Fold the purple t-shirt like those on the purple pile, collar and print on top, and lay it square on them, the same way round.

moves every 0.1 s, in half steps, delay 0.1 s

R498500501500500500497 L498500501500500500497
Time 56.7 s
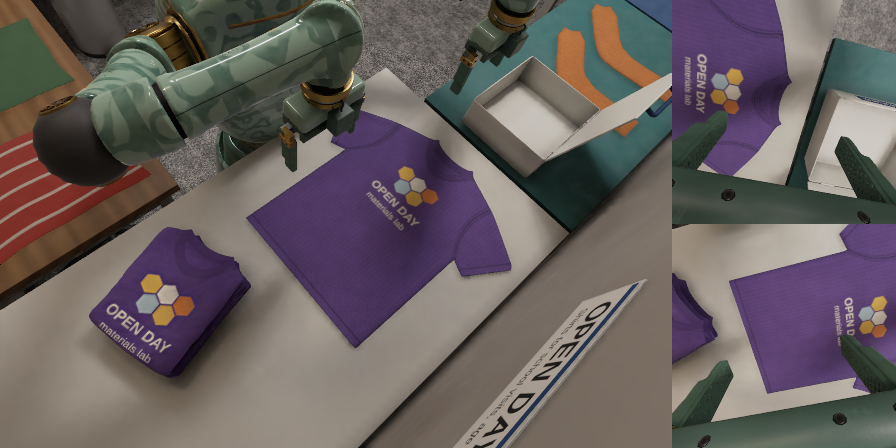C566 R507640344500600500576500565110e442597312 L582649394499600501576500565110e606612461

R501506496500506500500 L501504497500506500500
R502514487500514500494 L504512492500514500494
R504522478500520500500 L507518487500520500500
R505528475500522500495 L508522485500522500495
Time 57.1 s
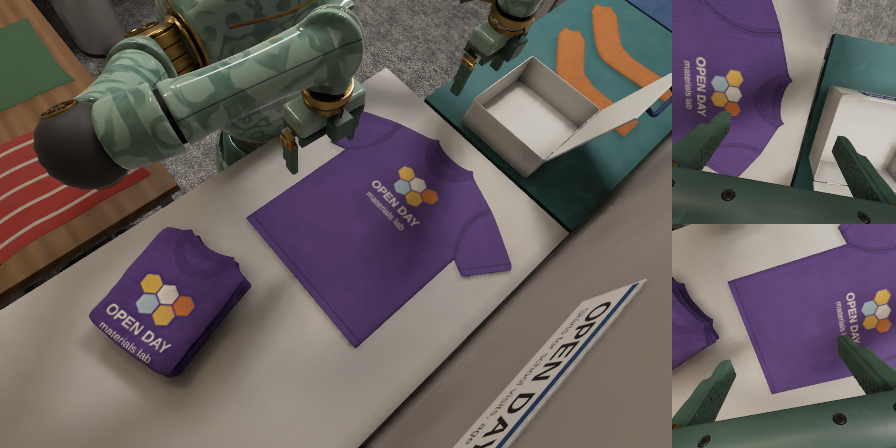C566 R507643341500600501581500558104e442599311 L583652392499600501582500558104e607614459

R504530474500526500500 L509524482500526500500
R506530471500528500496 L509526482500528500496
R505532469500528500500 L509528482499528498500
R505536469498530501495 L509528481499530498495
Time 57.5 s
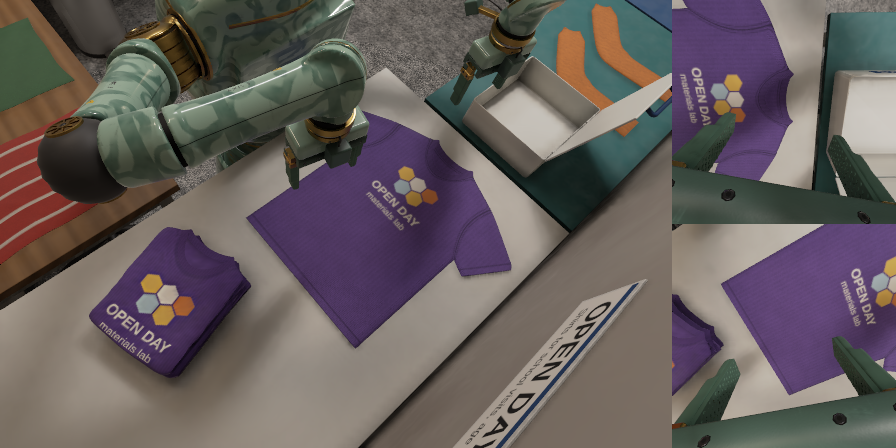C566 R508650335500600501591500541095e441603309 L585658388499600501591500540095e608619455

R507538468497532499500 L510530480500532500500
R506538467499534498495 L512532479500532500495
R508538464500534500500 L512532477500534500500
R507540462500534500495 L510532478499534498495
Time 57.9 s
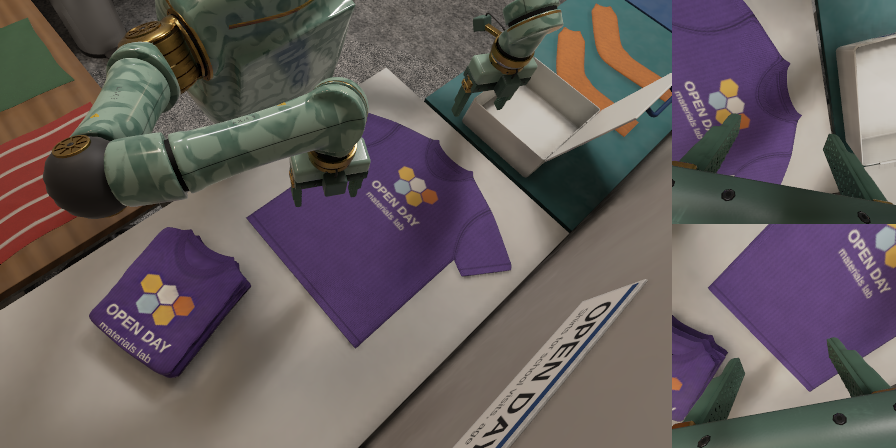C566 R510660326500600501599500514080e441608307 L587665383499600501599501513080e609625451

R507540462498534501500 L512534477499534498500
R506540465498536501495 L512534477500536500495
R508540464500536500500 L512534477500536500500e500544479
R507542462499536498495 L512534477500536500495
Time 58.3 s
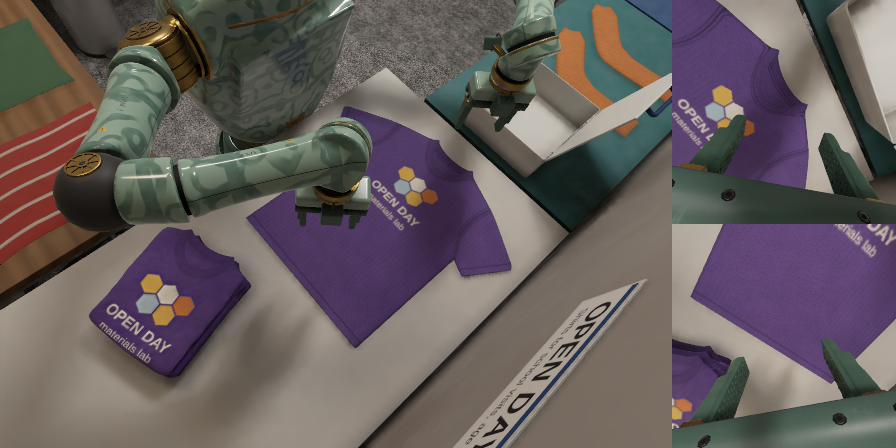C566 R512667319499600501600501490075e441614305 L590672378500600501600501490075e609633447

R507540462499534498500 L512534477499534498500
R506540465498534501495 L512532477497534499495
R506540465498534501500 L510532478498534501500
R508540464499534498495 L512532479500534500495
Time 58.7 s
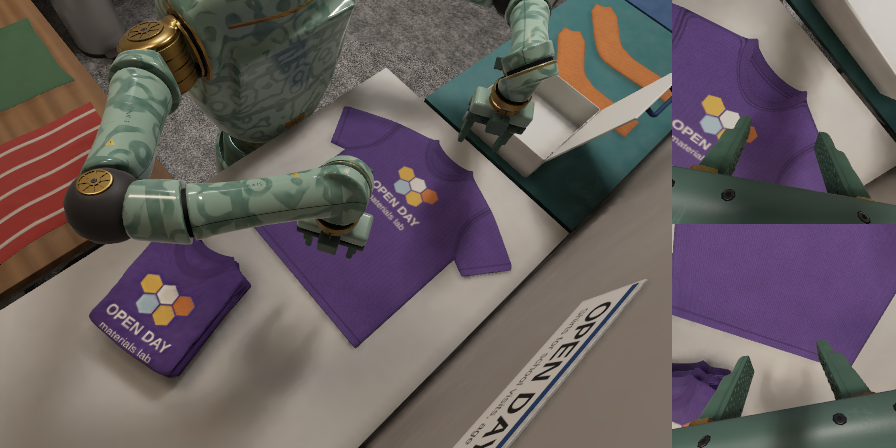C566 R514678310499600500592501462060e442619304 L592680373499600500592501462060e608641443

R506536467499534498500 L510532480499534498500
R506536467498532501496 L510530480499532498496
R507534468498530501500 L510530480500530500500
R507534468500530500497 L509528482500530500497
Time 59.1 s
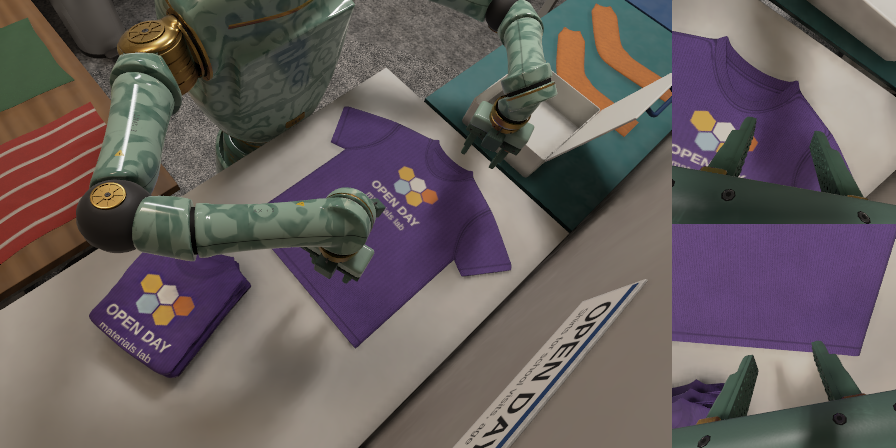C566 R515685304499600500582501443056e443624303 L595686368500600500582501443056e606648439

R506530471499528498500 L507526483500528500500
R504528474499526498497 L508522485499526498497e489532485
R505526475500524500500 L508522485499524498500
R504524480498520501500 L506520486500520500500
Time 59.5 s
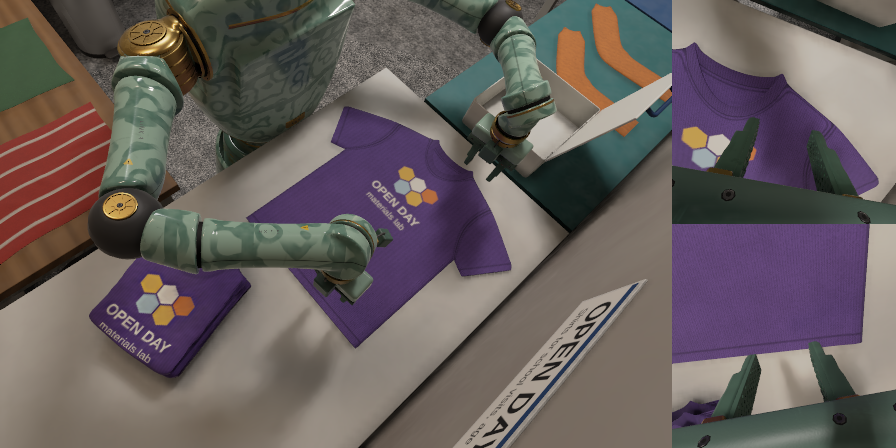C566 R516691298500600501569501428050e444629302 L596692365500600500569500428050e604654435

R502516487498514501500 L505514490500514500500
R500506494
hold
R500498500499500498500
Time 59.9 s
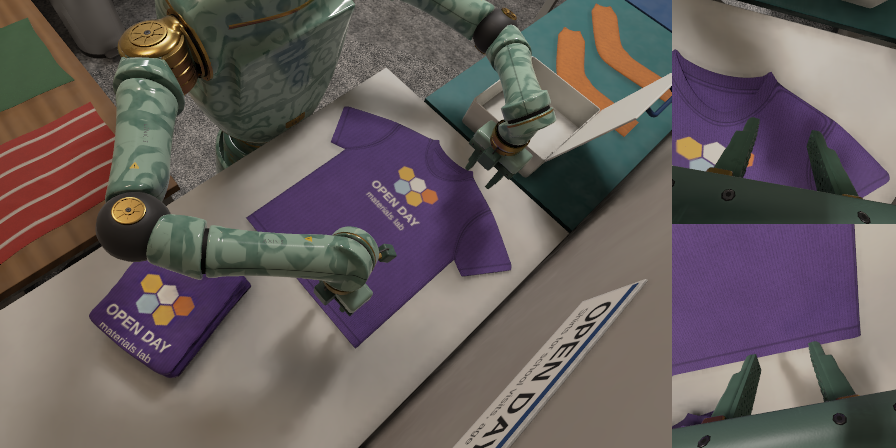C566 R517693296499600500565501424050e445630302 L597693363500600500565500424050e603656434

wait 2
R499500503
hold
L499498503
hold
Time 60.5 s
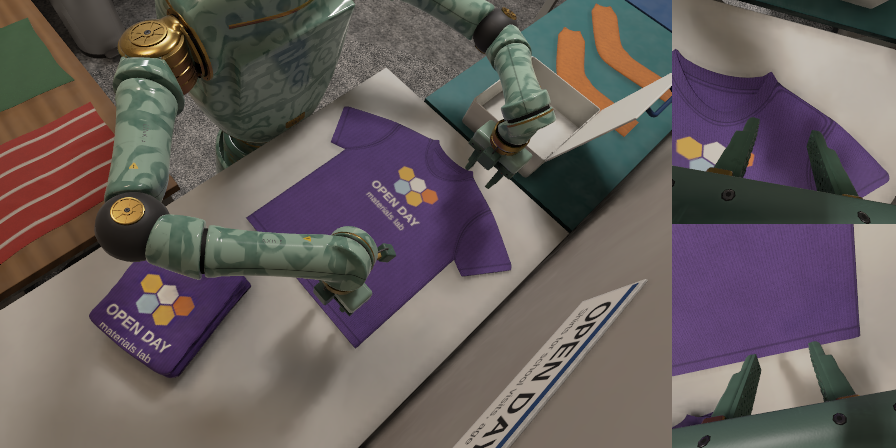C566 R517694296500600500565500424050e445630302 L597693363500600500565500424050e603656434

hold
R500500500 L500500500
R499508498 L501508497
R501518496 L501518496
R502524493 L503526495
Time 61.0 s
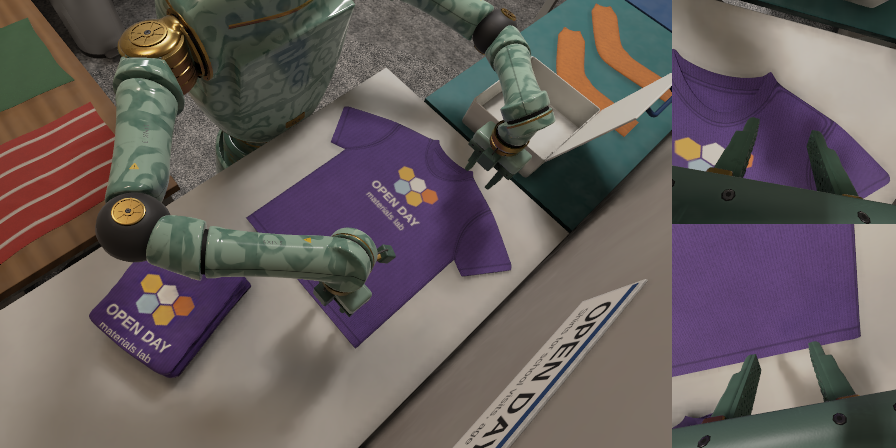C566 R517696295500600500565500424050e445631302 L597696363500600500565500424050e603657434

R501528491 L504528492
R501530491 L504530492
R501528491 L504530492
R501526491 L503528495499502498500
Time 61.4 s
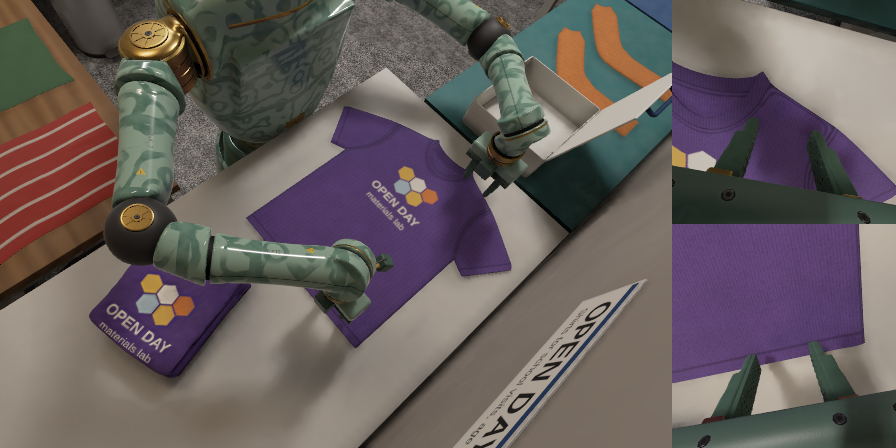C566 R517703293500600500565500424050e446634302 L598703361500600500565500424050e601662433

R500522494 L503522495
R499512498 L501512497
hold
hold
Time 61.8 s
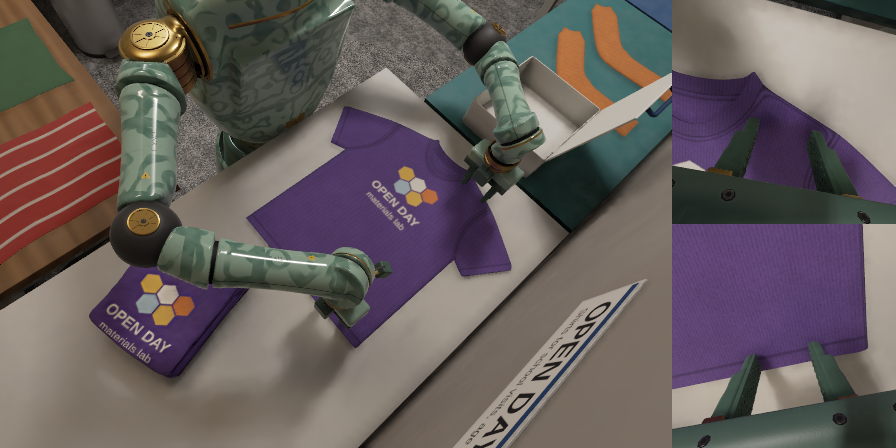C566 R517705292500600500565500424050e447636302 L599705360500600500564500423050e600664432

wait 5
L498500501
R500502500 L498502501
R500504500 L498504501
R499506503 L501506502
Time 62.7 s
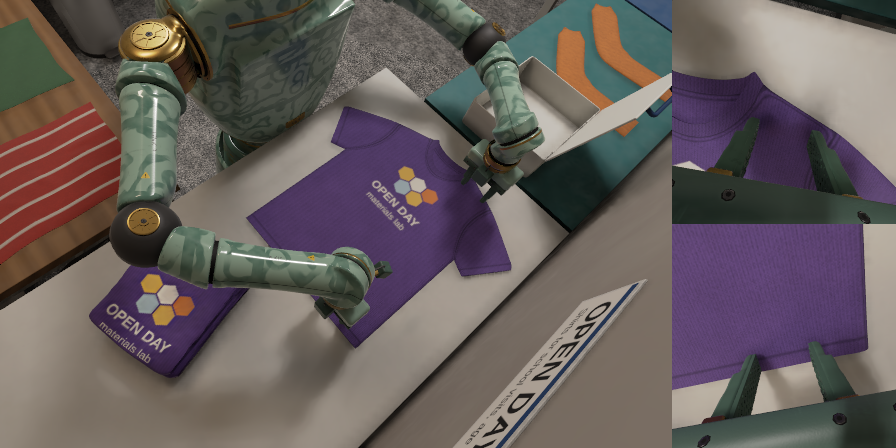C566 R518706292500600500564500424050e447637302 L598706360500600500564500423050e600664432

R499504503 L501506502
R498504501 L501506502
R500504500 L498504501
R500506500 L498504501
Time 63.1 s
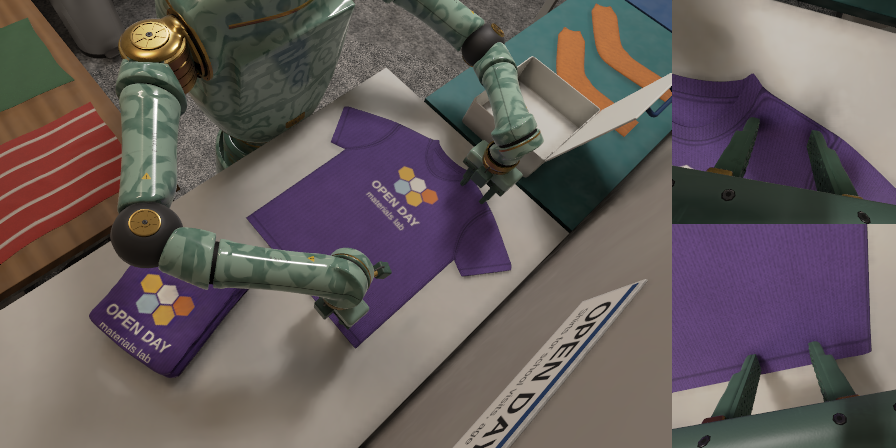C566 R517707292500600500564500424050e447637302 L598707360500600500564500423050e599665433

R500506500 L500504500
R499504503 L500506500
R499504503 L500506500
R498506501 L499504503
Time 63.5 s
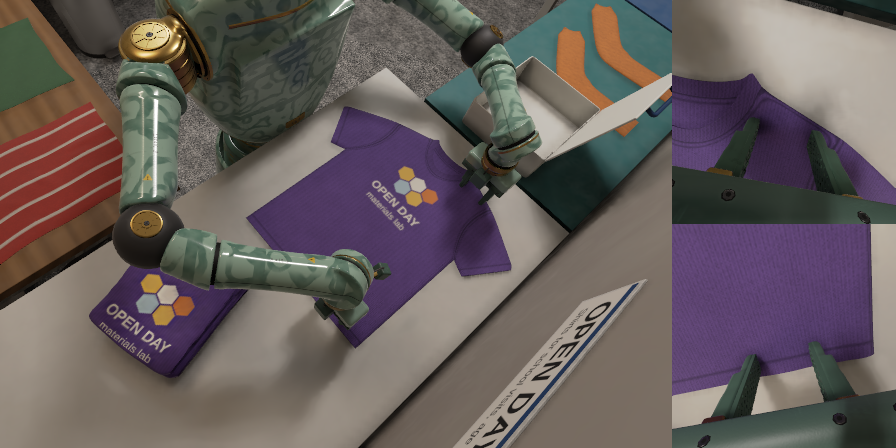C566 R517708292500600500565500424050e447638302 L598709360500600500564500423050e599666433

L499502503
L500502500
hold
hold
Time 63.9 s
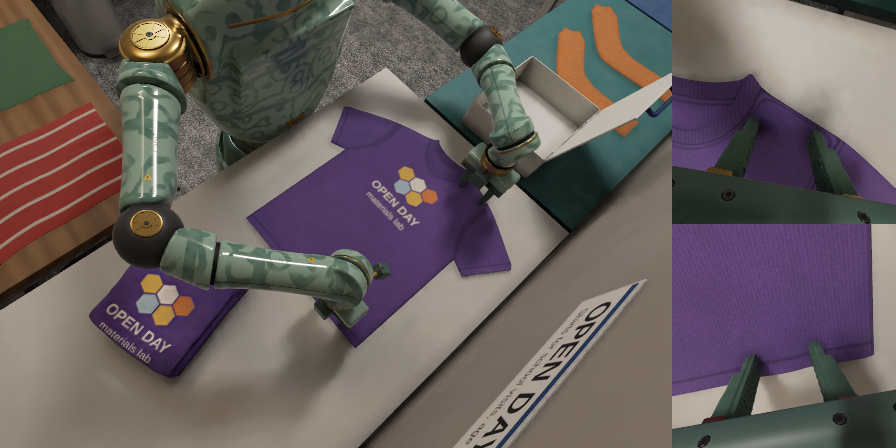C566 R518708292500600500564500424050e447638302 L598709360500600500564500423050e599666433

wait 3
L500502500
R500506500
L500504500
R498504501
hold
L500506500
R500506500501500502493 L500506500500500500492
L500504500
hold
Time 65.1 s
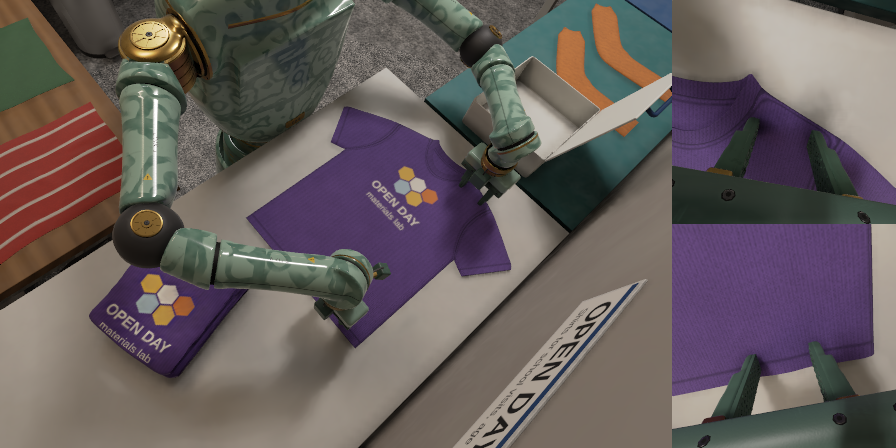C566 R518708292500600500564500424043e448638302 L598709360500600500564500423042e599666432

R498506501 L500504500500500500503
R498506501500500500495 L500506500500500500497
hold
R498504501
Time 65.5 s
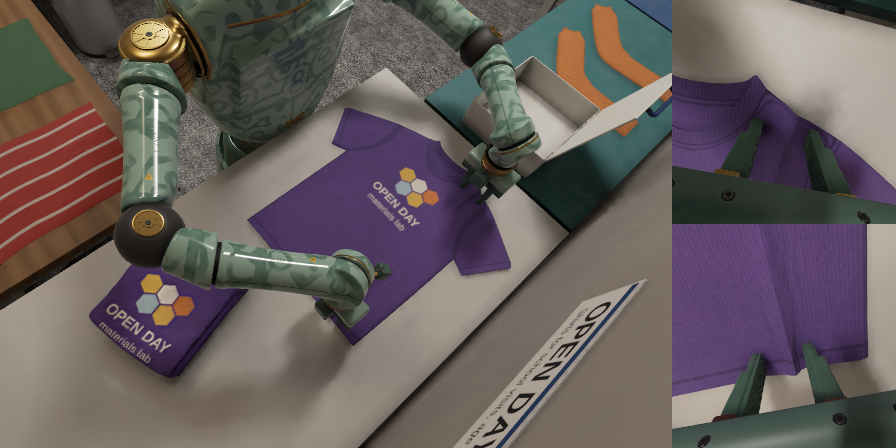C566 R518708292500600500564500424038e448638302 L598709360500600500564500423039e599666432

L500504500
R498506501500500500495 L500504500500500500493
hold
hold
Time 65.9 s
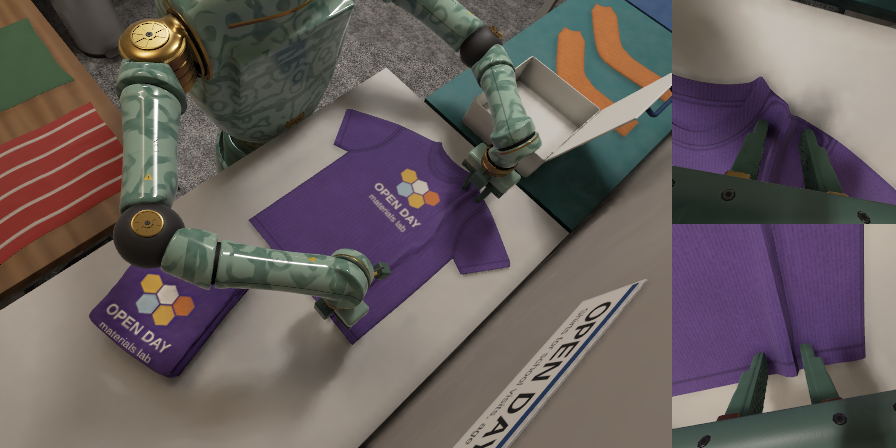C566 R518708292500600500564500424033e447638302 L598709360500600500564500423033e599666432

L500506500
R498506501501500502495 L501506502499500498496
hold
hold
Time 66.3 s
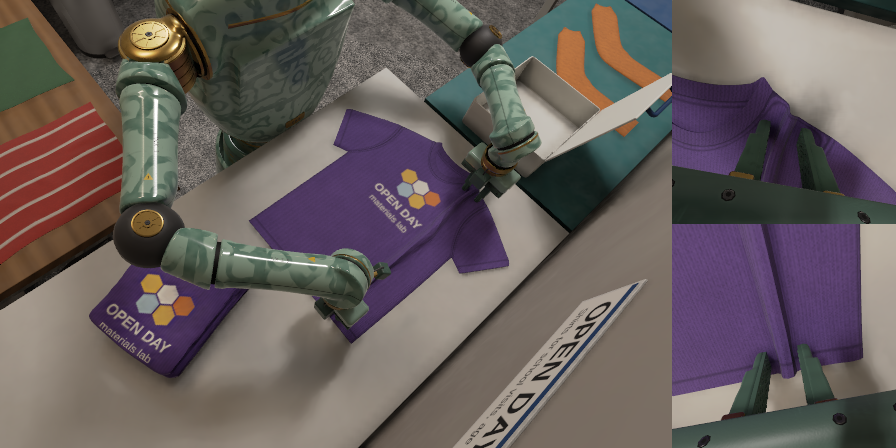C566 R518708292500600500564500424028e448638302 L598709360500600500564499423029e599666433

R500506500500500500500 L500504500
R499506498500500500495 L500506500500500500494
hold
R498506501
hold
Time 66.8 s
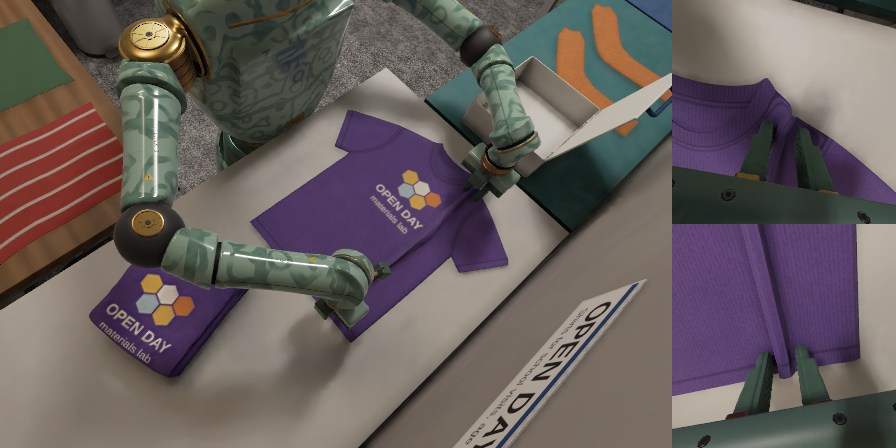C566 R518708292500600500565500424024e448638302 L598709360500600499564500423023e599666433

R498506501500500500494 L501504502500500500496
hold
L500506500
hold
R497506499501500502495 L500506500502498499494
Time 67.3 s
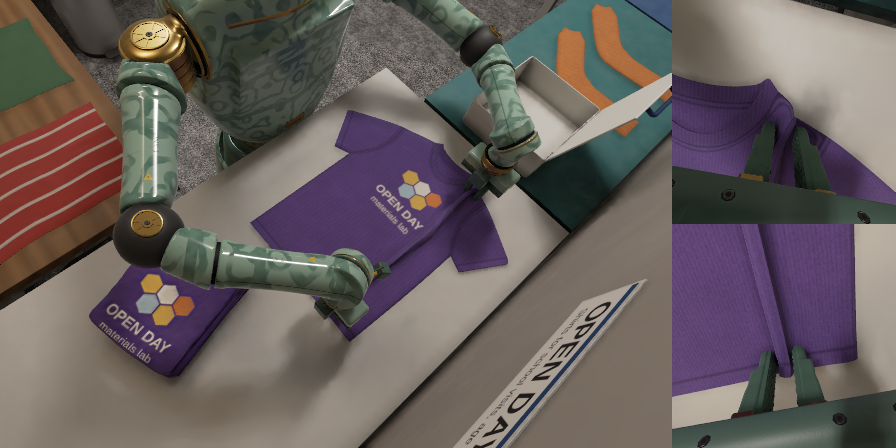C566 R518708292500600500565500424018e447638302 L598709360500600499564500423019e599666433

hold
L500506500500500500500
R500506500500500500500
R500506500500500500496 L500504500500500500496
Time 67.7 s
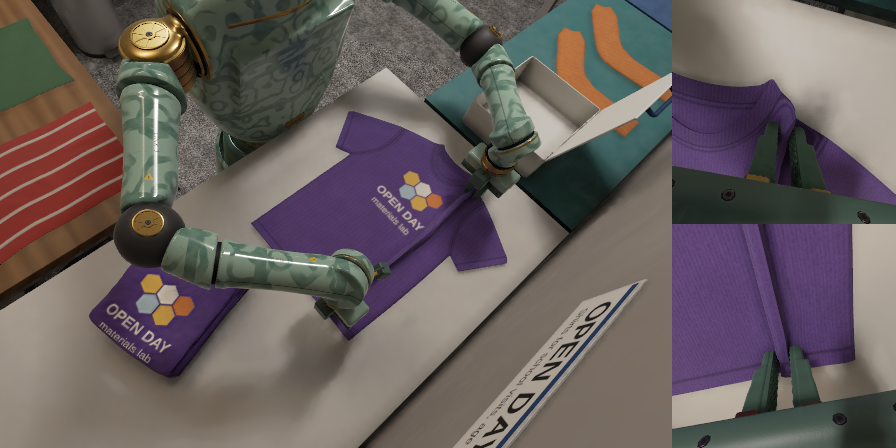C566 R518708292500600500565500424013e448638302 L598709360500600500564500423013e599666433

hold
L500506500
hold
R498506501500500500496 L501506502500500500497
L501506502500500500497
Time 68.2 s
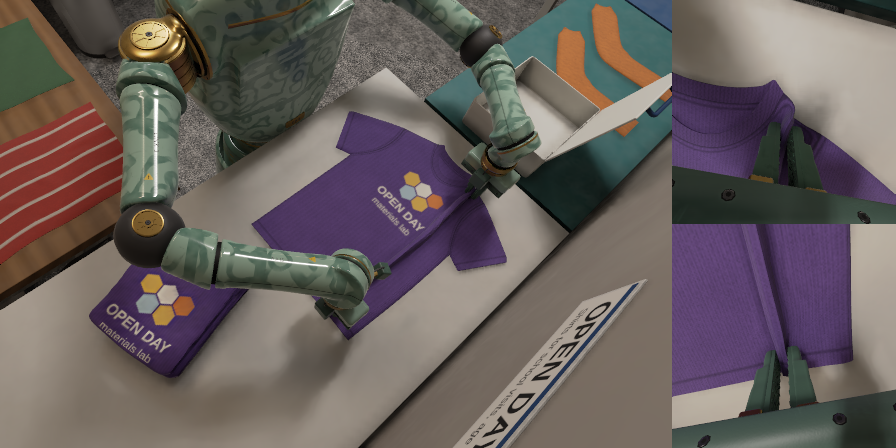C566 R518708292500600500565500424004e448638302 L598709360500600499564500423005e599666433

R498508501500500500503
hold
R497506499501500502495
hold
hold
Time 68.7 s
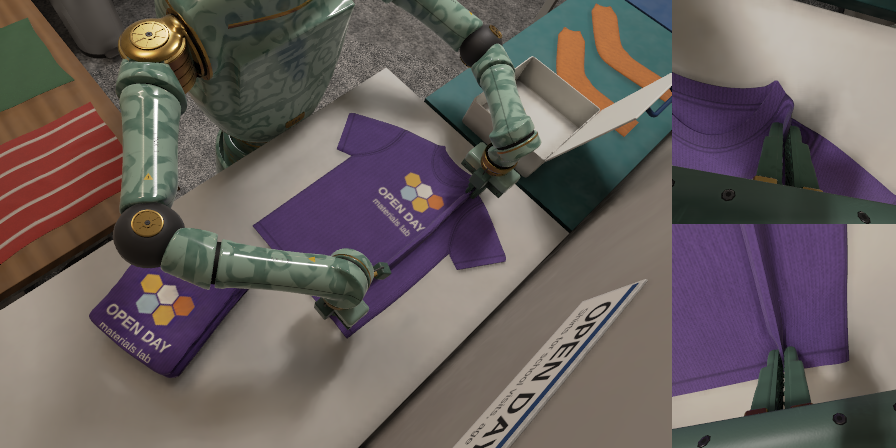C566 R518708292500600500565500424003e448638302 L598709360500600499564500423005e599666433

R498506501
hold
hold
hold
hold
hold
hold
hold
hold
hold
hold
hold
hold
hold
hold
hold
hold
hold
hold
hold
hold
R498508501
hold
R498506501
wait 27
R496500501 L499498503502500499500
R495490504502500499500 L497488505
R492482507 L496480508
R490476509 L493476511
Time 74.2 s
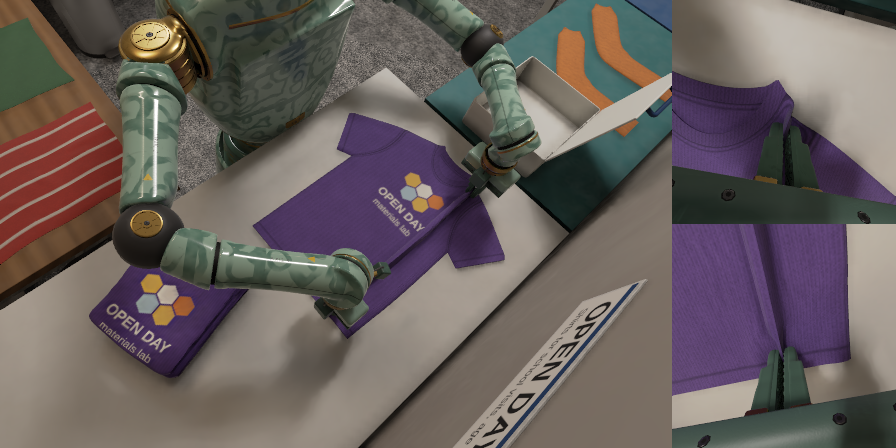C566 R517707293500600500565500424003e446637302 L598707361500600500564500423005e600664433

R489472512 L489474512
R489472512 L489472512
R490472514 L490470514
R488470514 L488470516
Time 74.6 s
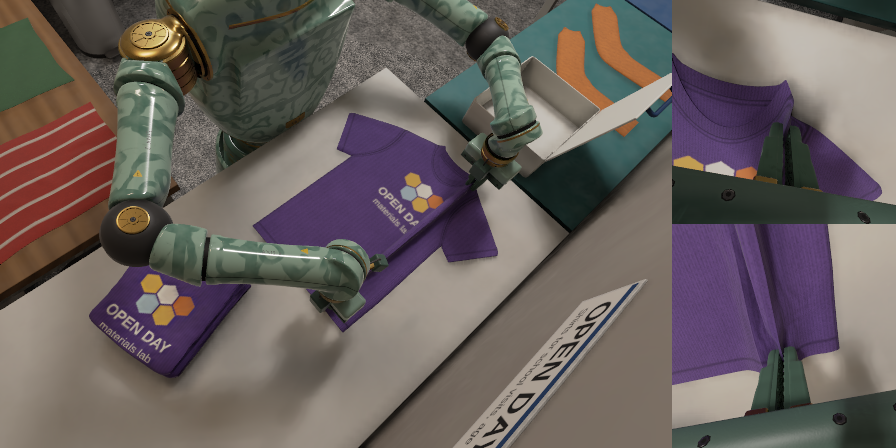C566 R515701295500600500565500424003e443634302 L596701364500600500564500423005e602661435

R486468515 L486468517
R485468517 L485468517
R483468518 L485468517
R483466518 L485468519
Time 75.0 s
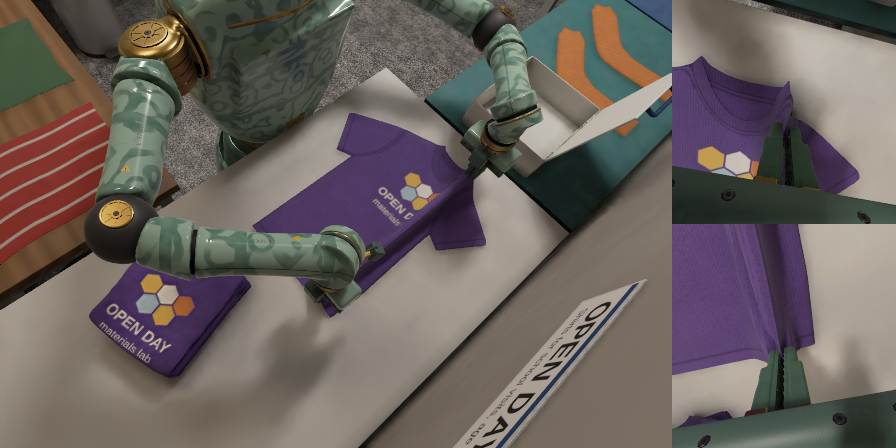C566 R512695298500600500565500424003e439630302 L593695367500600500564500423005e604656438

R483466520 L483464520
R481466521 L483464520
R481466521 L481466521
R481466521 L481466521
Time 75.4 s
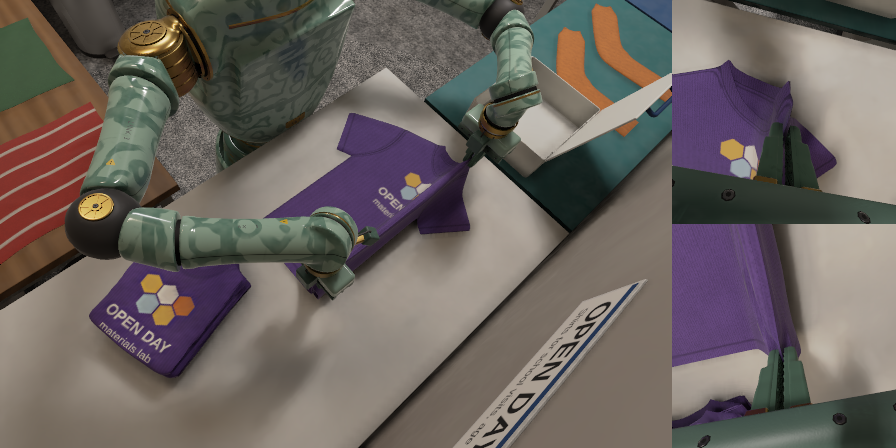C566 R508688302500600500565500424003e435627302 L590688371500600500564500423005e606650441

R481466521 L482466522
R482464522 L480464523
R482466522 L479466521
R482466522 L481468521500500500500
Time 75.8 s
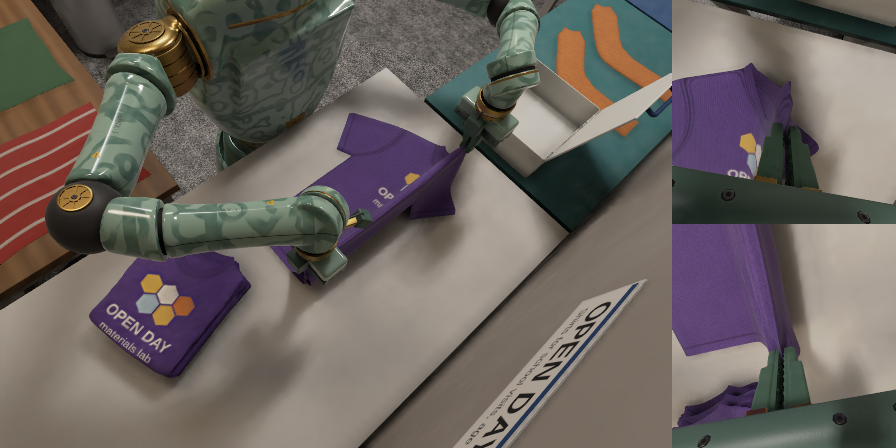C566 R504679307500600500565500424003e431623303 L585680377500600501564500423005e608643443

R481468521 L481468521e503482510
R481470521 L481468521
R481472521 L483470520
R483472520 L485472519
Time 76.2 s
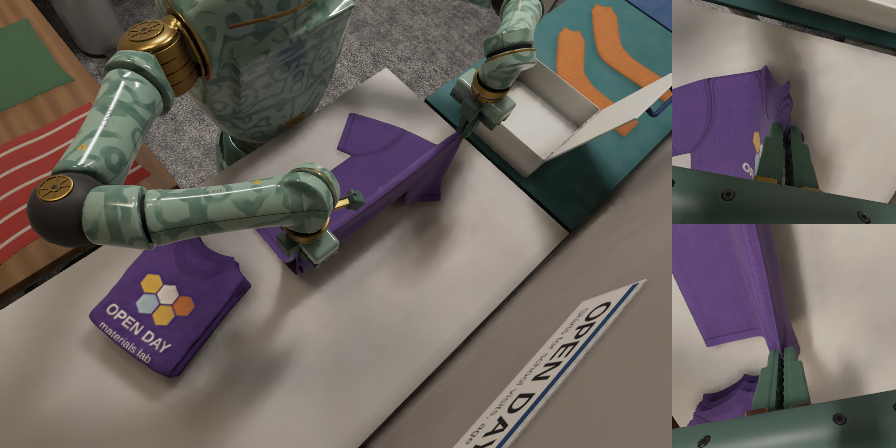C566 R500673312500600500565500424003e428620304 L582673381501600500564500423005e609639446

R485474519 L485474517
R485474517 L485476517
R486478515 L484478516
R488480514 L488480514
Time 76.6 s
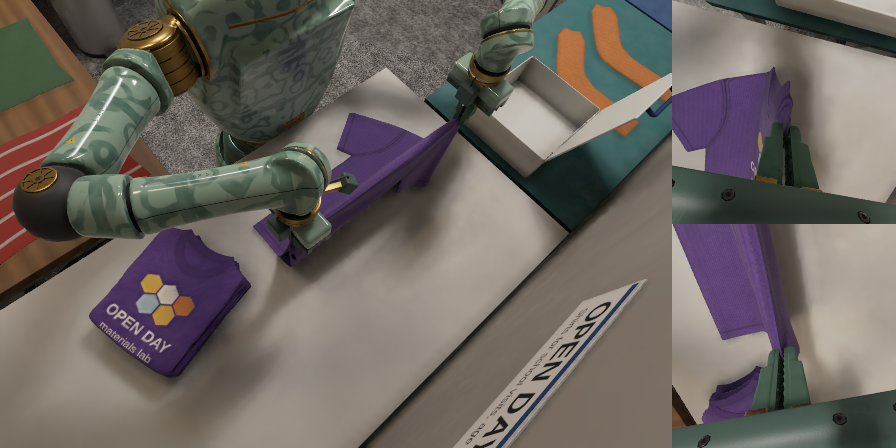C566 R497668315500600500565500424003e425618305 L579669384501600501564500423005e609634447

R492488509 L492486509
hold
hold
hold
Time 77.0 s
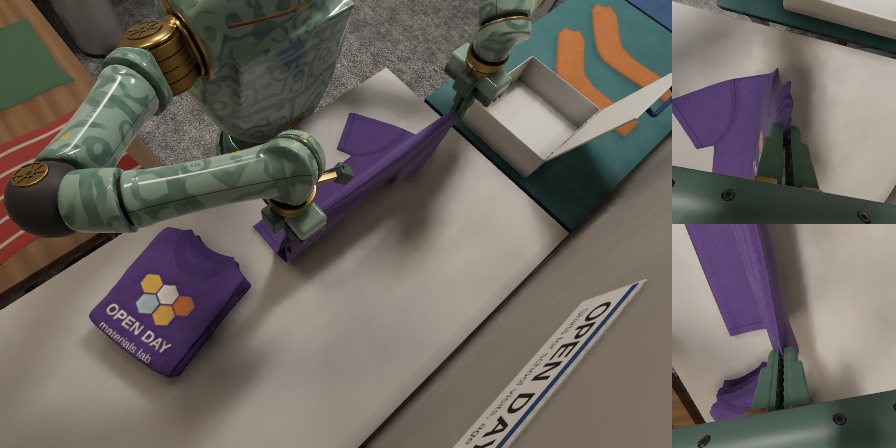C566 R496666316500600500565500424003e425618305 L578667385501600501564500423005e609632448

hold
hold
hold
hold
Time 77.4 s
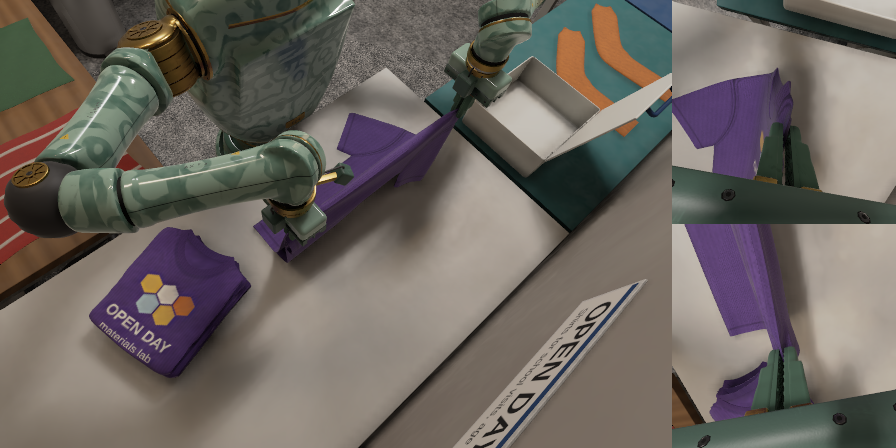C566 R496666317500600500565500424003e425618305 L578667385501600501564500423005e609632448

hold
hold
hold
hold
hold
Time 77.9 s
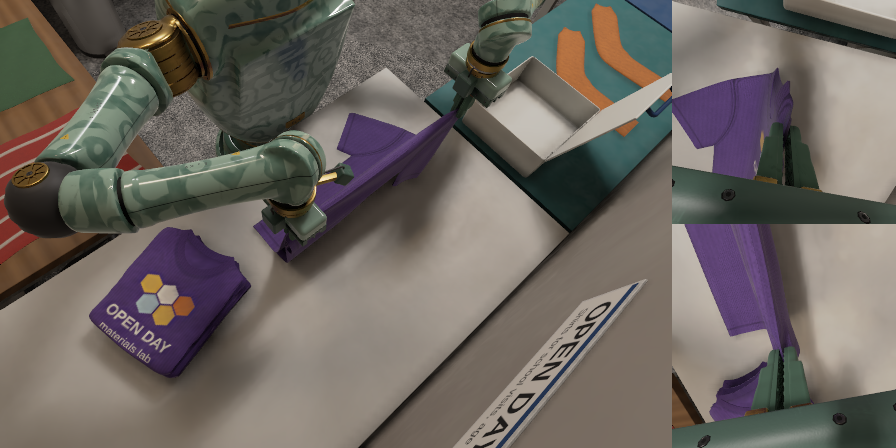C566 R496666317500600500565500424003e425618305 L578667385501600501564500423005e609632448

hold
hold
hold
hold
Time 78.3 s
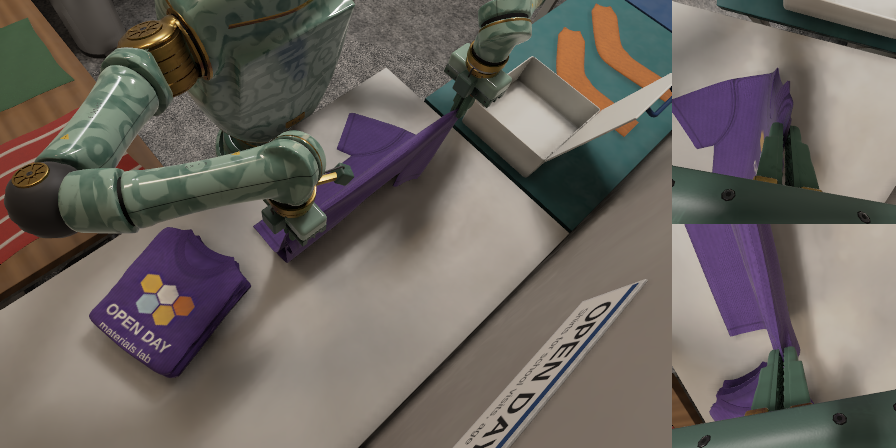C566 R496666317500600500565500424003e425618305 L578667385501600501564500423005e609632448

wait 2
R505508494 L505510494498500501500
R511516488 L511520488
R515518483 L515520483499498503500
R517514480500502500500 L517514482
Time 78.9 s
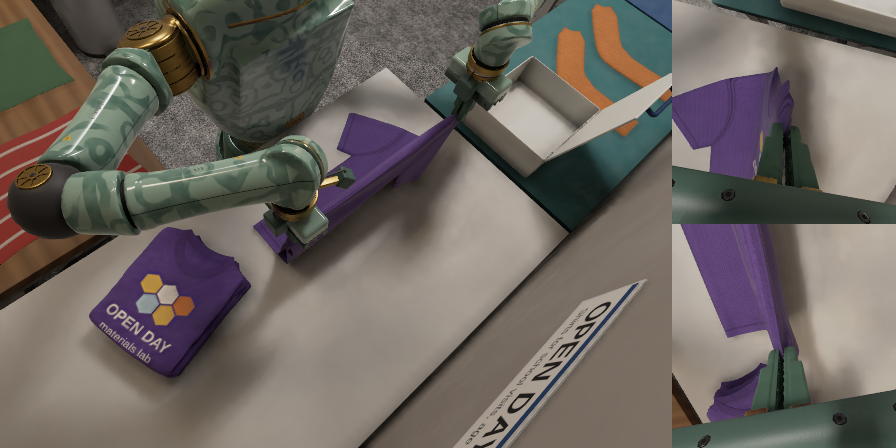C566 R498669314500600501565501424003e427619305 L580670383499600500565500424005e609636447

R516510478 L517510480503500501500
R518508478501500502500 L519508479
R520508477503500503500 L521508479503500501500
R519510479503500503500 L521510479503500503500
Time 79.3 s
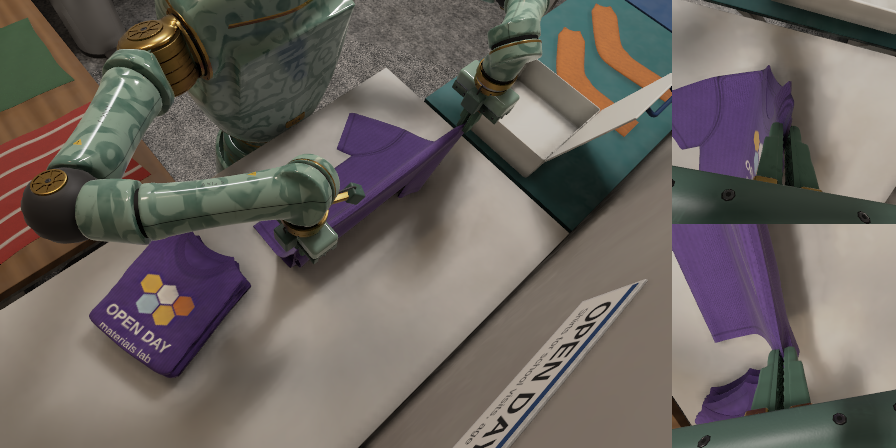C566 R502671309498600502564503423003e431619304 L584672378498600502565503424005e608637444

R517512480503500503500 L519512479503500503500
R515514481 L517514480503500501500
R515516481503500501500 L515516483503500501500
R515518481503500503500 L516518484503500503500e495520483
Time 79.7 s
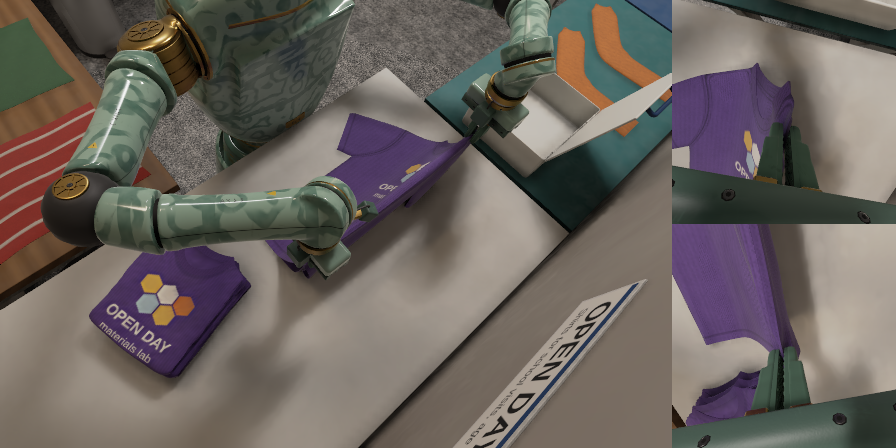C566 R506674305497600504564505424003e435621303 L587675374496600504565506424005e607639440

R515518483503500503500 L515518483503500503500
R514520485 L514518485503500501500
R508512491501500502500 L508512491
L501504497500500500500
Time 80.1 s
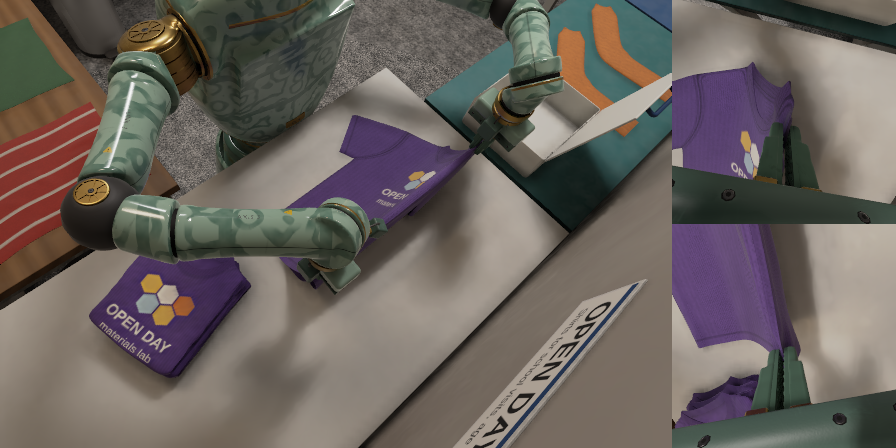C566 R509679302495600506564508424003e440622303 L590679371494600507564509424005e606643437

hold
R498498501
hold
hold
hold
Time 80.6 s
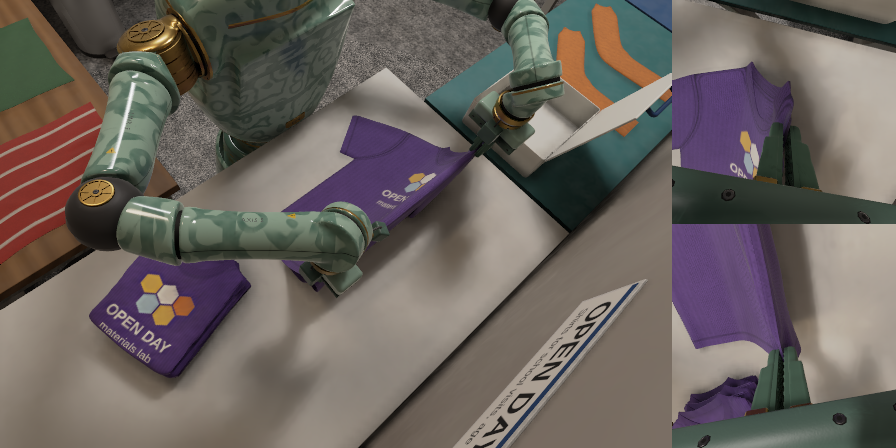C566 R509678301494600506564509424003e440622303 L591679370494600506564509424005e606643437

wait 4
R506508492503500501500 L508508493503500501500
R514518483 L516516484
R518526478503500503500 L519524479503500501500
R517524480503500503500 L517524480503500503500
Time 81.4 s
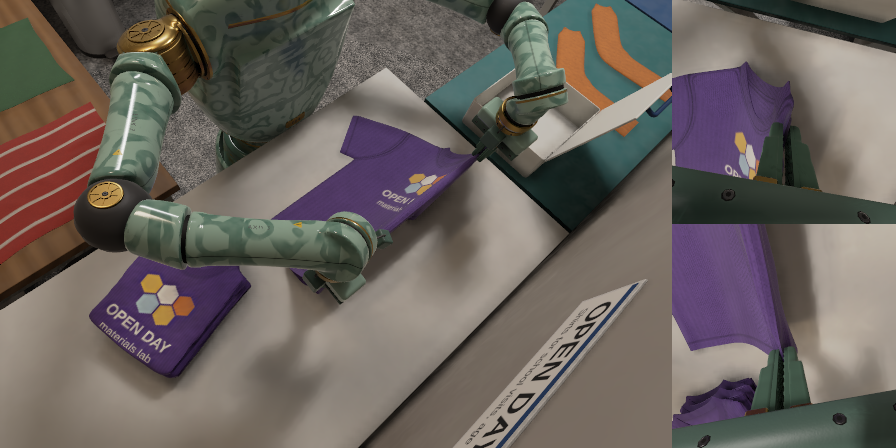C566 R511682298493599508564511424003e443624303 L593682367493599508564511424005e605645434

R515522483503500503500 L515522483503500503500
R515524481503500501500 L515522483503500501500
R515524481503500501500 L517524482504500501500
R515524481503500503500 L517526482505500503500
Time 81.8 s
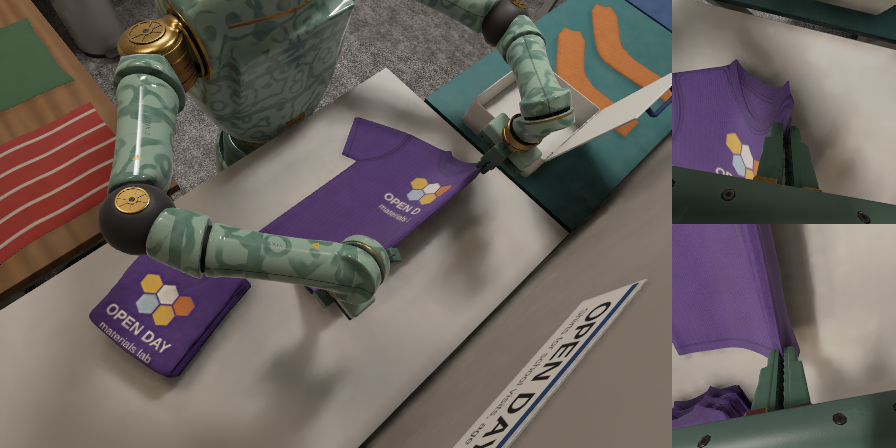C566 R515687294491599511564514424003e449626303 L597688363491599511564514425005e603648429

R515524483 L515526483
R515524483503500501500 L516524484503500501500
R515524481503500503500 L515524483503500501500
R515524481503500503500 L515524483503500503500
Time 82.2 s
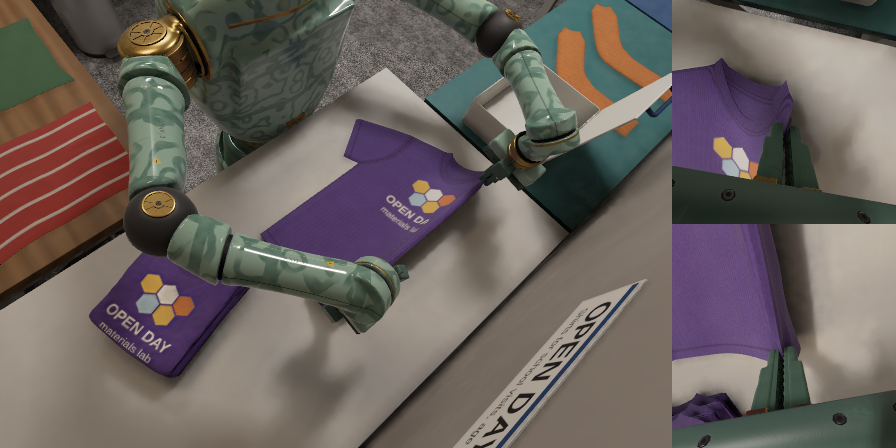C566 R519693289489598514563518425003e456629304 L601694358488598514564518425005e600651424

R514526483503500503500 L516526484503500503500
R514526483503500503500 L515526483503500501500
R514524483503500503500 L514526483503500501500
R514526483503500503500 L514526483503500503500
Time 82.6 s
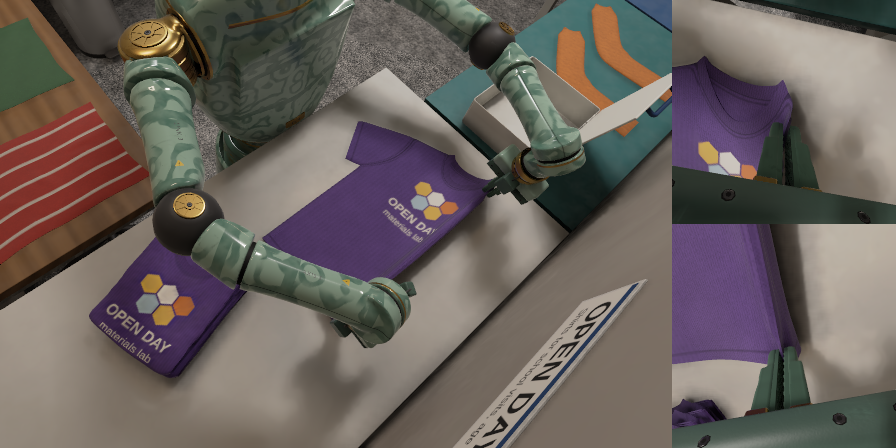C566 R522699286487598517563522425003e464633306 L604699355486598516563521425005e596653417

R515526483501500504500 L516526484503500503500
R515524481501500504500 L517524482505500503500
R517522480503500503500 L517522480
R517520480503500503500 L515518481503500501500
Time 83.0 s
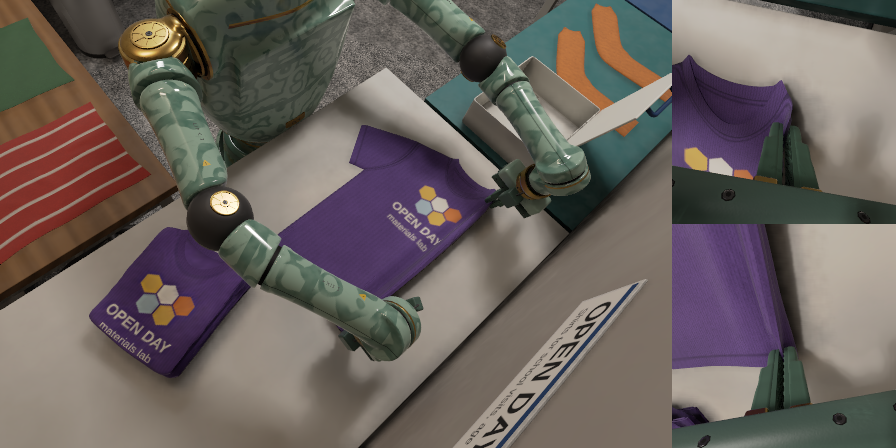C566 R526705281484597520562526426003e474638310 L608705350483597519563525426005e589653408

R511510488 L511510488
hold
hold
hold
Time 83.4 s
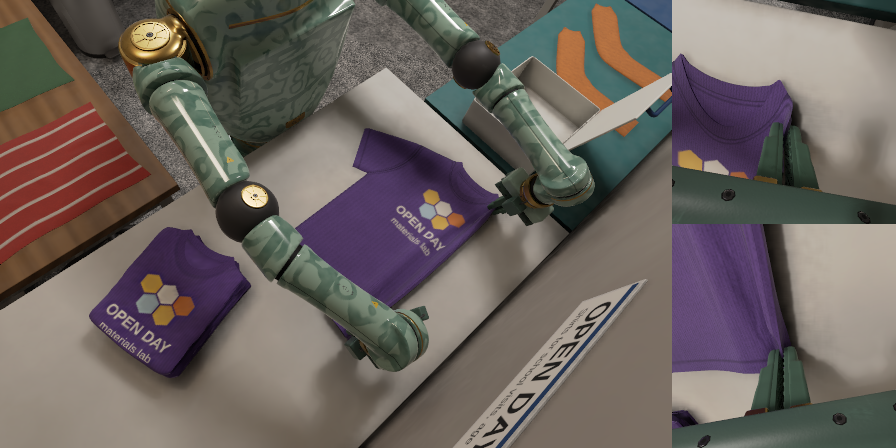C566 R527706280484597520562526426003e480640313 L609706349483597519563526426005e585651403

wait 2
R498498501
hold
R499498498500500500515 L500498500500500500513
R501498497 L501498497
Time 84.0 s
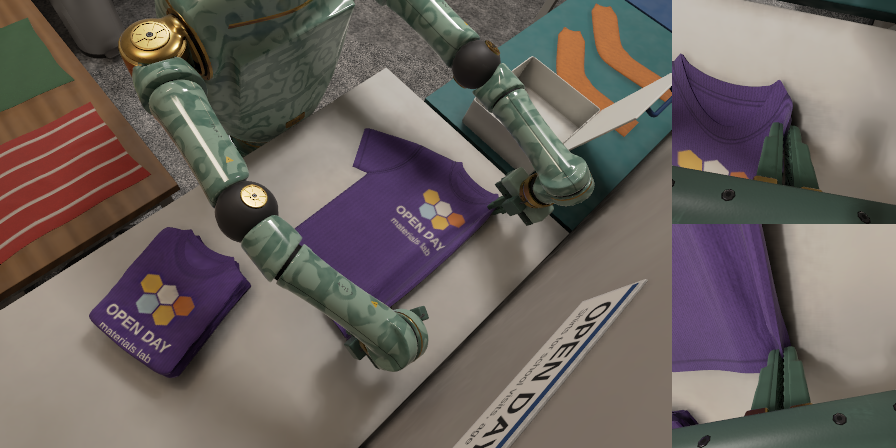C566 R527706280484597520562526426006e480640314 L609706349483597519563526426018e585651403

R503496497500500500526 L503496495500500500514
R505490494 L505492494
R505490494 L505490496
R503494497
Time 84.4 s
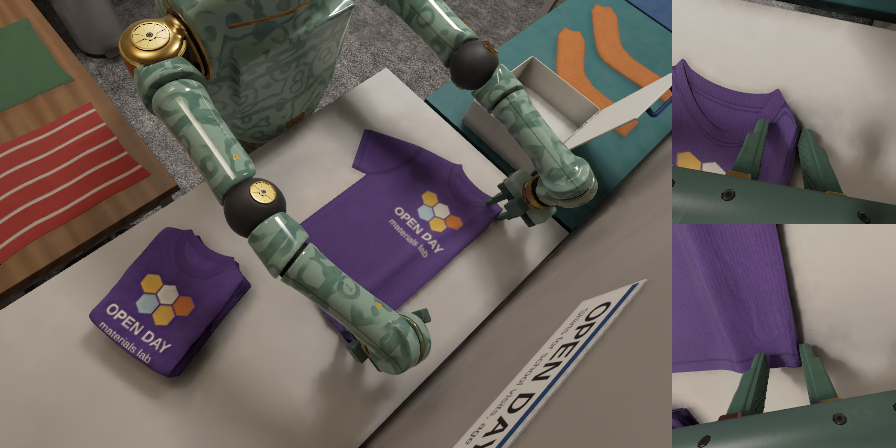C566 R528704279484597520562526426032e484641316 L610705348483597519563526426032e582647400

R500490500500500500508 L500490500500500500508
R500474500 L500474500
R497458503500500500510 L496456501500500500510
R493446511 L492446509
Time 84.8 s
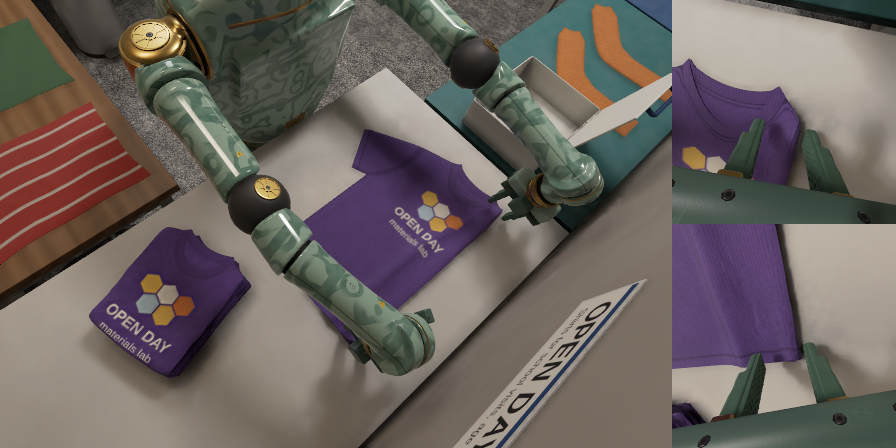C566 R528700279484597520562526426050e483638315 L610700348483597520563526426050e583646400

R489450512 L492452513
R492472509 L495472510
L497492503500500500500
R500500500
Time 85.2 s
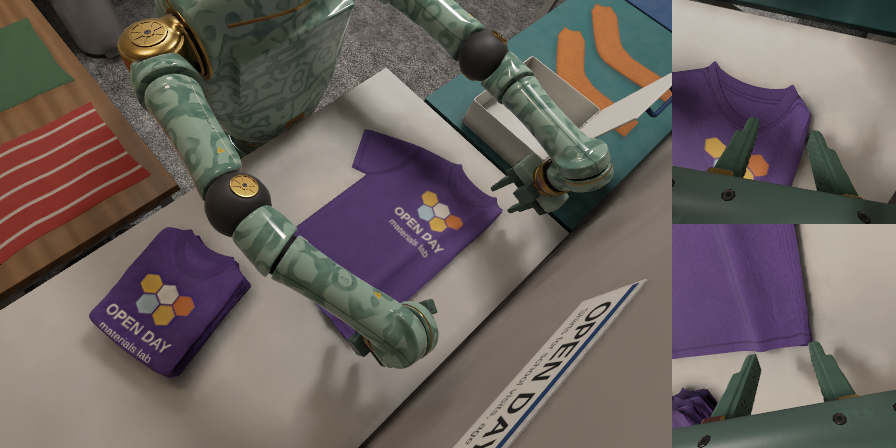C566 R527693280484597520562526426050e478632312 L609694349483597519563526426050e587646405

R500498500
hold
R495498506 L497496503499500498500
R488500516497500497500 L487496512497500497500
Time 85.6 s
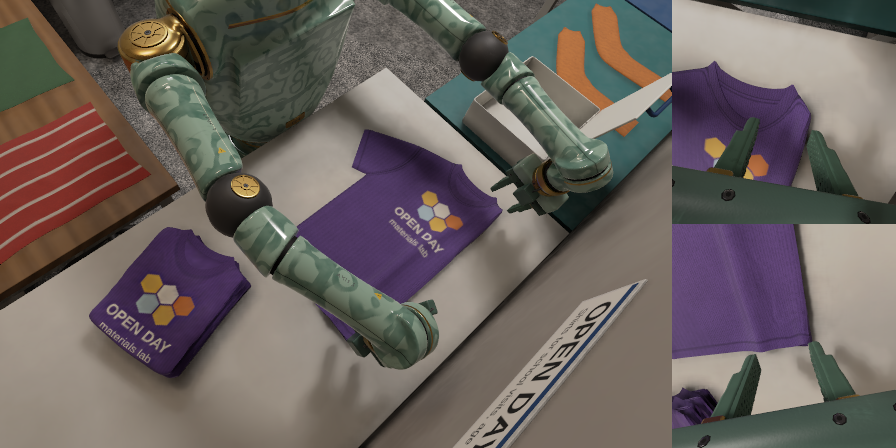C566 R526693281484597520562526426050e477632312 L608693350484597519563525426050e588647405

R479500527494500495500 L478498524494500495500
R472498536494500495500 L471498534494500495500
R470498539494500494500 L468498537494500495500
R466498540494500494500 L464498540492500496500
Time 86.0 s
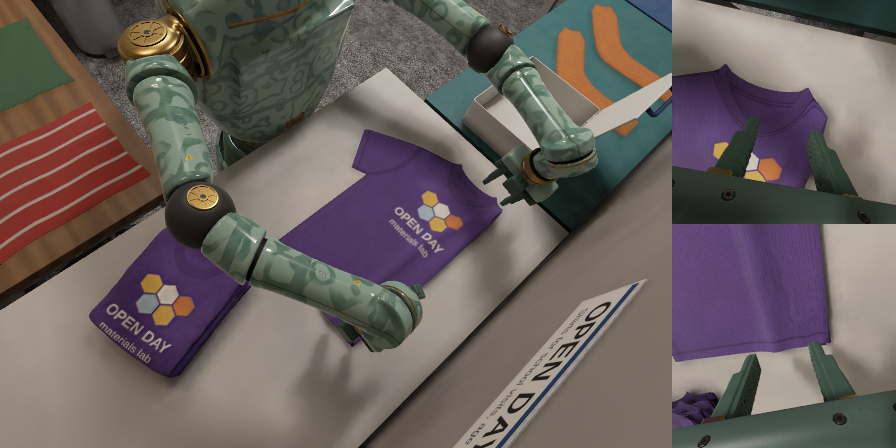C566 R521693288488598514563519425050e462629305 L602693357488598515563519425050e596652418

R463498543494500494500 L461500542492500496500
R462498545494500494500 L459498544494500494500
R462498547494498494500 L460500546494500494500
R462500547494498494500 L462498545492500494500
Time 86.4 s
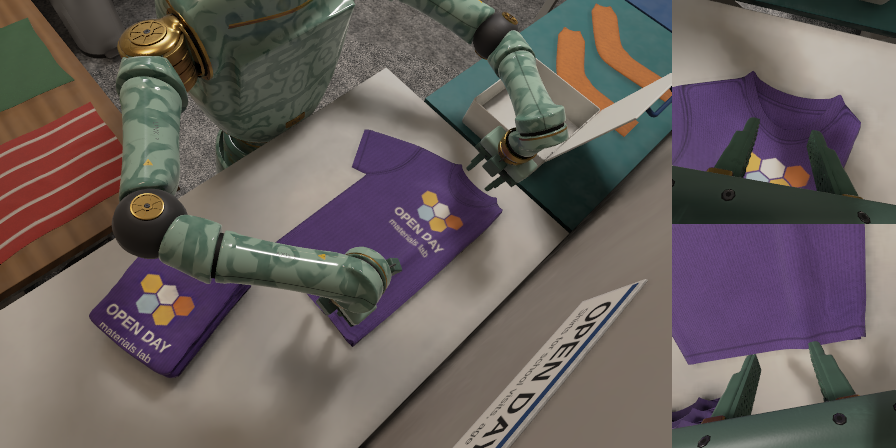C566 R514693296492599509564513424050e447629303 L595693365492599510564512424050e602654431

R462500547494500494500 L461498544492500496500
R464498545494500494500 L461498544492500496500
R465498542494500494500 L463498541494500494500
R466498540494500494500 L464498540494500494500
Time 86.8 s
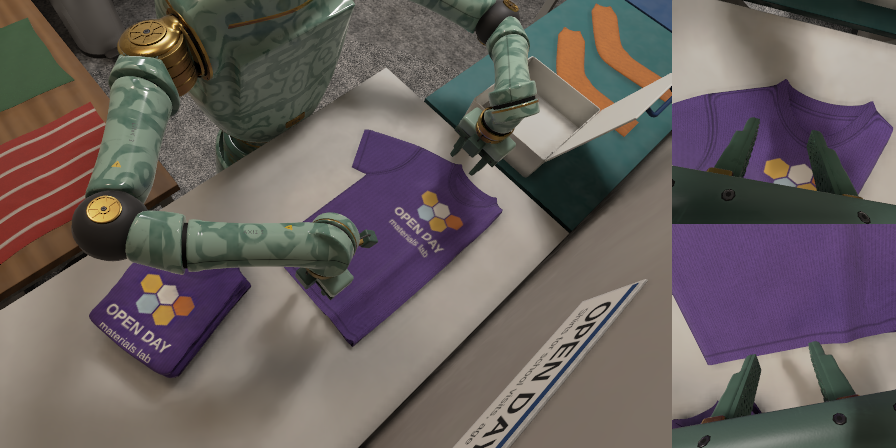C566 R506693306497600504564505424050e436629302 L587693374497600504564505424050e605655441

R470500537494500495500 L467500535494500495500
R473500534497500497500 L472500532495500497500
R479498526497500497500 L478500524497500497500
L488498514
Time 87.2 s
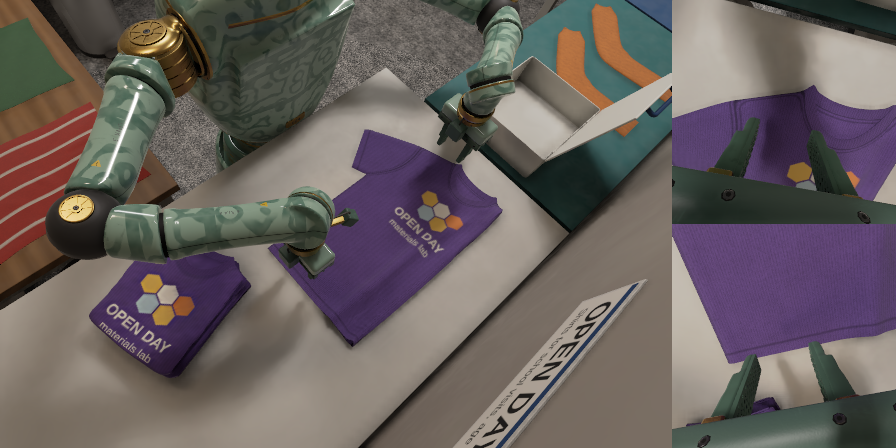C566 R500693313500600500564500424050e429630303 L581693381500600500564500424050e606655448

R497500503 L495498504500500500500
L500500500
hold
hold
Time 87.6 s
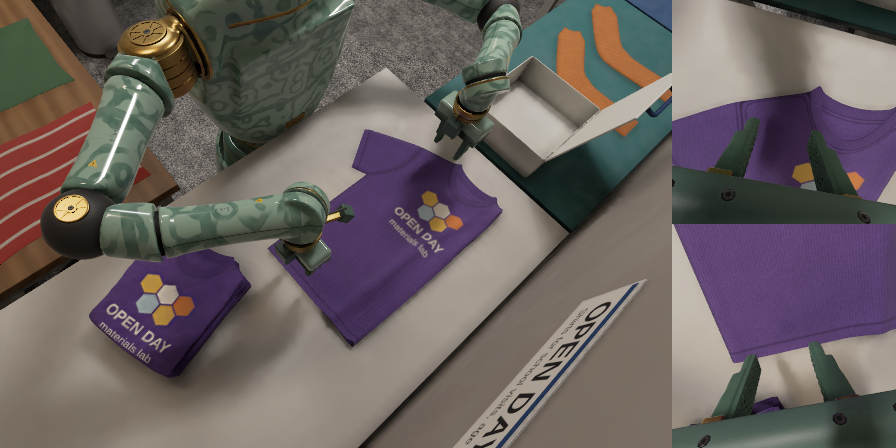C566 R500693313500600500564500424050e429630303 L581693381500600500564500424050e606655448

R498506501 L498506501
R496514501 L496516501
R496522499 L496524499
R496524499 L494524500
R495526497 L494528500
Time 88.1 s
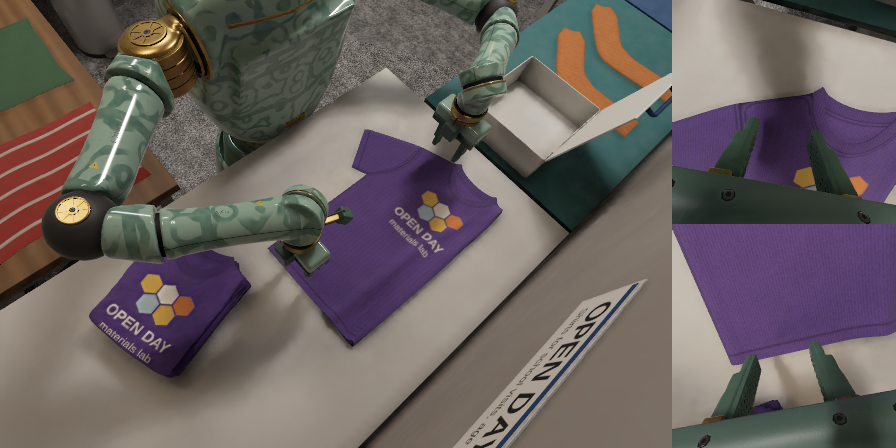C566 R499697313500600500564500424050e428632303 L580697381500600500565500424050e606658448

R495528497 L494528500
R494528500 L494528502
R494526500 L494526502e492526502
R496522499 L496524501
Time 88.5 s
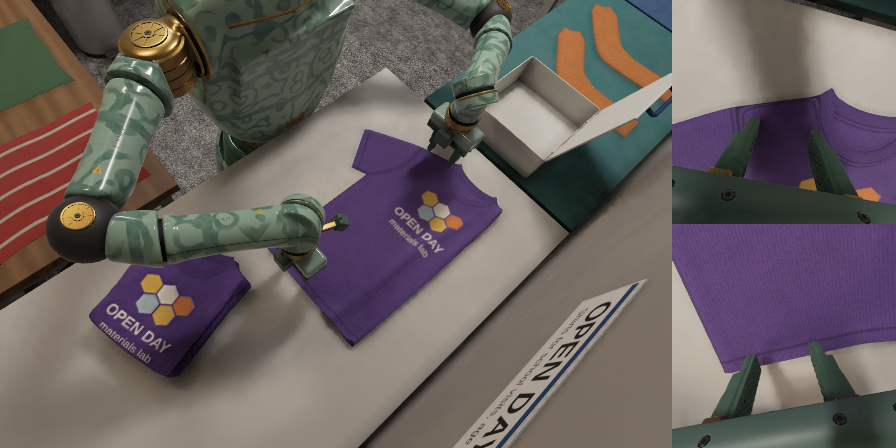C566 R498704312500600500564500424050e428635303 L579704381500600500565500424050e604663449

R496518499 L496520499
R498508501 L497510499
hold
hold
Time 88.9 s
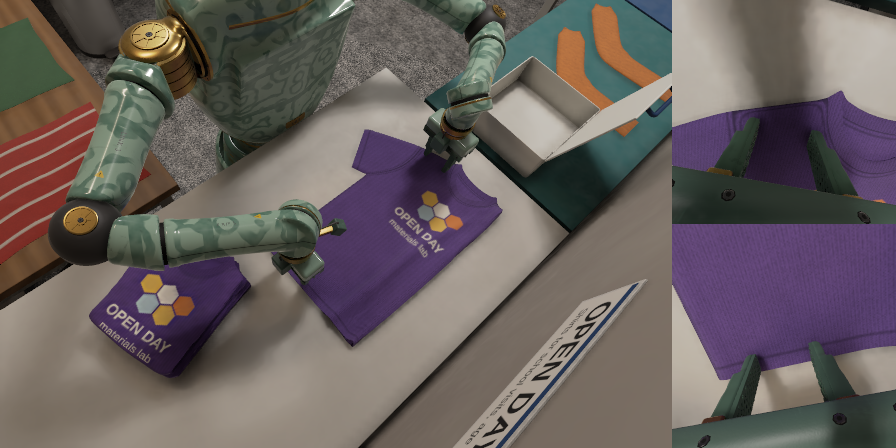C566 R498706312500600500564500423050e427636303 L578707381500600500565500424050e603665449

R500500500
hold
R500502500 L501500502
R501504502 L501504502
R499504503 L498504501
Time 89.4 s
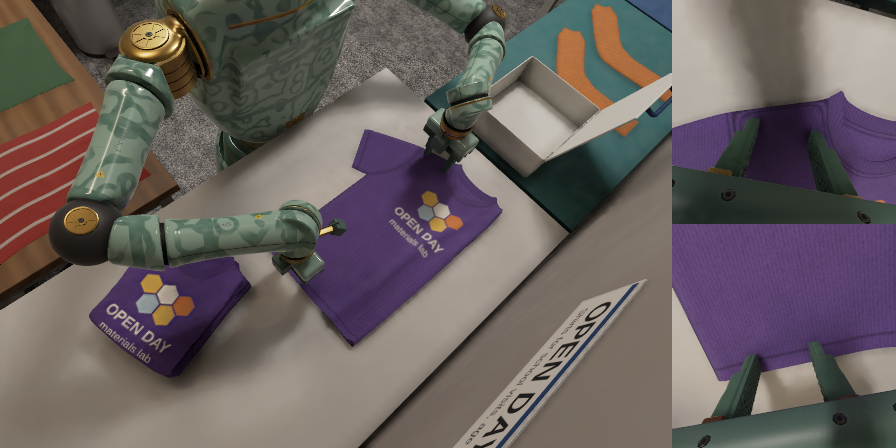C566 R498707312500600500564500424050e428637303 L579707381500600500565500424050e603666449

R498504501 L498504501
R498504501 L498504501
R500504500 L500506500
R500504500 L500506500
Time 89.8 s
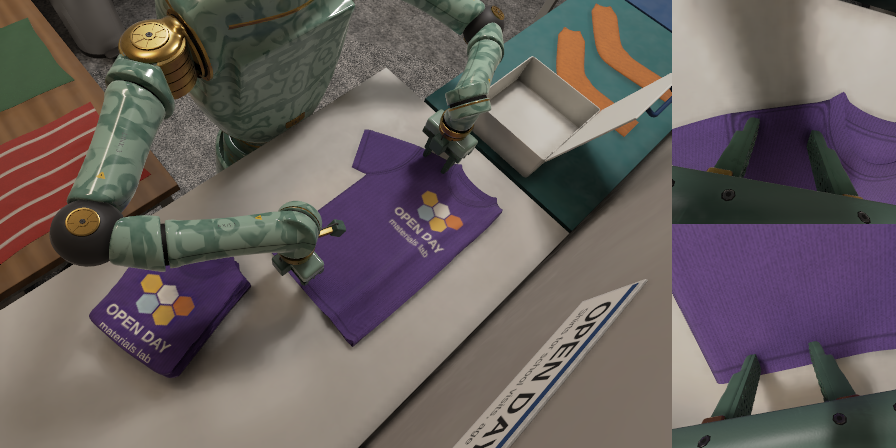C566 R498708312500600500564500424050e428637303 L578709381500600500565500424050e603666449

R500506500 L499504503
L499504503
R498506501
L500504500
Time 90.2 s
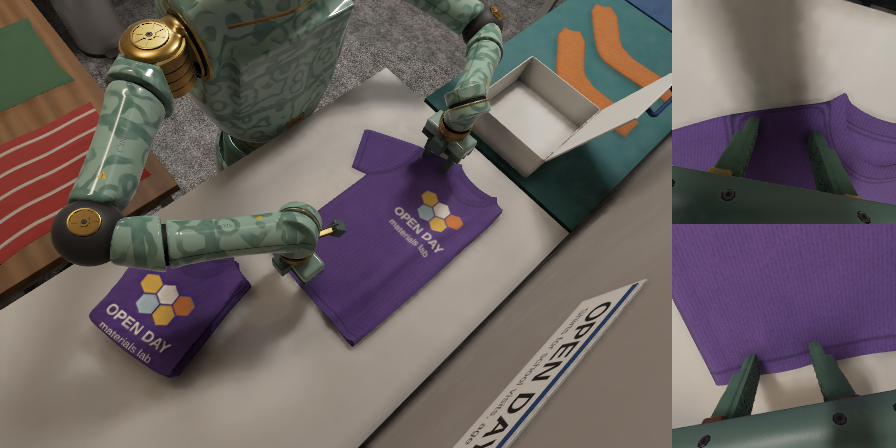C566 R498708312500600500564500424050e428637303 L578709381500600500565500424050e603667449

R500504500 L500506500
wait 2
R500504500500500500492 L502504499500500500493
R501504497 L501504497
L503504497500500500490
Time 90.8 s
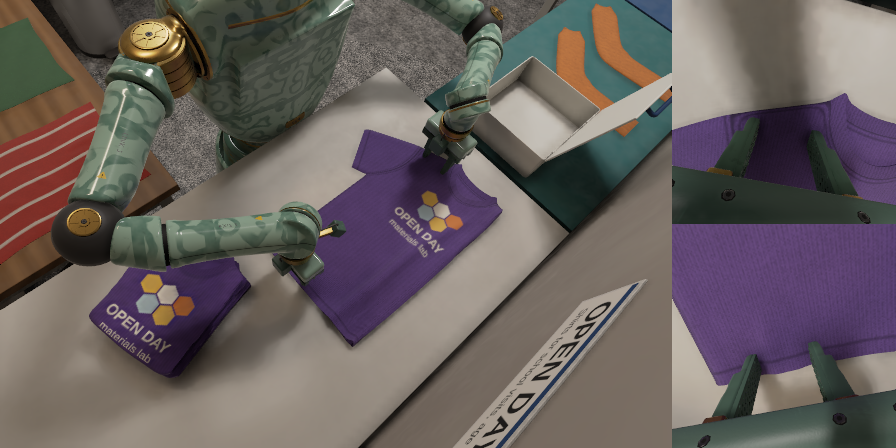C566 R498708312500600500564500424042e428637303 L579709381500600500565500424043e603667449

R501504497500500500503
R501504497500500500497 L502504499500500500505
R503504497 L503504497
R503504497
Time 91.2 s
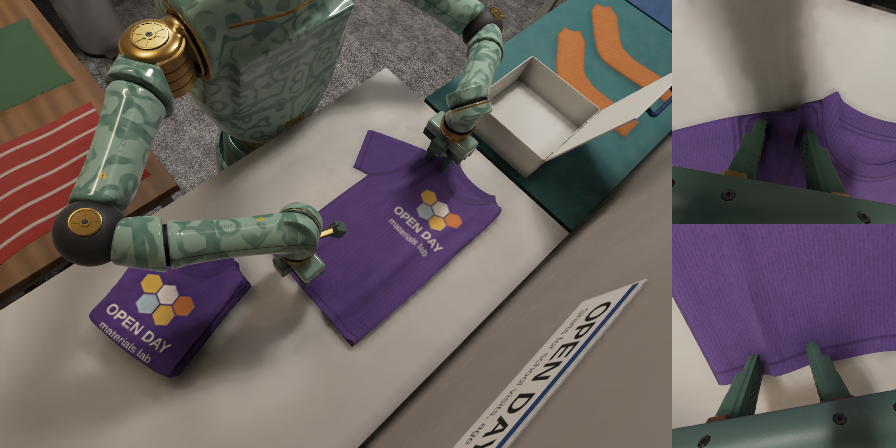C566 R498708311500600500564500424039e428637302 L579709381499600500565500424040e603667449

L501506497499500498497
R501504497500500500494 L501504497499500498492
R503506497 L503504497
hold
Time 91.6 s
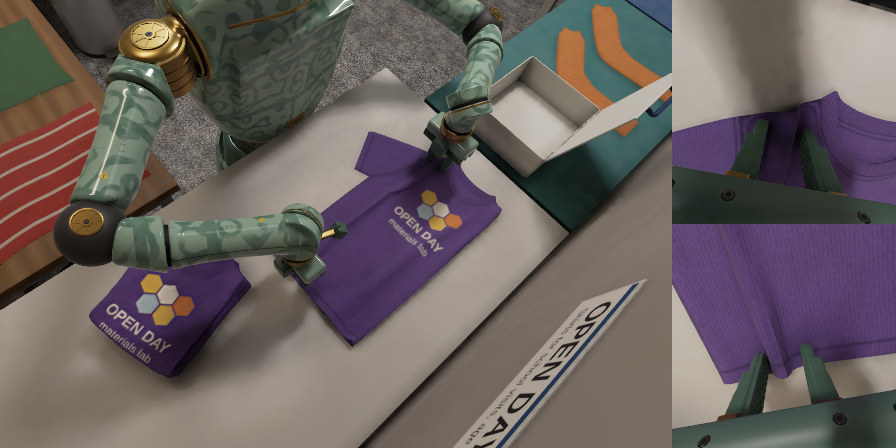C566 R499708311500600500565500424033e429637302 L579709380500600499564500423033e603667448

R501504497 L504506499
R501504496500500500495 L504506499502500499496
R503504495 L503504497
L503504497
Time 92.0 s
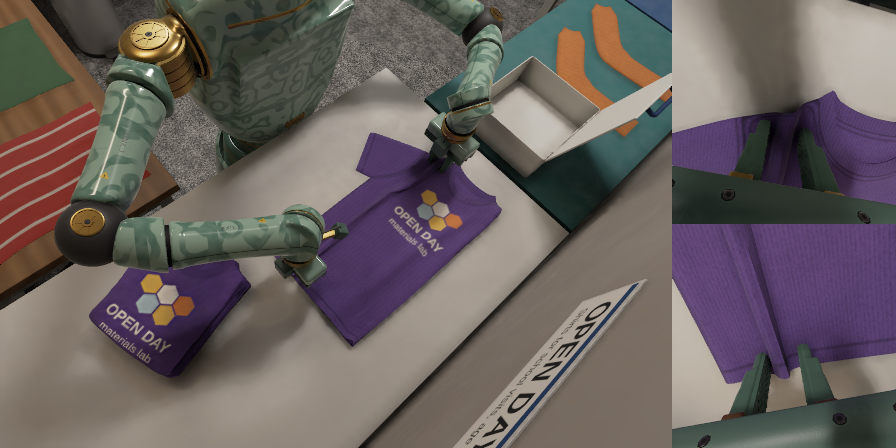C566 R499708311500600500565500424028e429637302 L580709379500600500564500423029e603667448

R501506497
R503504497500500500495 L504506499500500500495
R503504495 L503506497
L503504497
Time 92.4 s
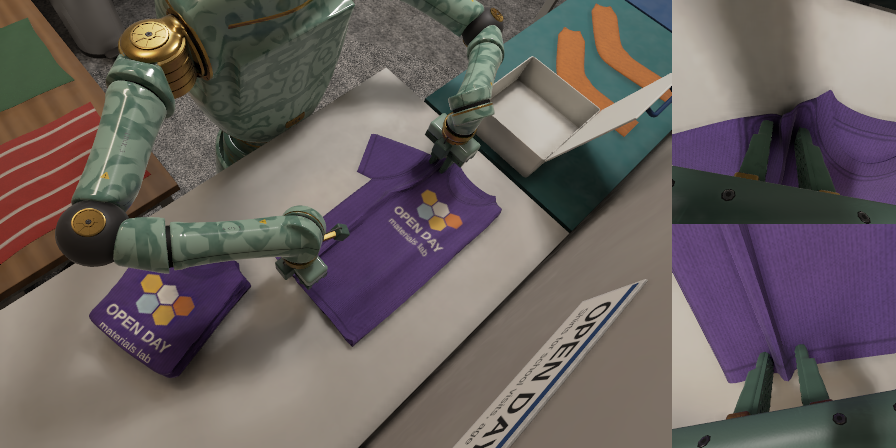C566 R500708310500600500564500424023e430637302 L580709379500600500564500423024e602667447

R501506497
R503504497500500500495 L504506499500500500495
R503504497 L504506499
R503506497 L504506499
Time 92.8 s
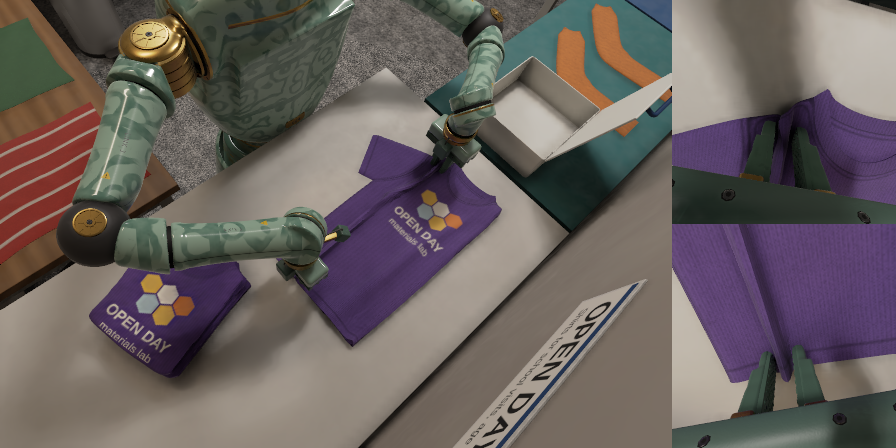C566 R500708310500600500564500423018e430637302 L580709379499600500564500423019e602667447

hold
R501504497500500500495 L503504497499500498494
R503504495 L503504497
L503506497
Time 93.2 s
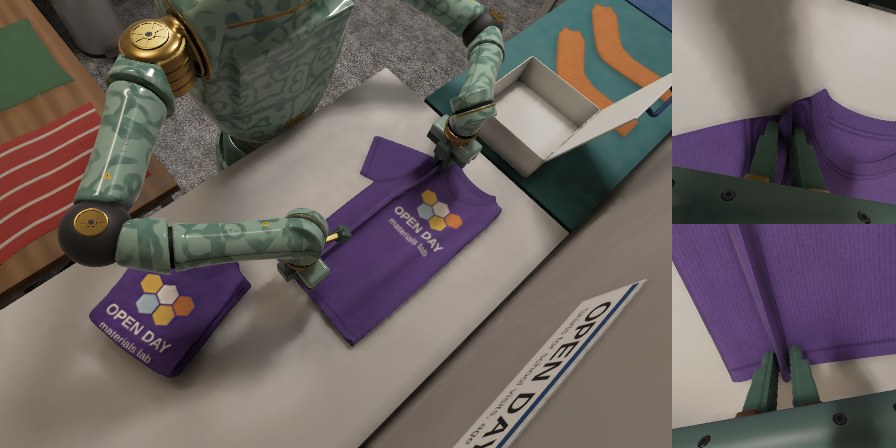C566 R500708309500600500564500424013e430637302 L581709378500600499564500423013e602667447

hold
R503506497500500500493 L503504497502500499494
R506506492500500500493 L505506494502500499494
R506504492 L506506494
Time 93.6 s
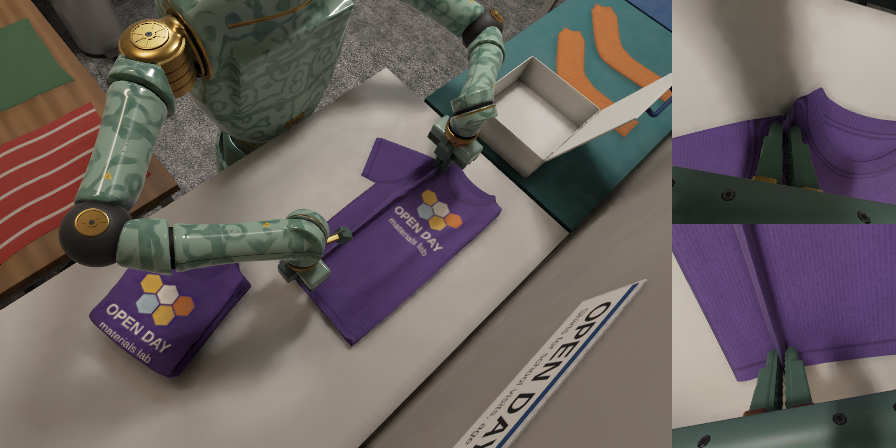C566 R501708308500600500564500424005e431637302 L581709377500600500564500423005e602667446

hold
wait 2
L500504500
R499506498
hold
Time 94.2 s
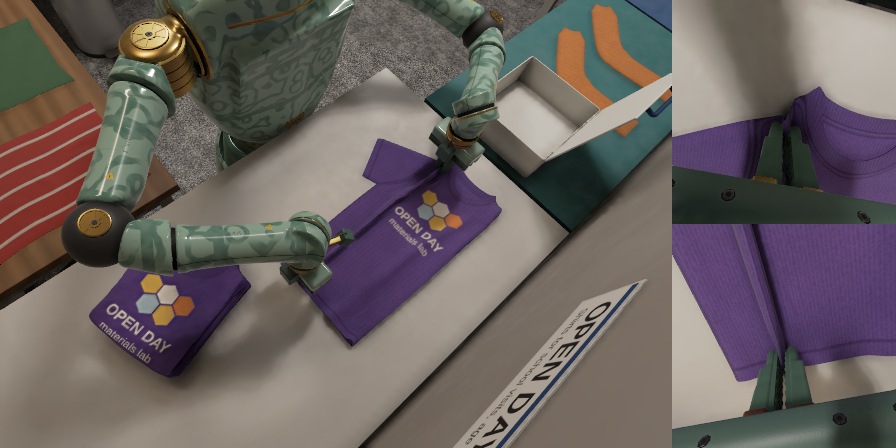C566 R501708308500600500565500424005e431637302 L582709377500600500564500423005e602667446

hold
R503498497 L503498497500498500500
R505490494 L505490496
R506484492499500498500 L508482493
R506478492 L508478493498500501500
R507476489 L508476491
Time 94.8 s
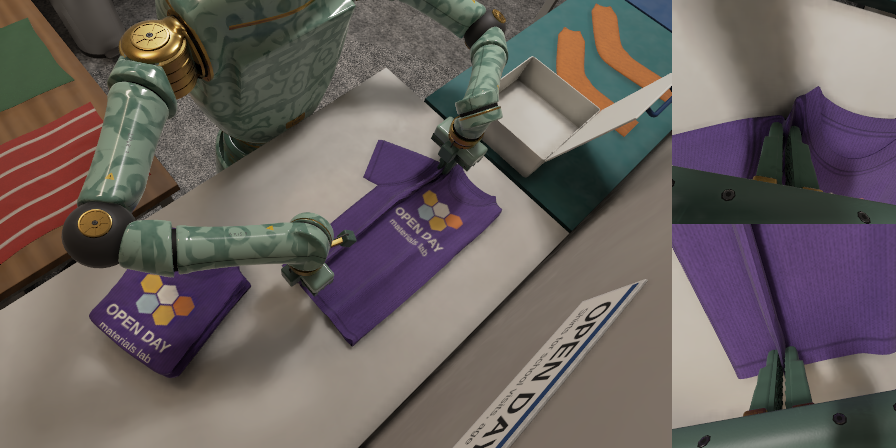C566 R502706307500600500565500424005e431636302 L583706376500600500565500424005e603664445

R510476486 L511474488
R512474486 L512474486
R512472486 L512472486
R512472484 L514472485
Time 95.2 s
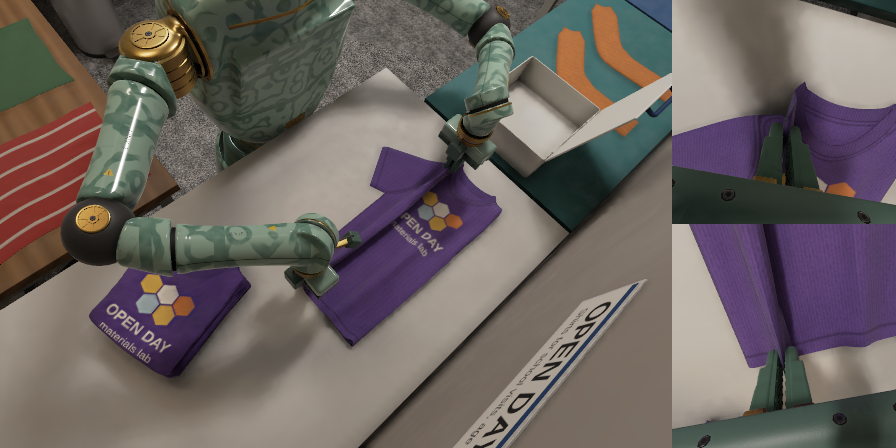C566 R505701304500600500565500424005e433633302 L585701373500600499565500424005e604661442

R513472481 L516472484
R515470481 L515470483
R517468480 L515470483
R517468480 L517468482
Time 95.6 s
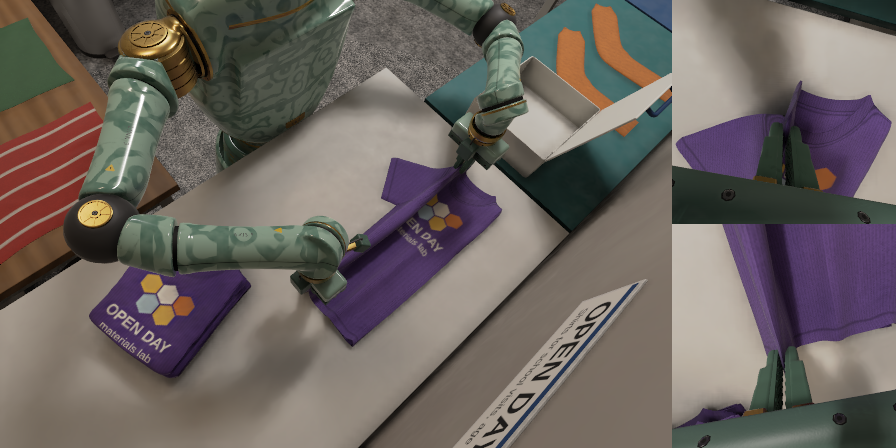C566 R508694300501600500565500424005e436630302 L589695369500600499565500424005e604656439

R517470480 L519468479
R518468478 L519468479
R518468478498500501500 L519470479
R518468478 L521468479
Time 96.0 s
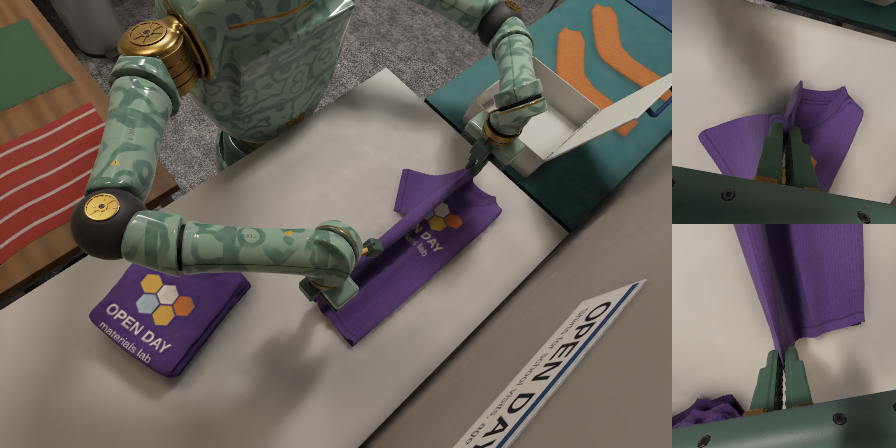C566 R512687294500600500565500424005e440627302 L593687364500600500565500424005e604651434

R518470478 L521468479
R518470478 L519468479
R520468477 L520468477e492484473
R520468477 L518470478
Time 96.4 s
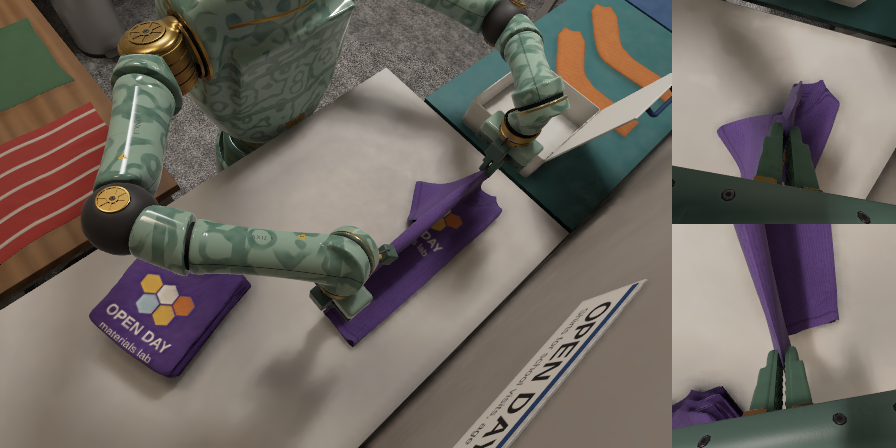C566 R516680289500600500565500424005e445623303 L598681359500600500565500424005e603647429

R518470478 L519472479
R518472478 L519472479
R518472478 L519472479500500500500
R517474480 L519472479
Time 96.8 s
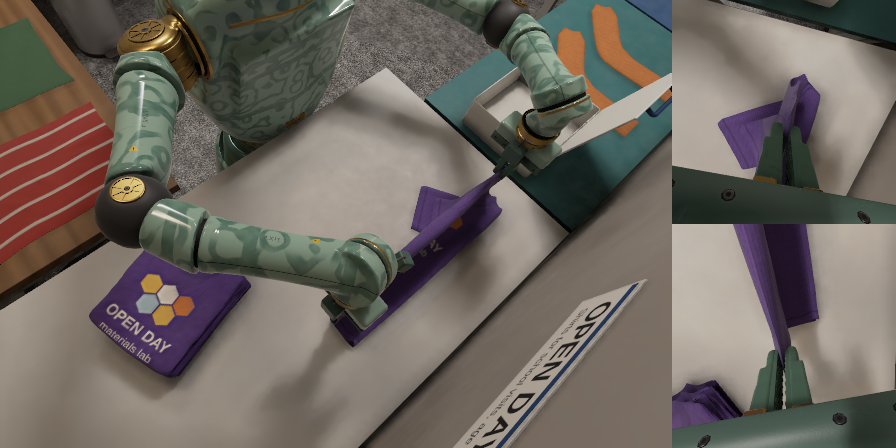C566 R521674284500600500565500424005e451620304 L602675354500600500565500424005e601643424

R515474481 L517474480
R515476481 L515476483
R515478483 L514476483
R514478483 L514480485
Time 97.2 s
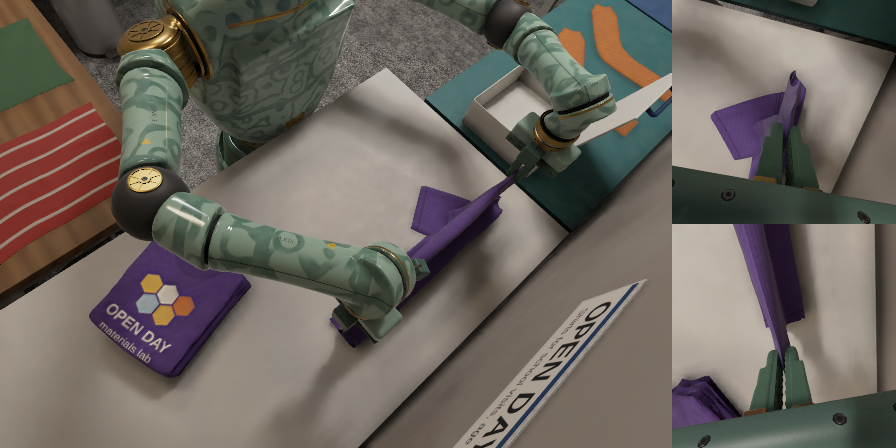C566 R524670280500600500565500424005e456618306 L605670350499600500565500424005e599638419

R512480486 L513482488
R506488492 L508488493
hold
R498498501
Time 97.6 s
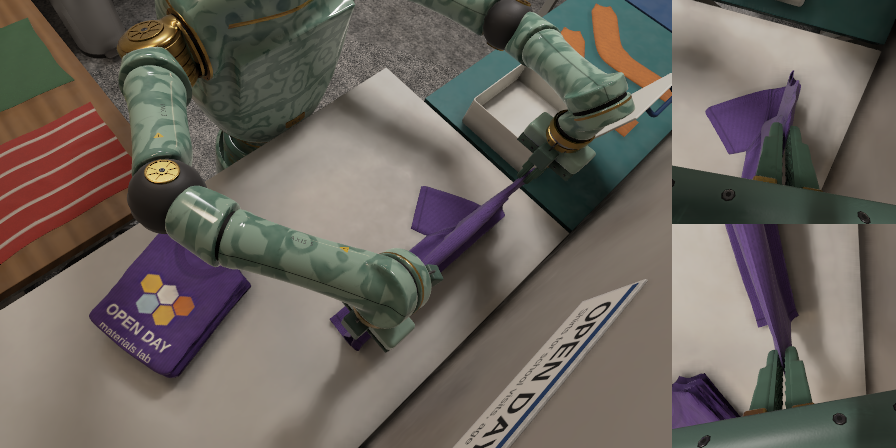C566 R526667278501600500565500424005e459616307 L607667348500600500565500424005e598636416

hold
hold
hold
hold
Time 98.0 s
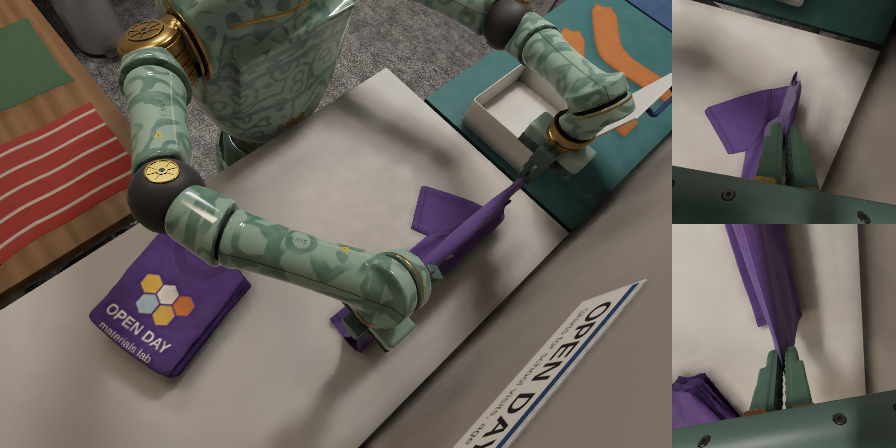C566 R526667278501600500565499424005e459616307 L607667348500600499565500424005e598637417

hold
hold
hold
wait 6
R494506508 L494508506
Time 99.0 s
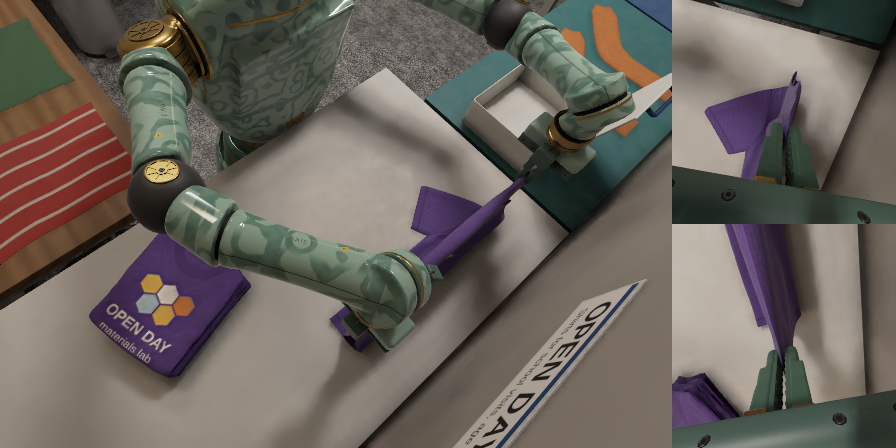C566 R526667278501600500565499424005e459616307 L607668348500600499565500424005e598637417

R490514514501500502500 L487516512
R485516517 L485516517
R483512520497500499500 L483512520499500498500
R481510521497500497500 L482510522497500497500
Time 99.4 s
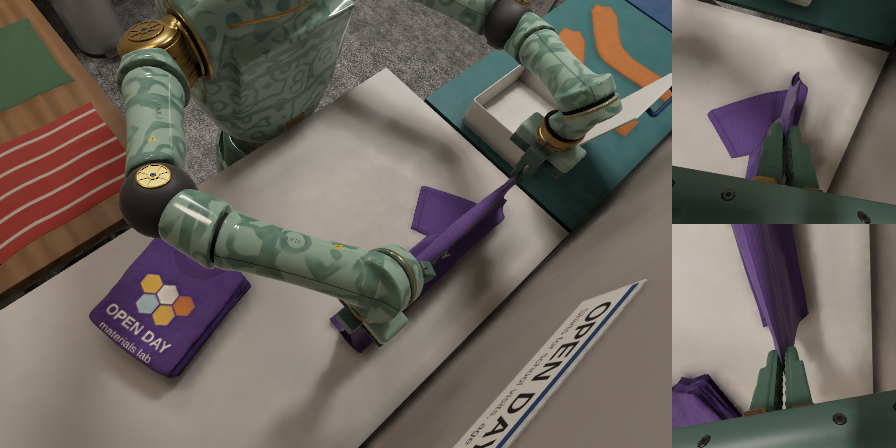C566 R523670281500600499565499424005e454618305 L604671351501600499565499424005e600639421

R482508522497500497500 L480508523497500497500
R482508522494500495500 L482508522497500497500
R481510521494500495500 L483510520494500495500
R481512521497500497500 L483512520
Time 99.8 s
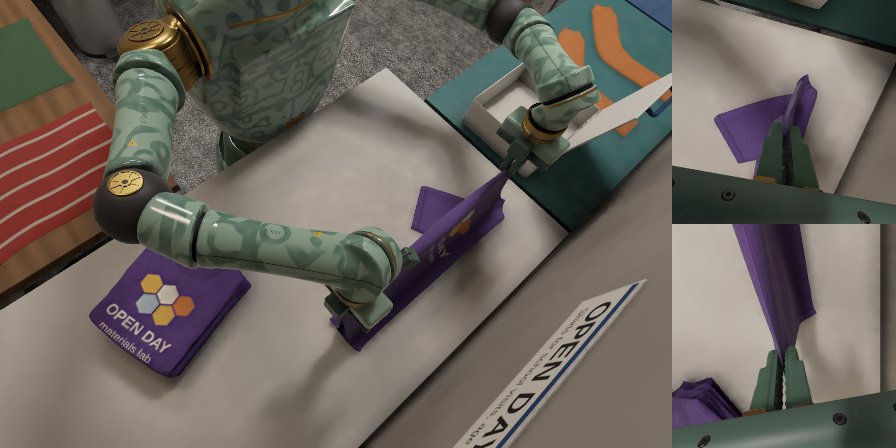C566 R519673286503600495565494424005e447619304 L600674356504600495565494424005e603642427

R483514520497500497500 L483514518497500497500
R485518519497500497500 L485516517497500497500
R485518517497500497500 L485518517497500497500
R486518517496500495500 L486518517495500497500
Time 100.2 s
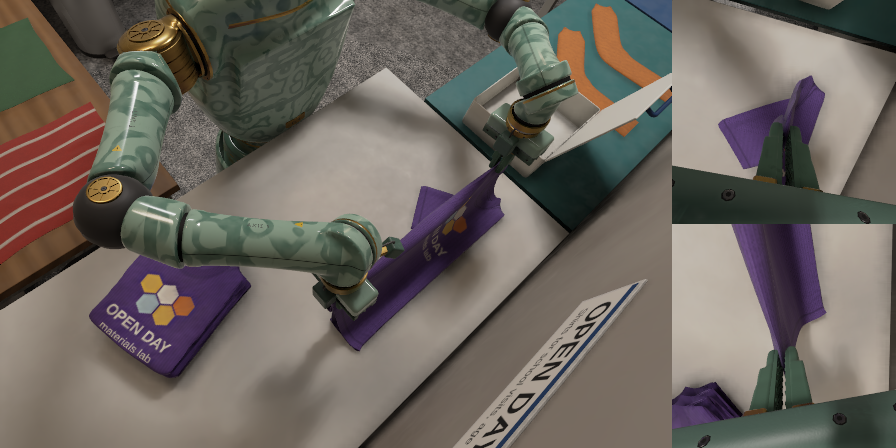C566 R516677290506600493564491424005e441621303 L597677360506600493564490424005e604645432

R486518517494500495500 L486520517494500495500
R485520517495500497500 L486520517496500495500
R485520517495500497500 L486518517496500495500
R486520515496500495500 L486518517495500497500
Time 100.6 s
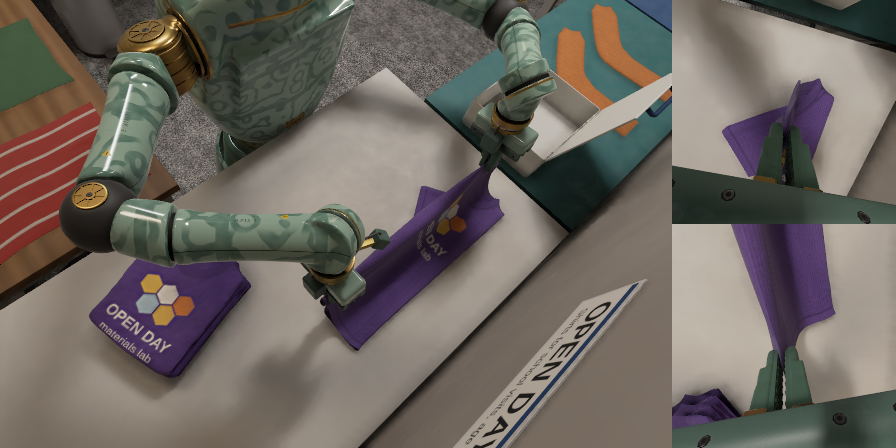C566 R513681293508599489564486424005e436624303 L595681363509599489564486425005e605649437

R486518517496500495500 L486520517495500497500
R486520517494500495500 L486520515496500495500
R486520517494500495500 L486520515496500495500
R486520515494500495500 L486520515494500495500
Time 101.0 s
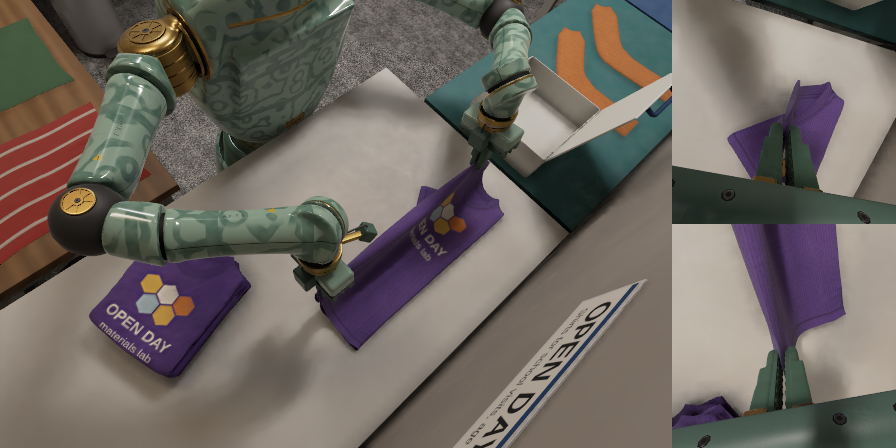C566 R511685296512598485563481425005e432627303 L592686366512598486564481425005e606653441

R486520515494500495500 L486522517494500495500
R486520515496500495500 L488520516494500495500
R488520514496500495500 L488520514494500495500
R488522514494500495500 L488520514494500495500
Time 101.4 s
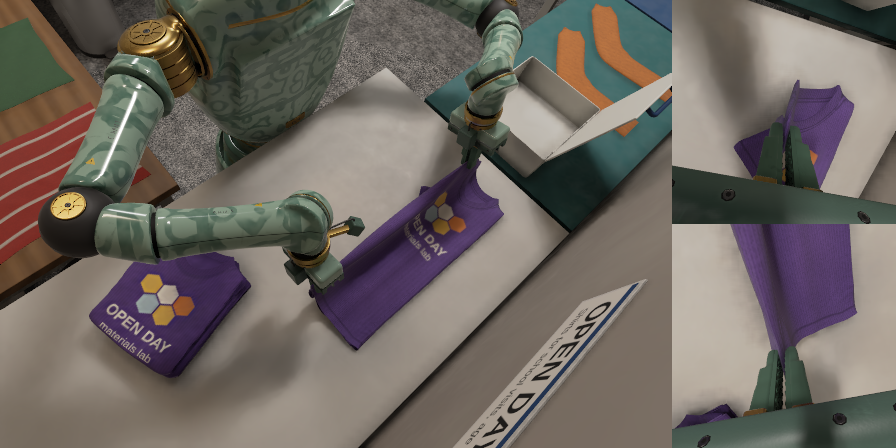C566 R508691300516597481562476426005e428630303 L589691369516597481563475426005e605657445

R488522516492500496500 L488522514494500495500
R488520516494500495500 L488522514494500495500
R486520515494500494500 L488522516494500494500e495526518
R488522514494500494500 L486520515494500494500e493526519
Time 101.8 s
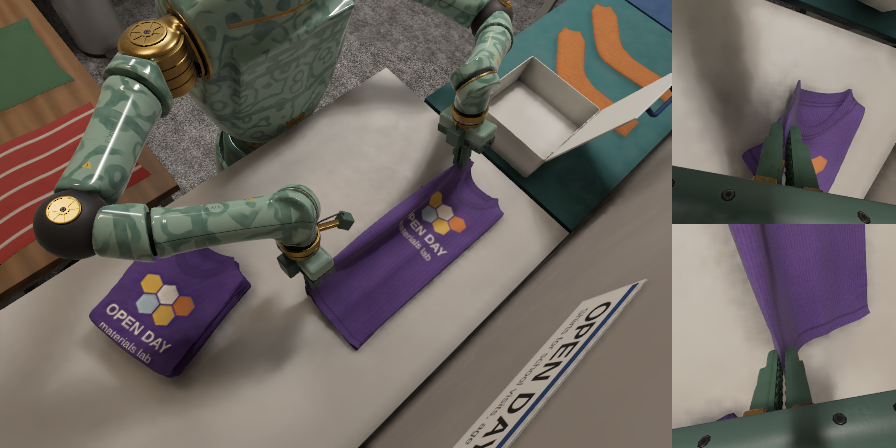C566 R505695303519596477561470427005e424632303 L587696372519595477562470427005e605662450

R488522514494500494500 L486522515494500495500
R488520514494500494500 L488520514494500495500
R488522514494500495500 L488522514494502494500
R488522514492500496500 L490522514494500494500
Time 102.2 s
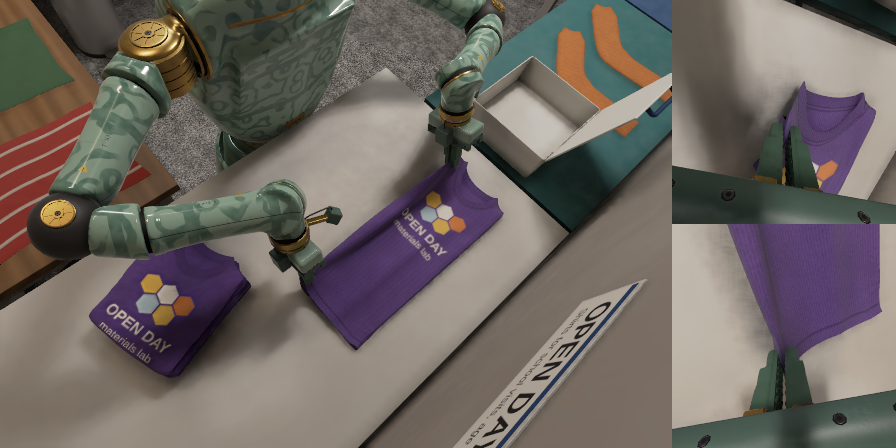C566 R503701306523593472560464428005e421635304 L584701375523593472560464429005e603666454

R488522514492500494500 L488522514494500494500
R486520517494500494500 L486520515494500494500
R486518517494500495500 L486518515494500495500
R490510509497500497500 L491510511497500497500
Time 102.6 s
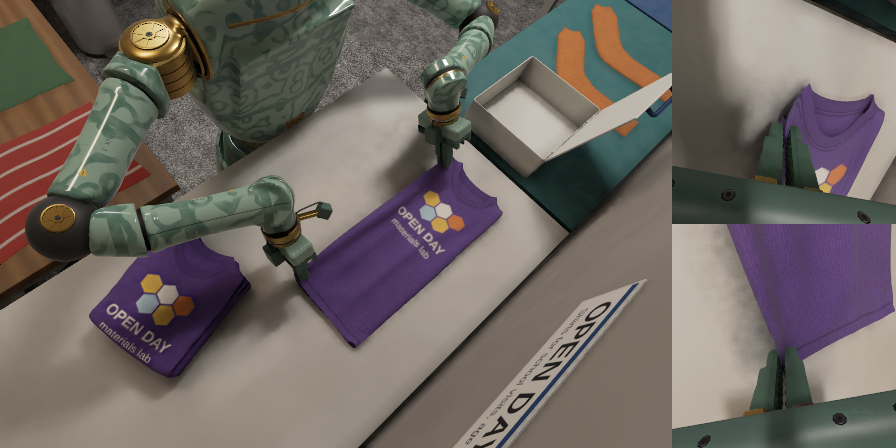C566 R500704309526591468559459430005e419638305 L581705378527591468559459431005e602669458

hold
hold
L500500500
hold
hold
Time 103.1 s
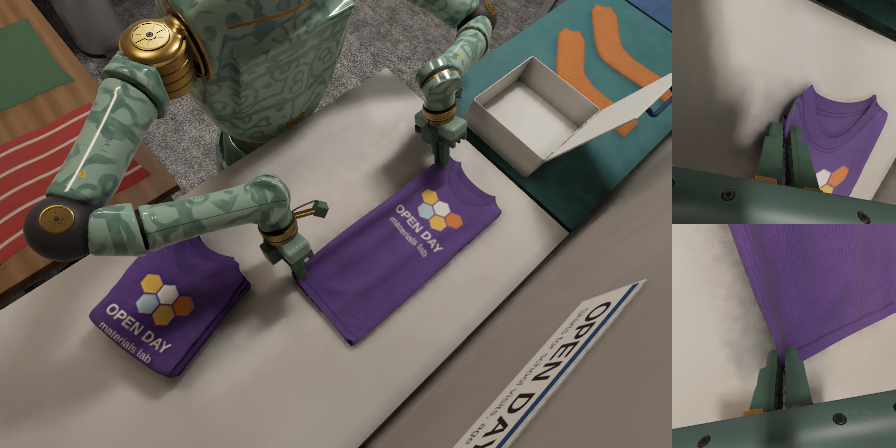C566 R500705309527591468558458430005e418639305 L581706379527591468559458431005e602670458

hold
R497498503500500500513 L497498505500500500513
R495496506500500500525 L496496508500500500525
R494492508 L494492508
R494490508 L494490506
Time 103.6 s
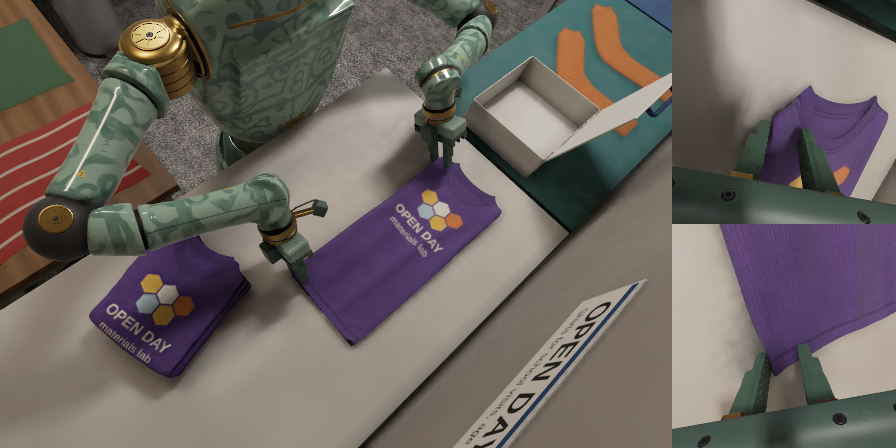C566 R499704310527591468558458430030e417638305 L580705380527591468559458431030e602669459

R495492506 L495494504
R497494503500500500510 L497494503500500500510
R497482503 L497480503
R495462506500500500510 L495462506500500500510
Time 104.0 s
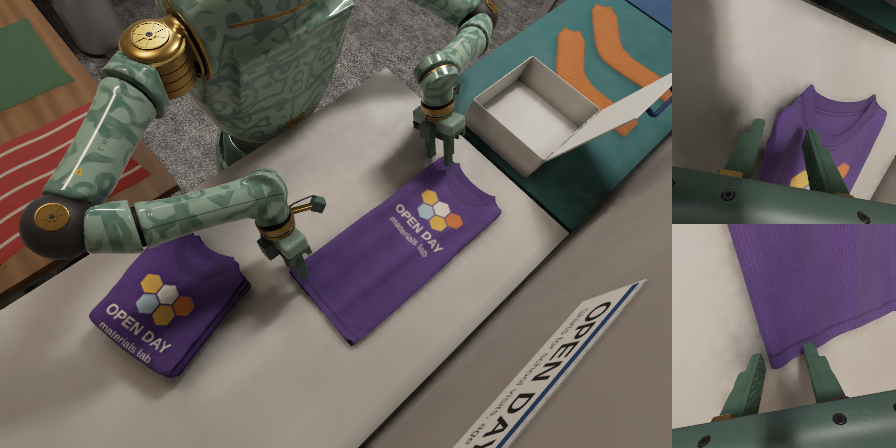C566 R498702311527591468558458430040e416637305 L580703380527591468559458431040e603668459

R498444501 L498444501
R503440497 L503440497
R503460497 L503460495
R502486499 L500486500
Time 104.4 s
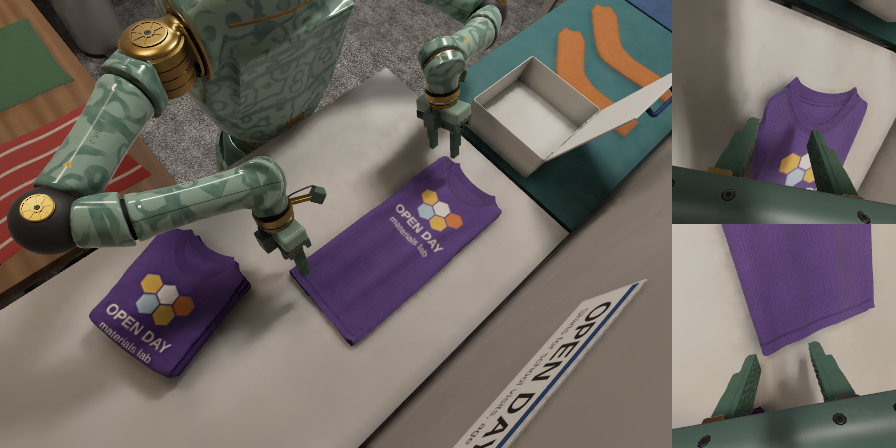C566 R499692311527591468558458430050e415633305 L580692380527591468558458431050e605661456

L500498500
hold
L499498498
R506498506502508499500 L501498483502508499500
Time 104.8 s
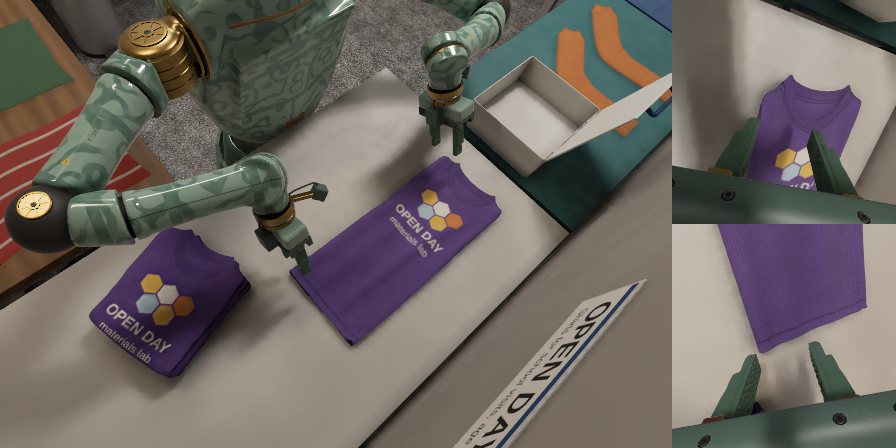C566 R499691311527591468558458430050e416633305 L580692380527591468559458431050e605661455

R514500512504516499500 L504498465504516501500
R519500515506522498500 L505498455506522500500
R522500516506524500500 L502498453506524500500
R523500520508526500500 L500498452508526500500e489516457
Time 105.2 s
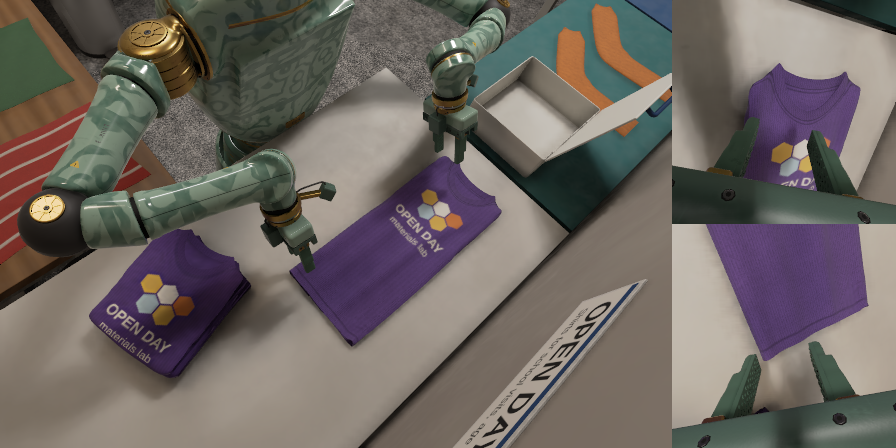C566 R502691313523592468547461421050e423633303 L580691371523592468548461421050e604662448

R526500523508528500503 L501500449508526500503e488516454
R526498523508528500500 L500500448508528500500
R528498523508530500500 L498498446508530500500
R531498524510532499500e554496498 L496498447508532500500
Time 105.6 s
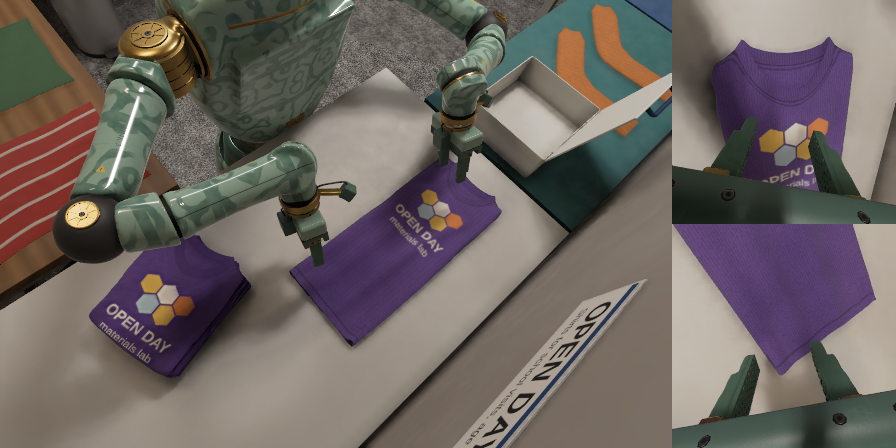C566 R508691318516594470529466410053e435633302 L580692360516594471530467410053e601664438

R531500526510532499500 L495498445510534499500
R531500526510534499500 L495498445510534499500
R531500526510534499503 L495500445510534499500
R532498528510534499500 L493498445510534499500
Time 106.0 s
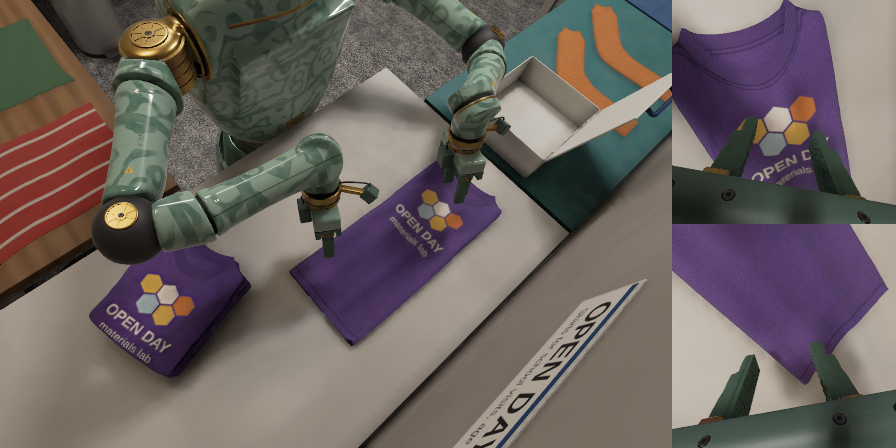C566 R515691324510596474505474404056e447633302 L579692348510596475505475403053e597664426

R532500528510534499500 L492498448510534499503
R532498528510534499500 L490498449508534500500
R532498530510534499500 L491498450508534500500
R534498529510534497500 L489498453510534497500
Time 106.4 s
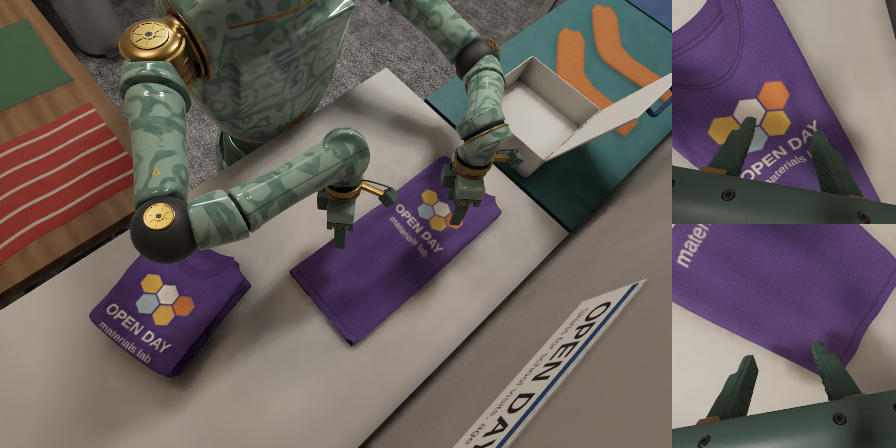C566 R522691329505598479483480404056e458636304 L577691338505598480483481403056e591662414

R534500527510534497500 L488498454510534497500e460490446
R532500528510534499500 L486498454510534499500e456490447
R532500528510532499503 L487498458510534499503
R531498526510532499500 L488498462508532500500
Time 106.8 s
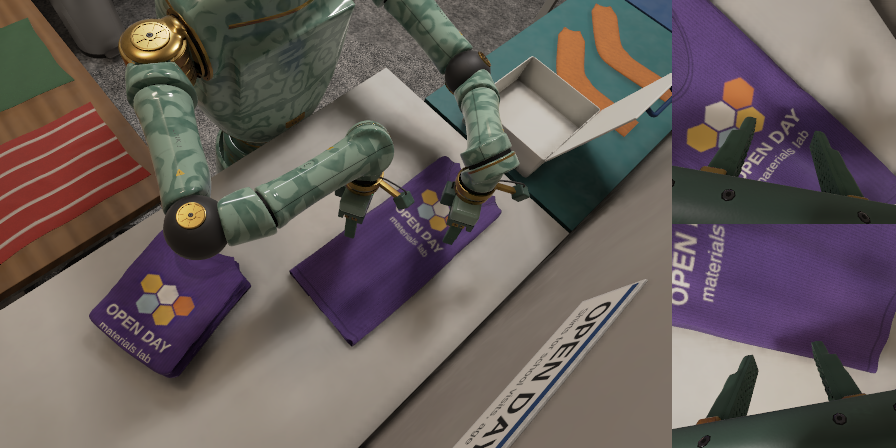C566 R530691335501599487456488411059e466639307 L574691327501599488456490411059e582659403

R529498526510532499500 L486498462508530500500
R529498525510528497500 L485498465508528498500
R528500523508528498500 L484498469508528498500
R526500521508526498500 L485496473508526500500
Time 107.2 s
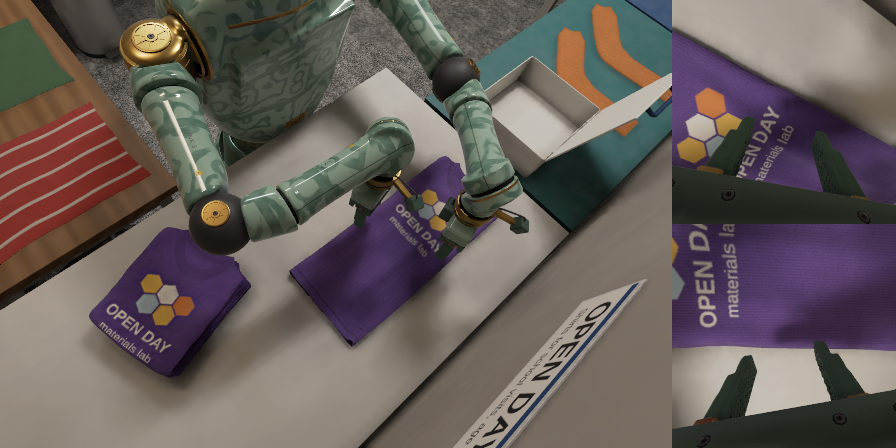C566 R536691340499600494437495422059e473642310 L571691319499600495437495422059e572653393

R524498522508524500500 L484496476506526500500
R521498519506522500500 L483498478506524498500
R520498517506520498500 L486498483506520498500
R511498509 L493498490
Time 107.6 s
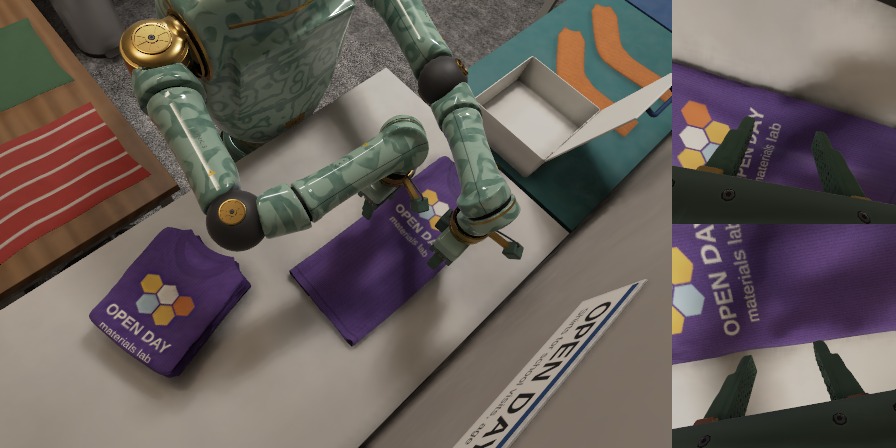C566 R541691344499600499425499434059e477645312 L568691314499600500425500434059e561645386

R504498505
R501500502500500500500 L500498500
hold
L498500501
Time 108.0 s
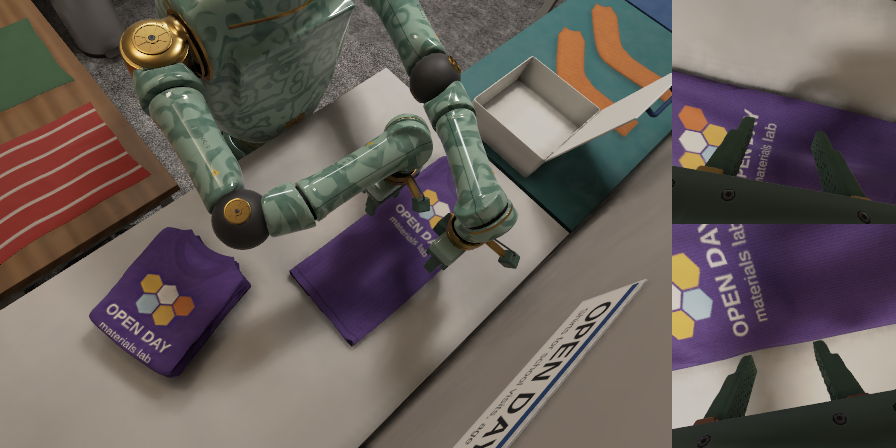C566 R542691345499600500424500435059e478645313 L568691314500600500424500435059e560644386

R498508501 L498508501
R500516500 L498518501500502500500
R500524500 L497524499
R501526502 L497526499
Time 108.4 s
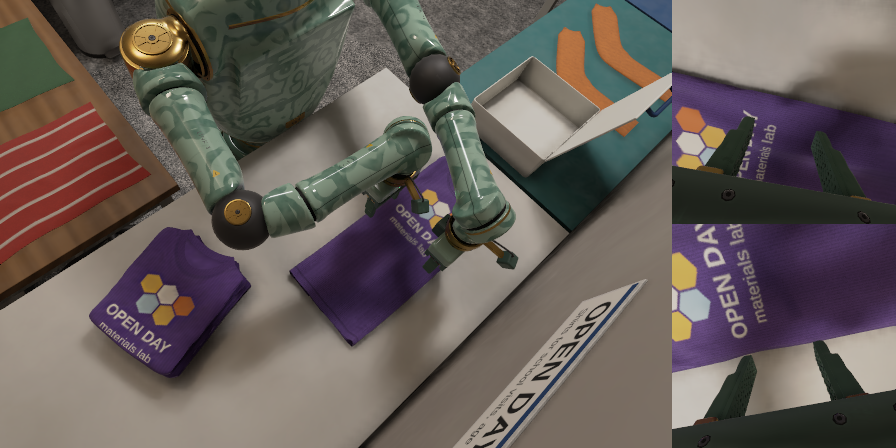C566 R542694345499600500424500435059e477647313 L568694314499600500424500435059e559645386

R501528502 L496528499
R501530502 L496532499
R500530500 L497532499
R500528500 L497528497
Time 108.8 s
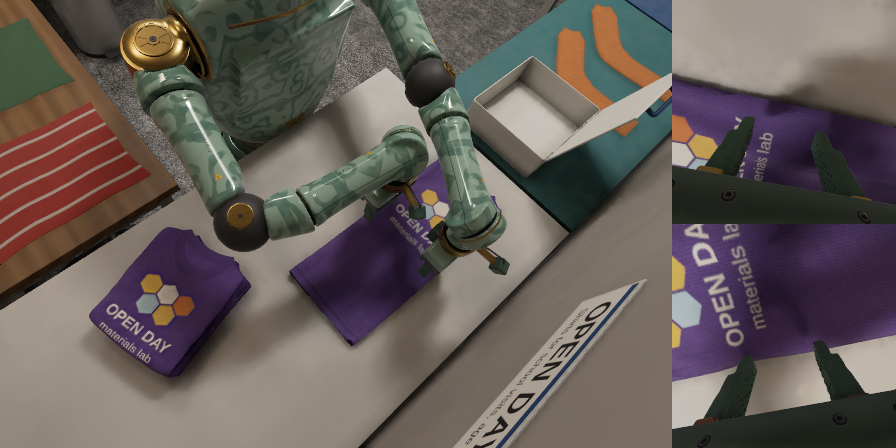C566 R542700345499600500424499435059e477651313 L567700313499600500424500435059e557647385

R501524502 L495524497497500499500
R501518502 L496518499
R501512502 L501512502
hold
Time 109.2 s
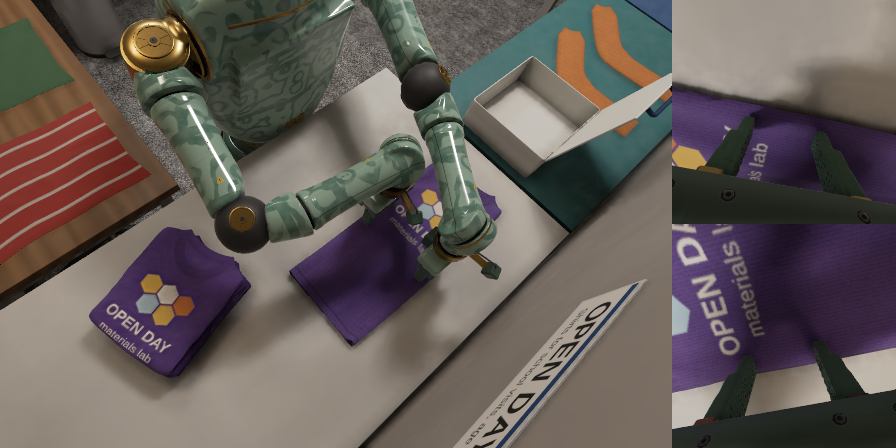C566 R542705345499600500424500435059e477653314 L566705313500600499424500435059e557650385

hold
hold
hold
R500500500 L500502500
R500504500 L500504500
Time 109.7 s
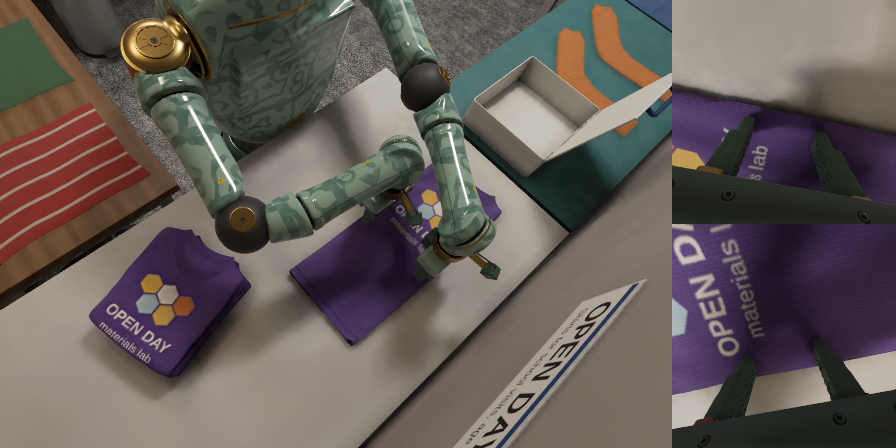C566 R542705345499600500424500435059e477653314 L566706313500600499424500435059e557649385

R498506501 L498504501
R498506501 L498506501
R500506500 L500506500
R500506500 L500506500
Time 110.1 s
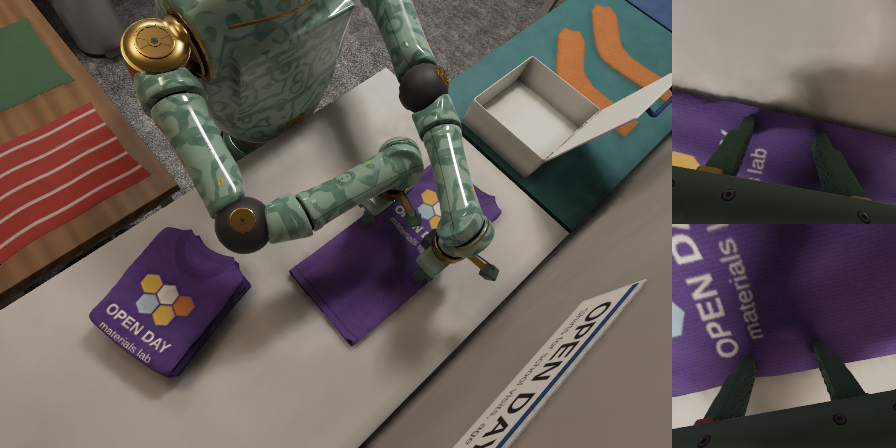C566 R542707345499600500424500435059e477654314 L566708313500600499424499435059e556650385

L501506502
R499502503 L499506503
L501506502
R500504500
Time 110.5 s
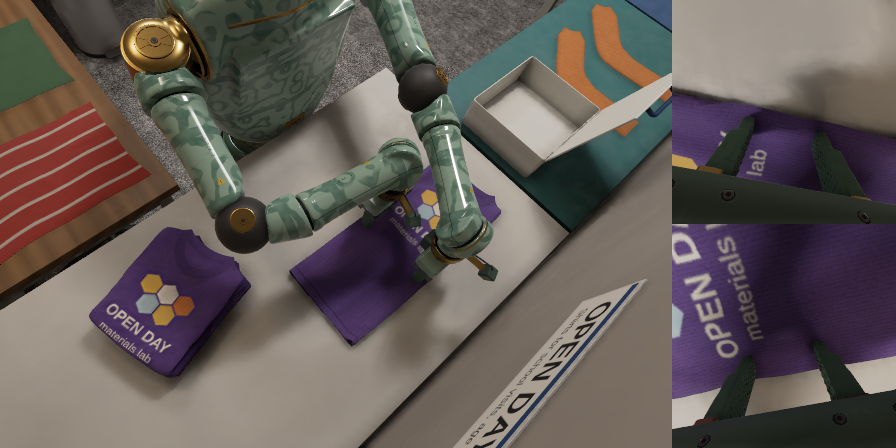C566 R542707345500600500424500435059e477655314 L566708313500600499424499435059e556650385

R500504500
R500504500
hold
R498504501 L500506500
hold
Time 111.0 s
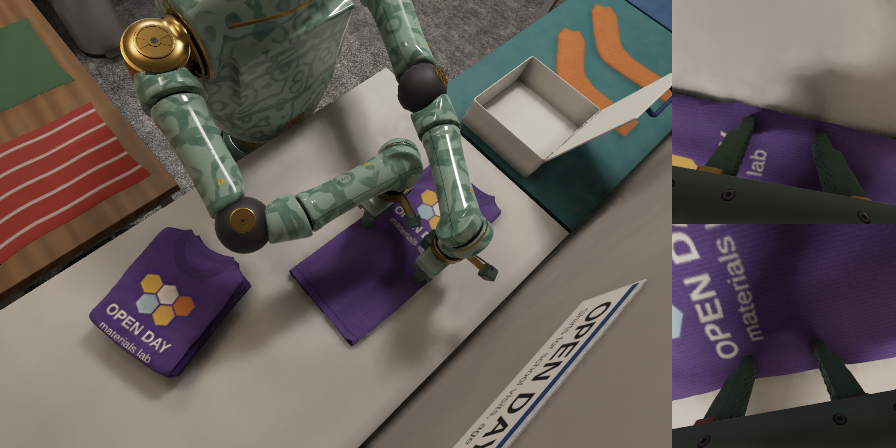C566 R542708345500600500424500435059e477655314 L566708313500600499424499435059e555649385

hold
R500504500
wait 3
R500506500
hold
R498506501500500500494 L499506503502500499494
hold
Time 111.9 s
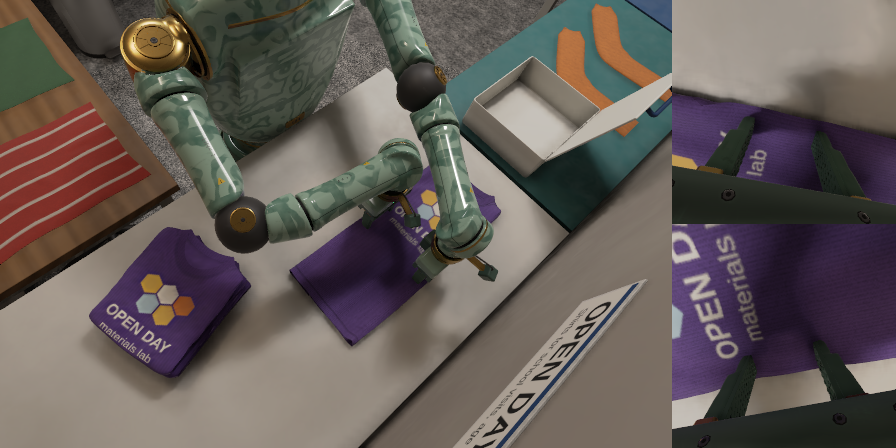C566 R542708345500600500424500435053e477655314 L566708313500600500424500435053e555649384

L500508500
R500504500
R500506500500500500495 L501506502500500500495
hold
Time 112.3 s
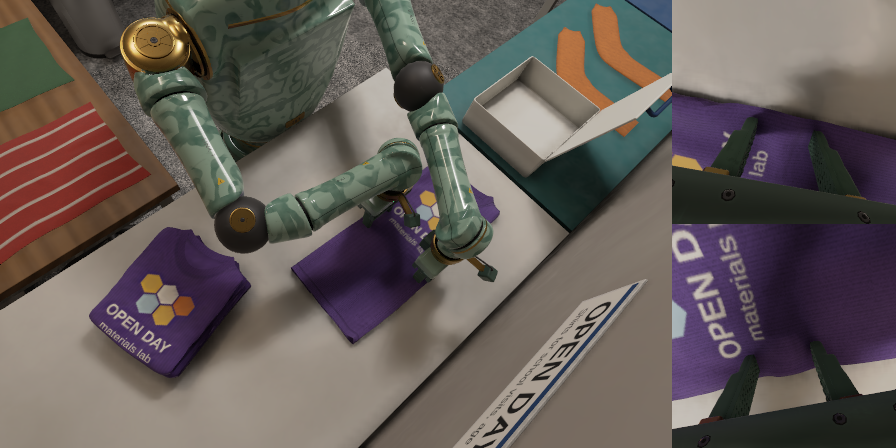C566 R542708345500600500424500435048e477655314 L566708313500600499424500436048e554648384

R500506500500500500495 L501506502500500500495
hold
R497504499500500500494 L501508502500500500494
hold
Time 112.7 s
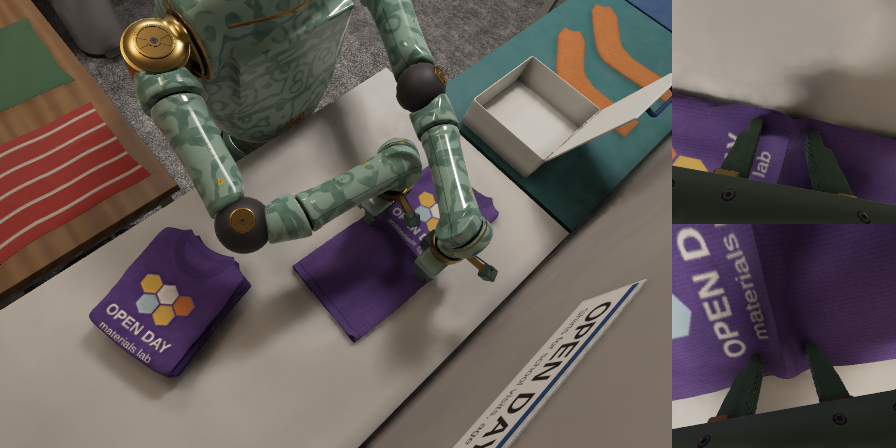C566 R542708345500600500424500435038e477655314 L566708313500600499423500436038e555649385

R500506500501500502495 L501506502501500502495
hold
R500506500500500500495 L500508500502500499495
hold
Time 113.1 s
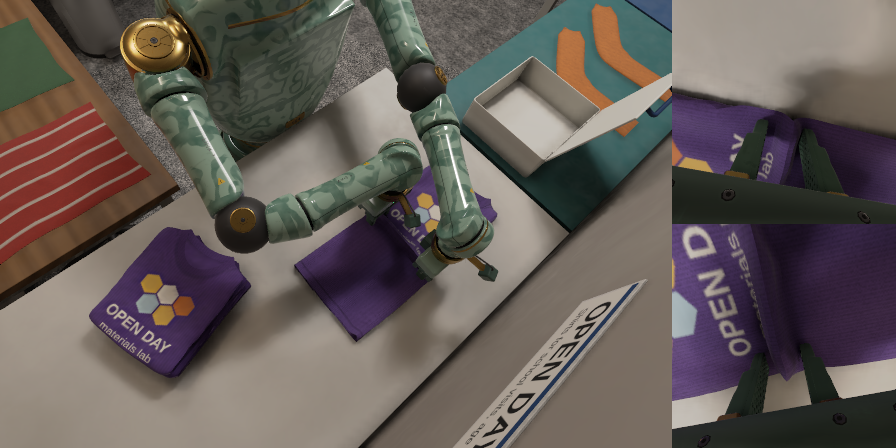C566 R542708345500600500424500435029e477655314 L566708313500600500423500436029e554648384

R498506501500500500494 L498506501500500500494
hold
R500506500500500500495 L501508502500500500495
hold
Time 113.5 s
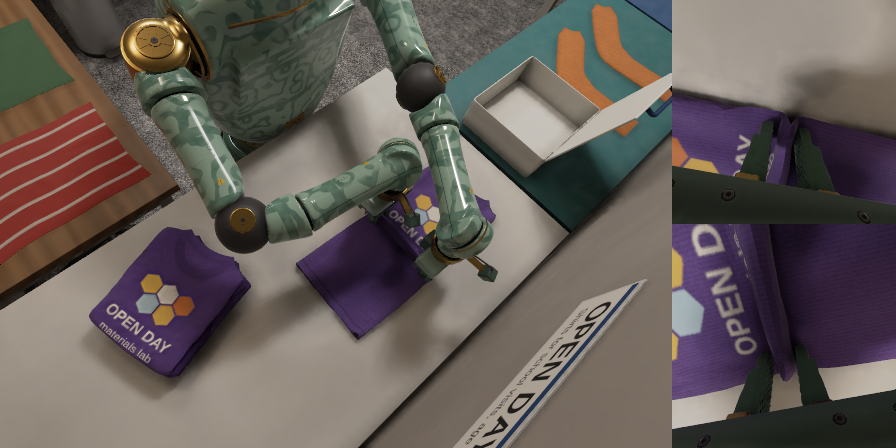C566 R542708345500600500424500435019e477655314 L566708313500600499423500436018e555649384

R498506501501500502494 L501506502500500500495
hold
R500506500500500500493 L501508502501498502493
R500506500500500500493 L501508502500498500493
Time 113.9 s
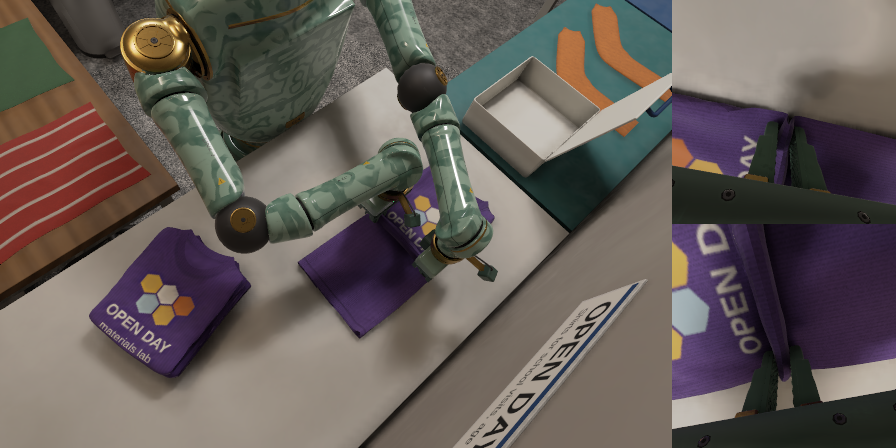C566 R542708345500600499424500435009e477655314 L566708313500600499423499436008e555649385

L501506502
hold
hold
L501508502
hold
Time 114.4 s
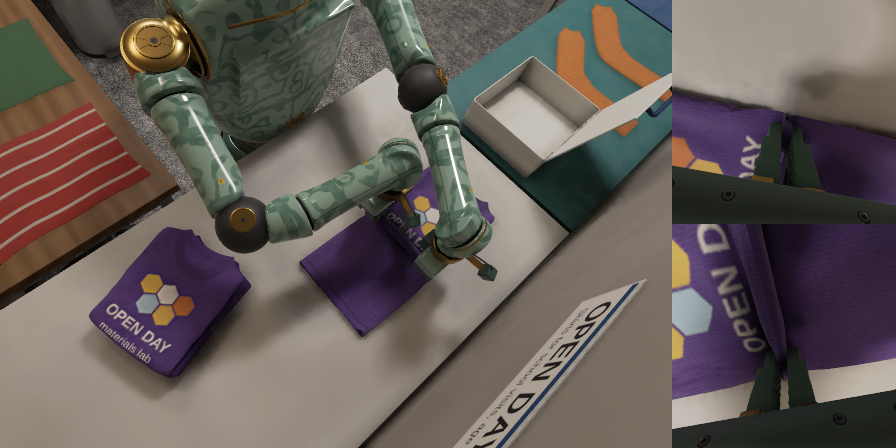C566 R542708345500600499424500435009e477655314 L566708313500600499424500435008e556650385

hold
hold
L501508502503500501500
hold
L501506502
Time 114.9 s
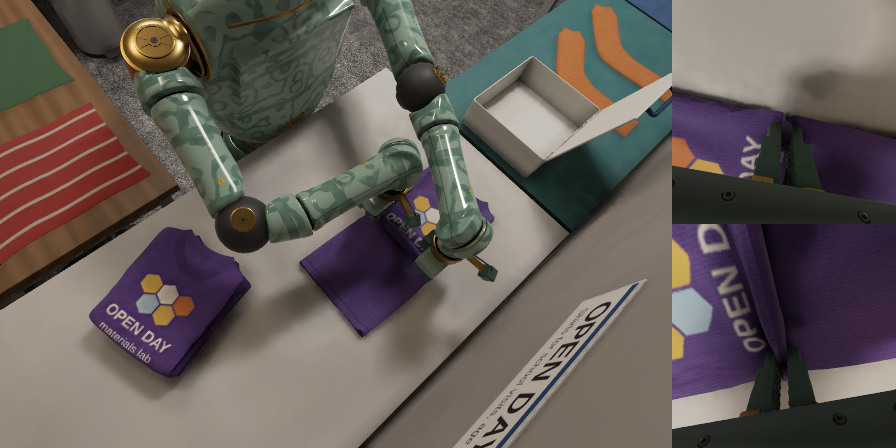C566 R542708345500600500424500435009e477655314 L566708313500600500424500436008e554648384

L501506502500500500500
hold
L501508502
hold
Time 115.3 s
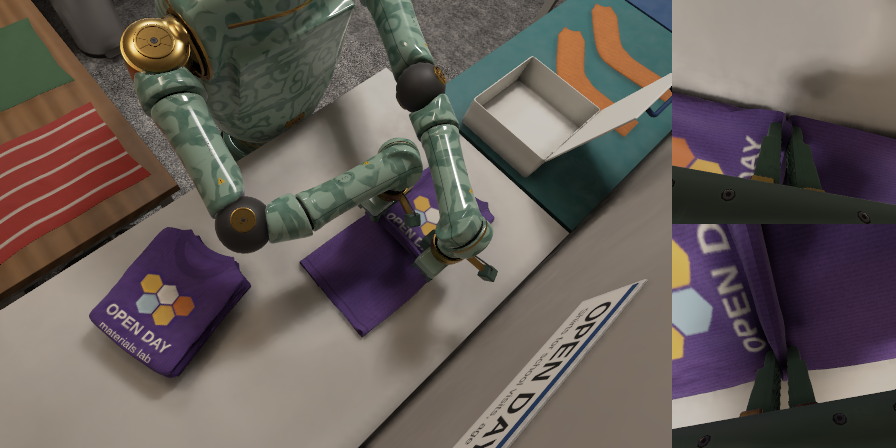C566 R542708345500600500424500435009e477655314 L566708313500600499423500436008e555649384

hold
hold
L501506502
hold
L501508502
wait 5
L501506502
hold
hold
L501508502
hold
hold
hold
L501506502
hold
L501508502
hold
hold
hold
hold
L501506502
hold
hold
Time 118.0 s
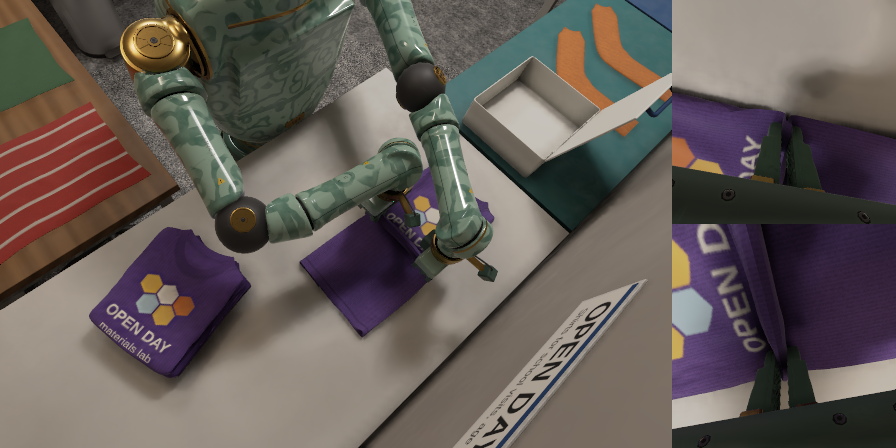C566 R542708345500600500424500435009e477655314 L566708313500600499423500436008e555649384

L501508502
hold
hold
hold
L501506502
hold
hold
L501508502
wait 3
L501506502
hold
hold
R500498500502502499500 L501498502
R500488500 L501490502
R500482500 L501482502
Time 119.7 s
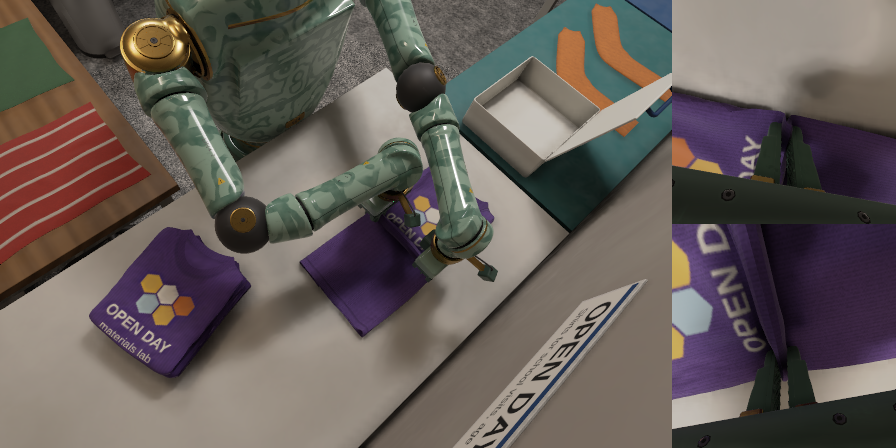C566 R542707345500600500423500436008e477654314 L566708313500600500423500436008e556649385

R498476501 L501476502
R499474503 L501474502
R499474503 L498474501
R499474503 L499474503
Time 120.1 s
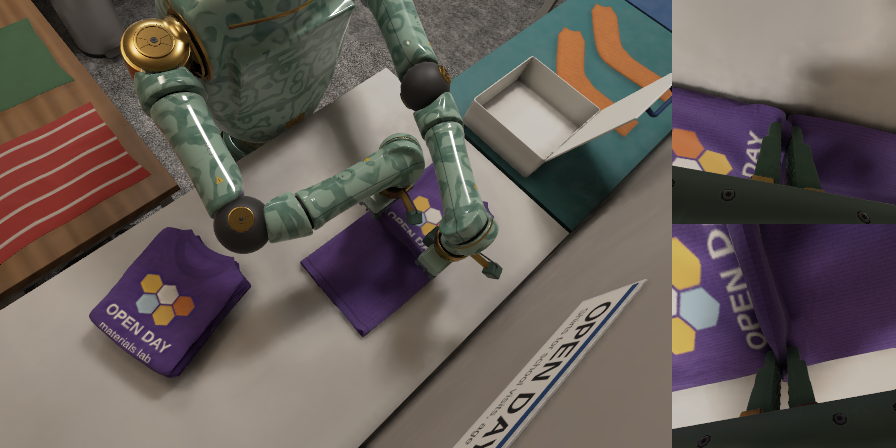C566 R542702345500600500423500436008e477651313 L567703313500600500423500436008e557648385

R498472501 L499472503
R498470501 L499470503
R499470503 L498470501
R499468503 L499468503
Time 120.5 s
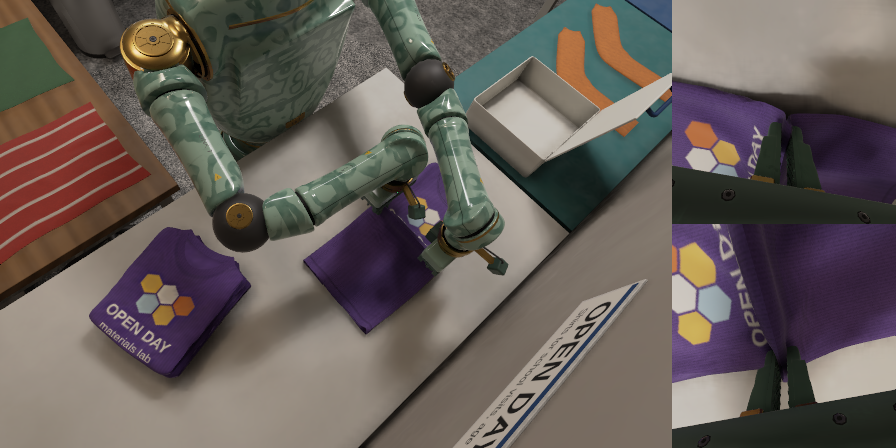C566 R542696345500600500423500436008e477647313 L566697313500600500423500436008e558646385

R499468503 L497468503
R499466503 L497466505
R497466505 L499466504
R497464503 L499466503
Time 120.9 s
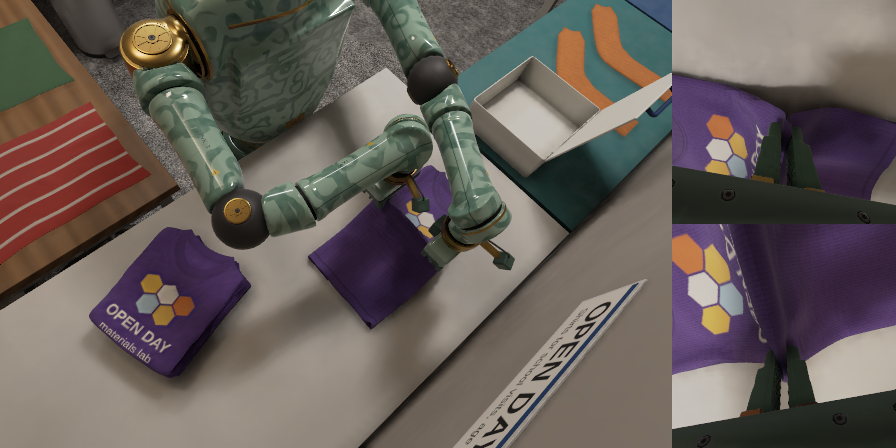C566 R542689345500600500423500436008e478643312 L566690314500600500423500436008e560644386

R497466503 L497466503
R497464503 L495464504
R495464506 L497464505
R497464505 L495462506
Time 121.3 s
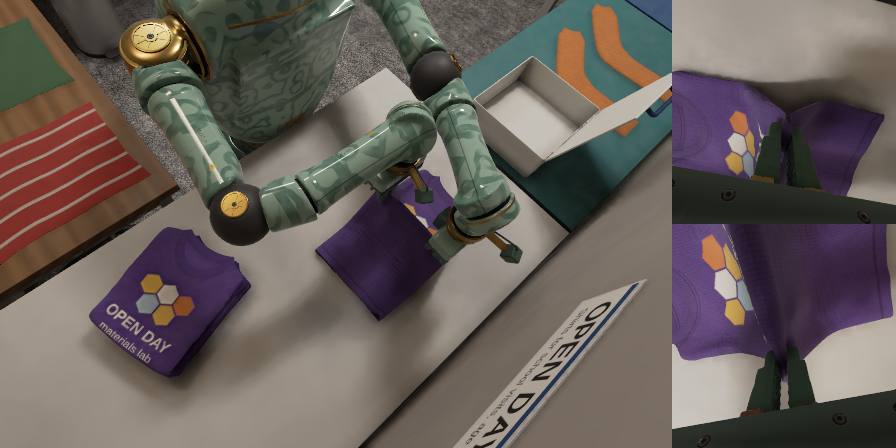C566 R541682346500600500423500436008e478638312 L566683314500600500423500436008e560641385

R497464505 L495464506
R495462506 L495464506501498502500
R494464506 L495464506
R495464506 L494462506500500500500
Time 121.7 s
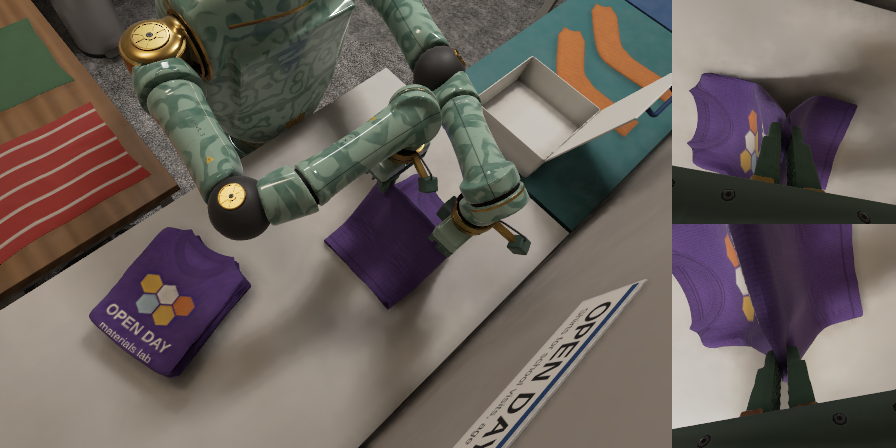C566 R541674347500600500423500436008e478633312 L565675315500600500424500435008e560638385

R495464506 L494462506e508478504
R495464506 L496464508e512472505
R494466508 L496466508e510472505
R492464509 L494464508e508474504
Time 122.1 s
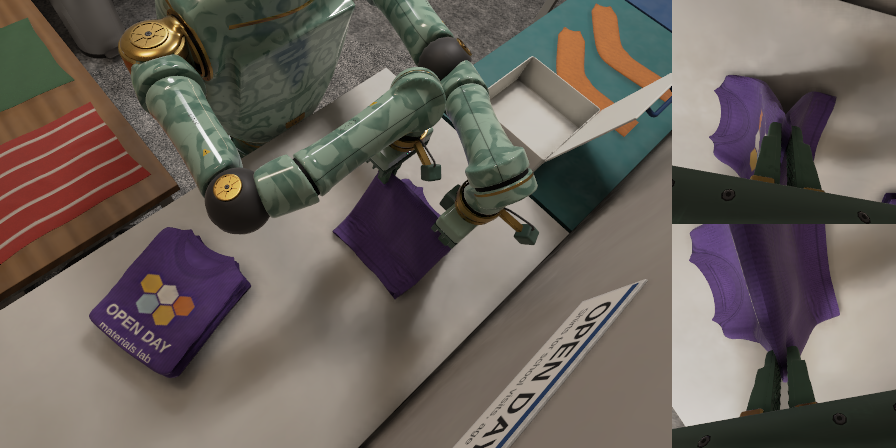C566 R540667348500600500423500436008e478628313 L564667316500600500424500435008e562633386

R492466509 L492464509e506476505
R494466506 L494466508e504476505
R494466508 L494466508e504474505
R494468508 L494468508
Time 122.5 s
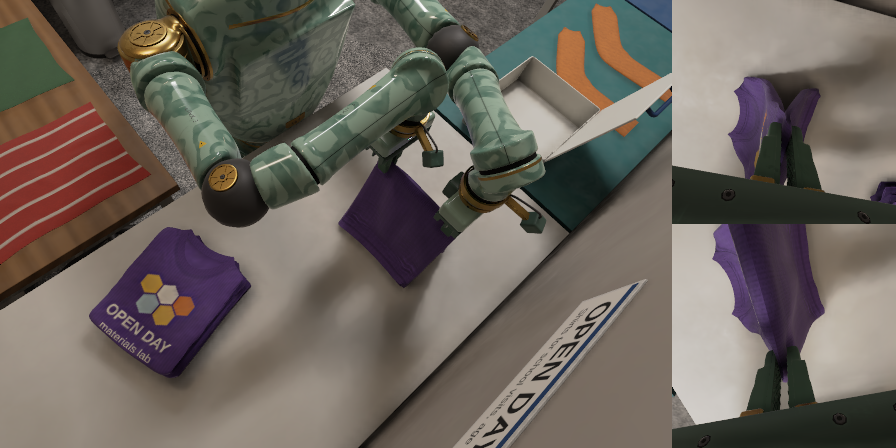C566 R538659350500600500424500436008e478623313 L563659318500600500424500435008e563627387

R494468508 L494468508
R494470508 L494468506
R492472509 L492470507e502474508
R492472509 L492472509e505476509
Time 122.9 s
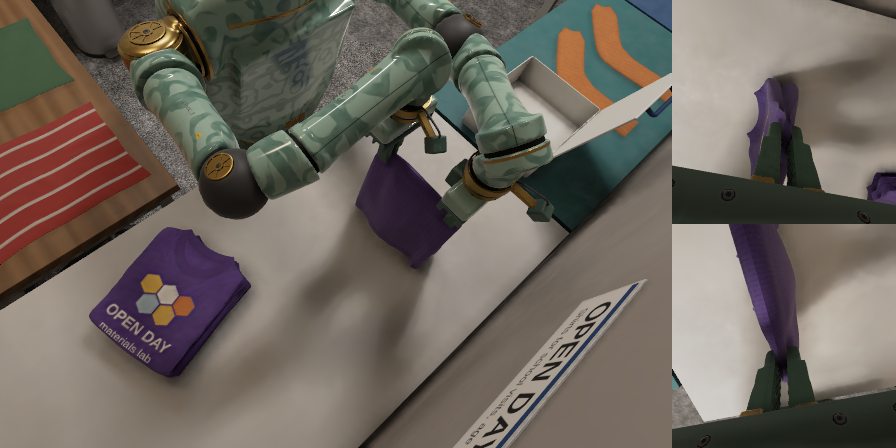C566 R537652351500600500424500436008e478619314 L561653319500600500424500435008e564622388

R494472508 L494474508e503480510
R494474508 L494474508e499484504
R494476506 L494476508
R494478506 L494476506
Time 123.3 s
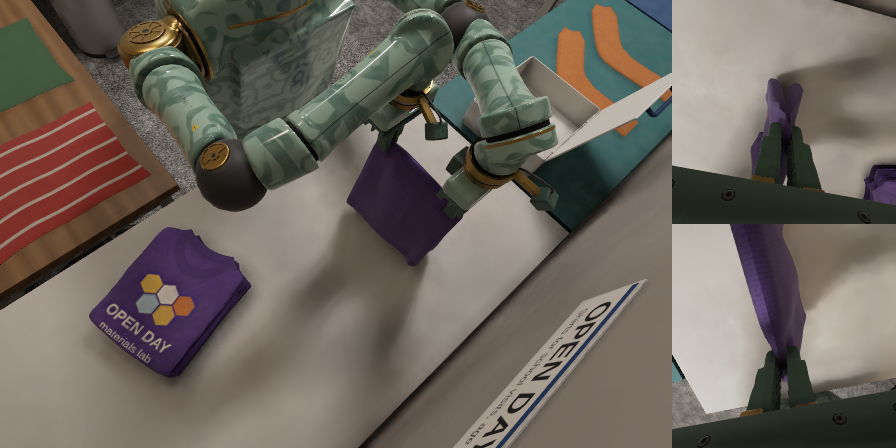C566 R536648353500600500424500436008e478615315 L560648321500600500424500435008e564619389

R494480508 L494480506
L495486506
R499496503
hold
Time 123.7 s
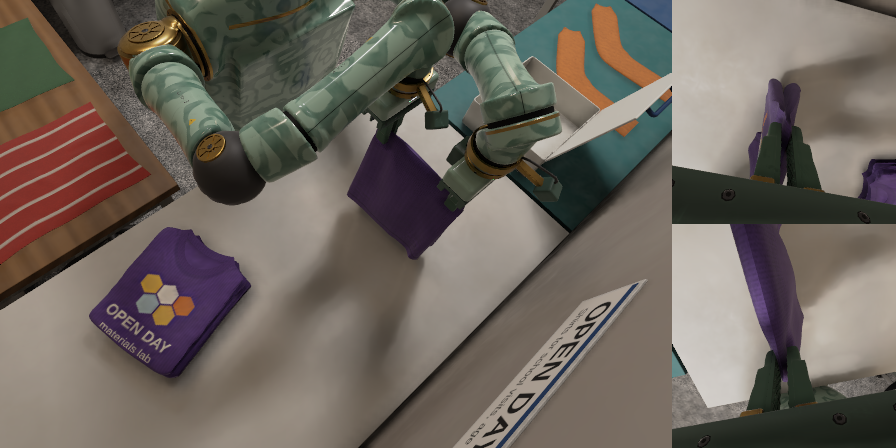C566 R535644354500600500424500435008e478613316 L560645322500600501424500435008e564617389

L500500500
R498498501
hold
hold
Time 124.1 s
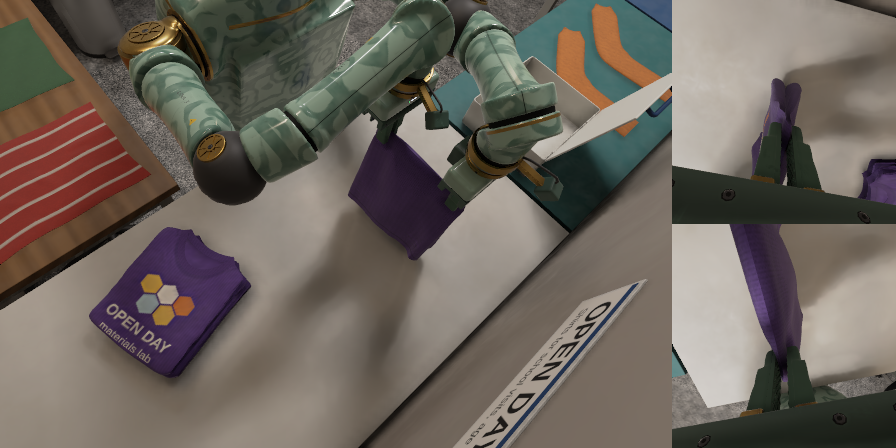C566 R535644354500600500424500436008e478613316 L560645322500600501424500435008e564617389

hold
hold
hold
hold
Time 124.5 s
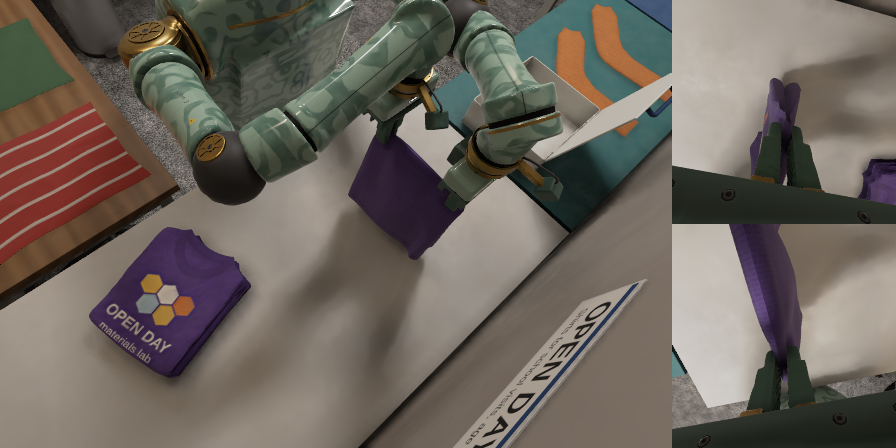C566 R535644353500600500424500436008e478613316 L560645322500600501424500435008e564617389

hold
hold
hold
hold
R497498505498496501500 L503496510498494501500
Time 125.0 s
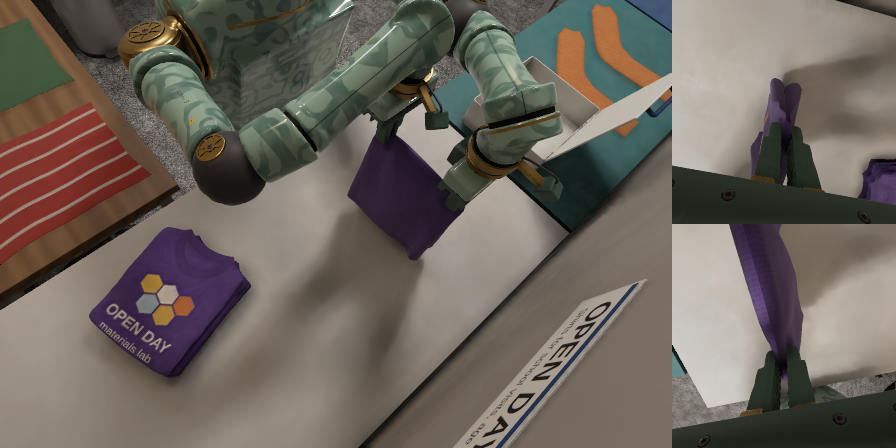C566 R535644353500600500424500436008e478613316 L560645322500600501424500435008e564617389

R495496510498490501500 L507496521496490501500
R494496514498486501500 L511496528496486501500
R494496514498484501500 L509496529497486503500
R493496513499484503500e509498503 L507496529499484503500e539488532
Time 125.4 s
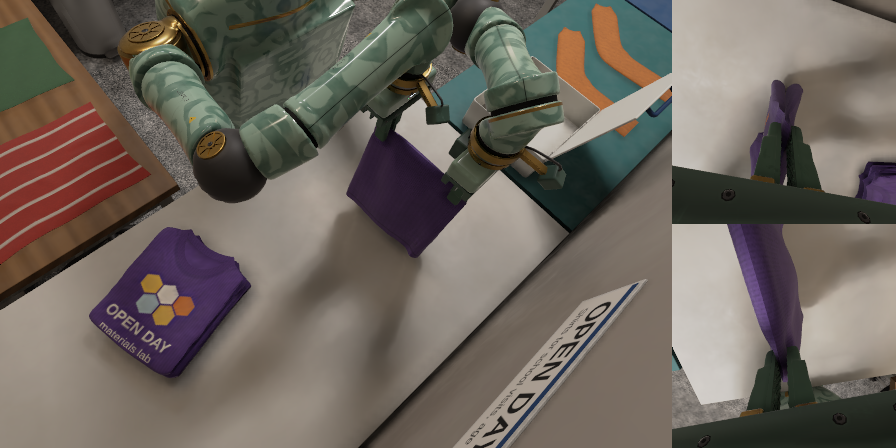C566 R534644356500600499430499429008e478612316 L562644327499600498430498429008e573618394

R492496515499482503500 L508498533499482503500
R493496517497482503500 L511496536499482503500
R495496516496480501500 L512496538499482503500
R495496516498480501500 L510494539497480503500
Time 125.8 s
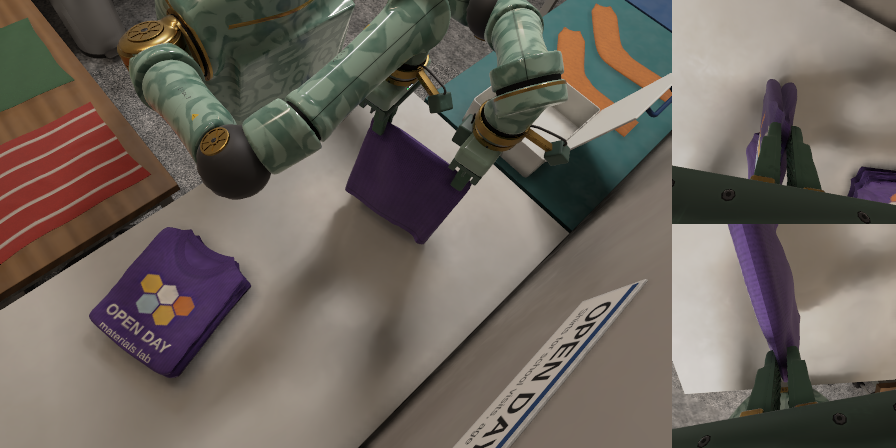C566 R533643358498600497439497421008e479611318 L564644333498600497439496421008e582616402

R492496515499480503500 L508494539496478501500
R494496514497478503500 L509494541498478501500
R495496516496478501500 L509494543499478503500
R495496518496478501500 L509496543497478503500
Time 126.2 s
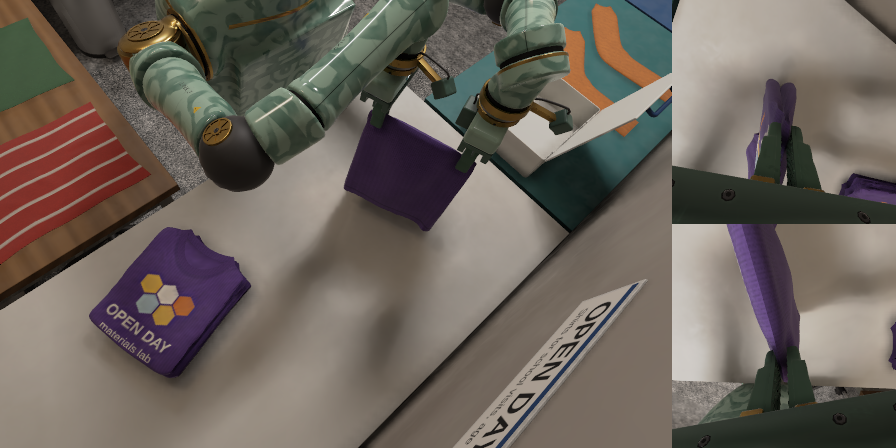C566 R532643362498600495454494412008e480608319 L566643343498600494454494411008e590614411

R497496516496478501500 L510494545497478503500
R497496516496476501500 L510494545496478501500
R497494516496476501500 L508494546496478501500
R498494515498476501500 L506496546498476501500
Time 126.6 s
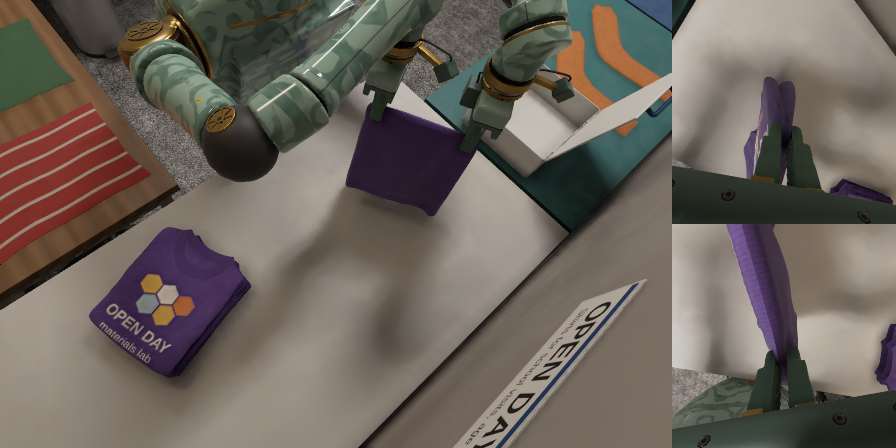C566 R531642365498600492468491406008e481606322 L568643351498600491467491406008e596613421

R498496515498476501500 L507494548498476501500
R498496515496476501500 L507494548496478501500
R500494515496478501500 L507494548497478503500
R503494516496478501500 L507494548498476501500
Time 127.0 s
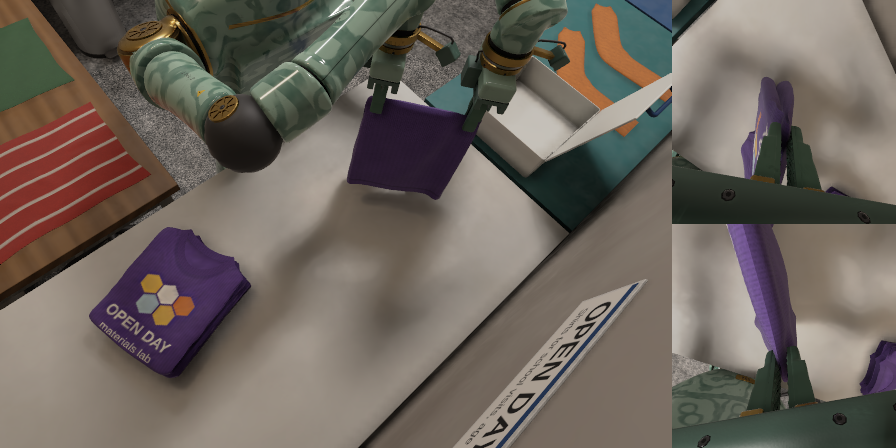C566 R531641368499599489485489402008e483603324 L570642361499599488484488402008e601611432

R502496514496476501500 L504496547498476501500
R502496514496476499500 L502494547496478501500
R503496516496478499500 L502494546496478501500
R505496515496478499500 L502494546498478501500
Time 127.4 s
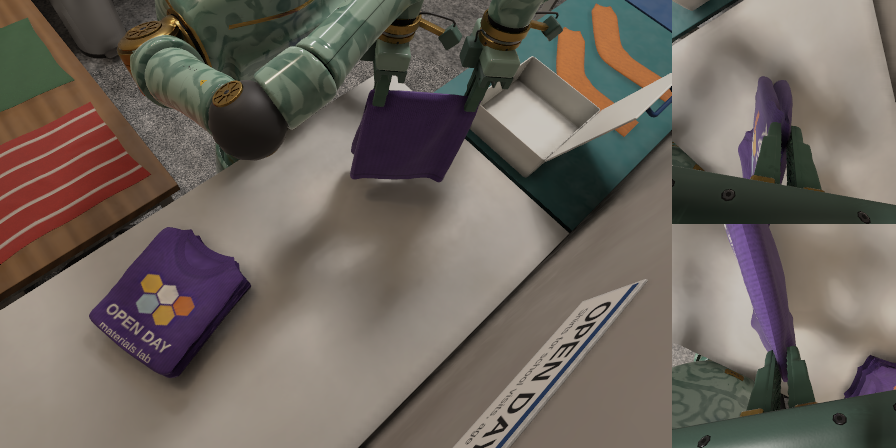C566 R532641371501599486503486401008e484601326 L572641372501599485503485401007e603610442

R504496513498478501500 L502496546498478501500
R506496513498478501500 L501496544497478499500
R507496515497478499500 L501496542497478499500
R507496515497480499500 L500494540497480499500
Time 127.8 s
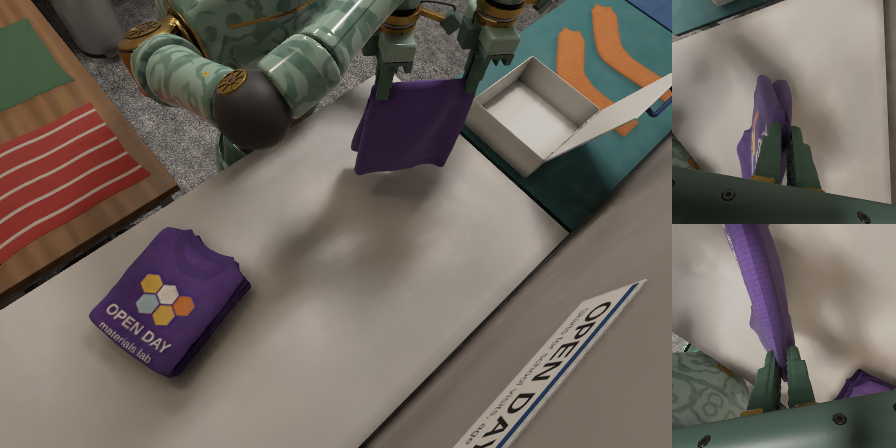C566 R534640374503599484519484403008e485599329 L572640381504598483520483404007e604608452

R506496513497480499500e507496510 L499496538498482501500
R506496513496482499500e507496510 L499496538498482501500
R506496513497482499500e507496510 L499496536497482499500
R508494512497482499500e507498508 L498494534497484499500
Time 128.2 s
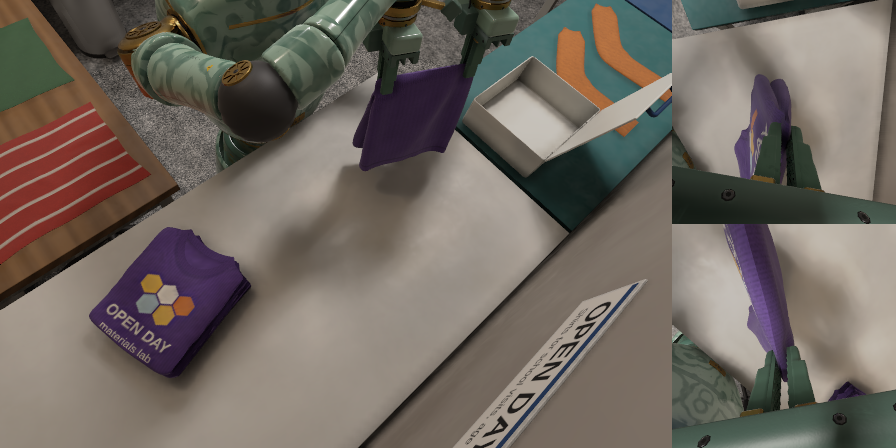C566 R535640377506598483532481407008e487598331 L573640389507598482532480407007e604607460

R507496510497484499500 L498496532498484501500
R507498510497486499500 L497498530498484501500
R505498509497488499500 L497498524497488499500
R502498506 L498496515499492498500
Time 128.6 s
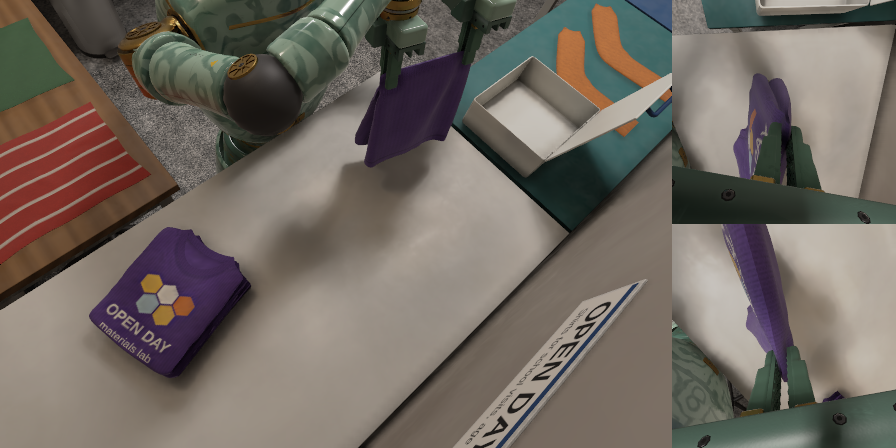C566 R537639379509598482542479412008e488598332 L572639396509598481542478412007e604607466

R501498502500496500500
hold
hold
hold
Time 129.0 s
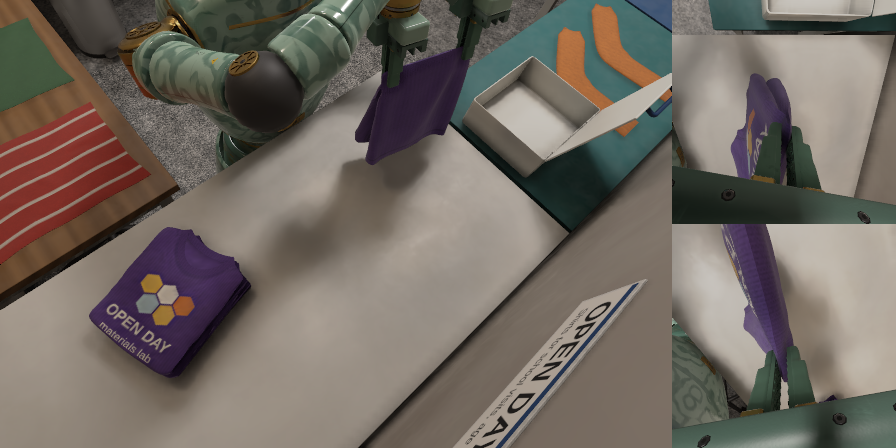C566 R537639379509598482543480412008e488598332 L572639396510598481543479412007e603606467

hold
hold
B500500496
B500500489
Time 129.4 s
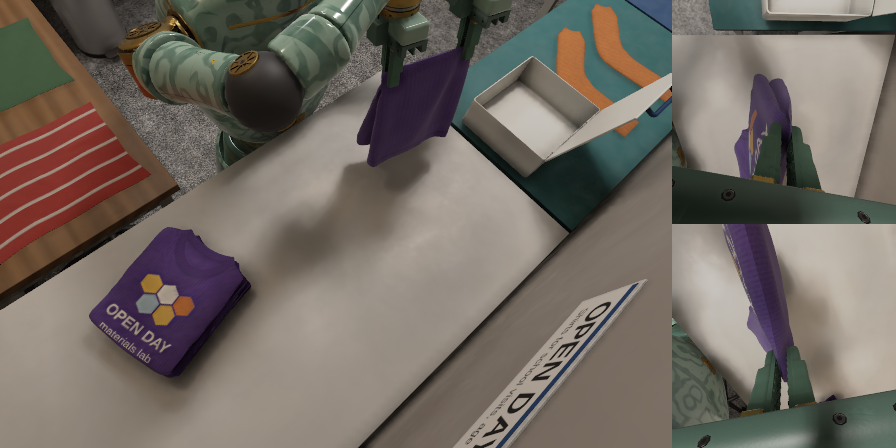C566 R537639379509598482543480412008e488598332 L572639396510598481543479412007e603606466

B500500479
B500500469
B500500460
B500500451
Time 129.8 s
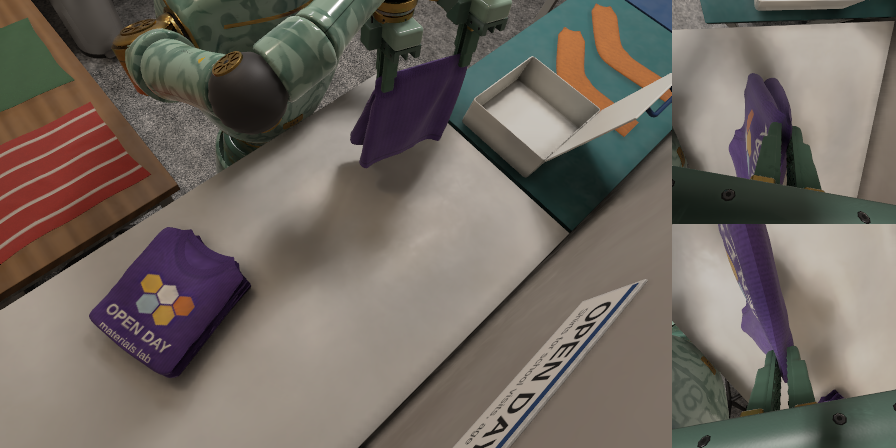C566 R533639374508598481537480409008e478598331 L569639389508598480537479409007e605606454

B500500444
B500500437
B500500432
B500500426
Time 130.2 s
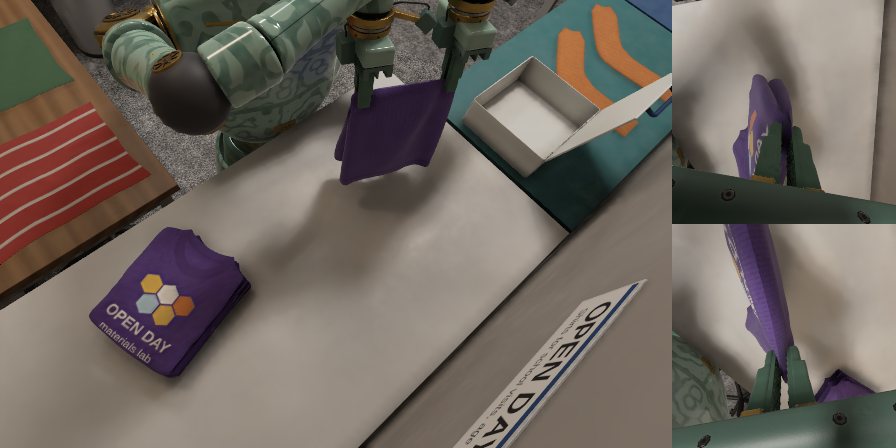C566 R518639363504598480518480404008e459598331 L557639370504598479518479404007e606606429

B500500422
B500500420
B500500418
B500500417
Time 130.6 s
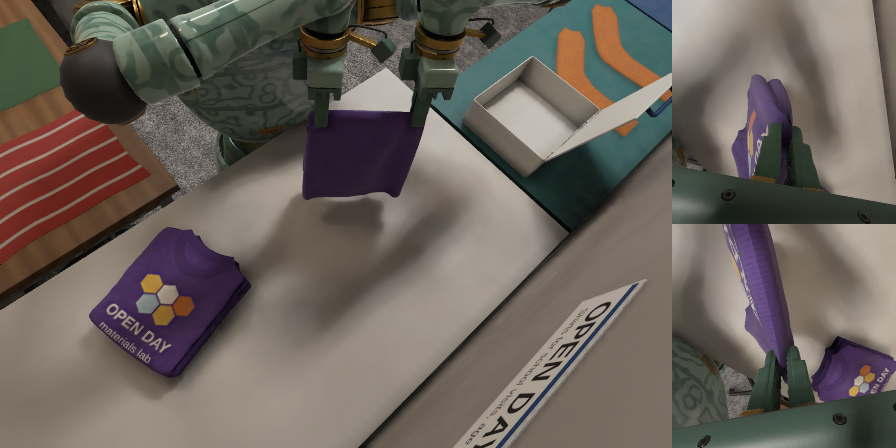C566 R502639354500598480498480402008e433598336 L541639353500598479498479402007e600606397

B500500419
B500500421
B500500424
B500500428
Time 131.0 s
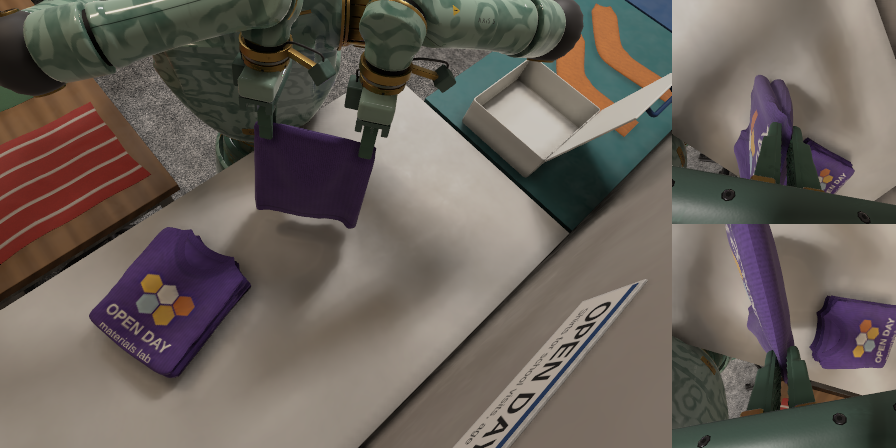C566 R480639348495598480475480405008e410598348 L518639338495598479475479406007e586606367

B500500434
B500500441
B500500449
B500500456
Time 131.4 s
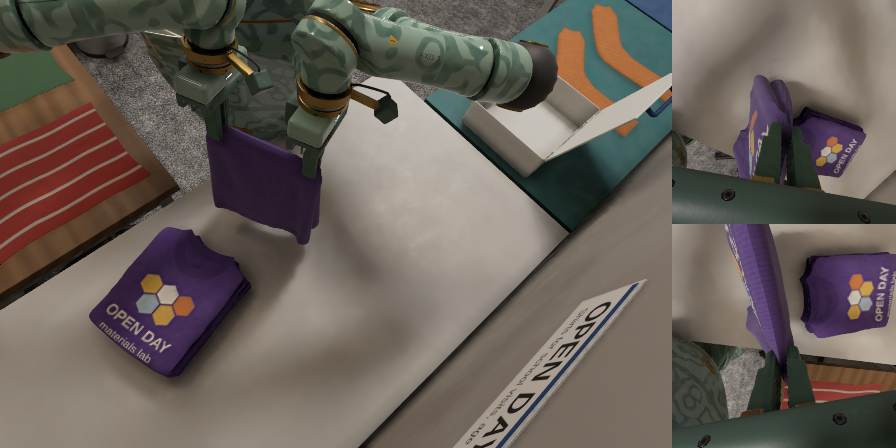C566 R463639348491598482457480412008e395598359 L498639330491598481457479412007e571606347

B500500464
B500500474
B500500484
hold
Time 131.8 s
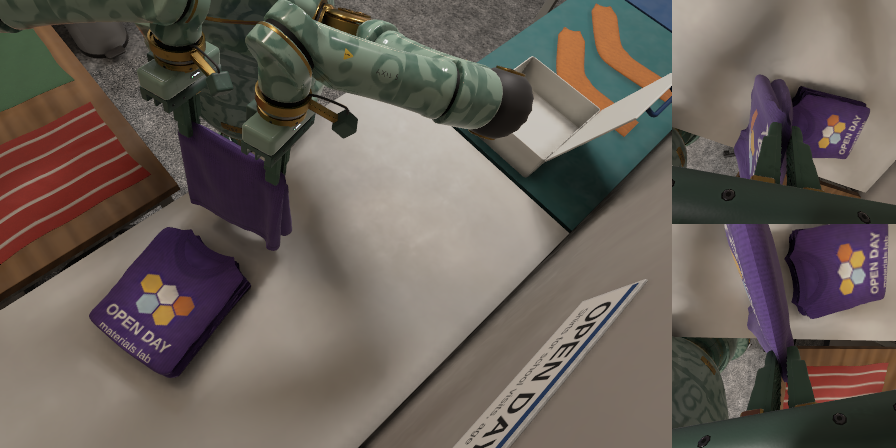C566 R454639349490598482449480417008e388598366 L487639328489598482449479417007e563606339

B503498499
B509495501
R498500501500502500500 B515492500
B518491500
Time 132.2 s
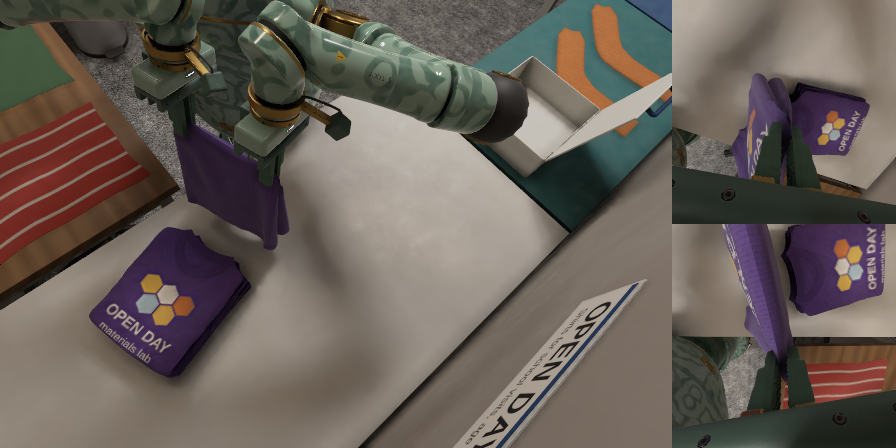C566 R451639346489598482448479417008e386597363 L484639326489598482449479417007e560606336

B518491500
R501498502 B515492500
B510494500
hold
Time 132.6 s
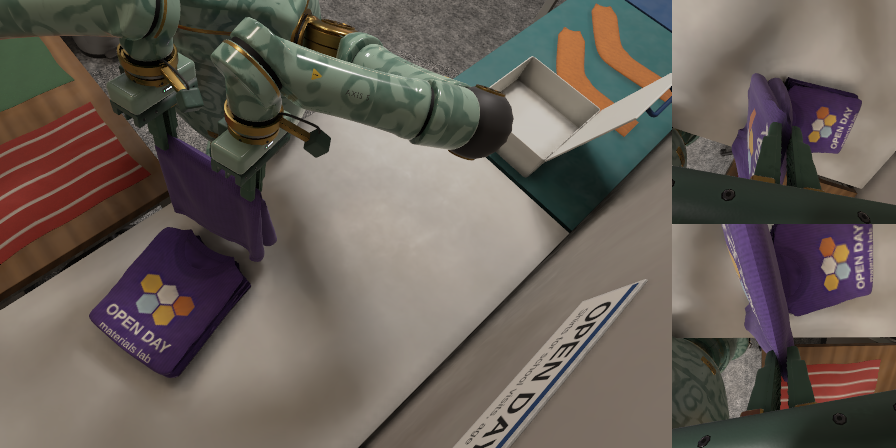C566 R446639341489598483448480417008e380597358 L479639320489598482449479417007e555606331

hold
hold
hold
L498500501
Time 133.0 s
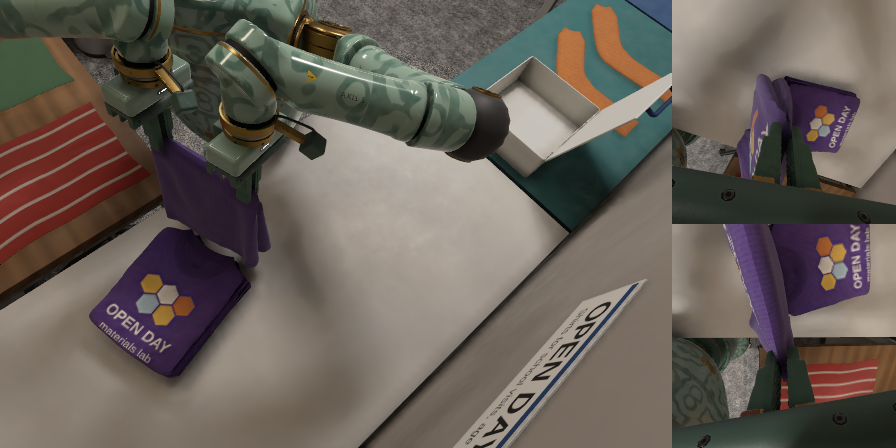C566 R446639341489598482448479417008e380597358 L479639320489598482449479417007e555606331

hold
hold
hold
hold
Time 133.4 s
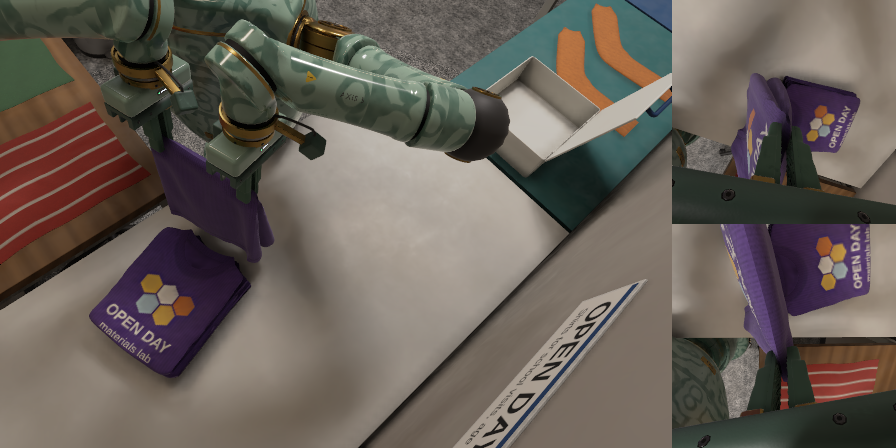C566 R445639341489598483448479417008e380597358 L479639320489598482449479417007e555606331

hold
hold
hold
hold
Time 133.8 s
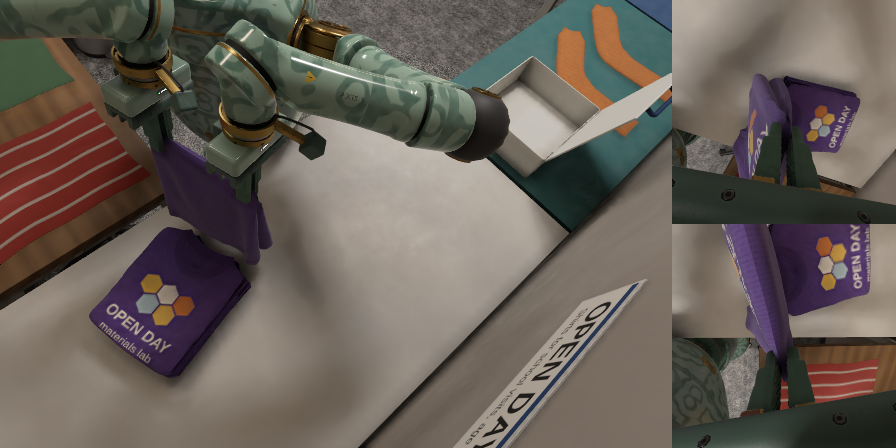C566 R445639341489598483448479417008e380597358 L479639320489598482449479417007e555606331

hold
hold
hold
hold
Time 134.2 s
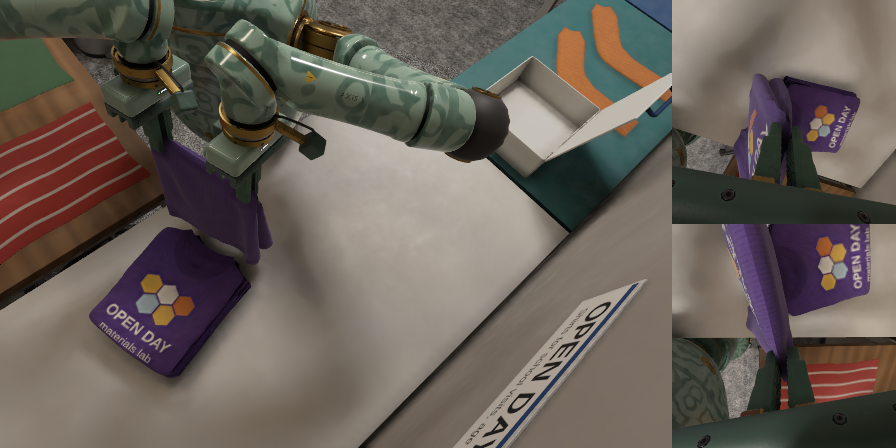C566 R445639341489598483448479417008e380597358 L479639320489598482449479417007e555606331

hold
R496512499507500496500 L495510497507502496500
R492524496514502491500 L489522493515504493500
R486526490514502491500 L486526488516502491500
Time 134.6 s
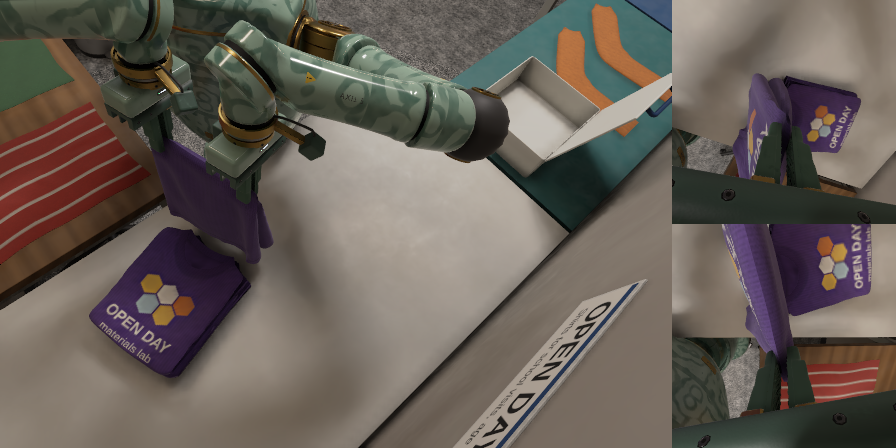C566 R445641341491599486448483417008e378601357 L478641320491598485447483417007e553607329

R486522488510500493500 L486522488512500492500
R486520488509500495500 L486520488509500495500
R485520486507500496500 L485520486505500496500
R486520483505500496500 L486520483503500497500
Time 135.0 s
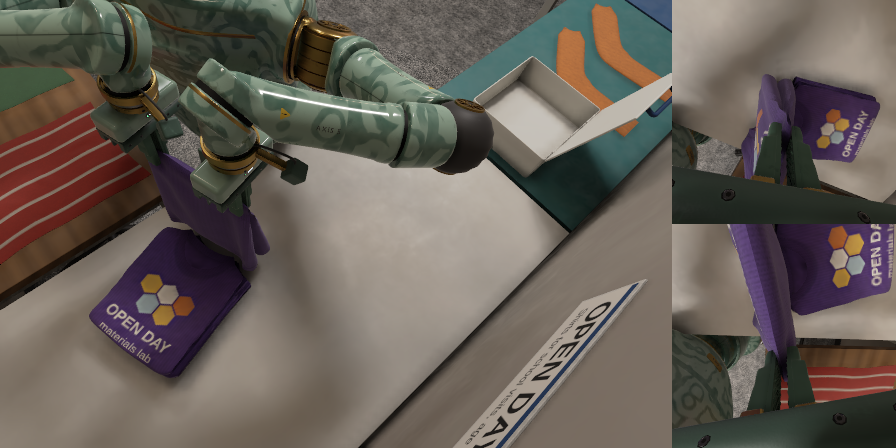C566 R442646338496600494447493416008e374606356 L475646317496600494446493416007e548608325

R486518483503500497500 L486518483504500499500
R486518483 L488518483504500499500
R488518481502500499500 L490518480503500497500
R488518481504500499500 L488518481
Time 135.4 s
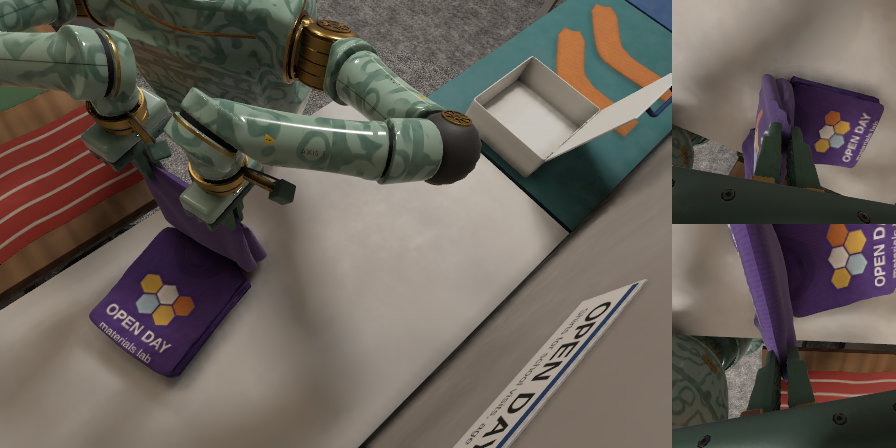C566 R439650334498600496447495416008e371609355 L472650313498600497446496416007e544610322

R488518483 L488518481502500499500
R488518483501502497500 L488518483
R488518483501500497500 L488518483502500499500
R486518483504500499500 L488518483
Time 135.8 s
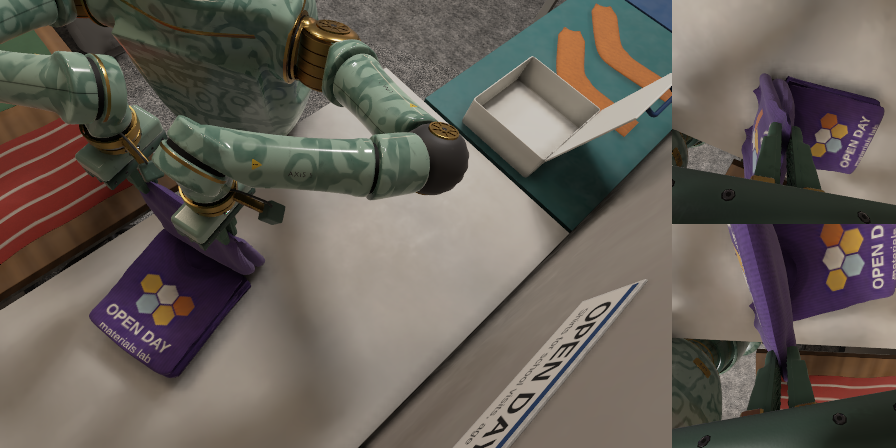C566 R436655329499600498446498416008e369613355 L469655308499600499446499416007e541612320

R486518481 L488518481501500497500
R488518483502500499500 L488518483501500497500
R488518483501500497500 L488518483502500499500
R488520483503500497500 L490518482504500499500
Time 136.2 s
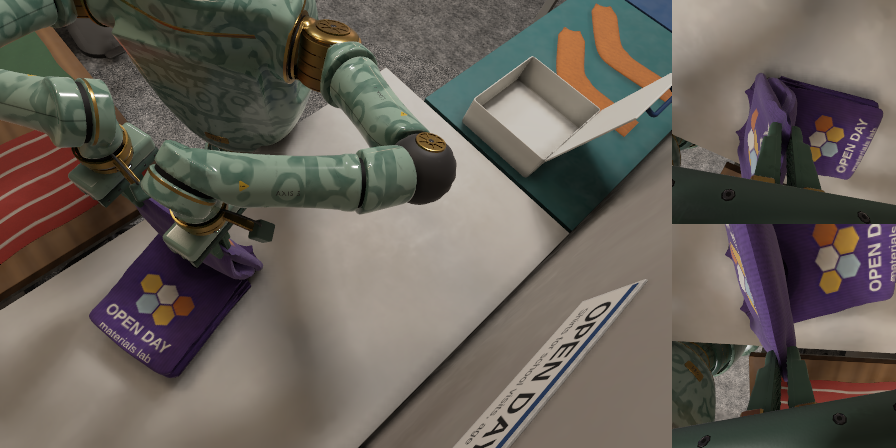C566 R433658326500600500446500416008e368615354 L467658305500600500446500416007e537615317

R488520483 L490518482
R488518483502500499500 L488520483501500497500
R488518483501500497500 L488520483501500497500
R488518483503502497500 L488518483502500499500
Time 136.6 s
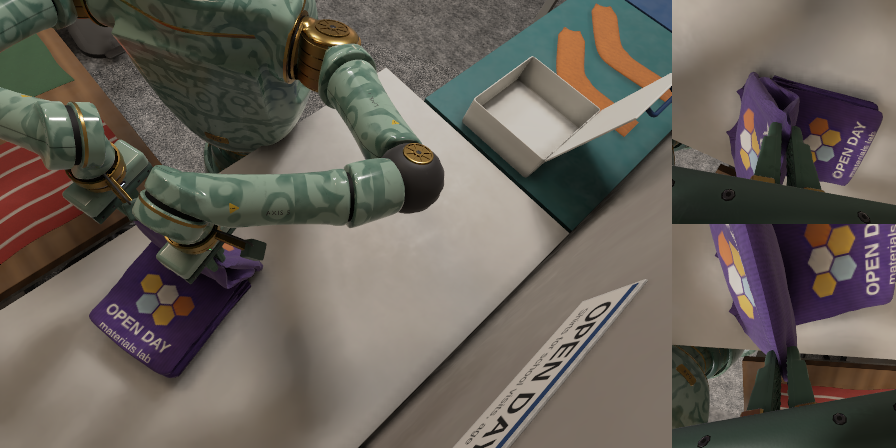C566 R431663321502600502447503415008e366618354 L464663300502600502446503416007e533617315

R488518483 L488518483504500499500
R488520483502500499500 L488518483
R488520483504500499500 L488520483501500497500
R488518483 L488518483501500497500
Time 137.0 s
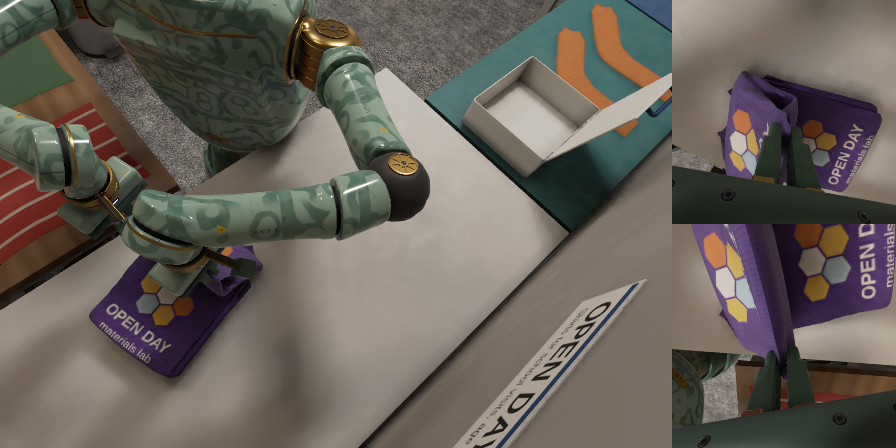C566 R428668317503600505446506416008e366621354 L461668296503600505447505416007e529620314

R488518483501500497500 L490518482
R488518483501500497500 L490518482502500499500
R488518481504500499500 L488518481504500499500
R488518481 L488520481
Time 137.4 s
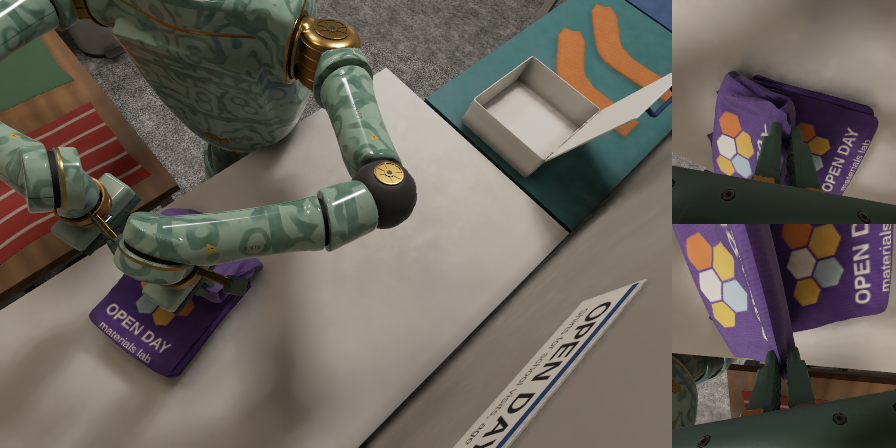C566 R425672313504600507446508416008e366623353 L458672292504600507447508416007e525623312

R489518485501500497500 L488518483502500499500
R493510492 L493508492
R497502499500500500500
L501498502
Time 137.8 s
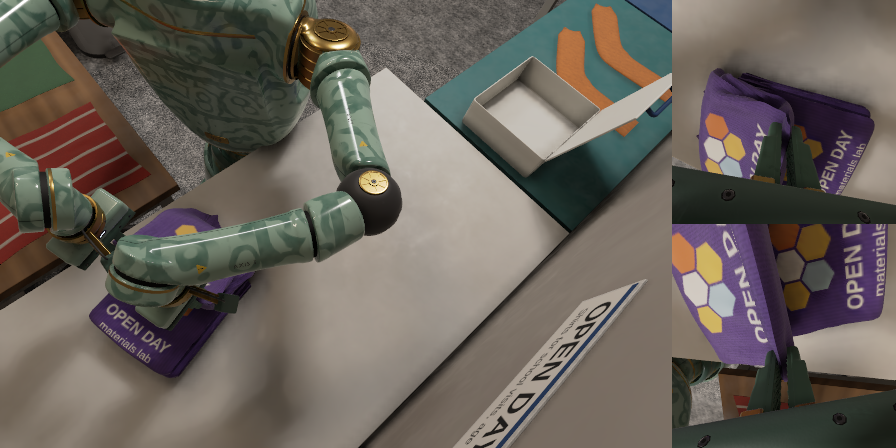C566 R424675310505600508446509416008e366625353 L457674289504600508447509416007e523625311

hold
hold
hold
hold
R493510490 L494510489499500498500
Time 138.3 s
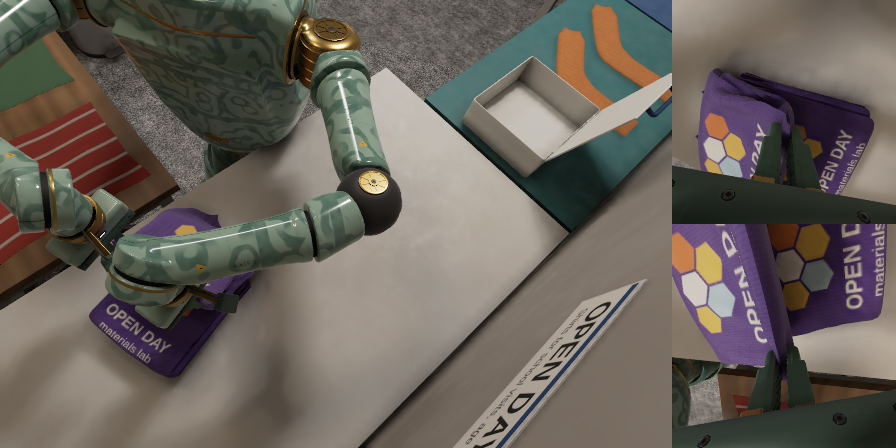C566 R424674310505600507447509416008e366625353 L457674289504600508447509416007e523625311

R487520479e501520497 L486522477
R485522478502500499500 L484524476
R488516483 L488518481
R492512488 L491512486499500498500
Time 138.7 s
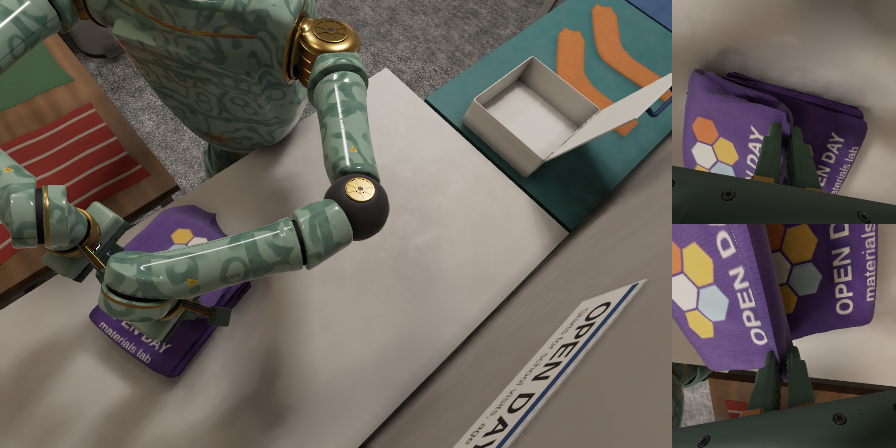C566 R421679306505600508447510416008e367628352 L454679284505600508447509416007e518628310

R489512487 L491512486
R489514485 L489514485502500499500
R489514485501500497500 L491514484
R489512487 L491512486
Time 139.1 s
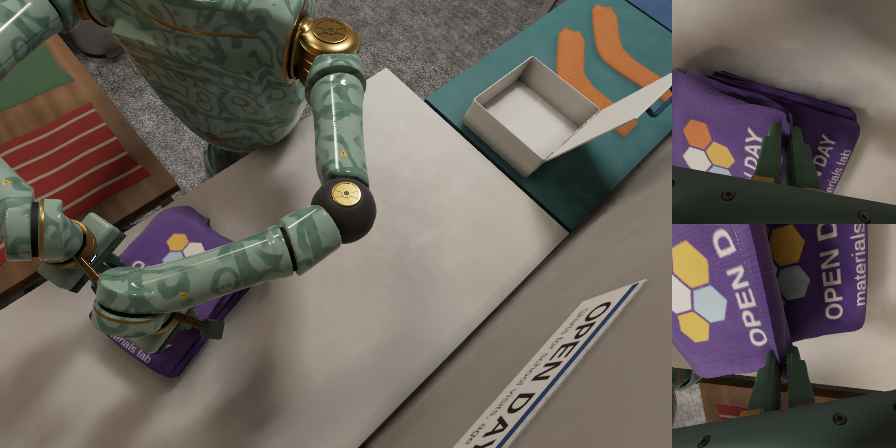C566 R418682302506599509447511416008e367630352 L452682281506599509447511416007e513630310

R489512487 L491512486
R491512484 L489512487500500500500
R491512484502500499500 L489512485501500497500
R489512485 L491512484
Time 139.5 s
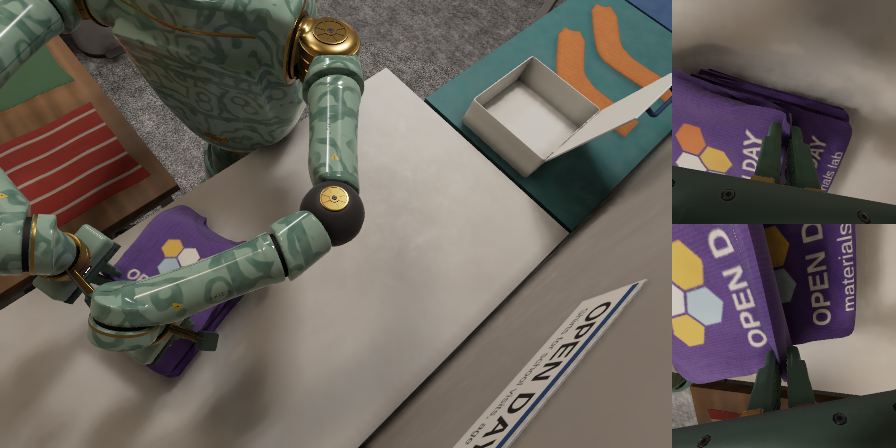C566 R417685299506599510447512416008e369631351 L449685278507599509447512416007e509632309

R489512485 L491512484
R489512485 L491512484500500500500
R489512485502500499500 L489512485
R489512485 L489510485
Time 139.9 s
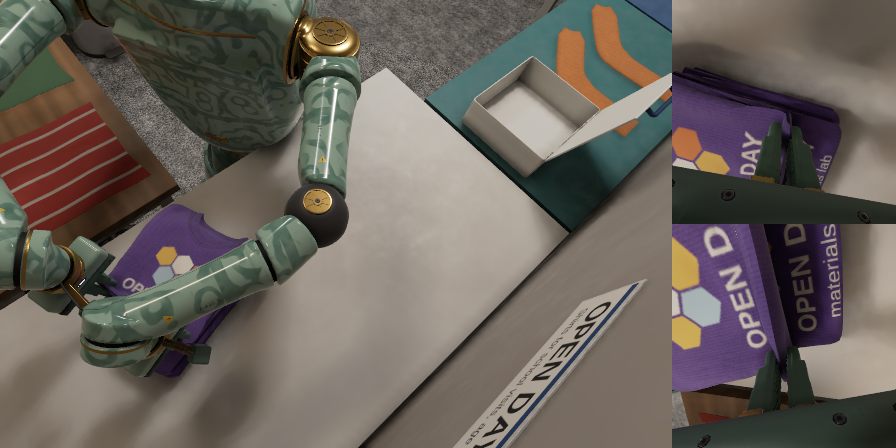C566 R414687296507599511447513416008e371633351 L447688274507599510447512416007e504634310

R491510484 L490510482502500499500
R489508485 L490508482
R488506483 L488508483
R488506483 L488506483
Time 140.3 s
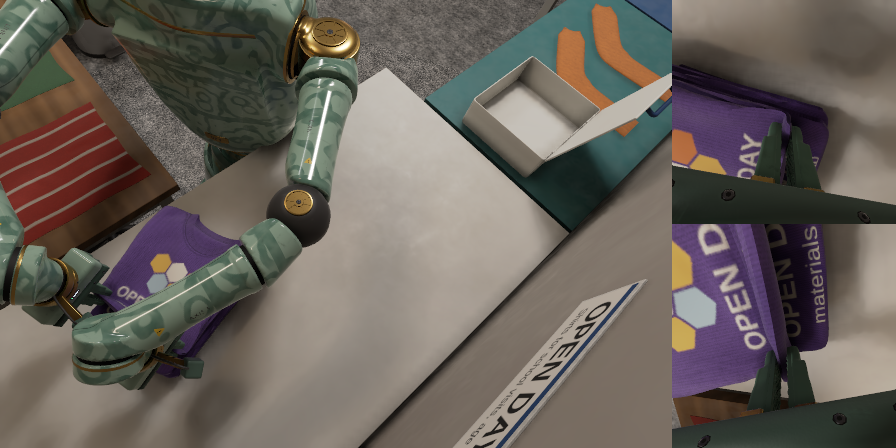C566 R412689292507599511447513416008e373633350 L445690270507599511447513416007e497636310

R488506483500500500500 L488506483499500498500
R486506481 L490506480
R488506481 L488506483
R492506488500502500500 L494504489
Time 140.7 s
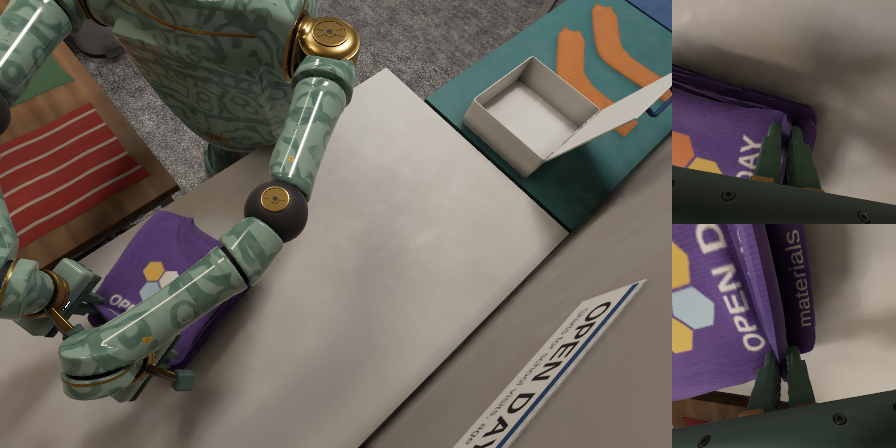C566 R409690288508599511447514416008e377634349 L442691266508599511447514416007e489637312

L499502496
R499504498
L500502500500500500500
hold
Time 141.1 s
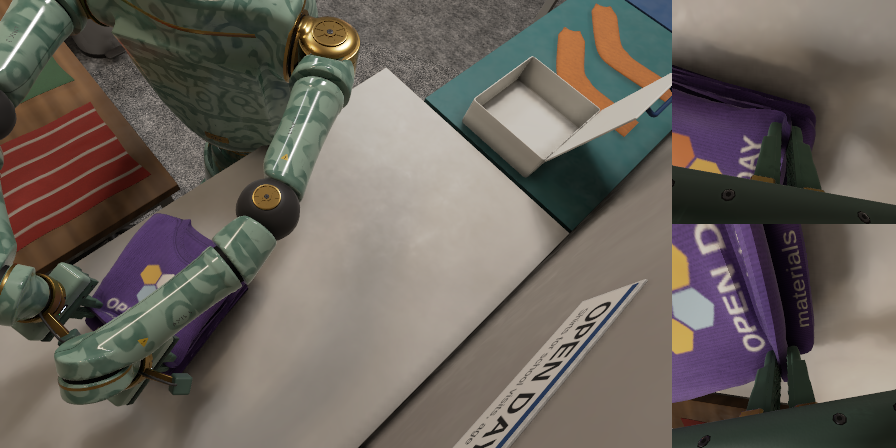C566 R409690288508599512446514417008e378634349 L442691266508599511447514416007e488637313

hold
R497498499499498503500 L499494498498500501500
R499494498495498504500 L499490498497500503500
R499494496495500504500 L499490496497502503500
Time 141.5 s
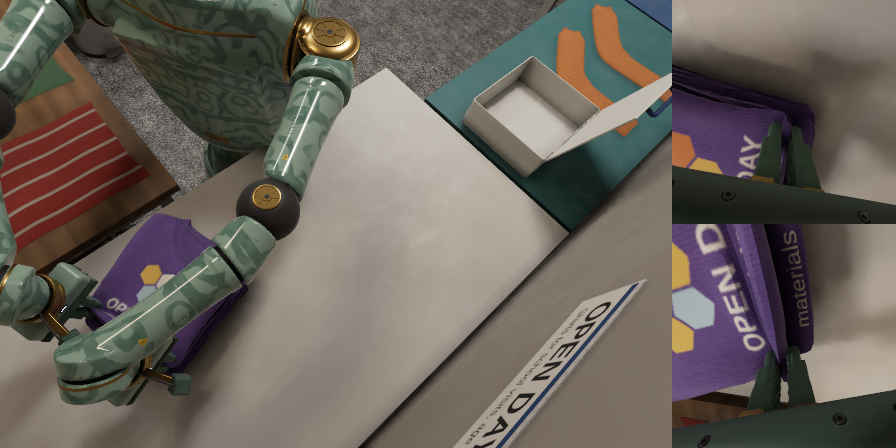C566 R409690287507599511447513416008e378634349 L442690266507599510447513416007e489636312

R499496496495502504500 L498492494497502503500
R498496494495504504500 L498496492497502503500
R500498494 L499498490497502503500
R500502494497502503500 L500500492496502501500
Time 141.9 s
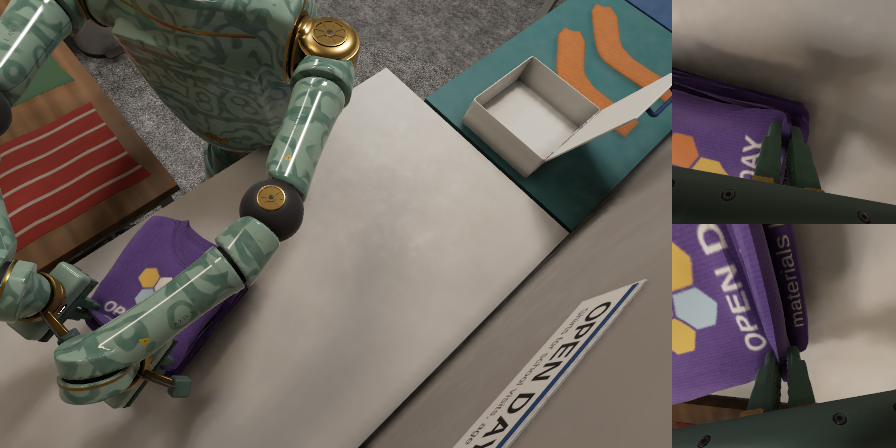C566 R409689286505600508445509417008e378633349 L441689264505600508445510417007e489636312

R499504496 L498502494496502501500
R499502498498502501500
hold
L500500500
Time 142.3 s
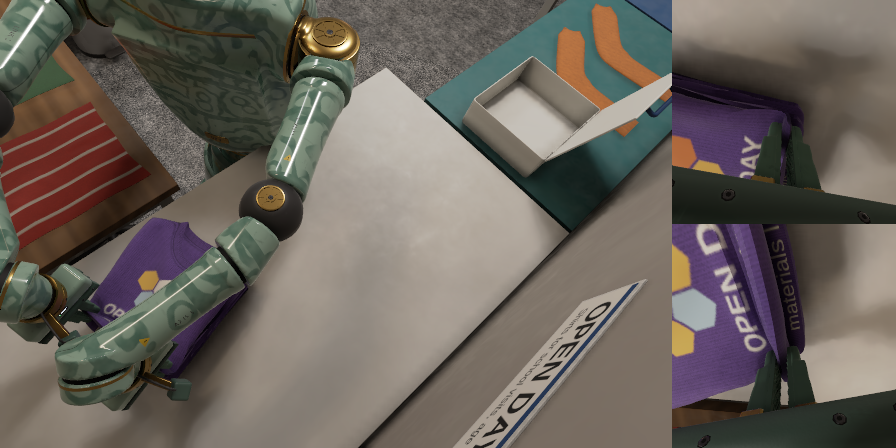C566 R409690285504600506444508417008e378633349 L441690263505600507444508417007e489636312

hold
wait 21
R497498499500500500512 L499496498500500500513
R497496497500500500526 L497494497500500500527
R496492495 L496492495
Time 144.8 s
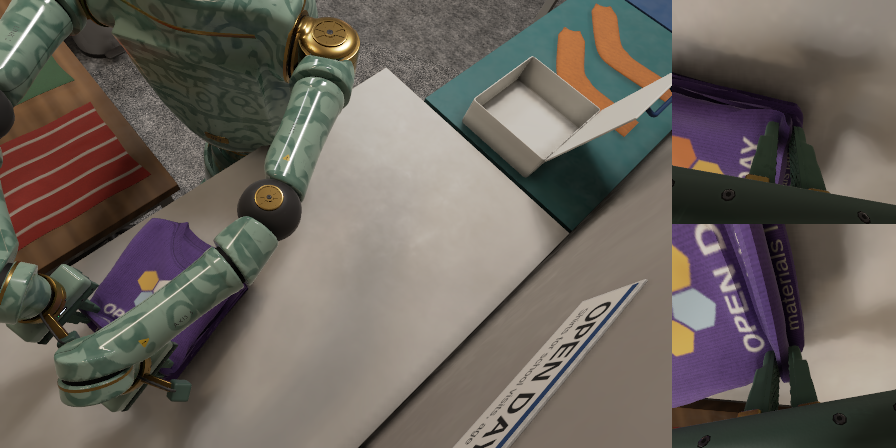C566 R408689285504600507444508417034e379633348 L441689262505600507444508417034e488636313

R497488497 L497490497
R497490499 L497490499
R499490498500500500508 L498488501500500500508
R499478498 L497476499
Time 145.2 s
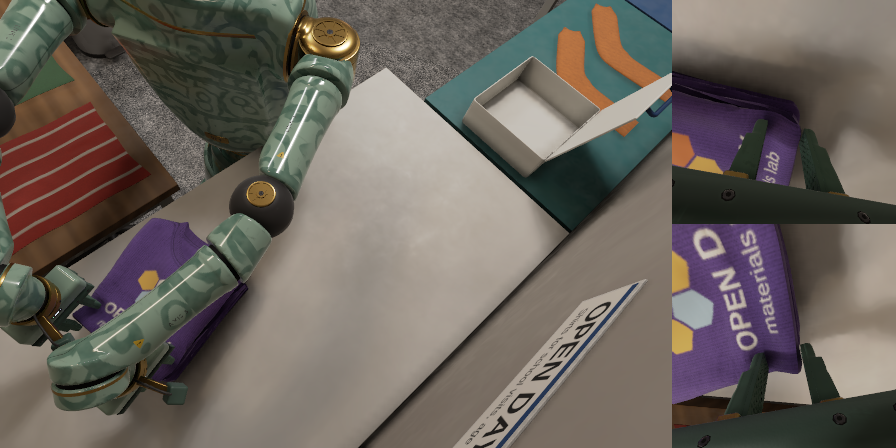C566 R408687284504600507444508417042e380632348 L440687262505600507444508417042e485635313

R500460500500500500508 L499460498500500500508
R502444506 L503444503
R506438511498500501504 L507438510500500500504
R507450515 L515452514
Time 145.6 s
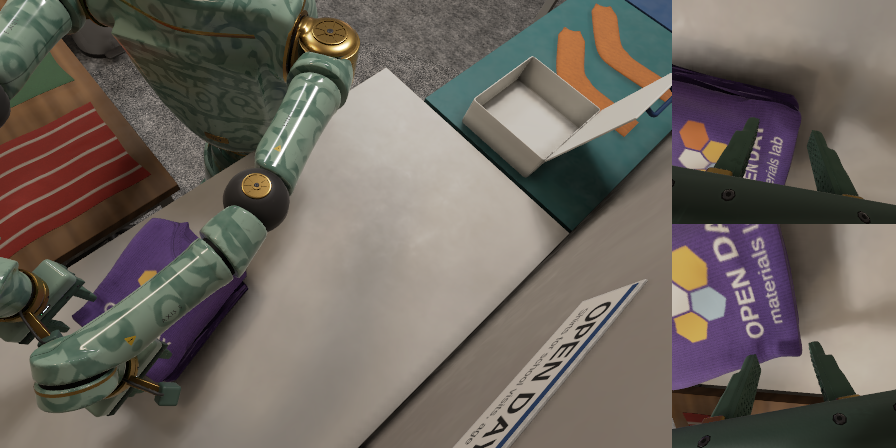C566 R408676285504600506444507417054e379626349 L441676263505600507444508417054e485630313

R507470517500500500507 L522470518498500501507
R506480519500500500500 L527480521
R507478521499498503507 L531478524499500503507
R505476523 L532474528
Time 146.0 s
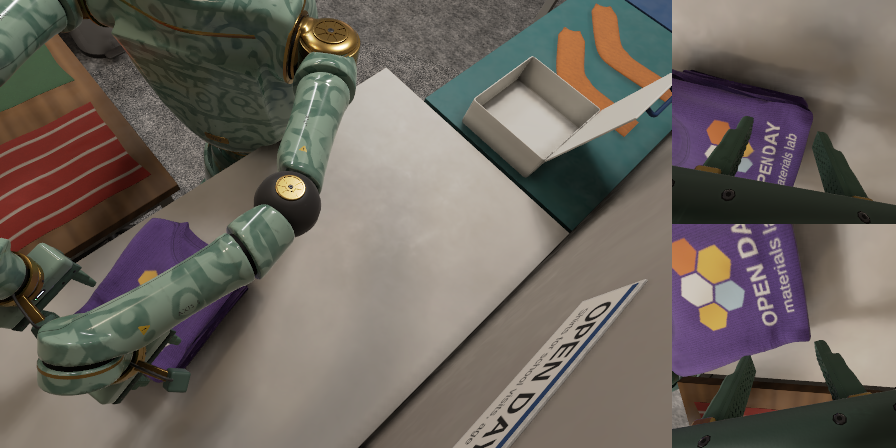C566 R409671289503600505445506417068e375622350 L447671267504600505444506417068e499627311

R508474525498500501508 L535472531499498503508
R508472527498500501500 L537472530
R508472527498498501508 L539472532499500503508e562476504
R506470527498500501500 L539470532498500501500
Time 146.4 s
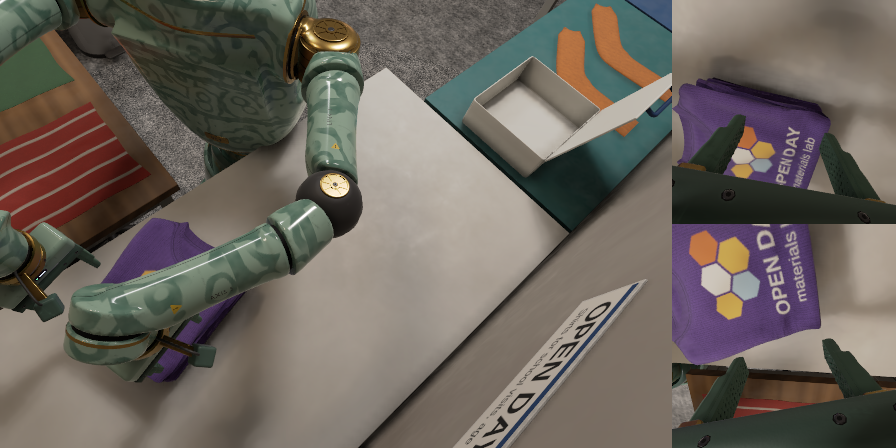C566 R411665294502600503445504416084e371618353 L455665273502600504445504417084e513624310

R507470529498500501507 L542470533498498501507
R507472529498500501500 L539472532499498503500
R508472527499498503508e486492509 L539472530499500503508
R508472527499498503500e490488507 L539472530
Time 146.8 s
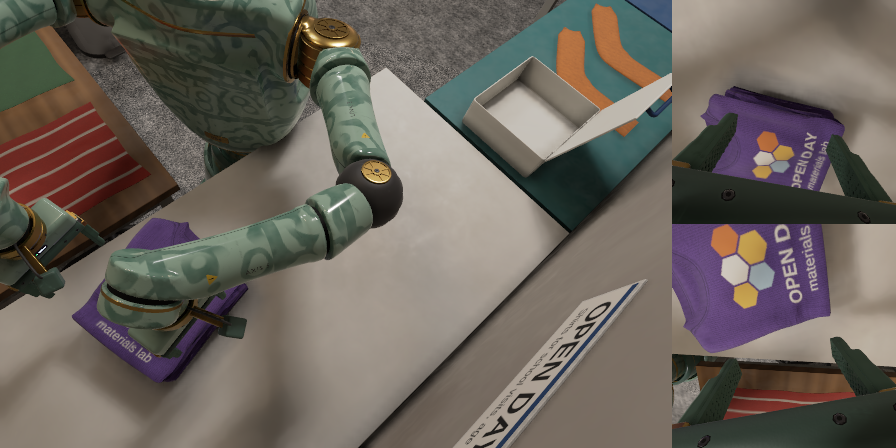C566 R412660300501600502446502416099e367615355 L462660279501600502445502416099e525620313

R508474527498500501506e490486507 L537472530498500501506
R508474525498500501500 L534472529
R507476523498500501505 L531476526498498501505
R506478519 L527478521
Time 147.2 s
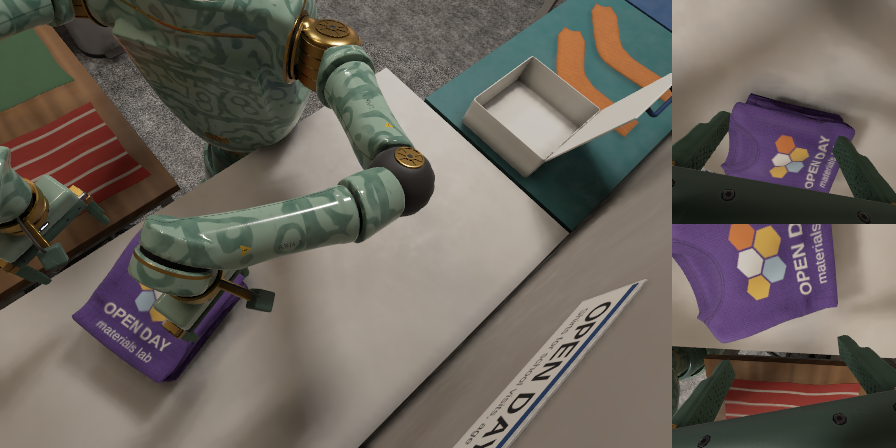C566 R414655305500600500446500416110e365612357 L470655285500600500446500416110e534616316

R505482515500498500500 L522482518501500502500
R503488510 L514488512
R502496506
hold
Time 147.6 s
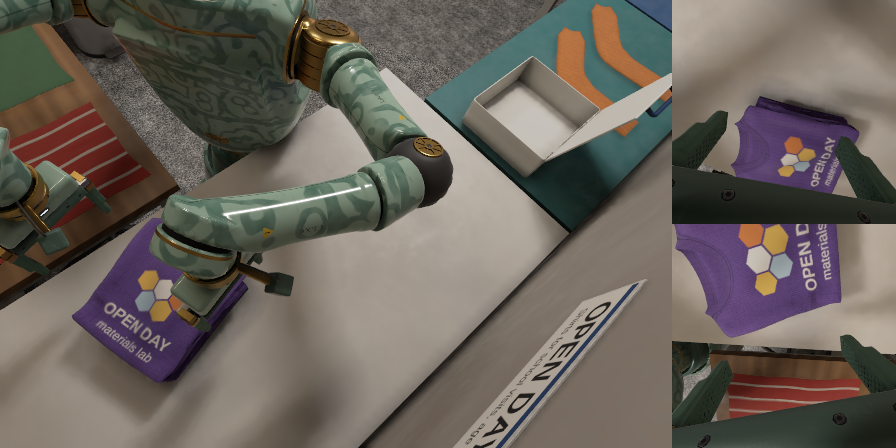C566 R415652307500600500447500415110e364610357 L474652287499600500446500416110e538615318

hold
hold
hold
hold
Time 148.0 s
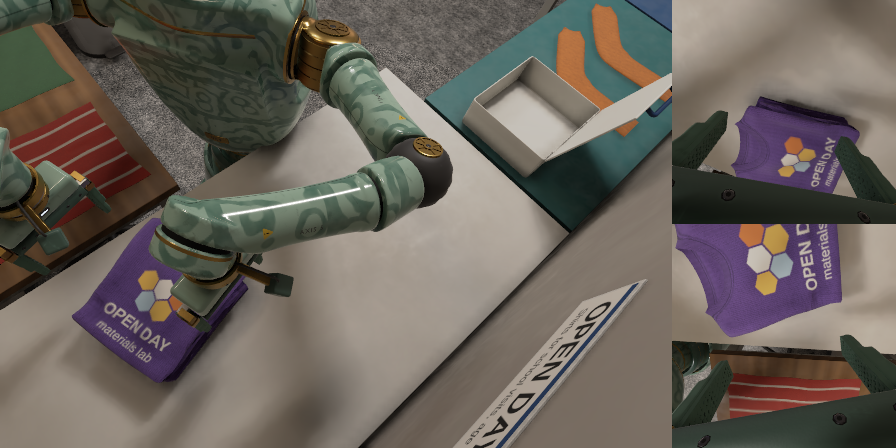C566 R415652307500600500447500415110e364610357 L473652287500600500446500416110e538615318

hold
hold
hold
hold
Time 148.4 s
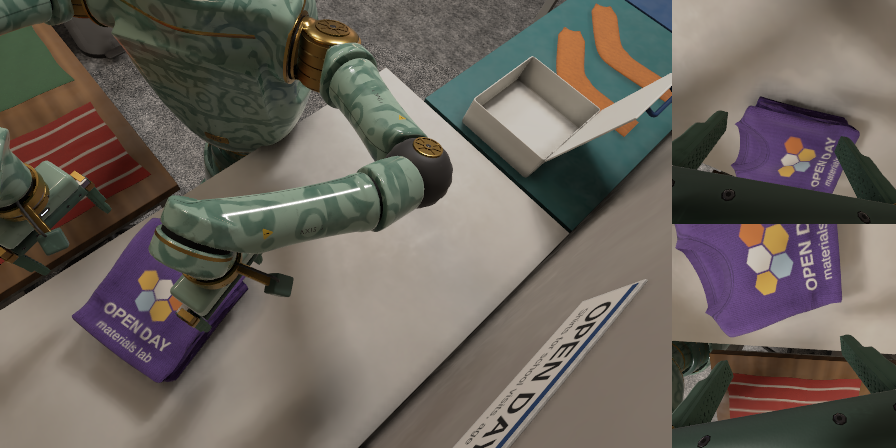C566 R415652307500600500447500415110e364610357 L473652287500600500446500416110e538615317

hold
hold
hold
hold
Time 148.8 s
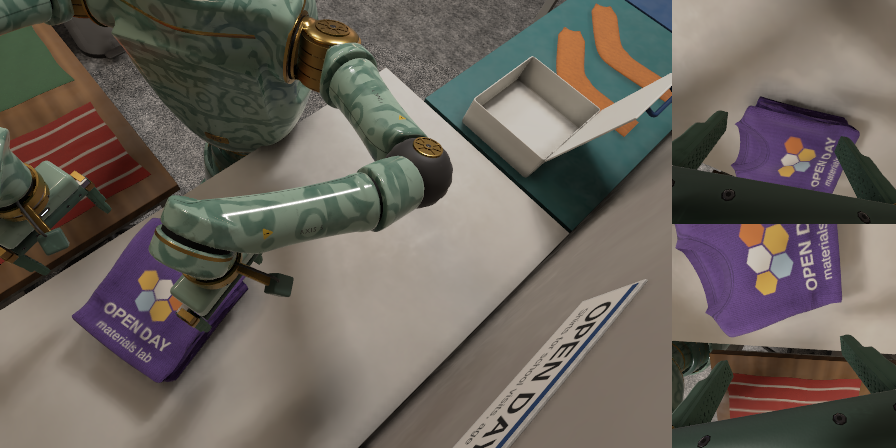C566 R415652307500600500447500415110e364610357 L473652287500600500446500416110e538615317

done
